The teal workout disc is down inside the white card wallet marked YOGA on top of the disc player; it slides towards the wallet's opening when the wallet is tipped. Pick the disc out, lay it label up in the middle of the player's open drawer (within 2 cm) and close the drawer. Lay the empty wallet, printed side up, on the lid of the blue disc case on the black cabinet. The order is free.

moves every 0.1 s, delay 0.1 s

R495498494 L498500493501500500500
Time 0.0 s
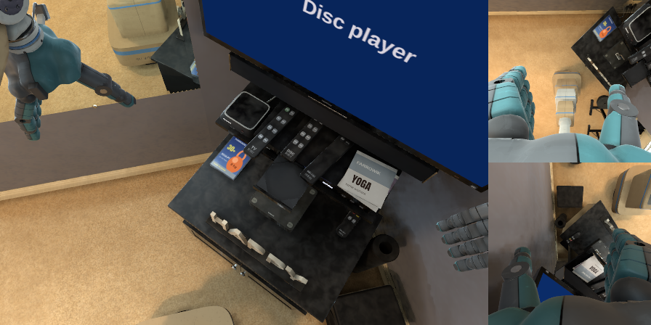C566 R630675288500600500402500480156t500404681i543593684m514593684r486593684l457593684e572610227 L412642347500600499598500520156t500597680i543407683m514407683r486407683l457407683e388601271

R495501494501501501500t500506500i500494500m500494500r500494500l500494500
R491507497503502502500t500511500i500489500m500489500r500489500l500489500
R489515499506505504500t500511500i500489500m500489500r500489500l500489500 L497500492
R486523501509507507500t500510499i500489500m500489500r500489500l500489500
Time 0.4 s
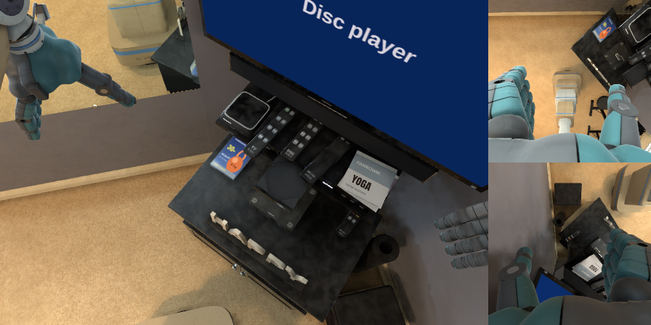C566 R629679290496600504401497484145t500413681i543583684m514583684r486583684l457583684e573611226 L412641347500600500598500520156t500597680i543407683m514407683r486407683l457407683e387603272

R485527502510509509500t500509499i500489500m500489500r500489500l500489500
R485527502510510510500t500510499i500489499m500489499r500489499l500489499
R485526502511511510500t500510499i500490499m500490499r500490499l500490499
R485523502511512509500t500510500i500490500m500490500r500490500l500490500
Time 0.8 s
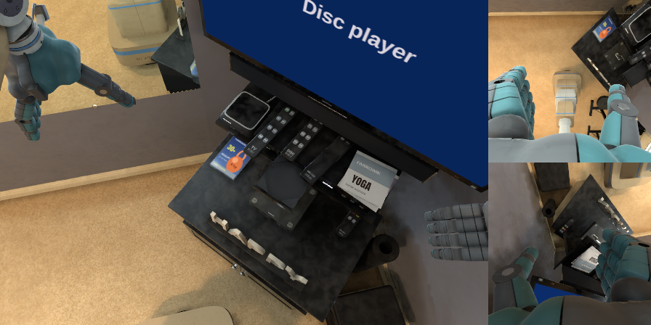C566 R624692293483596520401484498121t500423681i543570683m514570683r486570683l457570683e574617221 L412642347500600500598500520156t500597680i543407683m514407683r486407683l457407683e387603272

R485519500511511509500t500510500i500495500m500495500r500495500l500495500
R486516500511511509500t500504500i500496500m500496500r500496500l500496500
R486514500511512509500t500504500
R485511500510512508500t500502500
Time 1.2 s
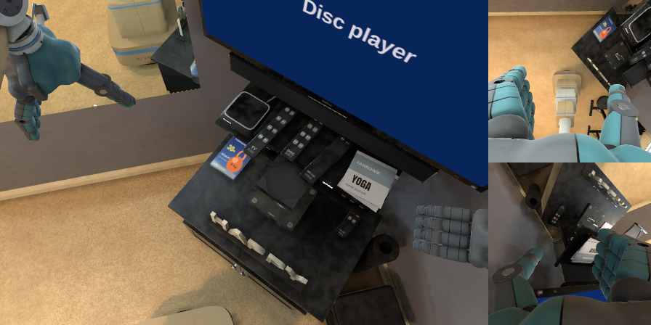C566 R619700296476590536405471510109t500430681i543565683m514565683r486565683l457565683e575618217 L412641347500600500598500520156t500597680i543407683m514407683r486407683l457407683e387603272

R485509500510512508500t500508500i500496500m500496500r500496500l500496500
R484508501511512509500t500501500i500499500m500499500r500499500l500499500
R482506500511511509500t500506500i500497500m500497500r500497500l500497500
R481505500511511509500t500499500i500501500m500501500r500501500l500501500
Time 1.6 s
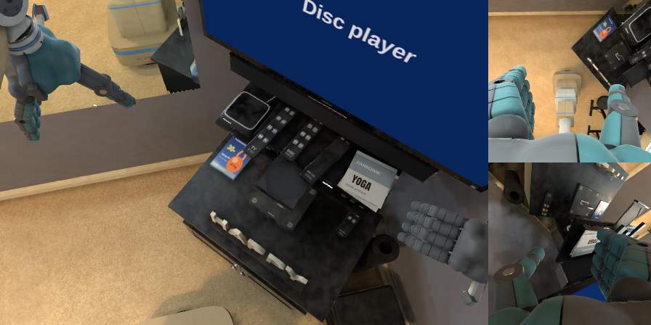C566 R613707298473578556414454523103t500434681i543562683m514562683r486562683l457562683e576617209 L412642347500600500598500520156t500597680i543407683m514407683r486407683l457407683e387603272

R480504500511512509500
R480503499510512508500
R480503499510512508500
R479503498510513508500i500501500m500501500r500501500l500501500
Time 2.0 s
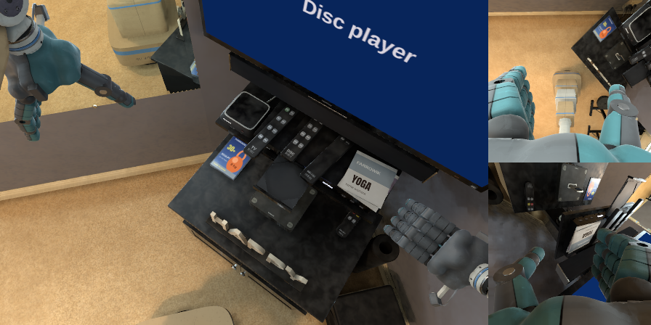C566 R606711300476565572427439530103t500434681i543563683m514563683r486563683l457563683e576616203 L412642347500600500598500520156t500597680i543407683m514407683r486407683l457407683e387603272

R480502497509513508500
R480502496508513508500
R480502495508514508500
R479502495508514508500
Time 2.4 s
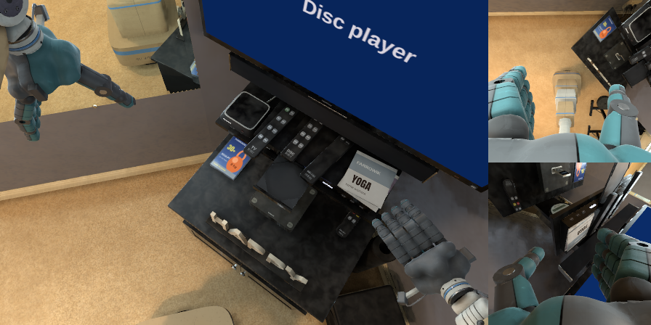C566 R598714300485553584442427536104t500434681i543563683m514563683r486563683l457563683e576616198 L412642347500600500598500520156t500597680i543407683m514407683r486407683l457407683e387603272

R479502496508514508500
R478501497508514508500
R477500497507514508500
R477500497507514508500
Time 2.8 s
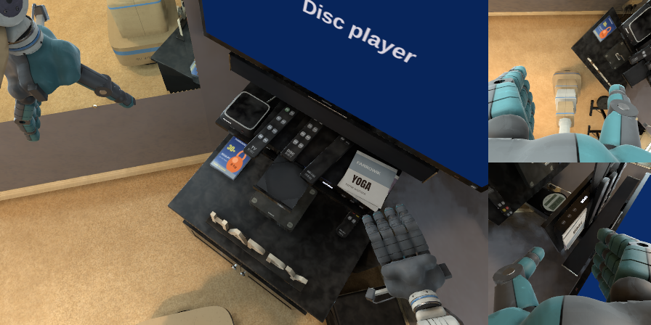C566 R590716299499541591460416538104t500434681i543563683m514563683r486563683l457563683e576621190 L412642347500600500598500520156t500597680i543407683m514407683r486407683l457407683e387603272

R477498499508513509500
R477496500508513509500
R478496500507513508500
R478495501507514508500
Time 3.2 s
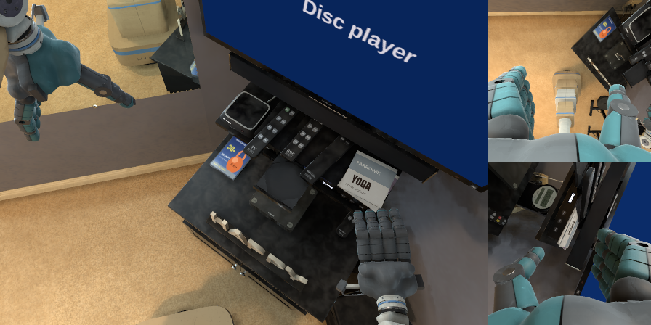C566 R581716299514532594480408534104t500434681i543563683m514563683r486563683l457563683e573632182 L412642347500600500598500520156t500597680i543407683m514407683r486407683l457407683e388603272

R478495501507514508500
R478496500506514508500 L498499495
R478496499505513509500
R478497499504513509500
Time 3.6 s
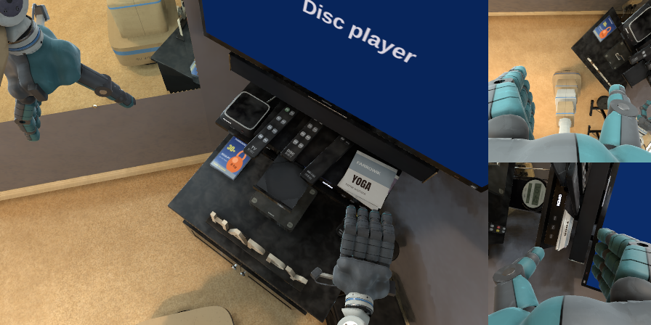C566 R573715300529526592497404528104t500434681i543563683m514563683r486563683l457563683e569643176 L412642347500600500598500519156t500597680i543407683m514407683r486407683l457407683e388602271

R481498498503511507500
R486499498501507505500
R492499499500503503500
hold
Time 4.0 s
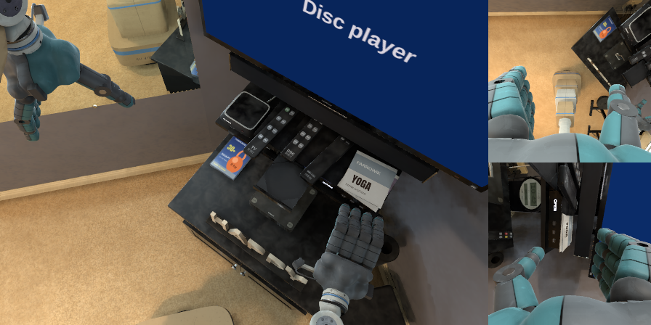C566 R566715300539527588510404525104t500434681i543563683m514563683r486563683l457563683e563657171 L412641347500600500598500520156t500597680i543407683m514407683r486407683l457407683e388602271

hold
hold
hold
R499498498
hold
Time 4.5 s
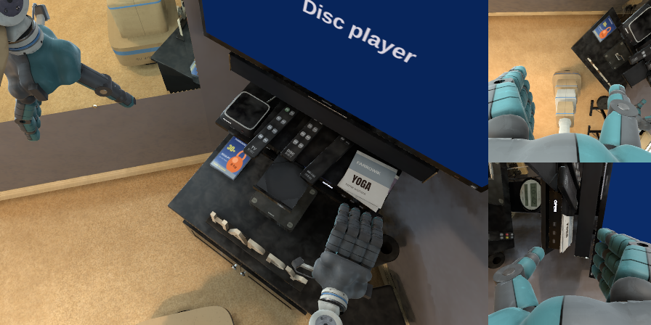C566 R566715300539527588510404525104t500434681i543563683m514563683r486563683l457563683e562658171 L412641347500600500598500520156t500597680i543407683m514407683r486407683l457407683e388602271

R499497497
R499496497
hold
hold
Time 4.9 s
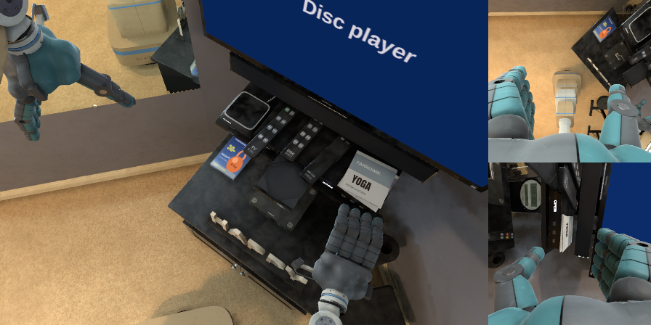C566 R566714299539527588510404525104t500434681i543563683m514563683r486563683l457563683e563657171 L412641347500600500598500520156t500597680i543407683m514407683r486407683l457407683e388602271

R499499499
R499505502501501500500
R499513507502503500500
R500524514502504499500
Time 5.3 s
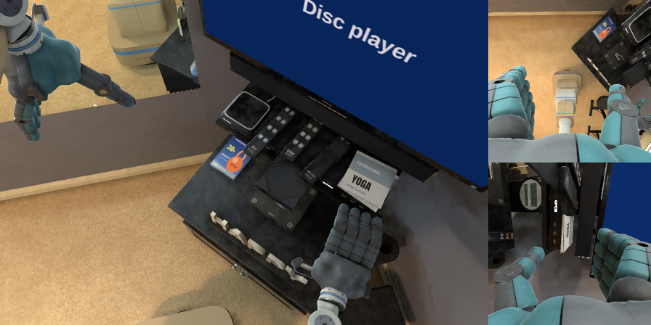C566 R566717301541526587511403523104t500434681i543563683m514563683r486563683l457563683e559664170 L412641347500600500598500520156t500597680i543407683m514407683r486407683l457407683e388602271

R500534521502505499500
R500537525503506499500
R502535526503506499500
R508526527501504500500
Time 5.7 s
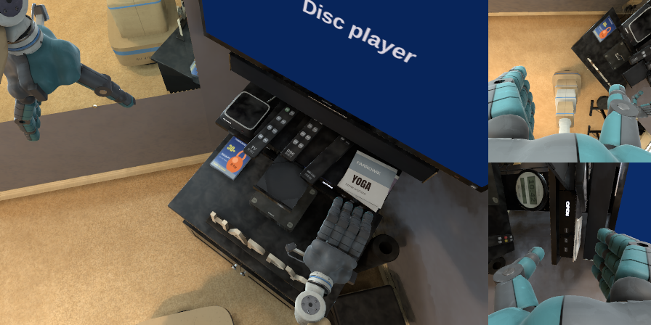C566 R567731311548521585510402518104t500434681i543563683m514563683r486563683l457563683e546683176 L412642347500600500598500520156t500597680i543407683m514407683r486407683l457407683e388602271

R514515528500502500500 L499499494
R519505529 L499499494
R522500529
R523497528500500501500
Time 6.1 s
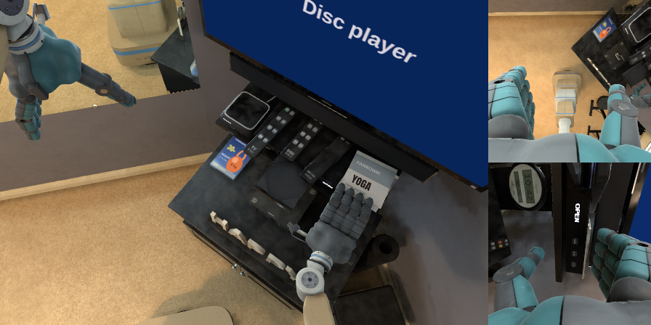C566 R574738324551520584510402517104t500433681i543563683m514563683r486563683l457563683e541691190 L412641348500600500598500520156t500597680i543407683m514407683r486407683l457407683e389600271

R521496526
R515496519
R509496511
R505496504
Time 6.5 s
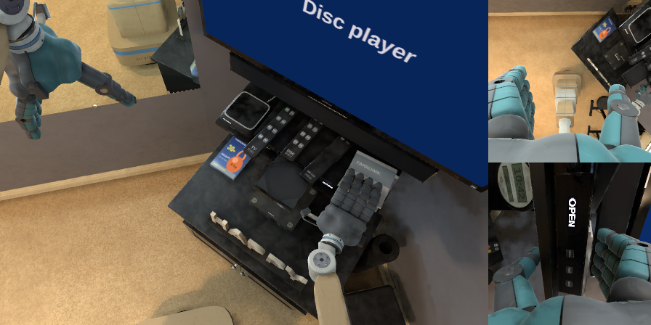C566 R582738335550520584511402517104t500433681i543563683m514563683r486563683l457563683e544690203 L412641348500600500598500520156t500597680i543407683m514407683r486407683l457407683e388600271

hold
hold
hold
hold
hold
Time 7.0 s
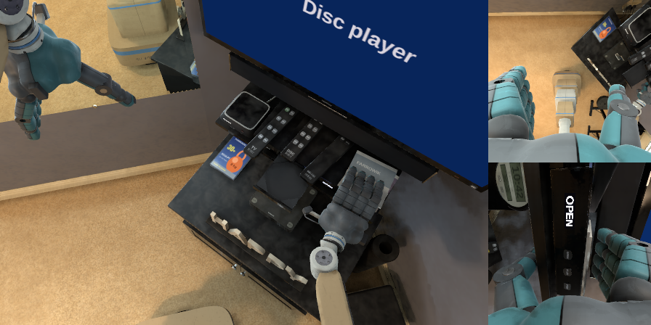C566 R583738335551521584511402517104t500433681i543563683m514563683r486563683l457563683e544690203 L412641348500600500598500520156t500597680i543407683m514407683r486407683l457407683e389600271

R499498500
hold
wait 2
R500498499
R500500499
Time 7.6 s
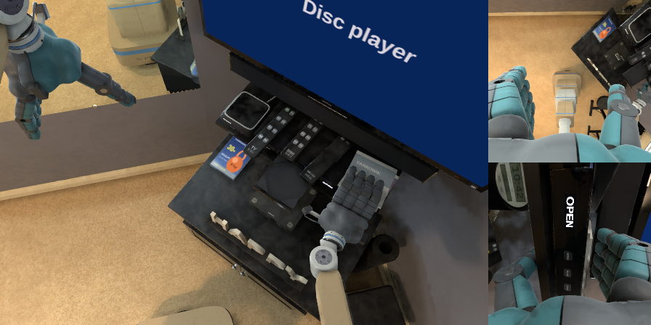C566 R583738336551521584511402517104t500433681i543563683m514563683r486563683l457563683e544690204 L412641348500600500598500520156t500597680i543407683m514407683r486407683l457407683e389600271

R499502499
R499502498
R499502498
R499502499499500499500
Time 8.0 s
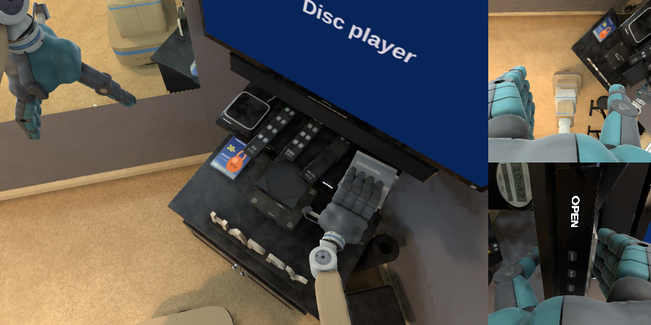C566 R583740336551520584511402517104t500433681i543563683m514563683r486563683l457563683e543691204 L412641348500600500598500520156t500597680i543407683m514407683r486407683l457407683e389600271

R499502499
R499502498
R499502498
R499503498
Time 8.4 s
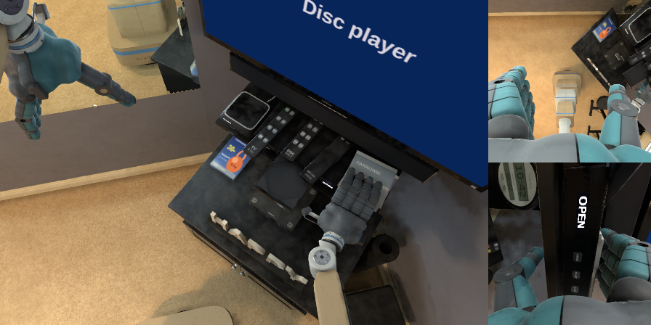C566 R583741336551521584510402518105t500433681i543564683m514564683r486564683l457564683e543692205 L412641348500600500598500520156t500597680i543407683m514407683r486407683l457407683e389600271

R499497498
hold
hold
R499497499
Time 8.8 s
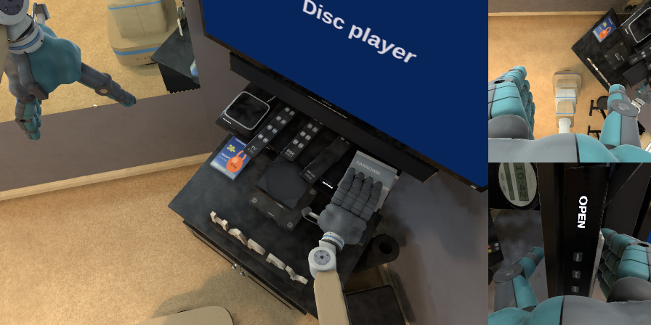C566 R583741336551521584510402518105t500433681i543565683m514565683r486565683l457565683e542692205 L412641348500600500598500520156t500597680i543407683m514407683r486407683l457407683e389600271

hold
Ri500499500
R499498499
R499499499
R498499498
R497499496
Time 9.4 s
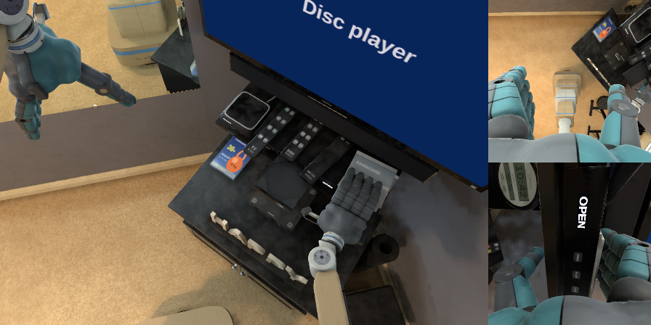C566 R583741336551521584510402518105t500433681i543564683m514564683r486564683l457564683e542692205 L412641348500600500598500520156t500597680i543407683m514407683r486407683l457407683e389600271

R495499492
R492499488m500499500
R490498485r500499500l500499500
R490498485i500498500m500498500r500498500l500498500
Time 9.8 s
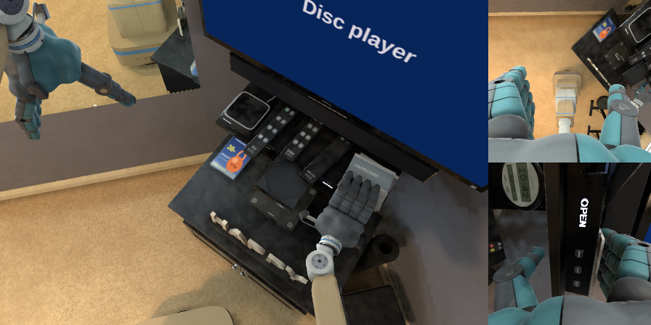C566 R580742333551521584511402518106t500433681i543565683m514565683r486565683l457565683e542692202 L412641348500600500598500520156t500597680i543407683m514407683r486407683l457407683e389600271

R490498485
R490498486
R492499487
R494499491i500498501m500498501l500499501
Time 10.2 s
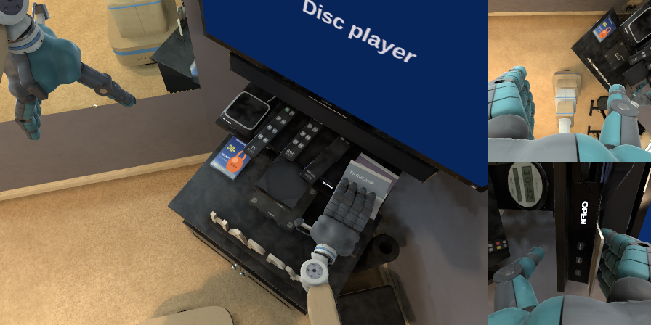C566 R576741326551521584511402518105t500433681i543564683m514564683r486564683l457564683e541692195 L412641348500600500598500520156t500597680i543407683m514407683r486407683l457407683e389600271

R496497494r500498501
R498493497
R499492498i500498500l500499500
R500494499r500500499
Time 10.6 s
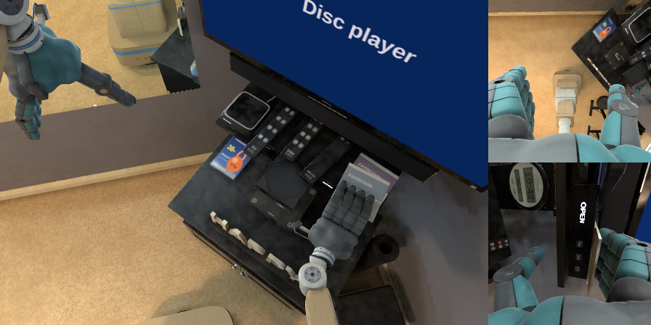C566 R575740325551521584511402518104t500433681i543563684m514563684r486563684l457563684e541692193 L412641348500600500598500520156t500597680i543407683m514407683r486407683l457407683e389600271

Ri500501500m500501500
R499497499
Ri500501500m500501500r500501500l500501500
R498497497t500505500i500495500m500495500r500495500l500495500
R496497494t500510500i500489500m500489500r500489500l500489500
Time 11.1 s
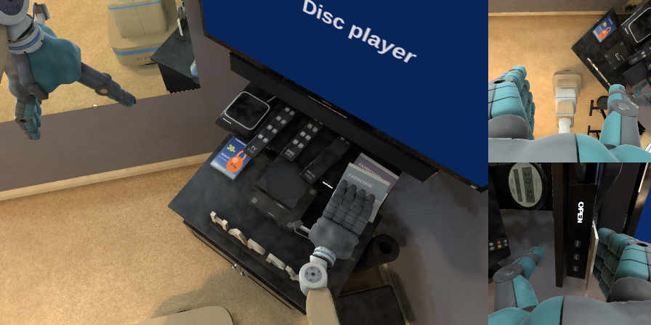C566 R575740325551521584510402518103t500434681i543563684m514563684r486563684l457563684e542692193 L412641348500600500598500520156t500597680i543407683m514407683r486407683l457407683e389600271

R493495489t500511500i500489500m500489500r500489500l500489500
R490493485t500511500i500489500m500489500r500489500l500489500
R490490484500500501500t500511500i500501500m500488500r500488500l500488500
R493487486t500511500m500488500r500488500l500488500
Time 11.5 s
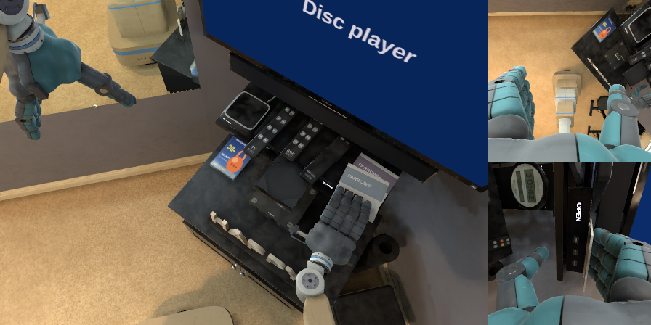C566 R572738320551521583511402518082t500444681i543551684m514551684r486551684l457551684e541691189 L412641348500600500598500520156t500597680i543407683m514407683r486407683l457407683e389600271

R497482491500500500500t500512500m500489500r500489500l500489500
R501480495499500501500t500510500m500495500r500495500l500495500
R503482497t500505499m500494499r500494499l500494499
R502486498t500505499m500494499r500494499l500494499
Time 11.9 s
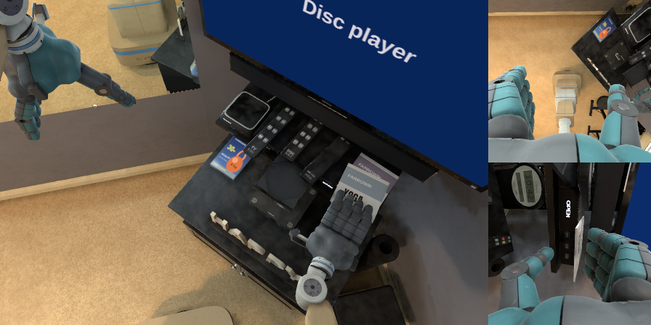C566 R571731317550523583513403520065t500455681i543545684m514545684r486545684l457545684e545687184 L412641347500600500598500520156t500597680i543407683m514407683r486407683l457407683e389600271

R500491497500500500500
Rt500502500
R499497499t500502500i500498500m500498500r500498500l500498500
Rt500508498i500496499m500496499r500496499l500496499
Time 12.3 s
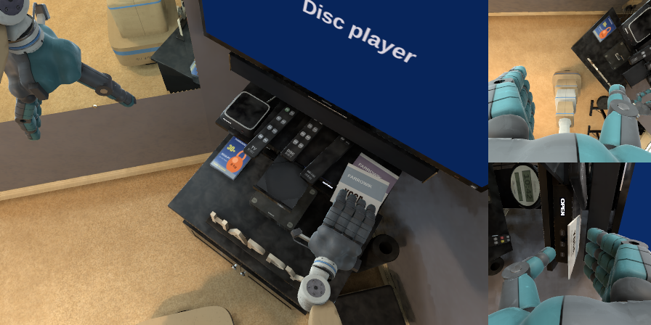C566 R572729317550524583513403520060t500458680i543544684m514544684r486544684l457544684e548684184 L412641347500600500598500520156t500597680i543407683m514407683r486407683l457407683e389600271

Rt500501500i500495500m500495500r500495500l500495500
Rt500504501i500495500m500495500r500495500l500495500
R499498498501500499500t500503501i500495500m500495500r500495500l500495500
R500498499503500498500t500504501i500495500m500495500r500495500l500495500
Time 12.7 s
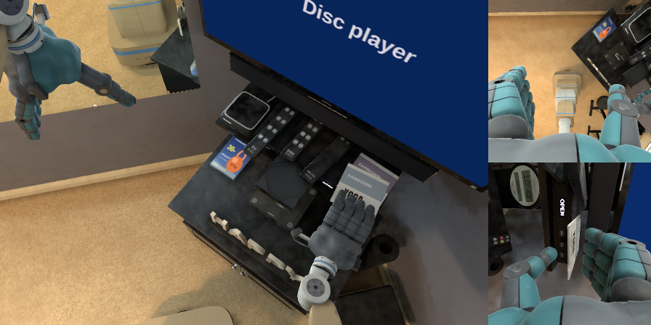C566 R572729317550523583512403520051t500461680i543538683m514538683r486538683l457538683e548684184 L412641348500600500598500520156t500597680i543407683m514407683r486407683l457407683e389600271

R500499499505500497500t500505500i500495500m500495500r500495500l500495500
R499500499505499497500t500505500i500495500m500495500r500495500l500495500
R499500498506499496500t500505500i500495500m500495500r500495500l500495500
R499499499506499496500t500505500i500495500m500495500r500495500l500495500
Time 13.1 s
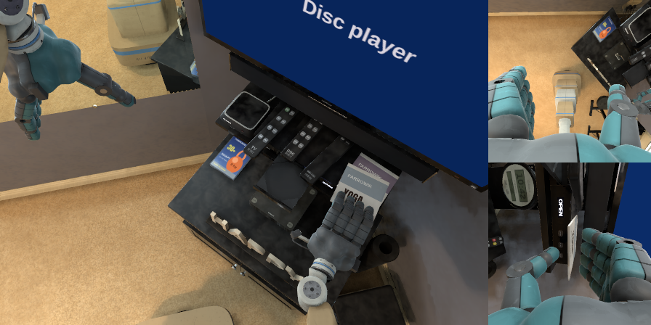C566 R572729317551514585507401512040t500466680i543532683m514532683r486532683l457532683e544687183 L412641348500600500598500520156t500597680i543407683m514407683r486407683l457407683e389600271

R499499499506499497500t500505500i500495500m500495500r500495500l500495500
R499499499505500497500t500505500i500495500m500495500r500495500l500495500
R499499499503500498500t500505500i500495500m500495500r500495500l500495500
R499498499502500499500t500505500i500495500m500495500r500495500l500495500
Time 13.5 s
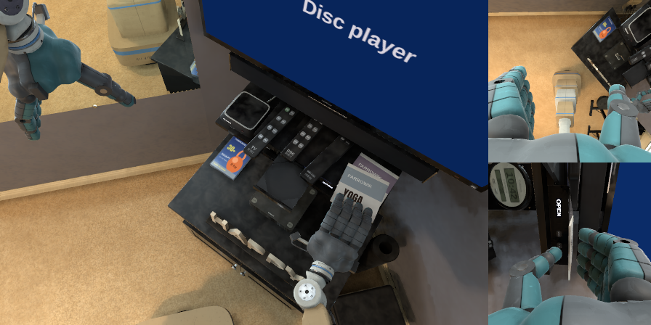C566 R572729317550506586503400505029t500471680i543526683m514526683r486526683l457526683e541690184 L412641348500600500598500520156t500597680i543407683m514407683r486407683l457407683e389600271

Rt500505500i500496500m500496500r500496500l500496500
Rt500505500i500496500m500496500r500496500l500496500
Rt500505500i500496500m500496500r500496500l500496500
Rt500505500i500496500m500496500r500496500l500496500
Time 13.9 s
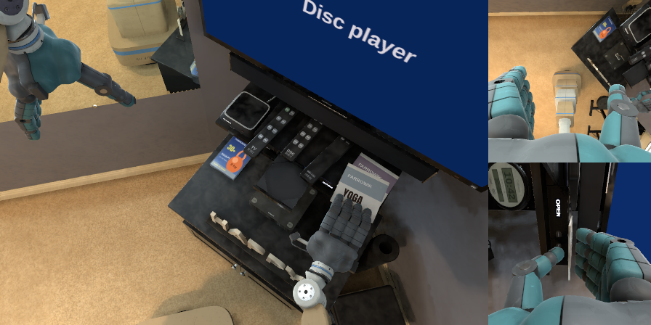C566 R572729317550505586503400504020t500476680i543522683m514522683r486522683l457522683e541690184 L412641347500600500598500520156t500597680i543407683m514407683r486407683l457407683e389600271

Rt500505500i500496500m500496500r500496500l500496500
Rt500505500i500496500m500496500r500496500l500496500
Rt500505500i500496500m500496500r500496500l500496500
Rt500505500i500496500m500496500r500496500l500496500
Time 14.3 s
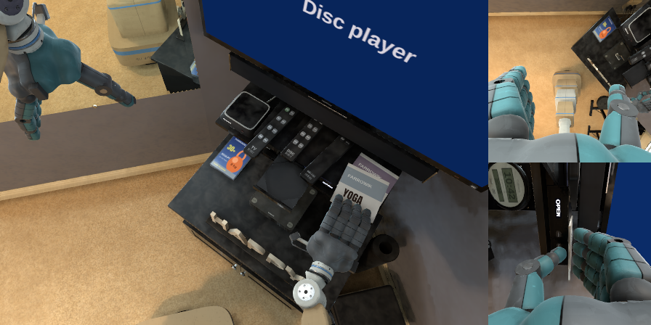C566 R572729317550505586503400504011t500481680i543517683m514517683r486517683l457517683e541690184 L412641348500600500598500520156t500597680i543407683m514407683r486407683l457407683e389600271

Rt500505500i500496500m500496500r500496500l500496500 L498499494
Rt500505500i500496500m500496500r500496500l500496500
Rt500505500i500496500m500496500r500496500l500496500
Rt500502500i500496500m500496500r500496500l500496500
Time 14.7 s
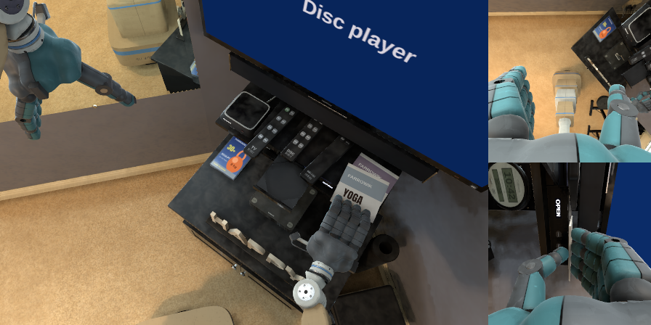C566 R572729317550505586503400504002t500485680i543513683m514513683r486513683l457513683e541690184 L412641348500600500598500520156t500597680i543407683m514407683r486407683l457407683e389598270

Rt500499500i500495500m500499500r500501500l500501500 L497500493
Rt500505498i500499499m500499499r500499499l500499499
Rt500508497i500498499m500498499r500498499l500498499
Rt500510496i500497499m500497499r500497499l500497499
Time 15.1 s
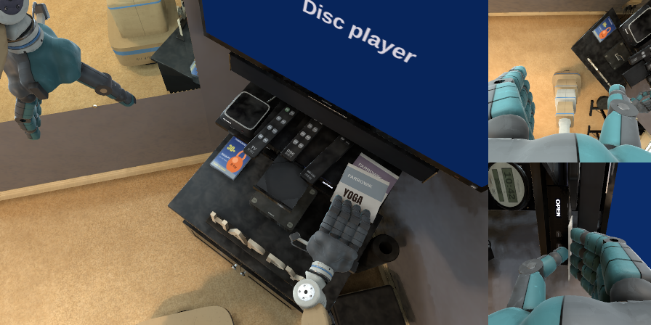C566 R572729317550505586503400504000t500486680i543512683m514512683r486512683l457512683e541690184 L412641348500600500598500520156t500597680i543407683m514407683r486407683l457407683e389599271

Ri500497499m500497499r500497499l500497499
Ri500496499m500496499r500496499l500496499
hold
hold
R499496499502500499500t500507497i500497499m500497499r500497499l500497499
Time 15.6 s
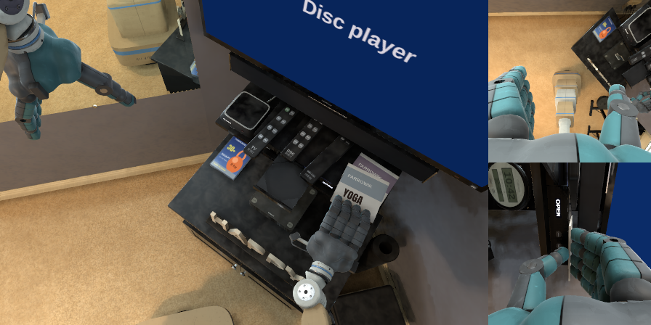C566 R572729317550505586503400504000t500487680i543512684m514512684r486512684l457512684e541690184 L412641348500600500598500520156t500597680i543407683m514407683r486407683l457407683e389599271

R499494499505500497500t500506498i500498499m500498499r500498499l500498499
R499491499508499495500t500505498
R498488499510499495500
R496487501511498498500t500504498i500498499m500498499r500498499l500498499
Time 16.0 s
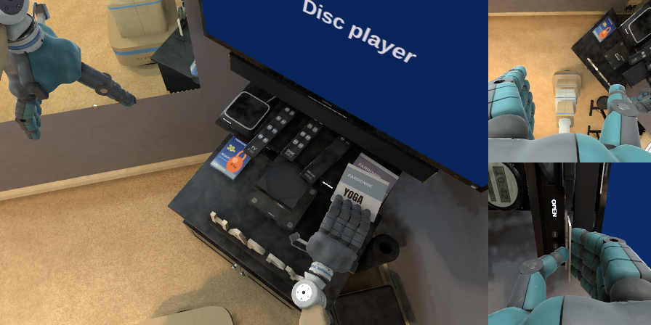C566 R572727317550495587498400495000t500487680i543512684m514512684r486512684l457512684e538693185 L412641348500600500598500520156t500597680i543407683m514407683r486407683l457407683e389599271

R493488503511497502500t500504499
R490490505509495507500t500503499
R488492507507493511500i500498499m500498499r500498499l500498499
R487492508507492512500
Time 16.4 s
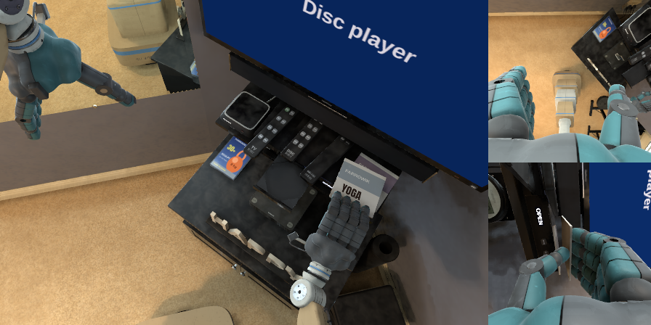C566 R568723319545485588505402481000t500487680i543512684m514512684r486512684l457512684e537694187 L412641348500600500598500520156t500597680i543407683m514407683r486407683l457407683e389599271

R487492507506492513500
R489493506506493514500
R492492504506495514500
R497491502506496514500
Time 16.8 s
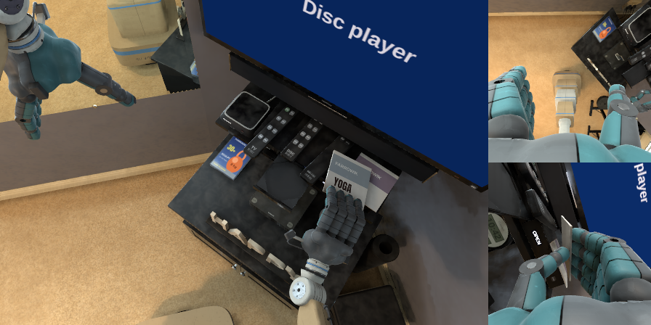C566 R563721323538486591528408474000t500487680i543512683m514512683r486512683l457512683e538693187 L412641348500600500598500520156t500597680i543407683m514407683r486407683l457407683e389599271

R501491499506498514500
R504490497505499515500
R505490497505500514500
R502490498504500511500
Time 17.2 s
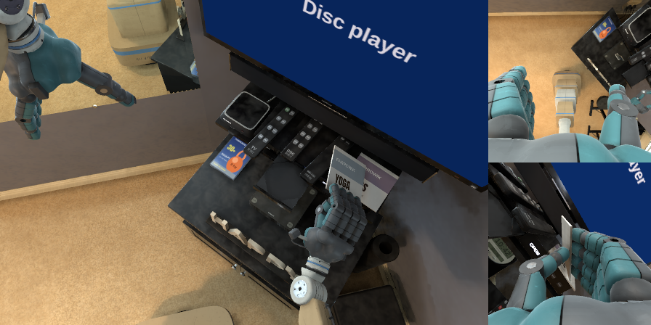C566 R564717323539487591549419468000t500487680i543512683m514512683r486512683l457512683e541691186 L412641348500600500598500520156t500597680i543407683m514407683r486407683l457407683e389599271

R499491499503500507500
R495490500502500504500
R493490500t500503499
R492491501
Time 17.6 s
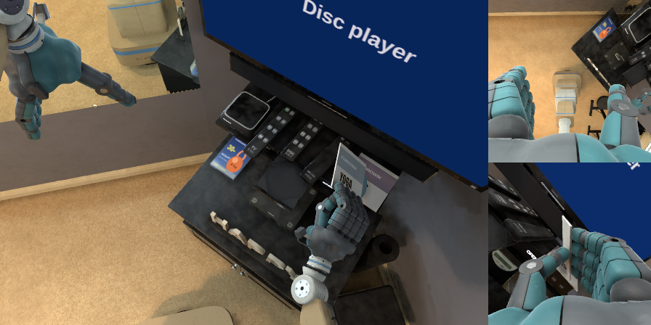C566 R564714323540488591557426465000t500487680i543512683m514512683r486512683l457512683e542690186 L412641348500600500598500520156t500597680i543407683m514407683r486407683l457407683e389599271

R492491501
R492491501
R493492501
R494494500
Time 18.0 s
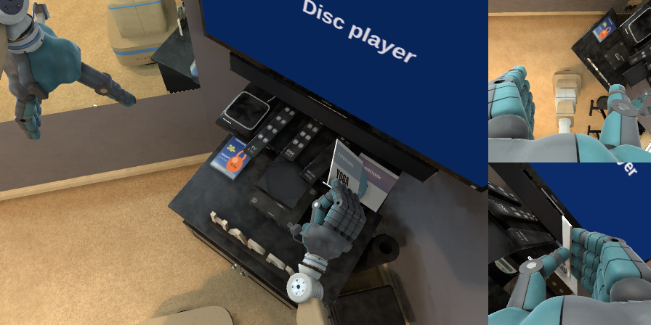C566 R561711324540488591557426465000t500487680i543512683m514512683r486512683l457512683e541691186 L412641348500600500598500520156t500597680i543407683m514407683r486407683l457407683e389599271

R496495500
hold
R499497499
hold
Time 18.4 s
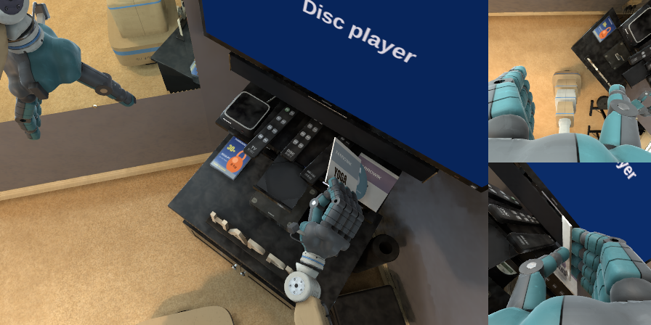C566 R559710325540487591557425465000t500487680i543512683m514512683r486512683l457512683e541691186 L412641348500600500598500520156t500597680i543407683m514407683r486407683l457407683e389599271

hold
R498500499499500498500 L497504496501500497500t500497500i500503500m500503500r500503500l500503500
R496503499498500495500t500507498i500496499m500496499r500496499l500496499 L497509499501500494500t500491500i500509500m500509500r500509500l500509500
R493507500497500490500t500509496i500495498m500495498r500495498l500495498 L496516504502499489500t500488500i500512500m500512500r500512500l500512500
R491511501496500487500 L496520508502499485500t500489500i500511500m500511500r500511500l500511500
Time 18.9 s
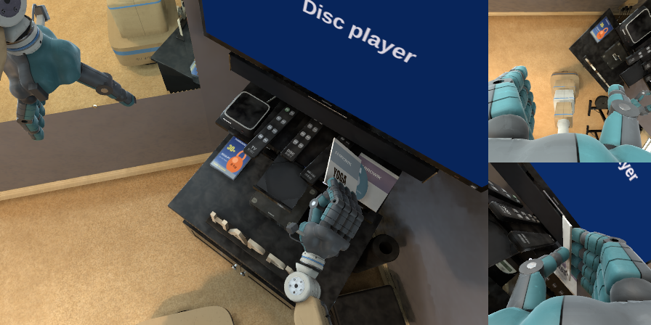C566 R559712325540487591552422466000t500487680i543512683m514512683r486512683l457512683e539692186 L412644349506600501598494520153t500592681i543412684m514412684r486412684l457412684e384606273

R491513501495500485500t500509496 L495525508502499483500t500490500i500511500m500511500r500511500l500511500
R491511501495500484500 L496523505503499482500t500490500i500511500m500511500r500511500l500511500
R492506498495500484500 L496524500504499482500t500490500i500511500m500511500r500511500l500511500
R494500496495499484500 L495523495504499482500t500490499i500511500m500511500r500511500l500511500
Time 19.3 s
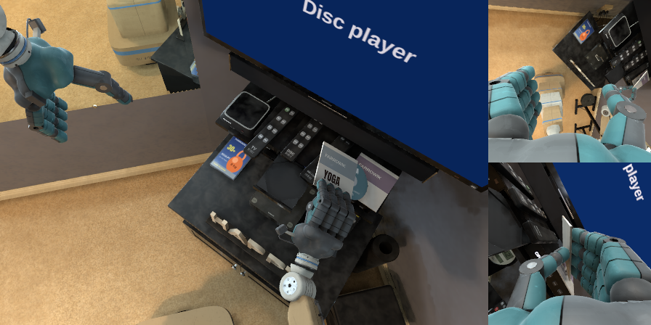C566 R555717326537485592532409472000t500487680i543511683m514511683r486511683l457511683e534696187 L411655354531595505593469521127t500579681i543426684m514426684r486426684l457426684e373625274

R495494493494499484500 L495524488503499482500t500491499i500511500m500511500r500511500l500511500
R495490492494498484500 L495525483504498482500t500491499i500511500m500511500r500511500l500511500
R495487491495498484500 L496526479504498482500t500490500i500511500m500511500r500511500l500511500
R494487491496498485500 L496527477504498482500t500489500i500511500m500511500r500511500l500511500
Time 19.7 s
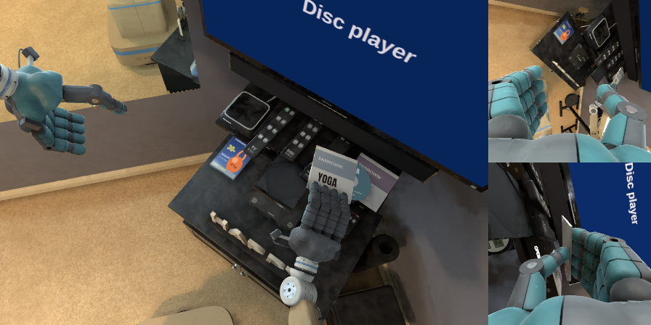C566 R553716324532485594511403480000t500487680i543511683m514511683r486511683l457511683e536694184 L410664350551585511583447520107t500570681i543438684m514438684r486438684l457438684e364646270

R486486492498495487500 L497526477505498482500t500489500i500511500m500511500r500511500l500511500
R477487492499492490500 L499526477505498482500t500489500i500512500m500512500r500512500l500512500
R467487493501488493500 L501526477505498483500t500489500i500512500m500512500r500512500l500512500
R458487494502485496500 L503527477506497483500t500489500i500512500m500512500r500512500l500512500
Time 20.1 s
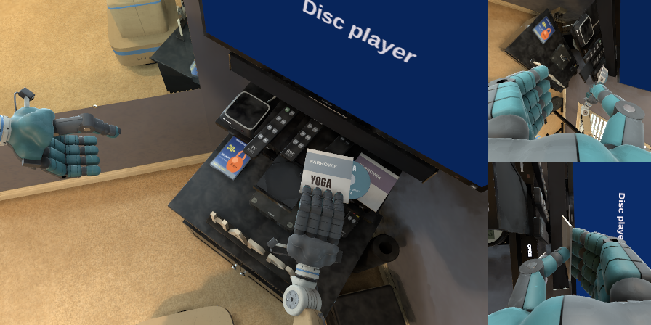C566 R545710320519483597492402484000t500487680i543511683m514511683r486511683l457511683e539690178 L409677340573565521562424518080t500558681i543453684m514453684r486453684l457453684e356677252

R453489496502483499500 L505527476506497483500t500488500i500512500m500512500r500512500l500512500
R451490498502483500500 L505527475505497483500t500488500i500506500m500506500r500506500l500506500
R450491502502483500500 L505525474505496484500t500488500i500505500m500505500r500505500l500505500
R450493505501482501500 L504523475505496485500t500493500i500501500m500501500r500501500l500501500
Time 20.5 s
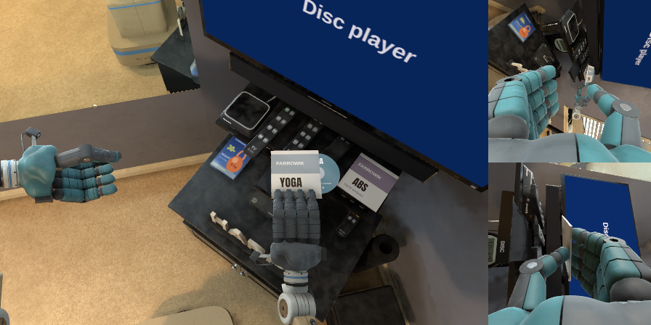C566 R524706319496480598494402480000t500487680i543511683m514511683r486511683l457511683e535692176 L412689329585542530540409513057t500546681i543464684m514464684r486464684l457464684e358695231

R451494507501482501500 L503517480503498489500t500498499i500504499m500504499r500504499l500504499
R451494508500483500500 L502511486502499493500t500498500i500502500m500502500r500502500l500502500
R450493509500483500500 L501504493i500501500m500501500r500501500l500501500
R450491508500483500500 L500500497500500499500t500494499i500502499m500502499r500502499l500502499
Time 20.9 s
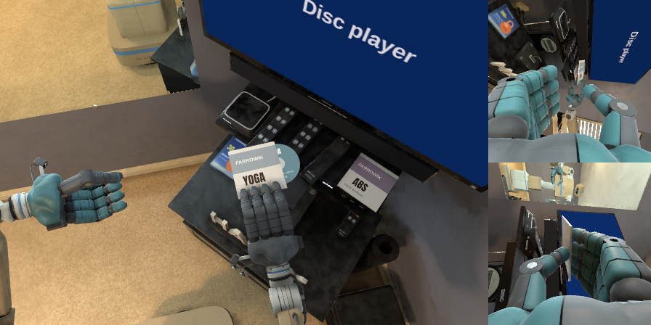C566 R502705322473479594499403478000t500487680i543511683m514511683r486511683l457511683e530697181 L414695322589528536526404510049t500542680i543467684m514467684r486467684l457467684e360702220

R450491506499483499500 Lt500498500i500500499m500500499r500500499l500500499
R450490505499483499500
R450489504499484500500 Lt500495499i500501500m500501500r500501500l500501500
R450488504498484500500 Lt500499500i500499501m500499501r500499501l500499501
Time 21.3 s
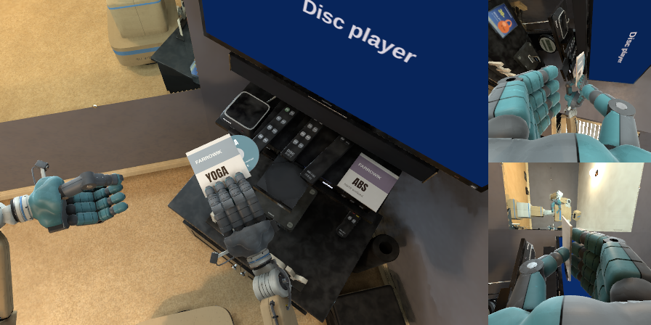C566 R479701325452479585503402478000t500487680i543511683m514511683r486511683l457511683e523702188 L414695322589528536526404510046t500539680i543467683m514467683r486467683l457467683e361702220

R451488504497484501500 Lt500495499i500501500m500501500r500501500l500501500
R451488505496484501500 Lt500492499i500503500m500503500r500503500l500503500
R453489503495486501500 Lt500499500i500499500m500499500r500499500l500499500
R456490499495488501500 Li500499500m500499500r500499500l500499500
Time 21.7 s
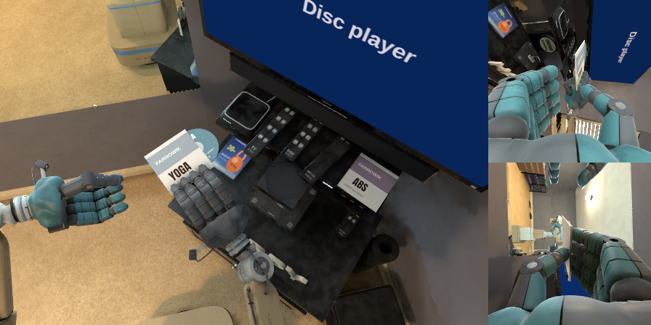C566 R458697327436482574509402483000t500487680i543511683m514511683r486511683l457511683e514706197 L414695322589528536526404510040t500534680i543469683m514469683r486469683l457469683e361702220

R463492492497491501500
R470495485498495500500
R476497481
R480497481
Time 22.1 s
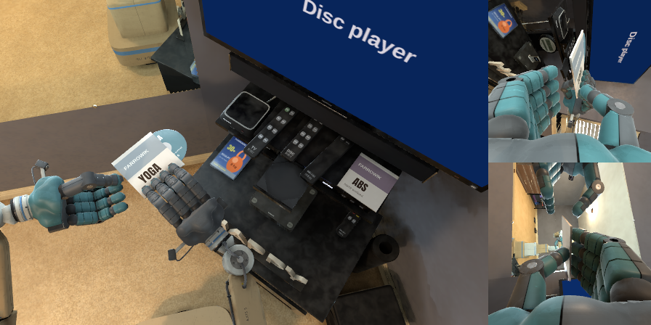C566 R443695324429484569511401488000t500487680i543511683m514511683r486511683l457511683e503709195 L414695322589528535526404510043t500536680i543467683m514467683r486467683l457467683e361702220

R485498485
R491498490
R496498494
hold
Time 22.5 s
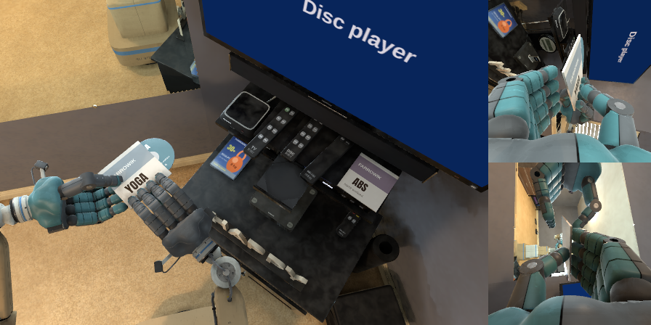C566 R437695318429484569511401489000t500487680i543511683m514511683r486511683l457511683e497709190 L413695322589528535526404510043t500536680i543467683m514467683r486467683l457467683e361702220

R499499499500499501500
hold
hold
hold
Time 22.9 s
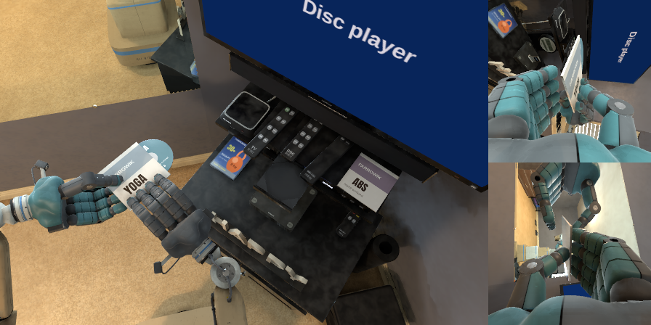C566 R437695318428484568512401489000t500487680i543511683m514511683r486511683l457511683e497709191 L414695322589528535526404510043t500536680i543467683m514467683r486467683l457467683e361702220

R500498499
Rt500508497i500495498m500495498r500495498l500495498 L499498498
L499497497
hold
hold
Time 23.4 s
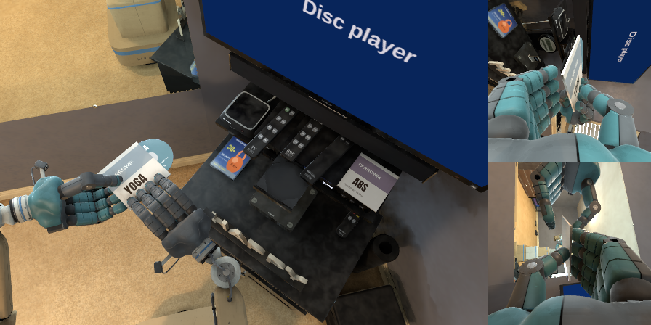C566 R437695318428484568512401489000t500487680i543511683m514511683r486511683l457511683e497709191 L413695322589528535526404510043t500536680i543467683m514467683r486467683l457467683e361702220

L500498499500500499500t500499500i500501500m500501500r500501500l500501500
L500498500501500497500t500496500i500504500m500504500r500504500l500504500
L500498501501500496500
L499498502501500495500i500504500m500504500r500504500l500504500
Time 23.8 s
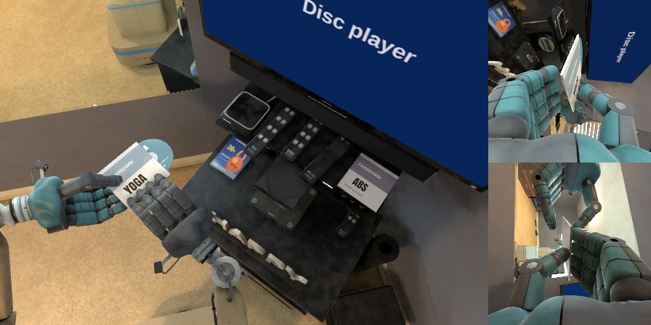C566 R437695318428484568512401489000t500487680i543511683m514511683r486511683l457511683e497709191 L413695322590525536523403509039t500534680i543469683m514469683r486469683l457469683e360702220

L499497502501500494500t500496500i500504500m500504500r500504500l500504500
L499498502501500494500i500504500m500504500r500504500l500504500
L500498501501500495500t500496500i500504500m500504500r500504500l500504500
L500498500501500497500i500504500m500504500r500504500l500504500
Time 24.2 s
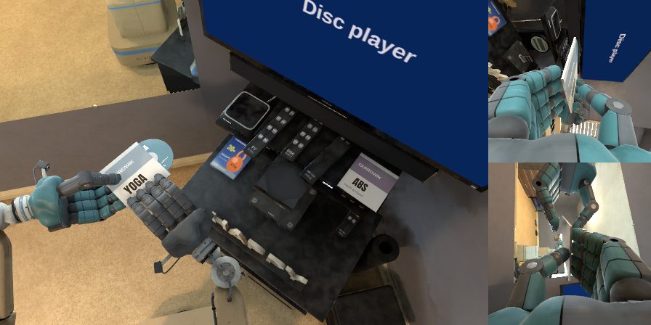C566 R437695318428484568512401489000t500487680i543511683m514511683r486511683l457511683e497709191 L413694324592517536515401508031t500531680i543474683m514474683r486474683l457474683e359702220

Lt500496500i500504500m500504500r500504500l500504500
Li500504500m500504500r500504500l500504500
Lt500497500i500504500m500504500r500504500l500504500
Lt500497500i500504500m500504500r500504500l500504500
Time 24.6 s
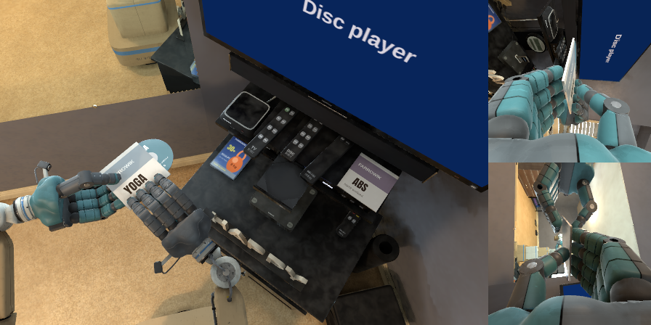C566 R437695318428484568512401489000t500487680i543511683m514511683r486511683l457511683e497709191 L413694324592515536513401507024t500528680i543478683m514478683r486478683l457478683e360702220

Lt500497500i500504500m500504500r500504500l500504500
Lt500497500i500504500m500504500r500504500l500504500
Lt500497500i500504500m500504500r500504500l500504500
Lt500497500i500504500m500504500r500504500l500504500
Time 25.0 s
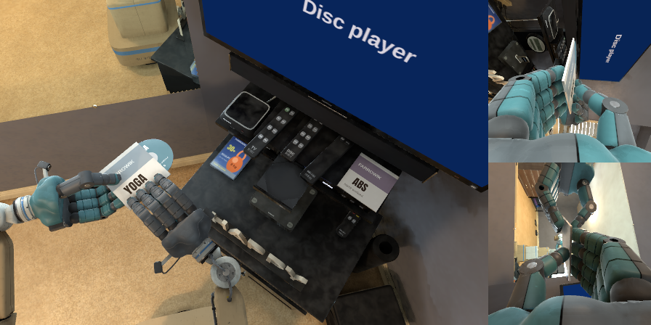C566 R437695318428484568512401489000t500487680i543511683m514511683r486511683l457511683e497709191 L413694324592515536513401508016t500524680i543483683m514483683r486483683l457483683e360702220

Lt500497501i500504501m500504501r500504501l500504501
Lt500497501i500504501m500504501r500504501l500504501
Lt500497500i500504500m500504500r500504500l500504500
Lt500496501i500506500m500506500r500506500l500506500
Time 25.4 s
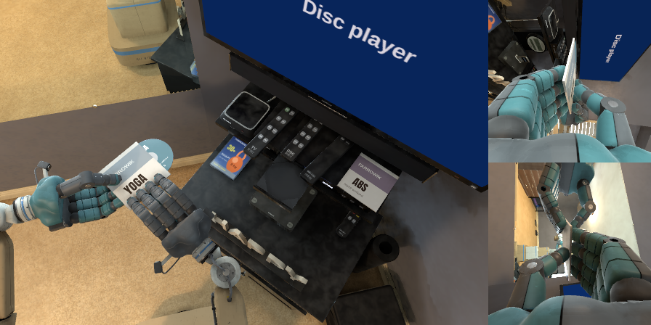C566 R437695318428484568512401489000t500487680i543511683m514511683r486511683l457511683e497709191 L413694324592515536513401507008t500522680i543488684m514488684r486488684l457488684e360702220

Lt500495500l500501500
Lt500495500
Lt500499499i500501499m500501499r500501499l500501499
Lt500493497i500504498m500504498r500504498l500505498
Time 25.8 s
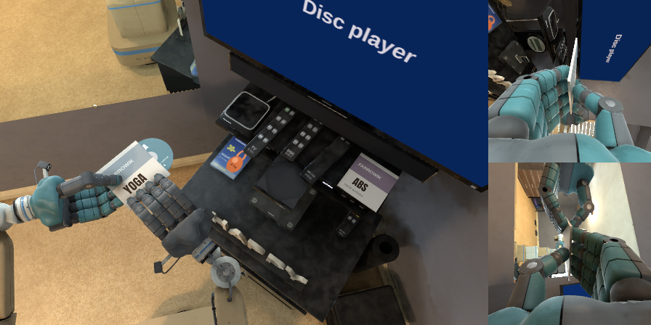C566 R437695318428484568512401489000t500487680i543511683m514511683r486511683l457511683e497709191 L413694324592515536513401507001t500518681i543491684m514491684r486491684l457491684e359702220

Lt500486494i500507497m500507497r500508497l500508497
Lt500480491i500510496m500510496r500510496l500510496
hold
R500499498
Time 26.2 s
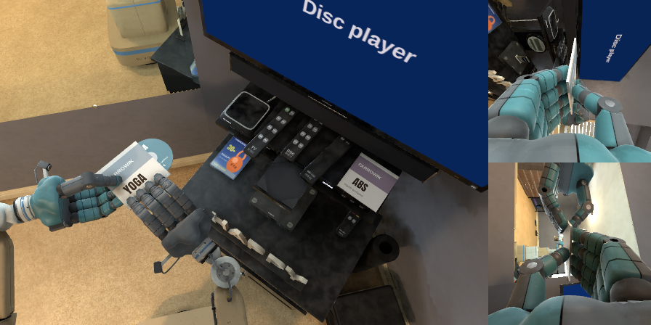C566 R437695318428484568512401489000t500487680i543511683m514511683r486511683l457511683e497709191 L413694324592515536514401507000t500516679i543493683m514493683r486493683l457493683e360702220

Ll500509496
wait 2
R500499499500499499500t500504499i500497499m500497499r500497499l500497499 L499498498
R499500500500498499500t500501500i500499500m500499500r500499500l500499500 L498498498499501499500
R499500500501498499500t500499500i500501500m500501500r500501500l500501500
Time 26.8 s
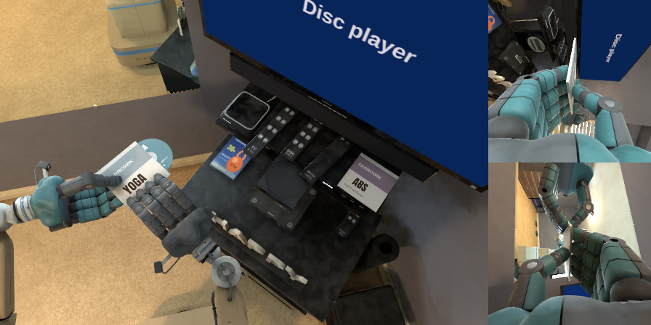C566 R437695318427484567512401490000t500487680i543512684m514512684r486512684l457512684e498709192 L413694324592515535513401507000t500516679i543493683m514493683r486493683l457493683e359702220

Rt500498500i500502500m500502500r500502500l500502500 L499498498500501500500
R500499499501499500500t500497499i500502499m500502499r500502499l500502499 L499498497500501500500
R499498499500498500500t500497499i500502499m500502499r500502499l500502499 L499498496
R499498501500496500500t500490500i500509500m500508500r500507500l500507500 L498498496500502500500
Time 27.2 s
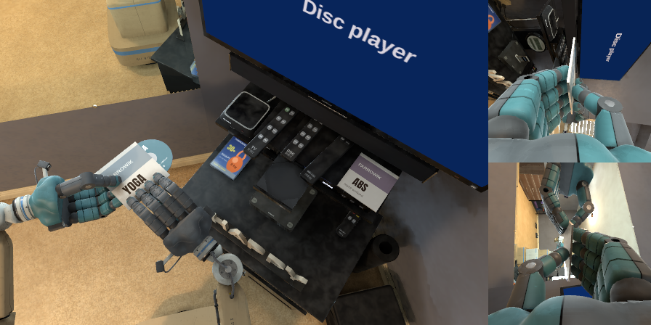C566 R437695318426484565513401490004t500485680i543515684m514515684r486515684l457515684e499709193 L413694324593515535514401507000t500516679i543493683m514493683r486493683l457493683e359702220

R498499503501494500500t500487500i500510499m500510500r500510500l500510500 L497498496500504500500
R498499505501489500500t500489501i500512500m500509500r500509500l500509500 L496499495500507500500
R498499507500485500500i500506500 L495499493500509499500
R500499509500483499500i500502500 L495498492501510500500
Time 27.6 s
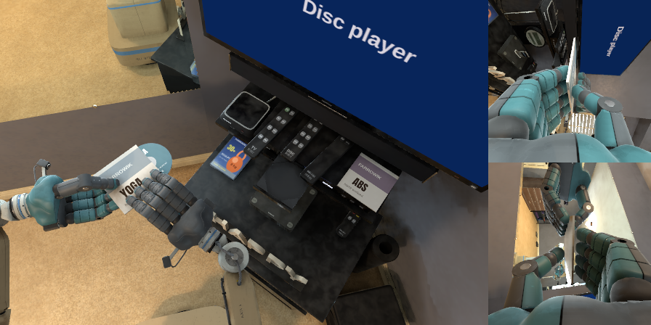C566 R436696321416484552514401492025t500474680i543525683m514525683r486525683l457525683e508709204 L412694321596515526514401505000t500516679i543493683m514493683r486493683l457493683e355700223

R502498508500482499500 L495498491501510500500
R504498507500482500500 L495498490500510500500
R504498507500483500500 L495498490500510500500
R505498506500483500500t500499500 L495498491501510500500
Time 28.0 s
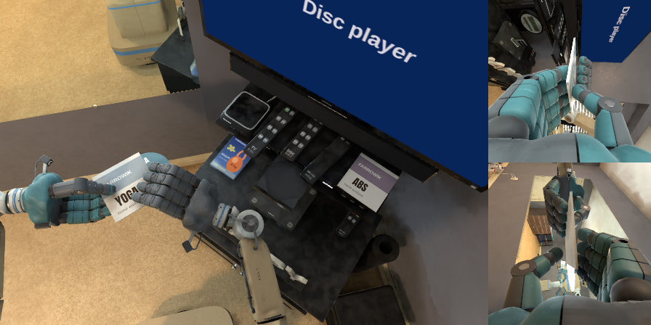C566 R438696325405484528516401496027t500473680i543525683m514525683r486525683l457525683e516704224 L410694318598515511514401503000t500516679i543493683m514493683r486493683l457493683e352696228

R506498506500483499500 L495498491501510500500
R508498505501483499500 L496498491501510500500
R508497504501483499500 L496498492501509500500
R507497502500487499500 L497498493500507500500
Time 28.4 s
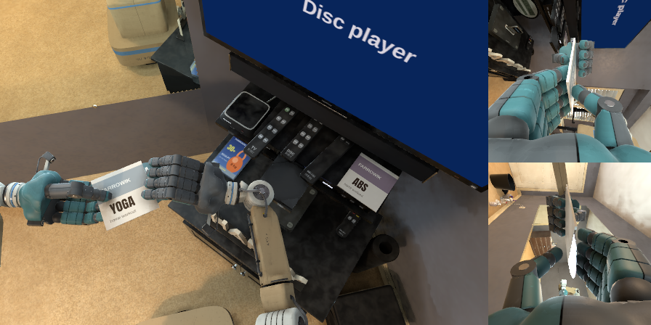C566 R442695327401484503516401499027t500472681i543525683m514525683r486525683l457525683e516697242 L408694314599515497514401499000t500516679i543493683m514493683r486493683l457493683e350692234

R503498500500492499500 L497498495500505500500
L498498496
R499498498500499500500
hold
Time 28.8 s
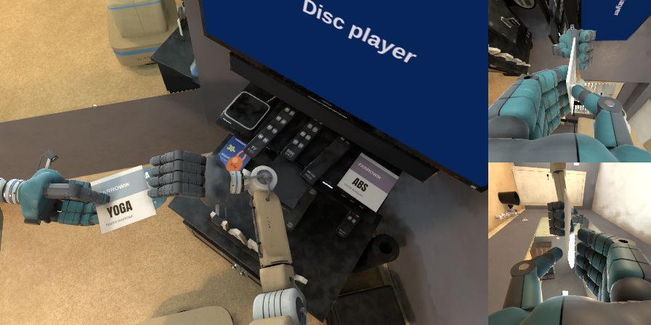C566 R443695327401484495516401501028t500472681i543525683m514525683r486525683l457525683e516695247 L408694313599515493514401499000t500516679i543493683m514493683r486493683l457493683e350691235

hold
hold
Li500510496m500509496
hold
R499499498
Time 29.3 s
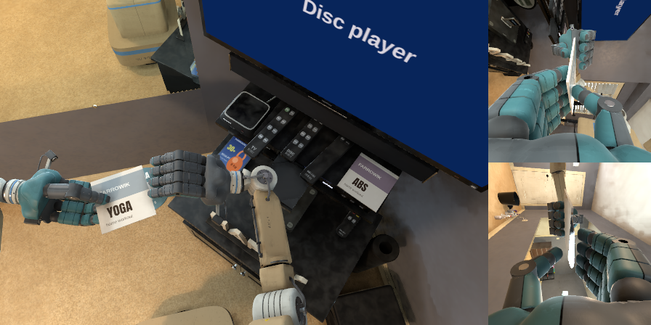C566 R443695328401484495516401501028t500472681i543525683m514525683r486525683l457525683e515695248 L408694313599515493515401499000t500516679i543493683m514493683r486493683l457493683e350691236

hold
hold
R499498498
hold
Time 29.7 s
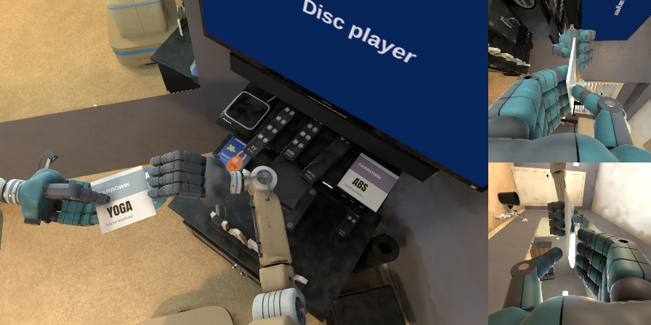C566 R443696328401484495516401501028t500472681i543525683m514525683r486525683l457525683e515695248 L408694313599515493515401499000t500516679i543493683m514493683r486493683l457493683e350691236

Rt500505500i500495500m500495500r500495500l500495500
R500498499
R501498500t500505500
R502497500t500505500i500495500m500495500r500495500l500495500
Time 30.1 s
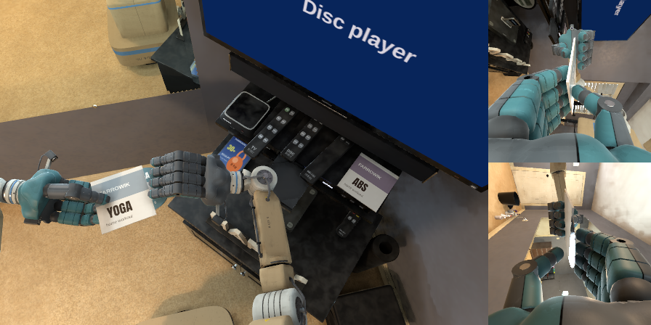C566 R444696328401484495516401501020t500476680i543521683m514521683r486521683l457521683e516695248 L408694313599515493515401499000t500516679i543493683m514493683r486493683l457493683e350691236

R501497500t500505500i500495500m500495500r500495500l500495500
R501497499t500505500
Rt500505500i500495500m500495500r500495500l500495500
R500498499t500505500i500495500m500495500r500495500l500495500
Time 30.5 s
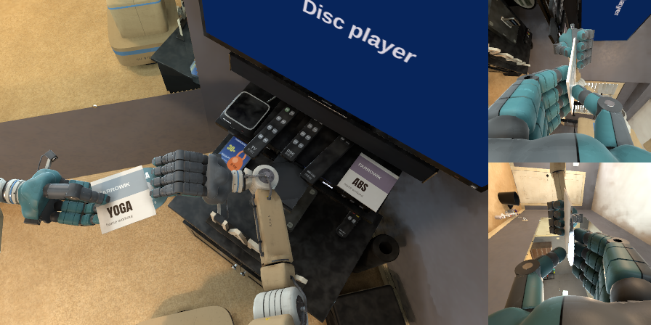C566 R444695328401484495516401501010t500480680i543516683m514516683r486516683l457516683e516695248 L408694313599515493515401499000t500516679i543493683m514493683r486493683l457493683e350691236

Rt500505500
Rt500505500i500495500m500495500r500495500l500495500
Rt500505500i500495500m500495500r500495500l500495500
Rt500505500
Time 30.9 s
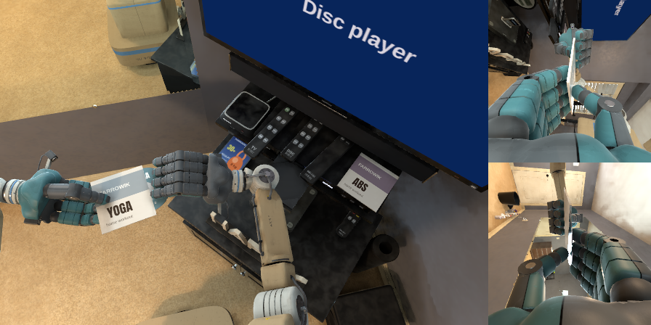C566 R444695328401484495516401501001t500485680i543511683m514511683r486511683l457511683e516695248 L408694313599515493515401499000t500516679i543493683m514493683r486493683l457493683e350691236

Rt500503499i500500499m500500499r500500499l500500499
R499498498t500507497i500499499m500499499r500499499l500499499
Rt500511494i500497498m500497498r500497498l500497498
Ri500496498m500496498r500496498
Rt500511495i500494498m500494498r500494498l500495498
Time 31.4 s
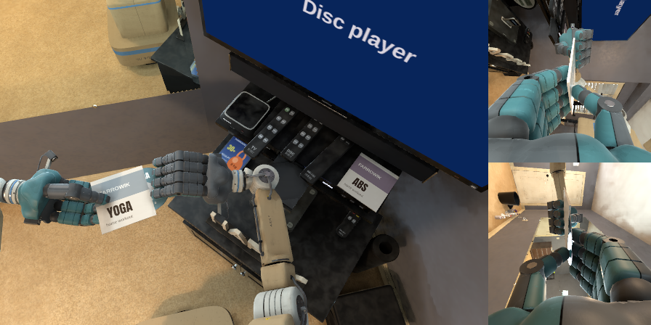C566 R444695328401484495516401501000t500488680i543510683m514510683r486510683l457510683e516695248 L408694313599515493515401499000t500516679i543493683m514493683r486493683l457493683e350691236

hold
hold
R501498499 L498498498
R504498500i500495498m500495498r500495498 L496498497
R507498501 L492499495t500483492i500510495m500510495r500508497
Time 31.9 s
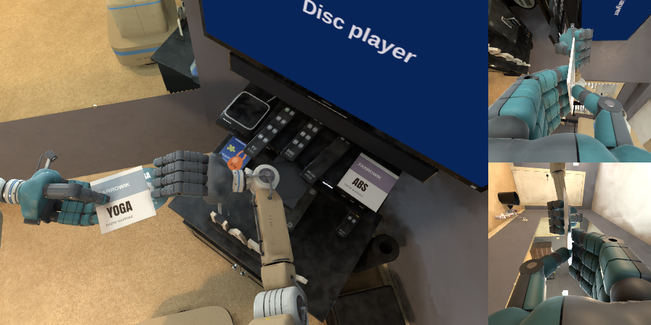C566 R445695329401484496516401501000t500488680i543509683m514509683r486509683l457509683e516694249 L407694313599515493515401499000t500516679i543493683m514493683r486493683l457493683e349691235

R510498503 L490499494
R512498504 L488498494
R512498503 L488498494
R513499503500501499500 L488498494
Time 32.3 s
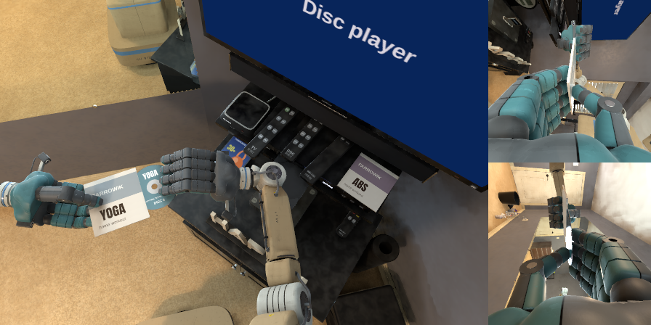C566 R451695331401484495516401501000t500488680i543509683m514509683r486509683l457509683e519692251 L402694311599515493515401499000t500516679i543493683m514493683r486493683l457493683e346691234

R514499502500503500500 L489498494
R516500500501506500500 L490498495
R518503498501510500500 L491499495
R520504495501514501500 L493499496
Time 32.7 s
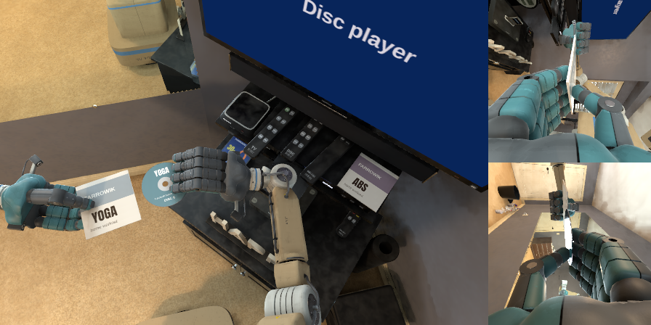C566 R457696332401484502516401499000t500488680i543509683m514509683r486509683l457509683e522691249 L399694310599515493515401499000t500516679i543493683m514493683r486493683l457493683e344691233

R522505492501516501500 L495498497500499500500
R523505490501517501500 L499498499500497500500
R523504489500518501500 L502498502501496500500
R522505488500518502500 L506499505501494500500
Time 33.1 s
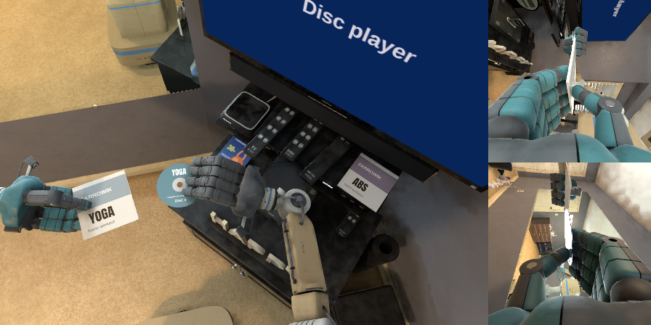C566 R468699329406483529515401494000t500488680i543509683m514509683r486509683l457509683e534694228 L398694310599515496515401499000t500516679i543493683m514493683r486493683l457493683e343692231

R522506488500518502500 L510499507500492500500
R523506489500517501500 L511499508500491500500
R523506489500517501500 L510498508500491500500
R522507489500518502500 L510499507500491500500
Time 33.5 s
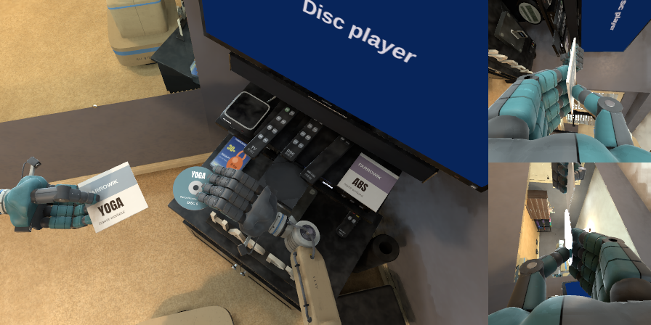C566 R478702326415482550515402490000t500488680i543509683m514509683r486509683l457509683e539694213 L402694314599515507515401500000t500516679i543493683m514493683r486493683l457493683e345695228

R522507490501518502500 L511499507500491500500
R522508490501517501500 L510499507500491500500
R522508490500517501500 L510498508501492500500
R522508491500517501500 L511499508500492500500
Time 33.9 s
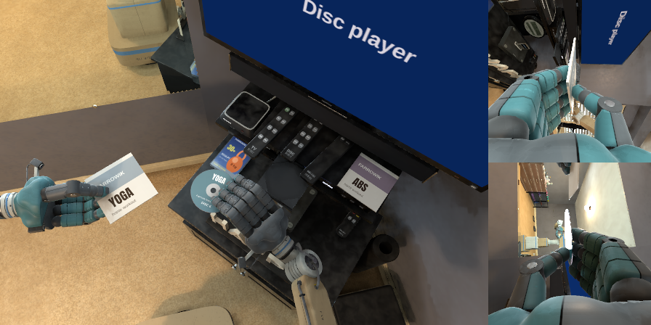C566 R488706322431481570513402486000t500488680i543509683m514509683r486509683l457509683e541693198 L407694318597516520515401502000t500516679i543493683m514493683r486493683l457493683e350698224

R522508491500518501500 L511499508500491500500
R522509490500518501500 L511499507500492500500
R521508489500517501500 L509499505501493500500
R520507490499517501500 L506498504501494499500
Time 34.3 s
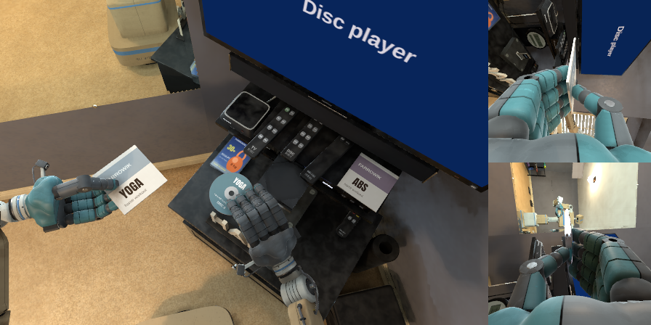C566 R501711318455481587510402484000t500488680i543509683m514509683r486509683l457509683e537693183 L413695323593516533515401504000t500516679i543493683m514493683r486493683l457493683e358701220

R520507490499518501500 L504498502500496499500t500483493i500511495r500507498l500508497
R519507489499518501500 L501499501
R519506489499518501500
R519504490499518501500 L499498499
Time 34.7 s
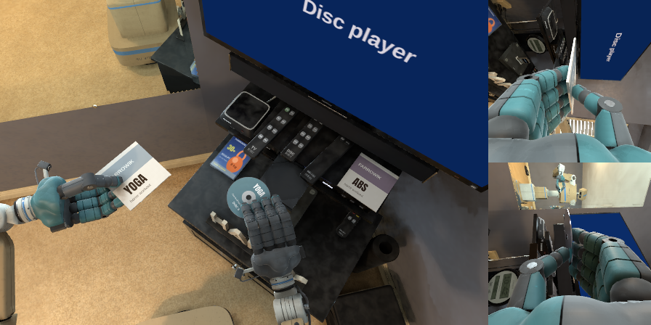C566 R510715314480483597506401484000t500488680i543509683m514509683r486509683l457509683e530694173 L414695324592515536514401505000t500516680i543493683m514493683r486493683l457493683e359702220

R518504491500518501500
R518504491500518501500
R519503492499518501500
R519503492498518501500
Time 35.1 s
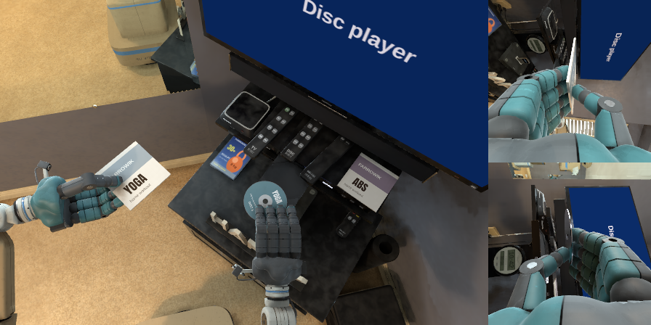C566 R519718310506485599504401485000t500488680i543509683m514509683r486509683l457509683e521696168 L414695324592515536514401505000t500516680i543493683m514493683r486493683l457493683e360702220

R519505492498518501500
R518506492497517501500
R516507493497515501500
R512505495497512501500
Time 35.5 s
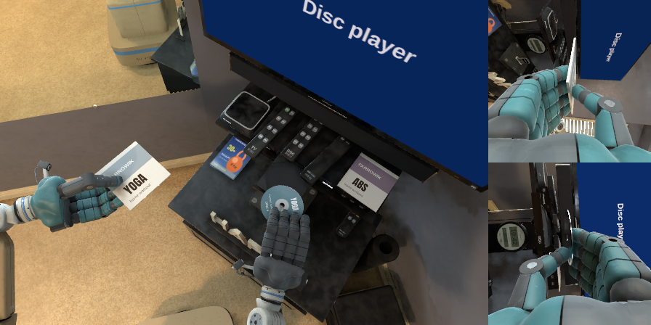C566 R528721307529490595502401489000t500488680i543509683m514509683r486509683l457509683e514699167 L414695324592515536514401505000t500516680i543493683m514493683r486493683l457493683e360702220

R507503496498508500500
R503500498t500509496
hold
hold
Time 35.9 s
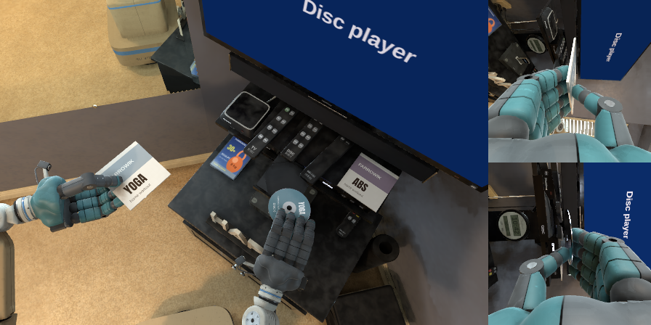C566 R530723307536492593501400491000t500488680i543509683m514509683r486509683l457509683e512699167 L414695324592515536514401505000t500516680i543493683m514493683r486493683l457493683e360702220

hold
R500501500
R502505501
R504510504500501500500
R505513506
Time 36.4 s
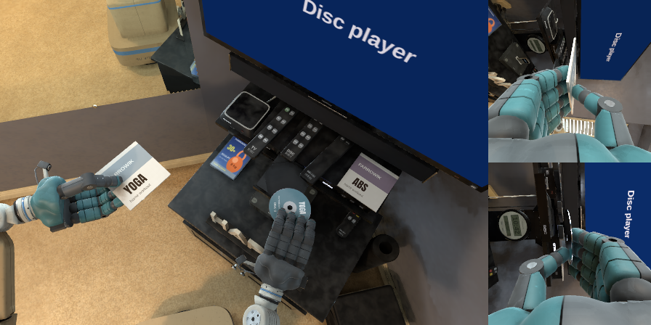C566 R532726308536492593501400491000t500487680i543509683m514509683r486509683l457509683e512700169 L414694324592515536514401505000t500516680i543493683m514493683r486493683l457493683e360702220

R507513509
R508511511
R509507512
R510503513
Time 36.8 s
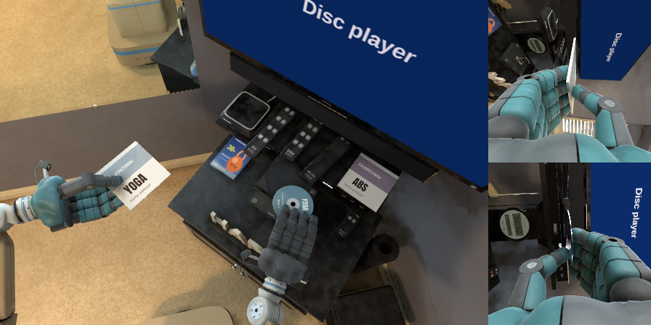C566 R536731313537492593501400491000t500487680i543509683m514509683r486509683l457509683e515702176 L414695324592515536514401505000t500516680i543493683m514493683r486493683l457493683e360702220

R510501515501500500500
R508501515 Li500512494m500511495r500506498
R506501514501500499500
R504501513502500498500
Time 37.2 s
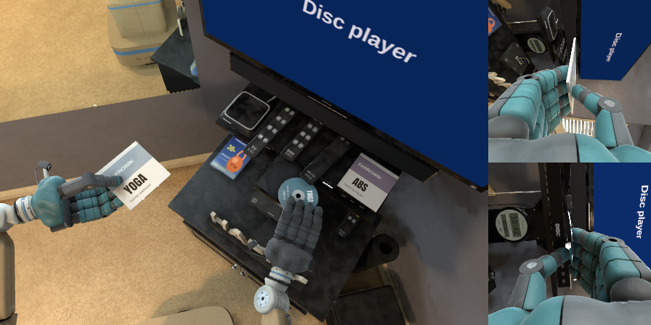C566 R540732320536490593500401489000t500487680i543509683m514509683r486509683l457509683e519703184 L414695324592515536514401505000t500516680i543493683m514493683r486493683l457493683e360702220

R502502511502501498500
R501503508502501498500
R499503503502500498500
R499502500502500499500
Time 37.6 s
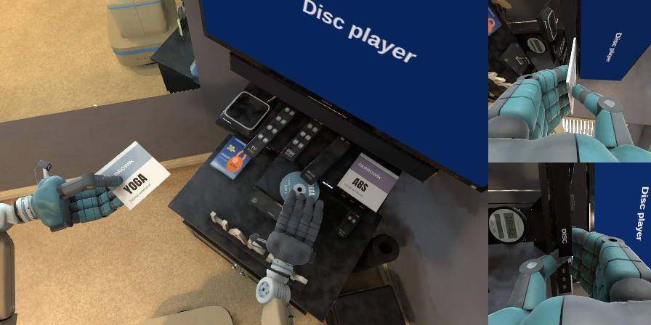C566 R541734325536485592497401486000t500487680i543509683m514509683r486509683l457509683e518704190 L414695324592515536514401505000t500516680i543493683m514493683r486493683l457493683e360702220

hold
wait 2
R499498499
hold
R499499499
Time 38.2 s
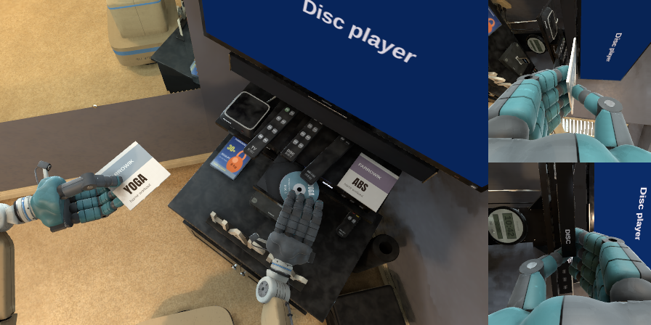C566 R541735325536485592497401485000t500487680i543509683m514509683r486509683l457509683e518705191 L414695324592515536514401505000t500516680i543493683m514493683r486493683l457493683e360702220

R499501499
R499502499
R500501499
R500501499
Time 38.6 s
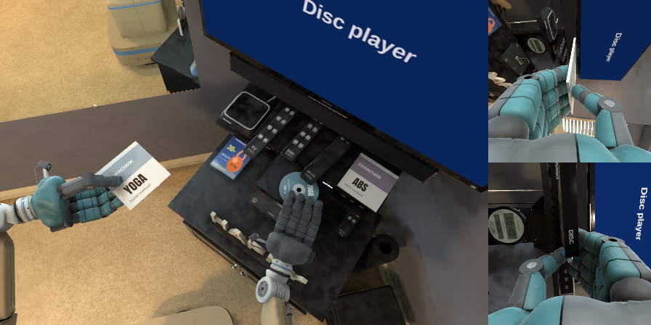C566 R541736325536485592497401485000t500487680i543509683m514509683r486509683l457509683e517705191 L414695324592515536514401505000t500516680i543493683m514493683r486493683l457493683e360702220

R499501498
R499502498
R499498499
hold
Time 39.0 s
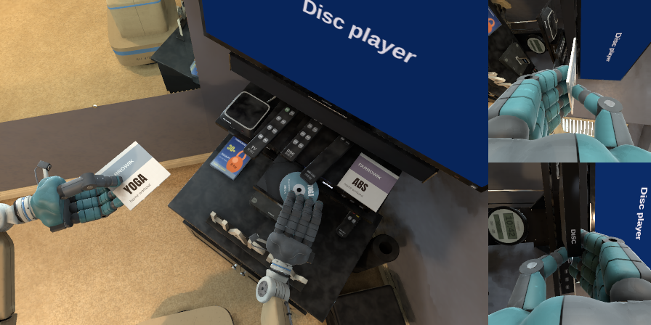C566 R541736325536484592497401484000t500488680i543509683m514509683r486509683l457509683e517705192 L414694324592515536514401505000t500516680i543493683m514493683r486493683l457493683e360702220

hold
hold
hold
hold
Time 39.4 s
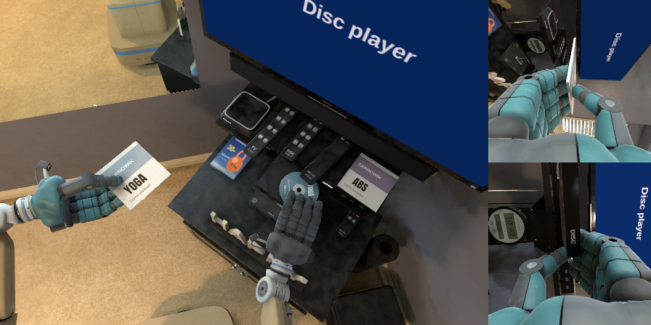C566 R541736325536485592497401485000t500488680i543509683m514509683r486509683l457509683e517705192 L414694324592515536514401505000t500516680i543493683m514493683r486493683l457493683e360702220

Rt500495499i500501500m500501500r500501500l500501500
Ri500499500m500499500r500499500l500499500
Ri500499500m500499500r500499500l500499500
Rt500495498i500499500m500499500r500499500l500499500
Rt500492501
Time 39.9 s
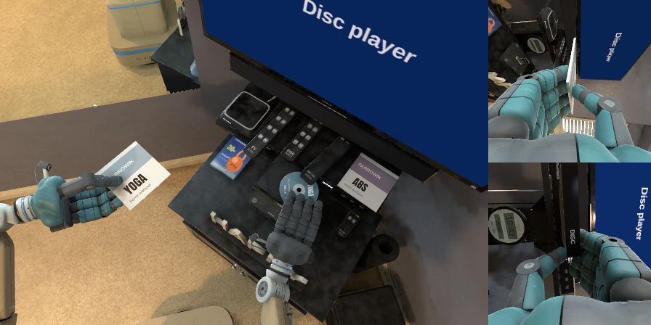C566 R541736325536485592497401485001t500483678i543510683m514510683r486510683l457510683e517705192 L414694324592515536514401505000t500516680i543493683m514493683r486493683l457493683e360702220

Rt500491502
Rt500489503
Rt500490502
Rt500491501
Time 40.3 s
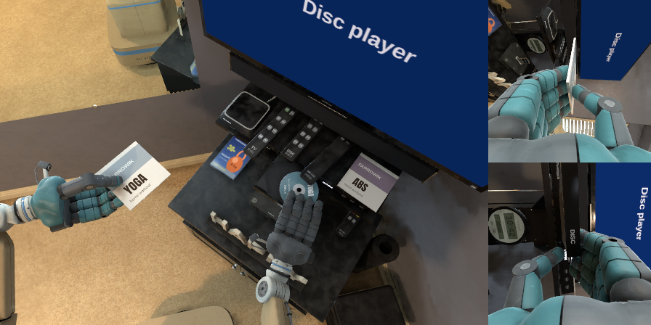C566 R541736325536485592497401485011t500473680i543510683m514510683r486510683l457510683e517705192 L414695324592515536514401505000t500516680i543493683m514493683r486493683l457493683e360702220

Rt500491501
Rt500491501
Rt500491500
Rt500492500 Lt500484493i500513493m500511494l500507497
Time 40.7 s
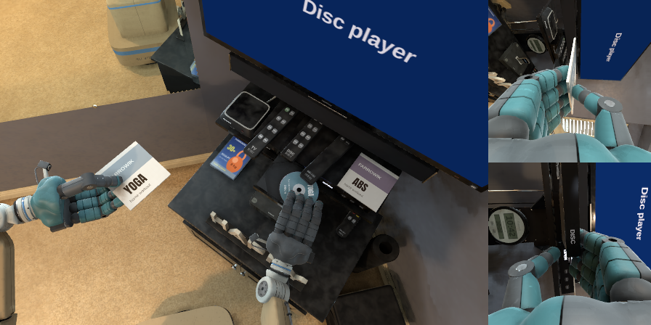C566 R541736325536485592497401485020t500465681i543510683m514510683r486510683l457510683e517705192 L414695324592515536514401505000t500516680i543493683m514493683r486493683l457493683e360702220

R498496499501500501500t500492500
R496494500501500502500t500492500
R491493504501500503500t500492500
R486493509501500504500t500492499
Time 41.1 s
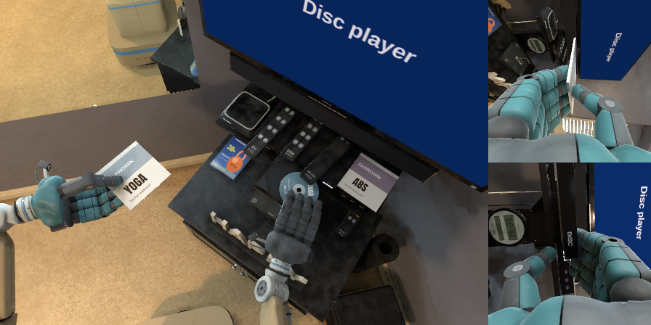C566 R539735326537485592500401484027t500457681i543509683m514509683r486509683l457509683e516705192 L414694324592515536514401505000t500517680i543493683m514493683r486493683l457493683e360702220

R481493514501499505500
R478495517501499506500
R479497518501500506500
R482497516501500505500
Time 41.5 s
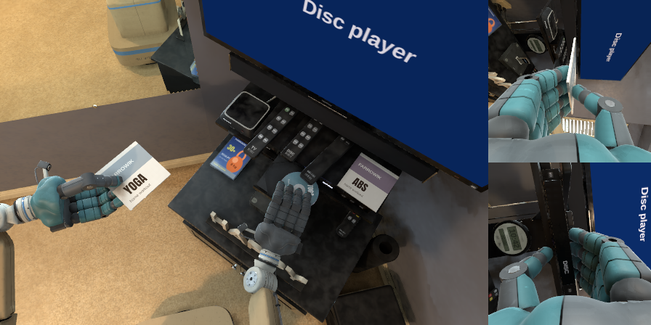C566 R530734333538487592509402483032t500451680i543509683m514509683r486509683l457509683e510708197 L414695324592515536514401505000t500517680i543493683m514493683r486493683l457493683e360702220

R486498513502499505500
R490499510503499505500
R491500507502500504500
R490499507502500503500
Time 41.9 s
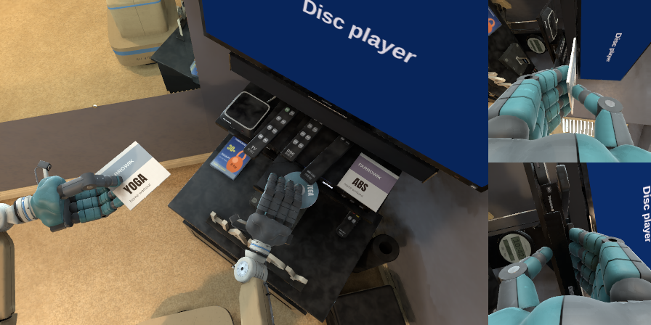C566 R525734338538486591515403479033t500451680i543509683m514509683r486509683l457509683e506709202 L414695324592515536514401505000t500517680i543493683m514493683r486493683l457493683e360702219

R489500508
R488500510
R488500510500500501500
R488499508
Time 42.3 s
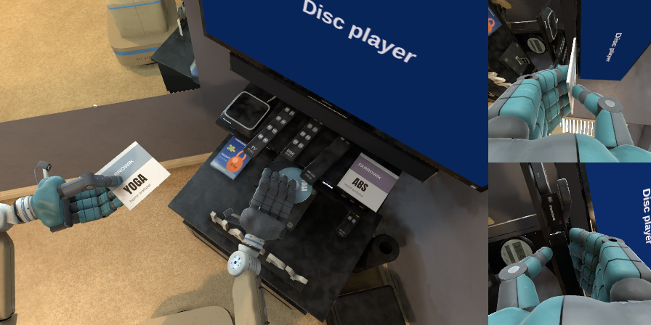C566 R521734343539486591517404478033t500451680i543510683m514510683r486510683l457510683e503710207 L414695324592515536514401505000t500517680i543493683m514493683r486493683l457493683e360702220

R489499506
R491499504
R494499503
R495499502
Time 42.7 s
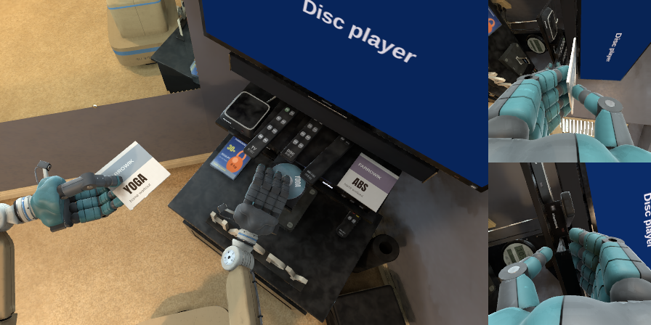C566 R517735346539486591517404478033t500451680i543510683m514510683r486510683l457510683e500710210 L414695324592515536514401505000t500517680i543493683m514493683r486493683l457493683e360702219

hold
hold
hold
R500496499t500512500i500523500m500523500r500523500l500528500
R499495498t500507500i500522500m500522500r500522500l500530500
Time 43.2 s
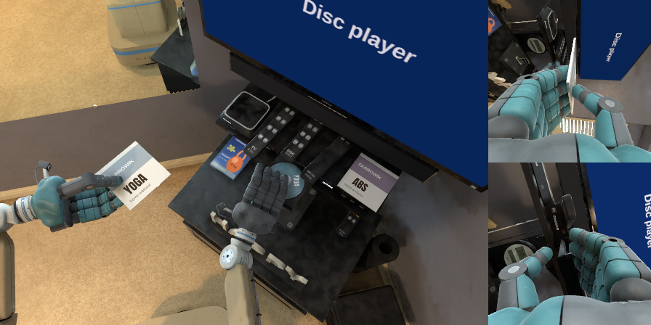C566 R517735346539486591517404478034t500451680i543510683m514510683r486510683l457510683e500710210 L414695324592515536514401505000t500517680i543493683m514493683r486493683l457493683e360702219

R499492496499500498500t500500499i500526500m500526500r500526500l500530499
R499492492497500496500t500495500i500517500m500517500r500517500l500519500
R498492485495500493500t500494500i500514500m500514500r500514500l500514500 Li500514493r500505499
R498493479493500490500
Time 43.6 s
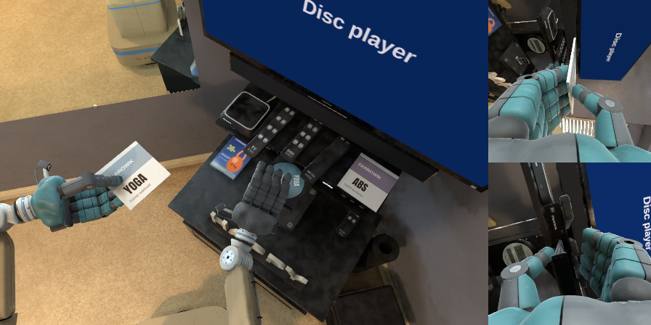C566 R516733344538488592513403481060t500454680i543540684m514540684r486540684l457540684e500710205 L414695324592515536514401505000t500517680i543493683m514493683r486493683l457493683e360702219

R498495472494499490500
R497496466495499492500
R497496461497500496500
R497496461499500499500
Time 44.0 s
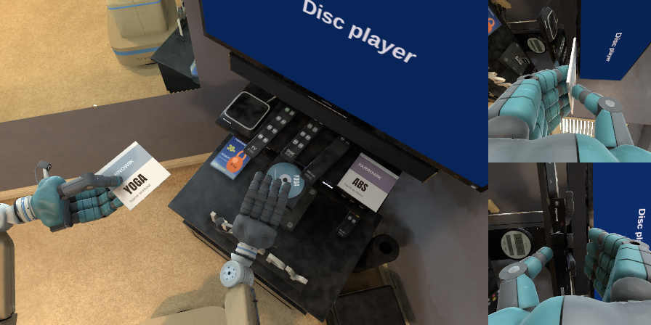C566 R515731331536492593500400491069t500451680i543546684m514546684r486546684l457546684e499709189 L414694324592515536514401505000t500517680i543493683m514493683r486493683l457493683e360702219

R499495467498501500500
R500494476495502502500
R501493488492502503500
R501492497490502504500
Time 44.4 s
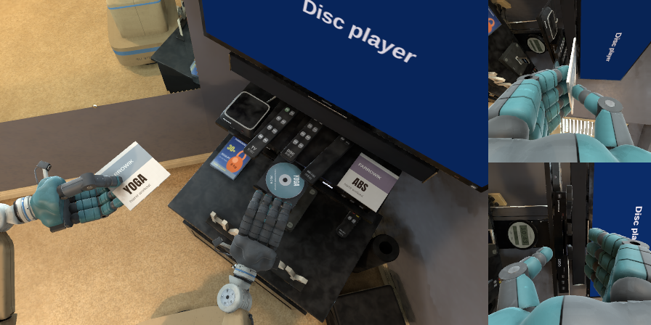C566 R515730318538499592502400498069t500451680i543546684m514546684r486546684l457546684e496706177 L414694324592515536514401505000t500517680i543493683m514493683r486493683l457493683e360702220

R501491502489503505500
R501491503488503505500
R501490503487503505500
R501490504485503506500
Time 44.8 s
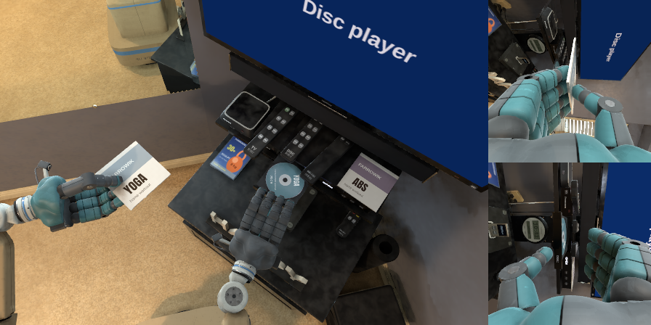C566 R516727319541516590509401513069t500451680i543546684m514546684r486546684l457546684e496707177 L414695324592515536514401505000t500517680i543493683m514493683r486493683l457493683e360702220

R501491506485503506500
R502492507487502505500
R505494510491501503500
R509496513495501502500
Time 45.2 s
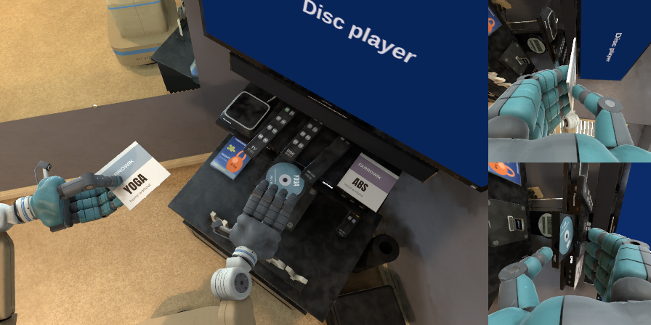C566 R517724323542539582519408535069t500451680i543546684m514546684r486546684l457546684e505708188 L414695324592515536514401505000t500517680i543493683m514493683r486493683l457493683e360702220

R512498516
R513498518
R515498520
R516497521
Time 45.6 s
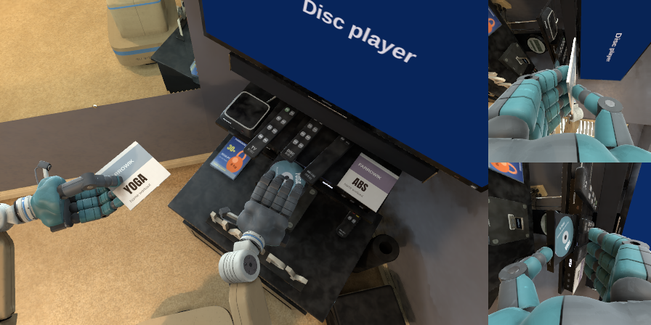C566 R522724329542543580520409537069t500451680i543546684m514546684r486546684l457546684e513707196 L414695324592515536514401505000t500517680i543493683m514493683r486493683l457493683e360702220

R516498522
R515498521
R515497521
R515497521 Lt500484494i500514492m500512494r500504499l500506498
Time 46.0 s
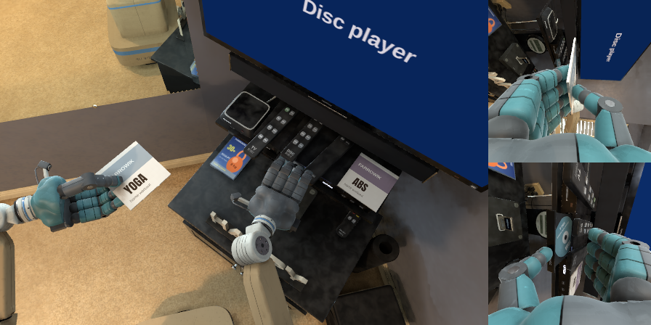C566 R531724341542542580520409537070t500451680i543546684m514546684r486546684l457546684e524703209 L414695324592515536514401505000t500517680i543493683m514493683r486493683l457493683e360702219

R515498520
R514498519
R510498514
R506497508
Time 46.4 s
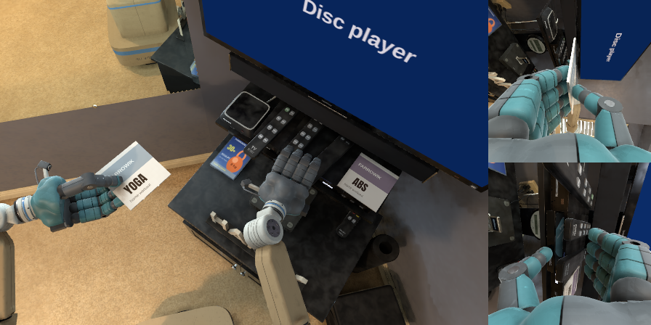C566 R537724349542542580520409537070t500450680i543546684m514546684r486546684l457546684e528700215 L414695324592515536514401505000t500517680i543493683m514493683r486493683l457493683e360702219

R502497503
R500497500
hold
hold
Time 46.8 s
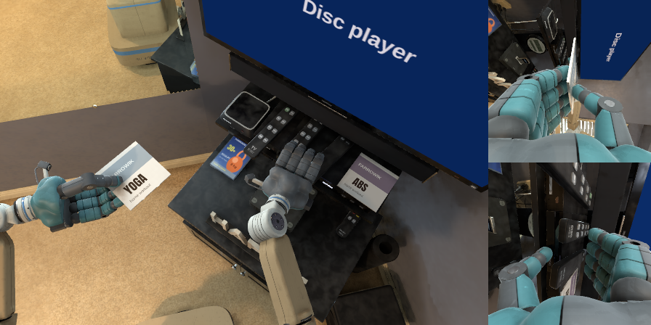C566 R539724352542542580520409537070t500450680i543546684m514546684r486546684l457546684e529699218 L414695324592515536514401505000t500517680i543493683m514493683r486493683l457493683e360702219

R500498499
R501498500
R501498502
R502498502
R502498502
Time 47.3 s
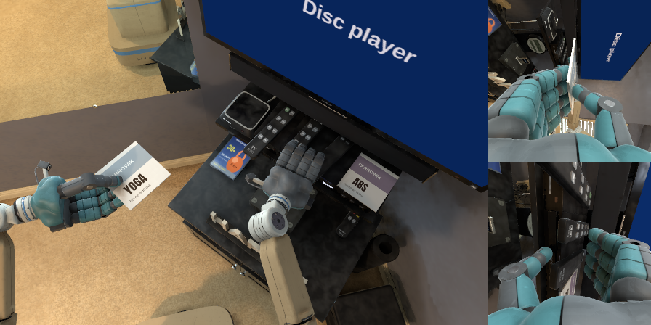C566 R539724353542542580520409537070t500450680i543546684m514546684r486546684l457546684e530699219 L414695324592515536514401505000t500517680i543493683m514493683r486493683l457493683e360702219

R501498501
R501498501
R502498502
R502498502
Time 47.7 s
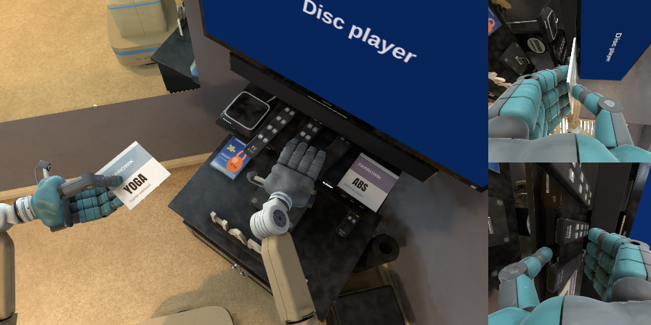C566 R540724354542542580520409537070t500450680i543546684m514546684r486546684l457546684e530698220 L414694324592515536514401505000t500517680i543493683m514493683r486493683l457493683e360702219

R499498498
hold
hold
Rt500501500
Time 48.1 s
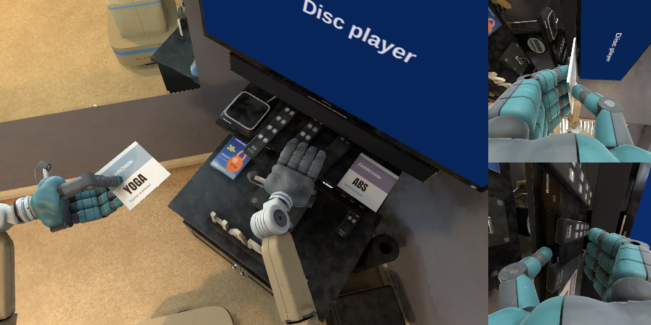C566 R540724354542542580520409537070t500450680i543546684m514546684r486546684l457546684e530698219 L414695324592515536514401505000t500517680i543493683m514493683r486493683l457493683e360702219

hold
hold
R496498495
R492497489
R485497479
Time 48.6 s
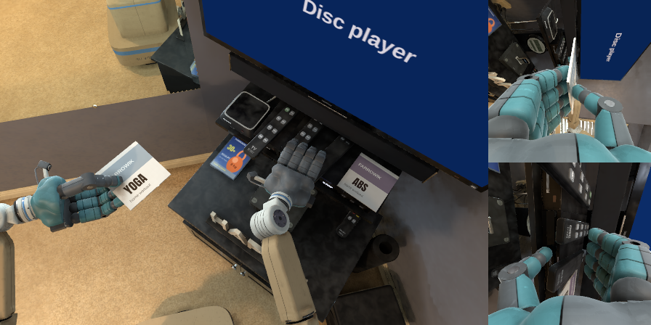C566 R539724353542542580520409537070t500450680i543546684m514546684r486546684l457546684e529699217 L414695324592515536514401505000t500517680i543493683m514493683r486493683l457493683e360702219

R480498471
R476496466
R474492464
R474485465
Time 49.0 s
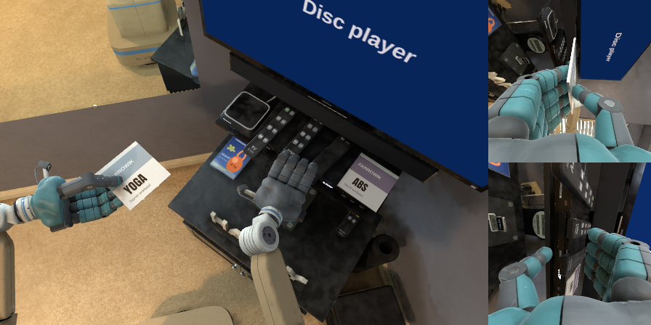C566 R530723340542542580520409537070t500450680i543546684m514546684r486546684l457546684e522704205 L414694324592515536514401505000t500517680i543493683m514493683r486493683l457493683e360702219

R477480469
R482479476
R488482484
R494489492 Li500515491r500503499
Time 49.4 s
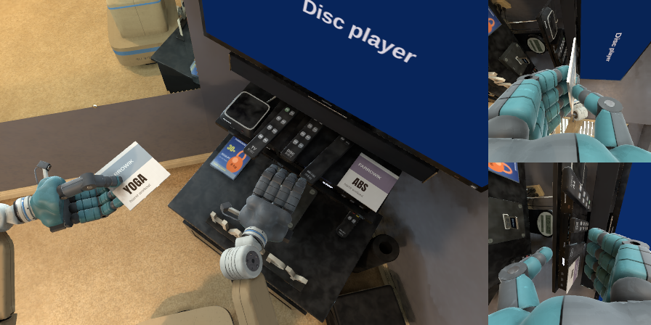C566 R521716328542542580520409537070t500450680i543546684m514546684r486546684l457546684e514707196 L414694324592515536514401505000t500517680i543493683m514493683r486493683l457493683e360702220

hold
R499498499
hold
hold
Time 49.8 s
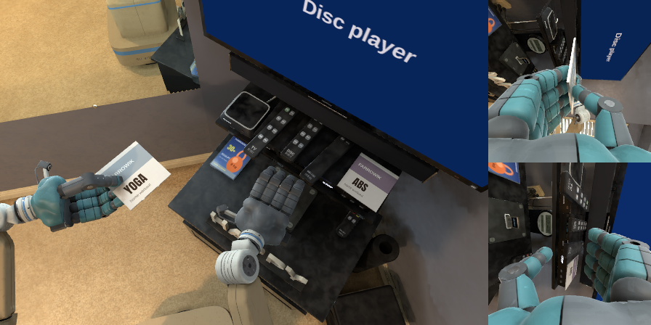C566 R521714327542542580520409537070t500450680i543546684m514546684r486546684l457546684e513707196 L414695324592515536514401505000t500517680i543493683m514493683r486493683l457493683e360702220

hold
hold
R499497499
hold
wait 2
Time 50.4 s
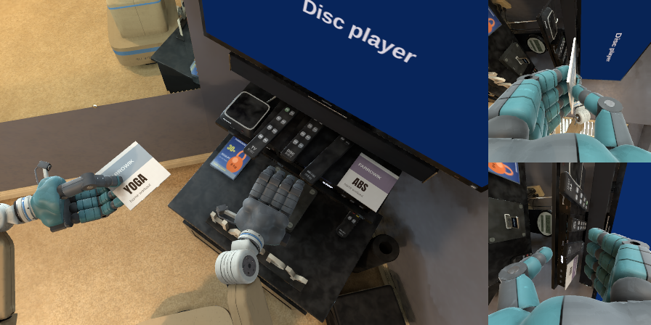C566 R520714327542542580520409537070t500450680i543546684m514546684r486546684l457546684e513707196 L414695324592515536514401505000t500517680i543493683m514493683r486493683l457493683e360702219

R498495501503499499500t500506500i500494500m500494500r500494500l500494500
R495490505506498499500t500511500i500489500m500489500r500489500l500489500
R492484510509495499500t500512500i500488500m500488500r500488500l500488500
R489479514513493499500t500512500i500488500m500488500r500488500l500488500
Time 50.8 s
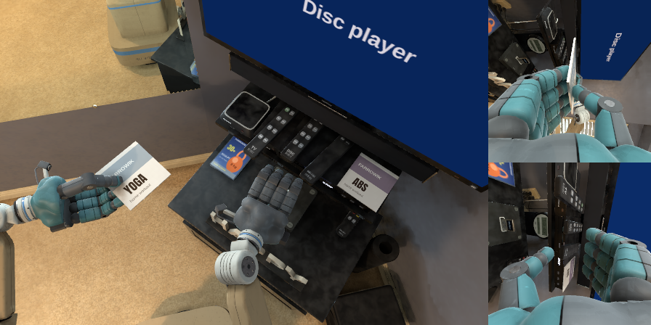C566 R518710330540535585518406530054t500457680i543537684m514537684r486537684l457537684e513707195 L414695324592515536514401505000t500517680i543493683m514493683r486493683l457493683e360702220

R487476514515492499500t500512500i500488500m500488500r500488500l500488500
R483476513515490499500t500511500i500494500m500494500r500494500l500494500
R480476510515489498500t500505500i500495500m500495500r500495500l500495500
R477477508514488498500t500505500
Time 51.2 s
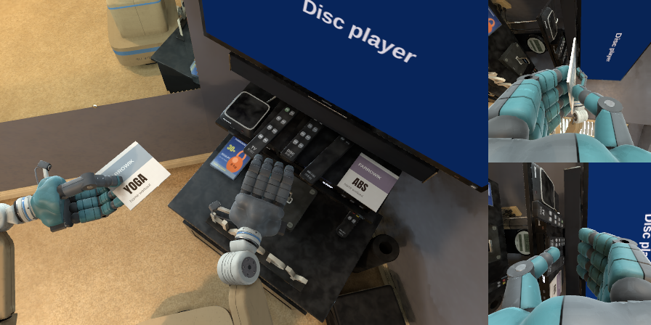C566 R513701336529517594513402514034t500468680i543528684m514528684r486528684l457528684e513707195 L414695324592515536514401505000t500517680i543493683m514493683r486493683l457493683e360702220

R475479506513487499500t500502499i500497499m500497499r500497499l500497499
R473480504512486499500t500502500i500499500m500499500r500499500l500499500
R471482501511485498500t500503499i500498499m500498499r500498499l500498499
R469484498510484498500t500507498i500497499m500497499r500497499l500497499
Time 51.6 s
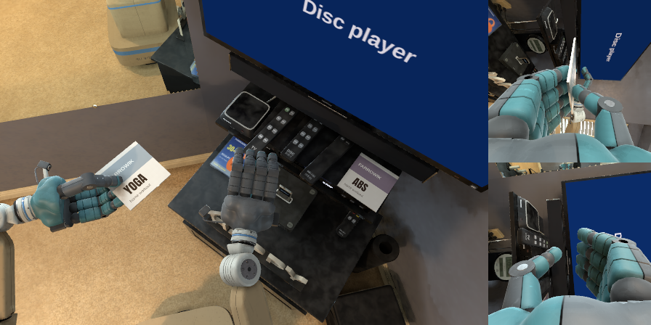C566 R499691339508496600510401495029t500470680i543525683m514525683r486525683l457525683e513706193 L414695324592515536514401505000t500517680i543493683m514493683r486493683l457493683e360702220

R468487496509483499500t500501500i500499500m500499500r500499500l500499500
R467489494508483499500t500503499i500499500m500499500r500499500l500499500
R466492491507482498500t500498501i500502501m500502501r500502501l500502501
R465496488506482498500
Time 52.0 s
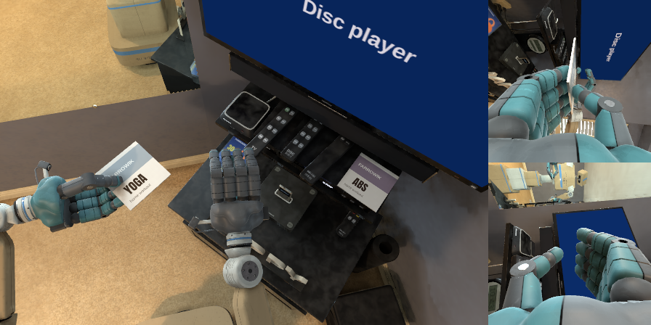C566 R484687337483484597510402486025t500473679i543524683m514524683r486524683l457524683e513706191 L414695324592515536514401505000t500517680i543493683m514493683r486493683l457493683e360702220

R466499485505482498500
R466501483503481498500
R467504481502481498500 Li500516491m500513493r500502500l500505498
R468507479501481497500
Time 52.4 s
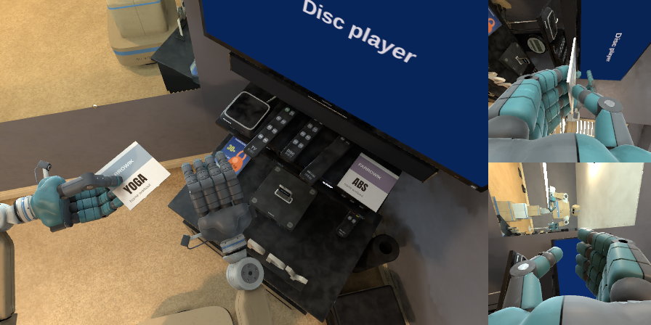C566 R469688330458479588512402483028t500472680i543525684m514525684r486525684l457525684e514706190 L414695324592515536514401505000t500517680i543493683m514493683r486493683l457493683e360702220

R469509477500481497500
R469511476499481497500
R470511477499483497500
R470509481498486497500
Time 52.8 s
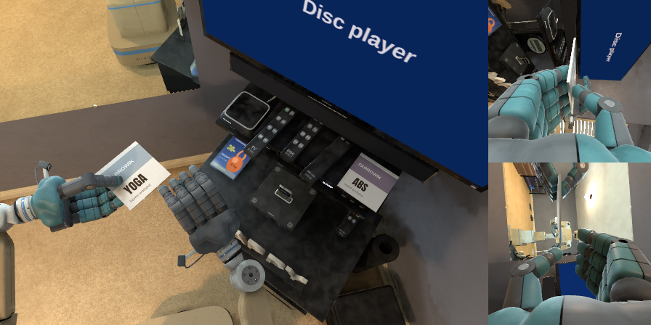C566 R455693320436482574512402486028t500472680i543525684m514525684r486525684l457525684e513706189 L414695324592515536514401505000t500517680i543493683m514493683r486493683l457493683e360702220

R469506488498490498500
R470502495
R474499499500497499500
R479498501
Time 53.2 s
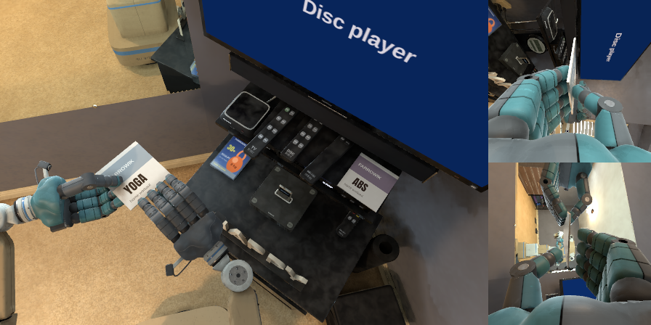C566 R442695317429484568511401489028t500472680i543525684m514525684r486525684l457525684e503708189 L414695324592515536514401505000t500517680i543493683m514493683r486493683l457493683e360702220

R486499501
R491498500
R496498499500500500500
hold
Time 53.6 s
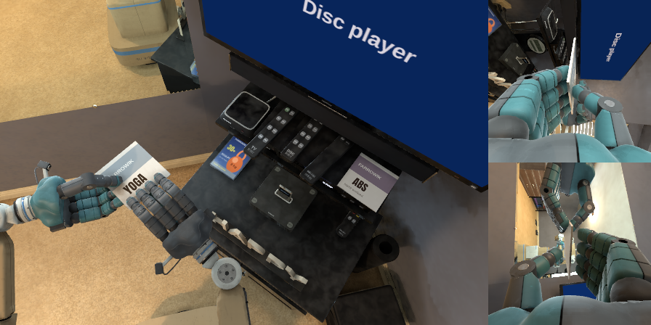C566 R438695318428484568511401489028t500472680i543525684m514525684r486525684l457525684e497709190 L414695324592515536514401505000t500517680i543493683m514493683r486493683l457493683e360702220

hold
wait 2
R500499499
hold
hold
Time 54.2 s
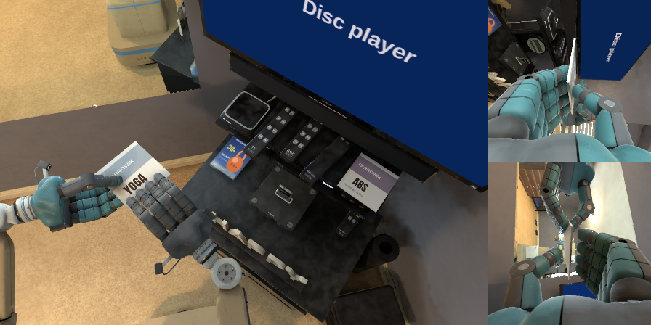C566 R438696318428484568511401489028t500472680i543525684m514525684r486525684l457525684e498709190 L414695324592515536514401505000t500517680i543493683m514493683r486493683l457493683e360702220

hold
R500498500t500504500i500495500m500495500r500495500l500495500
R499498501
R499498501t500504500i500495500m500495500r500495500l500495500
R499498501t500504500i500495500m500495500r500495500l500495500
Rt500504500i500495500m500495500r500495500l500495500
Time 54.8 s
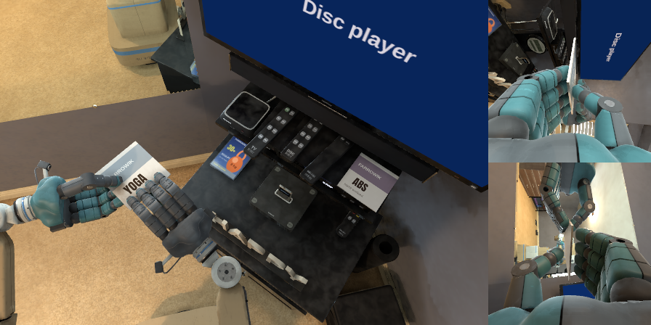C566 R438695319428484568511401489020t500475680i543520684m514520684r486520684l457520684e498709191 L414695324592515536514401505000t500517680i543493683m514493683r486493683l457493683e360702220

Rt500504500i500495500m500495500r500495500l500495500
Rt500504500i500495500m500495500r500495500l500495500
Rt500504500i500495500m500495500r500495500l500495500
Rt500504500i500495500m500495500r500495500l500495500
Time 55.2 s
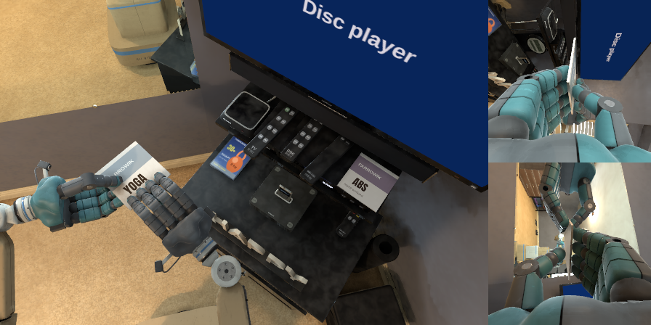C566 R438695319428484568511401489011t500478680i543515684m514515684r486515684l457515684e498709191 L414695324592515536514401505000t500517680i543493683m514493683r486493683l457493683e360702220

Rt500504500i500499500m500495500r500495500l500495500
Rt500504501m500495500r500495500l500495500
Rt500504501
Rt500500499i500499500m500499500r500499500l500499500
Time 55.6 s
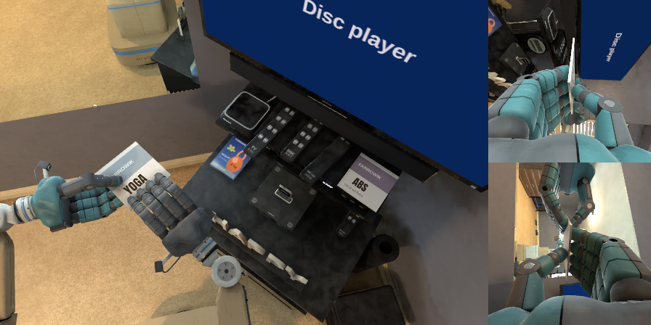C566 R438695319428484568511401489002t500483680i543511684m514511684r486511684l457511684e498709191 L414695324592515536515401505000t500517680i543493683m514493683r486493683l457493683e360702219

Rt500503498i500498499m500498499r500498499l500498499
Rt500506497i500496498m500496498r500496498l500496498
Rt500508497i500495498m500495498
Rm500496498r500496498l500496498
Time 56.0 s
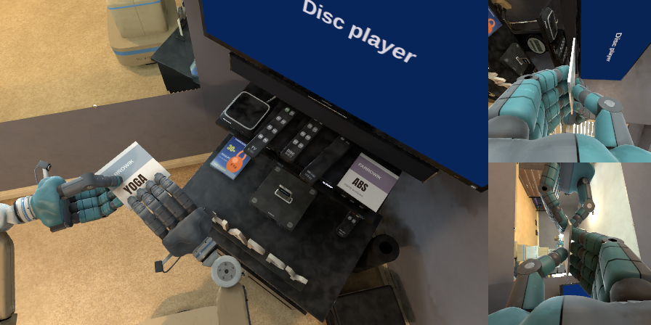C566 R438695319428484568511401489001t500483680i543510684m514510684r486510684l457510684e498709191 L414695324592515536515401504000t500517680i543493683m514493683r486493683l457493683e360702219

Rr500496498
Rm500496498 Lt500488495i500512494m500510495r500501500l500503499
Lt500496499i500504498m500504498l500501500
L499498498t500501500i500499500m500499500r500499500l500499500
Lt500501500i500499500m500499500r500499500l500499500
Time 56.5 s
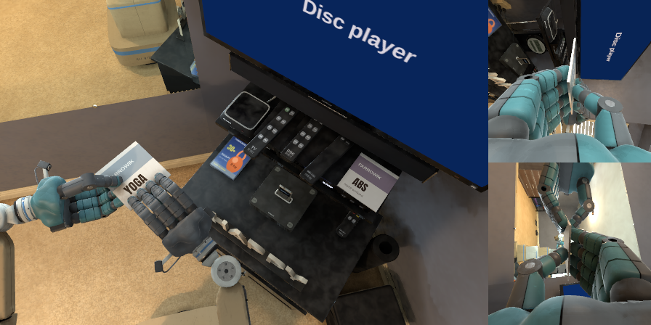C566 R438695319428484568512401489000t500484680i543509683m514509683r486509683l457509683e498709191 L414695324592515536515401504000t500517680i543493683m514493683r486493683l457493683e360702219

L499498498t500502500i500498500m500498500r500498500l500498500
L499498498t500502499i500498499m500498499r500498499l500498499
L498498497t500506499i500494499m500494499r500493499l500493499
Lt500512500i500487500m500487500r500487500l500492499
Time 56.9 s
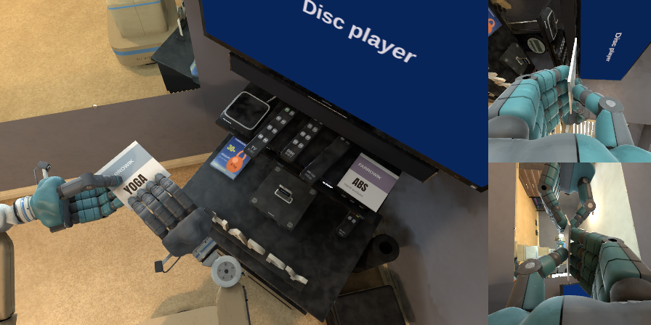C566 R438695319428484568511401489000t500484680i543509683m514509683r486509683l457509683e498709191 L413695324592515536514401504003t500519680i543490684m514490684r486490684l457490684e360702219

L497498496t500517501i500486500m500486500r500486500l500483499
L495499494t500519501i500485500m500485500r500485500l500483500
L492499491t500521500i500483500m500483500r500483500l500483500
R499497498 L487499485t500514500i500483500m500483500r500483500l500483500
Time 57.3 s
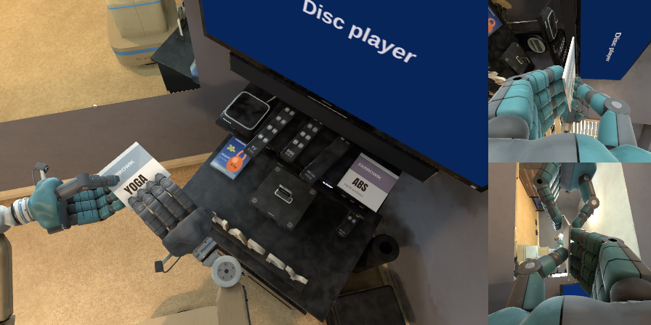C566 R438695319428484568511401489000t500484680i543509683m514509683r486509683l457509683e498709191 L412694322592515536514401505036t500535680i543473683m514473683r486473683l457473683e358703217

R499497499 L481498480t500508500
R500497501498501499500 L474495477t500502500
R501497504497503498500 L467493476i500498500m500498500r500498500l500498500
R502494509495505496500 L462490476
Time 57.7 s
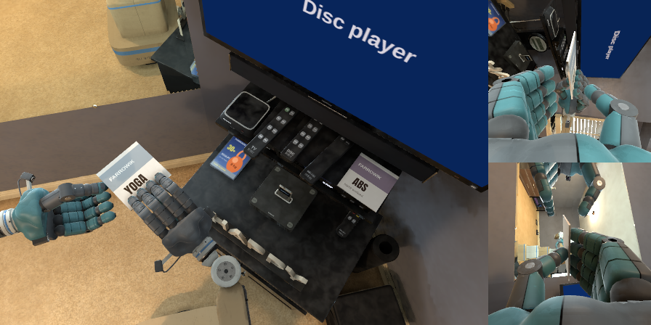C566 R438695319429487569510401491000t500484680i543509683m514509683r486509683l457509683e498709192 L402693313592516536515401505059t500544680i543459683m514459683r486459683l457459683e348704209

R503492513492507494500 L459488475
R506490517491508494500 L457487475
R507489517491509494500 L458487476
R509489518490510493500 L460487477
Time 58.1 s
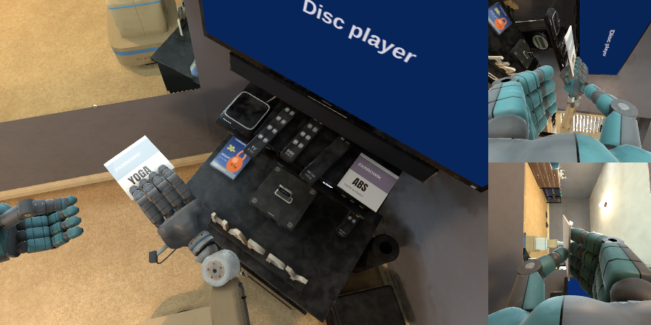C566 R440692326436501577501400502000t500484680i543509683m514509683r486509683l457509683e497710196 L384689303592516536515401505059t500544680i543459683m514459683r486459683l457459683e328699198

R510488519490511493500 L464488478
R511487520489511493500 L473491484
R512487520488511493500 L483494490
R513486521489512493500 L493496496
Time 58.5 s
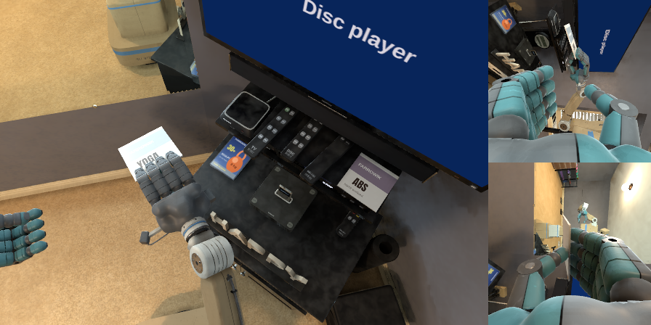C566 R444687335449520584492402518000t500484680i543509683m514509683r486509683l457509683e495711209 L369685295592516536515401505059t500544680i543459683m514459683r486459683l457459683e315692190

R512486520489513493500
R509486517490512494500 L502498499
R507487514491511495500
R505490509493508496500
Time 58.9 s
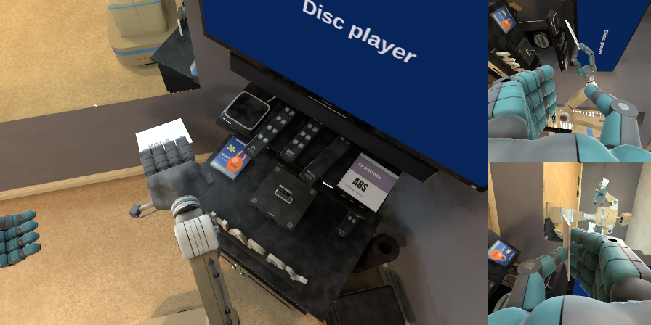C566 R449682344467537587488407535000t500484680i543509683m514509683r486509683l457509683e488709226 L368685294592515536514401505059t500544680i543459683m514459683r486459683l457459683e314692190

R503494505495506497500
R503497502
hold
Rm500497499l500496498
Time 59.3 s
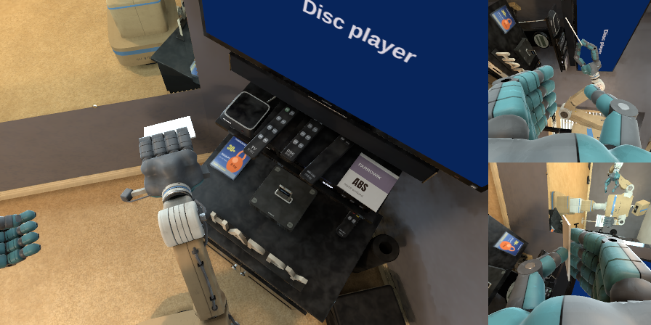C566 R450681347475543586488410542000t500484680i543509683m514509683r486509683l457509683e485707231 L368685294592515536514401505059t500544680i543459683m514459683r486459683l457459683e314692190

hold
hold
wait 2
L502498500
hold
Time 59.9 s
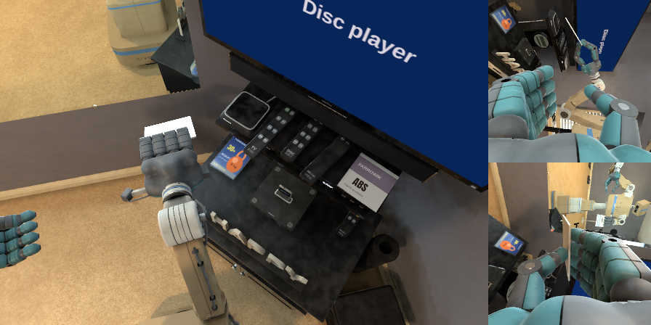C566 R450681347474543586488410541000t500484680i543509683m514509683r486509683l457509683e485707231 L368685294592515536514401505059t500544680i543459683m514459683r486459683l457459683e315692190

R502499499 L502499499
hold
hold
hold
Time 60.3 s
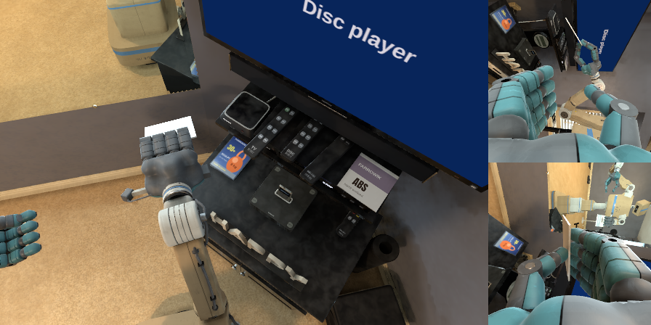C566 R450681347474543586488410541000t500484680i543509683m514509683r486509683l457509683e485707230 L369685294592515536514401505059t500544680i543459683m514459683r486459683l457459683e315692190

R502501499 L501501499
R502505499e500506504 L501505499e501507504
R501509499e500511505 L502508499e500512504
R501512499e500513504 L501510499e500514504
R501513499e500514503 L501513499e501515504
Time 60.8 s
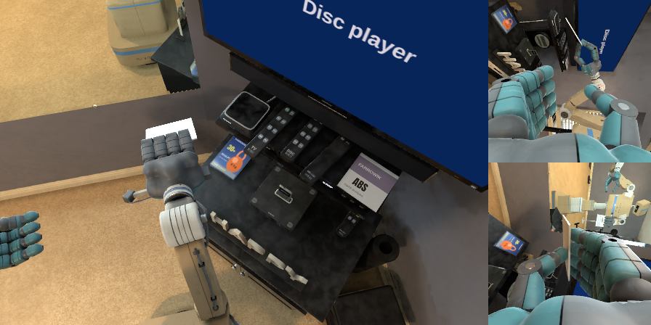C566 R450684347475543586488410542000t500484680i543509683m514509683r486509683l457509683e485712231 L369688294592515536514401505059t500544680i543459683m514459683r486459683l457459683e315697190

R501517499e500517503 L501517499e502519504
R502520499e500520502 L502520499e502521504
R502523499e500521500 L502522499e503523503
R501524499e499521500 L501523499e503523503
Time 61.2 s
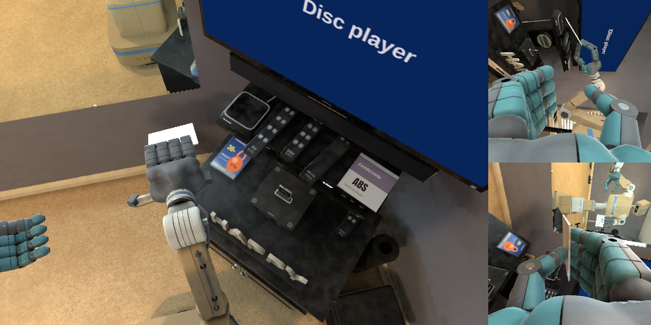C566 R450693347475543587488410541000t500484680i543509683m514509683r486509683l457509683e485720230 L369697294592515536514401505059t500544680i543459683m514459683r486459683l457459683e315706190

R501522498e499521501 L501522499e502522503
R501520498e500520502 L501520499e502522504
R501519499e501519504 L501519499e501521504
R502519499e501519504 L501518499e500520504
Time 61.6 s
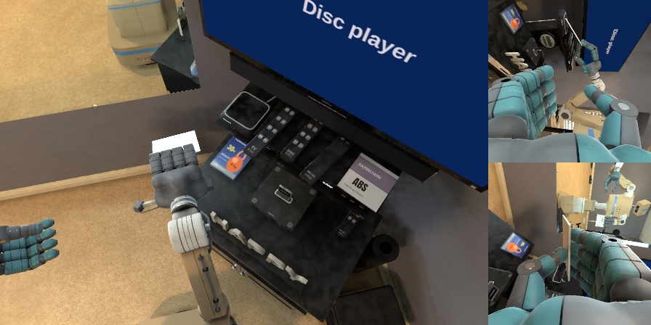C566 R450703346474543586488410542000t500484680i543509683m514509683r486509683l457509683e485730229 L368707294592515536514401505059t500544680i543459683m514459683r486459683l457459683e315715190

R502519499e501519504 L502518499e501521503
R501519499e500520503 L502519499e501521503
R501518499500500500500e500520504 L501518499e500520503
R501519499e500520504 L501519499e500520503
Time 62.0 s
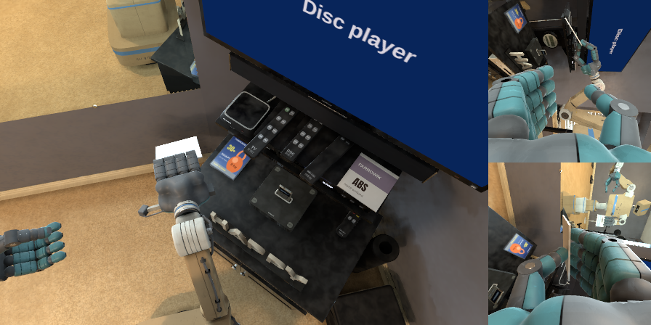C566 R450713347474543586488410542000t500484680i543509683m514509683r486509683l457509683e485739229 L369717294592515536514401505059t500544680i543459683m514459683r486459683l457459683e315724190

R501520499e500520503 L501520499e501521503
R501520499i500497499m500498500r500495498l500495498e500520503 L501519499e501521503
R501518499e501520504 L501518499e500520504
R501519499e501520504 L501519499e500521504
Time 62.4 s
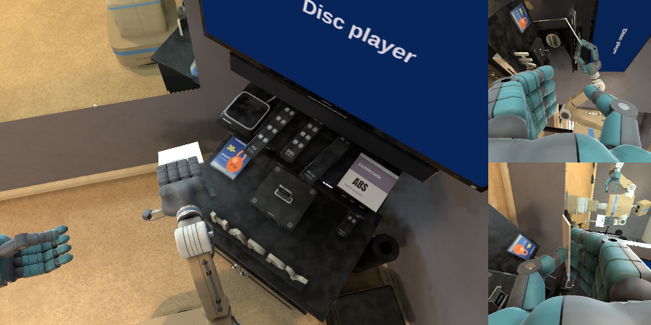C566 R450721347475544586487410542000t500484680i543509683m514509683r486509683l457509683e485746229 L369725294592515536514401505059t500544680i543459683m514459683r486459683l457459683e315731190

R502520499e501520504 L501519499e500521503
R502519499e501520504 L501518499e500521503
R501519499500500500500e500520503 L501520499e501521503
R501519499e500520503 L501519499e501521504
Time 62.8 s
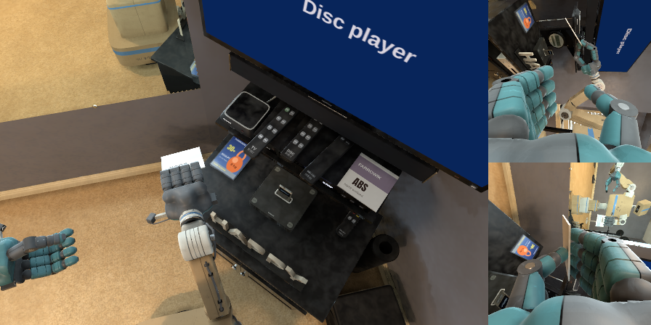C566 R450730347475544586487410542000t500484680i543509683m514509683r486509683l457509683e486756230 L368734294592515536514401505059t500544680i543459683m514459683r486459683l457459683e314740190

R501519499e501520504 L502518499e500520504
R501520499e501521503 L502519499e500521504
R501519500e500521504 L501519499e500521503
R501520500e500520503 L501520499e500521503
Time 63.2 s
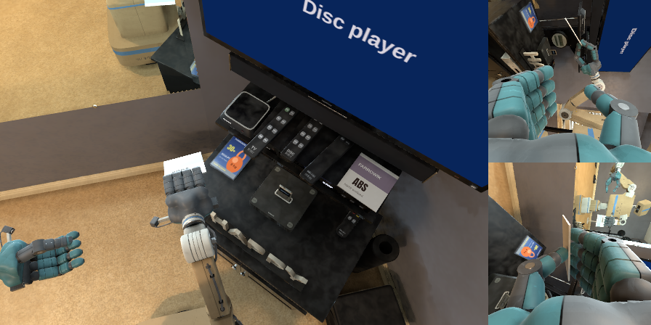C566 R450741346475544586487410542000t500484680i543509683m514509683r486509683l457509683e486767230 L369744294592515536514401505059t500544680i543459683m514459683r486459683l457459683e314751190

R501519499e501520503 L501519499e500520503
R501518499e501520504 L501517499e499520503
R501518499e501520504 L501518499e499520504
R501520499e501521503 L501520500e500521503
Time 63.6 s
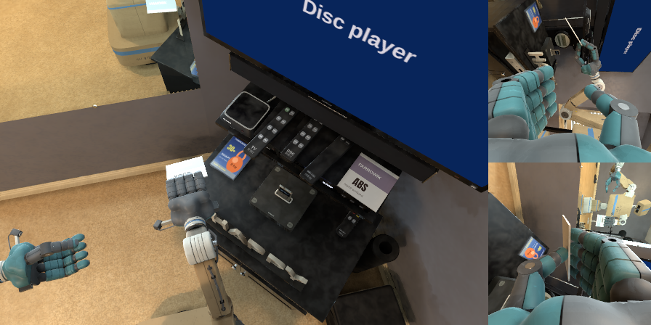C566 R450748347475544586487410542000t500484680i543509683m514509683r486509683l457509683e486774230 L369752294592515536514401505059t500544680i543459683m514459683r486459683l457459683e313758190

R501519499e501521503 L501519500e499521503
R501519499e501521504 L501518499e498520503
R501520499e501521504 L501519499e499521503
R501520499e501521503 L501520499e499521503
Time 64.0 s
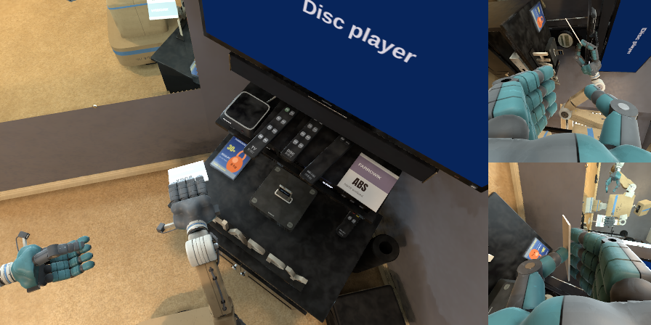C566 R450759346475544586487410542000t500484680i543509683m514509683r486509683l457509683e486786231 L369763294592515536514401505059t500544680i543459683m514459683r486459683l457459683e312769189

R501520499e501521503 L501520499e499521503
R501519500e501521504 L501518499e498520503
R501519500e501521505 L501518499e498520503
R501518499e501521504 L501519499e498520503
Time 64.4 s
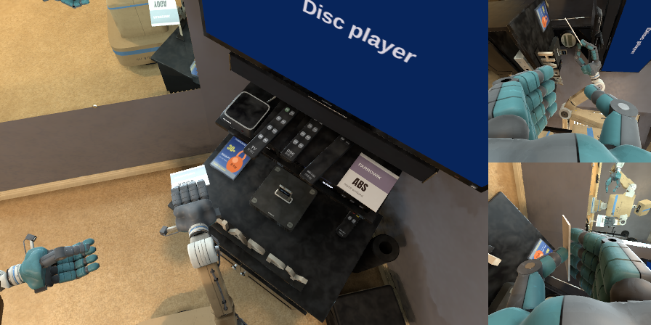C566 R450767347475544586487410542000t500484680i543509683m514509683r486509683l457509683e487793231 L369771294592515536514401505059t500544680i543459683m514459683r486459683l457459683e311775189

R501519499e501521504 L501519499e498520503
R501518499e502521505 L501517499e497519503
R501515499e502520507 L501515500e496518503
R501512499e503518509 L501512500e495516503
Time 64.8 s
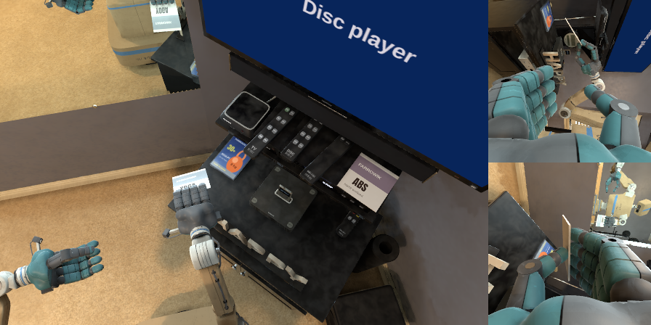C566 R450777346475544586487410542000t500484680i543509683m514509683r486509683l457509683e487805233 L369781294592515536514401505059t500544680i543459683m514459683r486459683l457459683e308785189

R501508500e502513507 L501509499e497512503
R501505500e501508504 L501505499e499508502
R501502499e500504502 L501502499e501505503
hold
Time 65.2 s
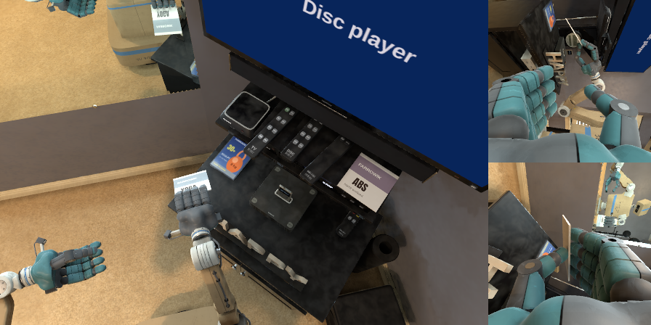C566 R450780347475544586487410542000t500484680i543509683m514509683r486509683l457509683e488810235 L369784294592515536514401505059t500544680i543459683m514459683r486459683l457459683e307789189

Rm500499500l500494497
hold
hold
R503501505500502500500 L500499499
R506503511499505500500
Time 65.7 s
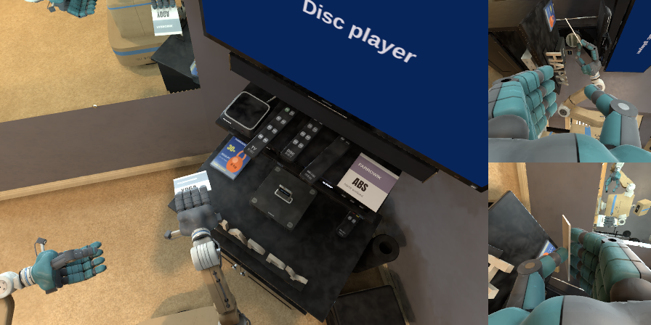C566 R450781347475544586487410542000t500484680i543509683m514509683r486509683l457509683e488810235 L369784294592515536514401505059t500544680i543459683m514459683r486459683l457459683e307789189

R509507520499509500500 L501499499
R512511528499512501500
R514514534499514501500
R515515537498516500500
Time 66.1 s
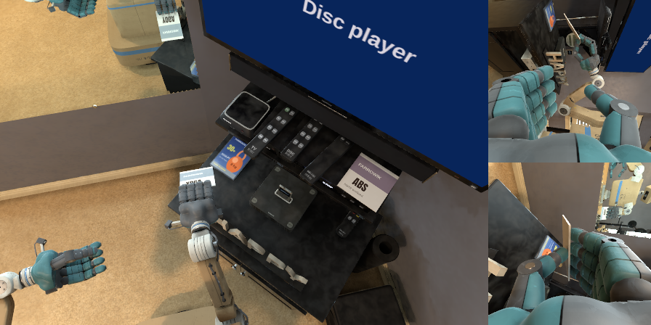C566 R455785358487545588495411545000t500484680i543509683m514509683r486509683l457509683e485808241 L369785294592515536514401505059t500544680i543459683m514459683r486459683l457459683e307789189

R515515537499517500500
R515516536499517500500
R515518535499517500500
R516518534499517499500
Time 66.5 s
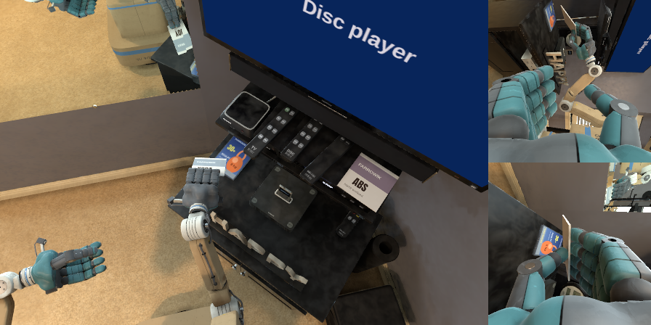C566 R462793375509548587507412547000t500484680i543509683m514509683r486509683l457509683e480804252 L369785294592515536514401505059t500544680i543459683m514459683r486459683l457459683e306789189

R517519533499516499500
R517520532500516500500
R517522532500516500500
R516523532499516500500
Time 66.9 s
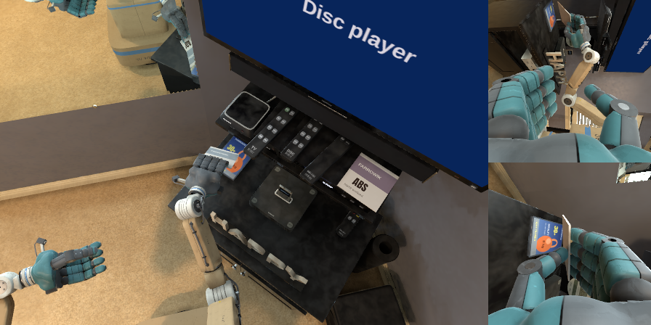C566 R469802390531549581518413546000t500484680i543509683m514509683r486509683l457509683e477797265 L369785294592515536514401505059t500544680i543459683m514459683r486459683l457459683e306789189

R516522530499515500500
R515520525500513500500
R512514517500510500500
R508508510500506500500
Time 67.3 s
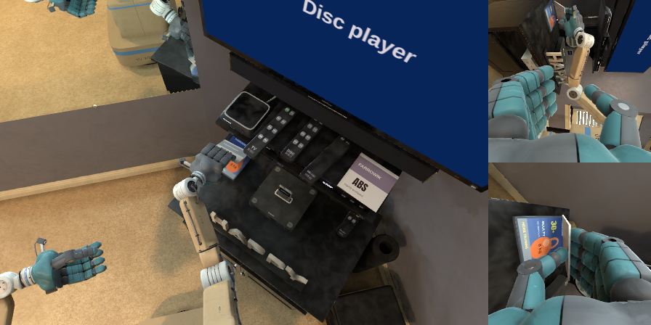C566 R476812402548550572528413542000t500484680i543509683m514509683r486509683l457509683e473787278 L369785294592515536514401505059t500544680i543459683m514459683r486459683l457459683e306788189

R505502504500503500500
R502500500
hold
hold
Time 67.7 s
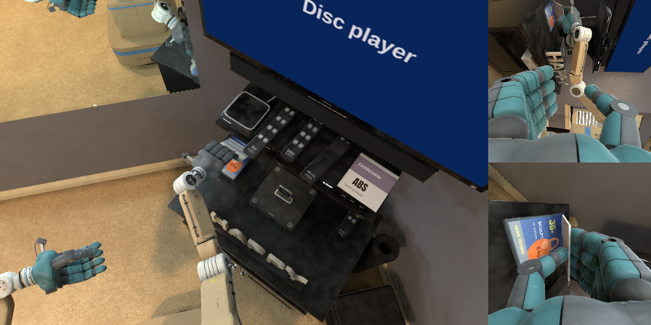C566 R477814404551550570529413541000t500484680i543509683m514509683r486509683l457509683e473785280 L369785294592515536514401505059t500544680i543459683m514459683r486459683l457459683e306788189

R501500499
R501503498t500504498i500499499m500500501r500496498
R501507498i500499500l500495498
R500510497499501501500t500503499l500496498
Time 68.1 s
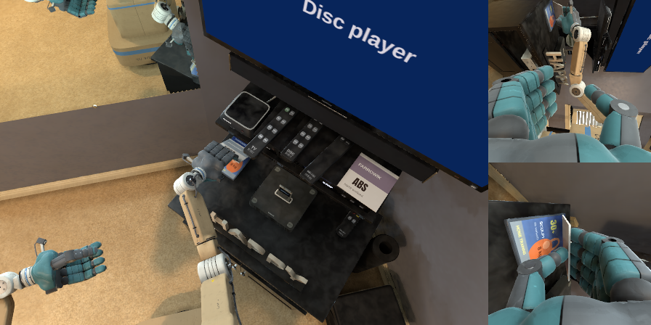C566 R477816404551550570529413541000t500484680i543509683m514509683r486509683l457509683e473785279 L369785294592515536514401505059t500544680i543459683m514459683r486459683l457459683e306788189

R499511496496501503500t500503499
R497510495494500505500i500500501r500497498l500497498
R497509495492500507500t500502499
R498510494490500508500r500497499l500497499
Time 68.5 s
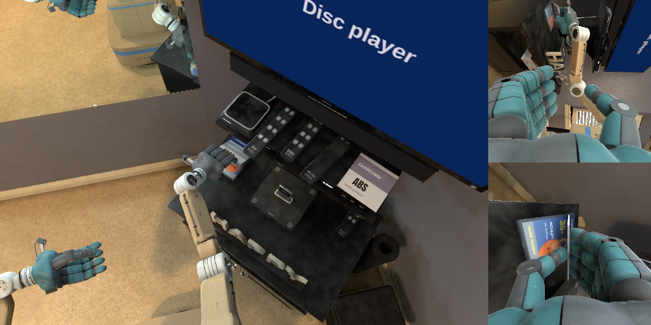C566 R476822403548559565535419547000t500483680i543509683m514509683r486509683l457509683e473784281 L369785294592515536514401505059t500544680i543459683m514459683r486459683l457459683e306789189

R498509495490500507500
R498509495491500507500m500501500l500498499
R499506496493500506500i500501500r500498499
R500504497495500503500
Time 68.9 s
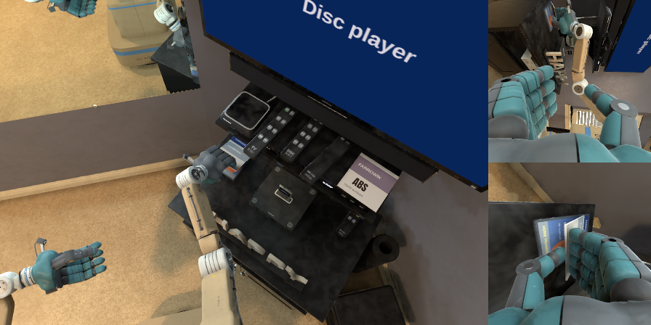C566 R475826401542571556543430557003t500480681i543509684m514509684r486509684l457509684e474780284 L369785294592515536514401505059t500544680i543459683m514459683r486459683l457459683e306789189

R500501498498500502500
hold
hold
hold
R501500499499500501500t500503499r500499499l500499499
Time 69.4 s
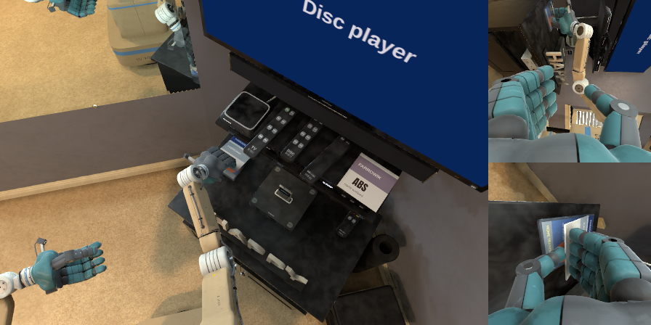C566 R475827401541573555543431558004t500480681i543510683m514510683r486510683l457510683e474780285 L369785294592515536514401505059t500544680i543459683m514459683r486459683l457459683e306789189

R501501499498500502500t500499500r500500501l500500501
R501502498496500503500i500501500m500501500r500501500l500501500
R500503498495500504500t500499500i500502500m500502500r500502500l500502500
R501503499494499504500t500499499i500503500m500503500r500503500l500503500
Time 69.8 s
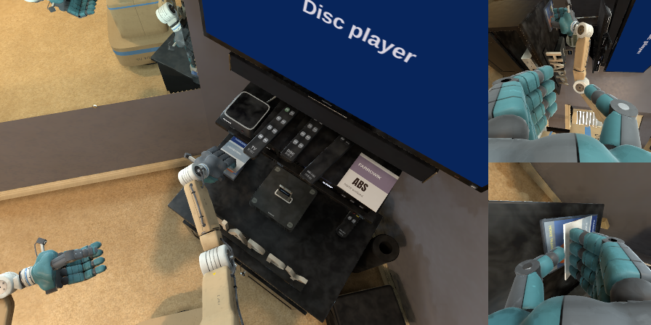C566 R474828400538577552546436562007t500477681i543511683m514511683r486511683l457511683e475778287 L369785294592515536514401505059t500544680i543459683m514459683r486459683l457459683e306789189

R502503500494499505500t500498499i500504500m500504500r500504500l500504500
R502501501494500505500t500493498i500509499m500509499r500509499l500509499
R502500501494500505500t500486499i500516500m500516500r500516500l500515500
R503498501494500505500t500483499i500520500m500520500r500520500l500519500
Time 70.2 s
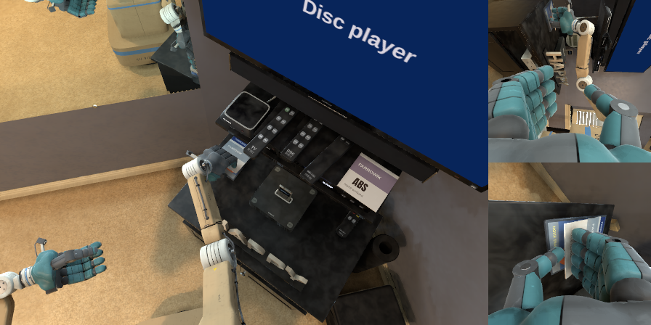C566 R475830401532584544550445567022t500472680i543519683m514519683r486519683l457519683e476772291 L369785294592515536514401505059t500544680i543459683m514459683r486459683l457459683e306788189

R503499500494500504500t500482500i500520501m500520501r500520501l500520501
R500498498496500503500t500486500i500515500m500515500r500515500l500515500
R498498494497500503500t500487500
R497496492499500501500t500488500
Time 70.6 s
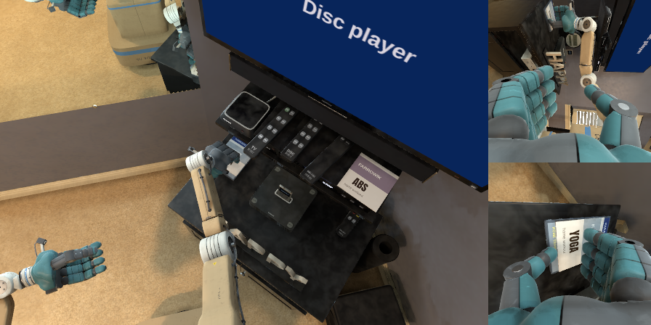C566 R474830401528588538552452571055t500458680i543540684m514540684r486540684l457540684e476767295 L369785294592515536514401505059t500544680i543459683m514459683r486459683l457459683e306788189

R496492490501500499500t500491500
R494485488503500498500t500499500
R493480487504499497500t500503500
R492475484505497497500
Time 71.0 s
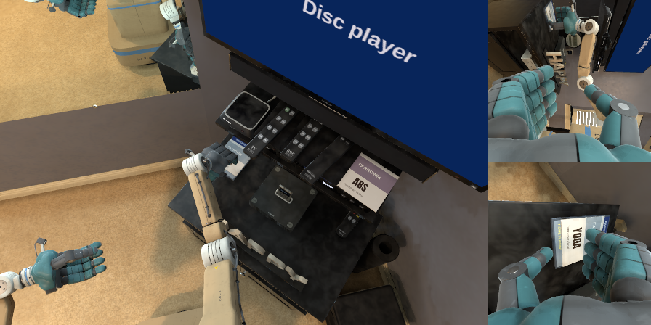C566 R472826397530586541551449570063t500452680i543541683m514541683r486541683l457541683e477772291 L369785294592515536514401505059t500544680i543459683m514459683r486459683l457459683e306788189

R491470480505495497500
R491465474506494496500t500502500
R490461471507492495500
R490462470506492496500
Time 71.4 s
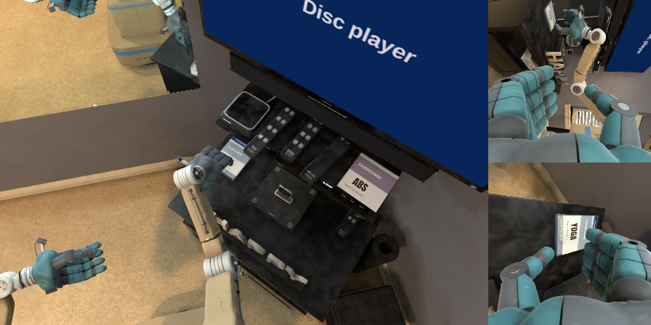C566 R468812387530580552542440568061t500454680i543541683m514541683r486541683l457541683e478783282 L369785294592515536514401505059t500544680i543459683m514459683r486459683l457459683e306788189

R491465473505493497500
R495473480504495497500
R497483487502496498500
R499491493
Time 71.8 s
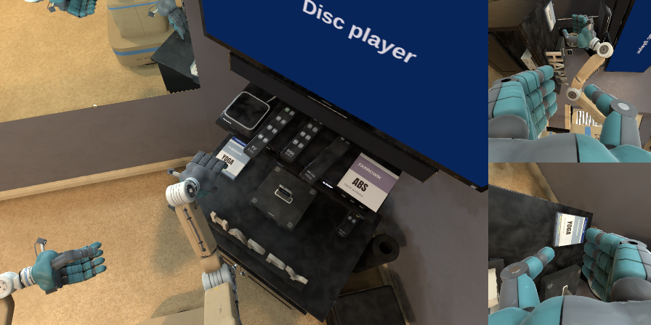C566 R464798377527574561531433567060t500455680i543541683m514541683r486541683l457541683e476792272 L369785294592515536514401505059t500544680i543459683m514459683r486459683l457459683e307789189

R500496498500500499500
hold
hold
hold
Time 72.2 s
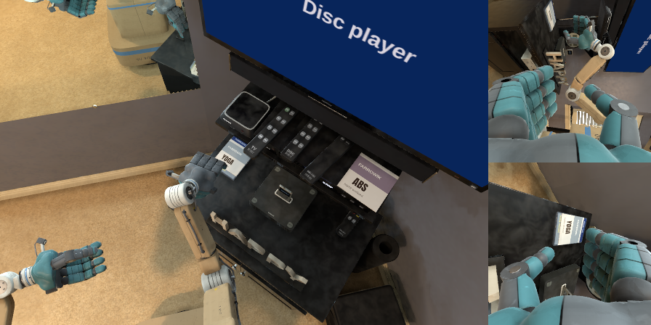C566 R464798377528574561530433568060t500455680i543541683m514541683r486541683l457541683e475792272 L369785294592515536514401505059t500544680i543459683m514459683r486459683l457459683e307789189

hold
hold
hold
hold
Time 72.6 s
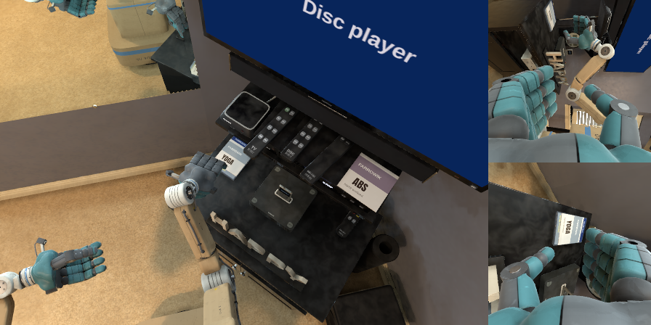C566 R464798376528574561530433568060t500455680i543541683m514541683r486541683l457541683e475792272 L369785294592515536514401505059t500544680i543459683m514459683r486459683l457459683e306789189

hold
hold
hold
hold
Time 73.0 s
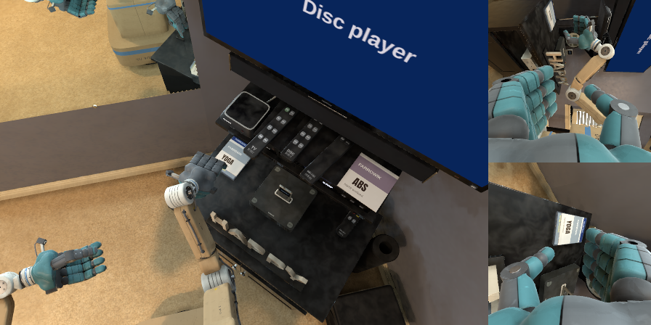C566 R464798376528574561530433568060t500455680i543541683m514541683r486541683l457541683e475792272 L369785294592515536514401505059t500544680i543459683m514459683r486459683l457459683e306789189

done
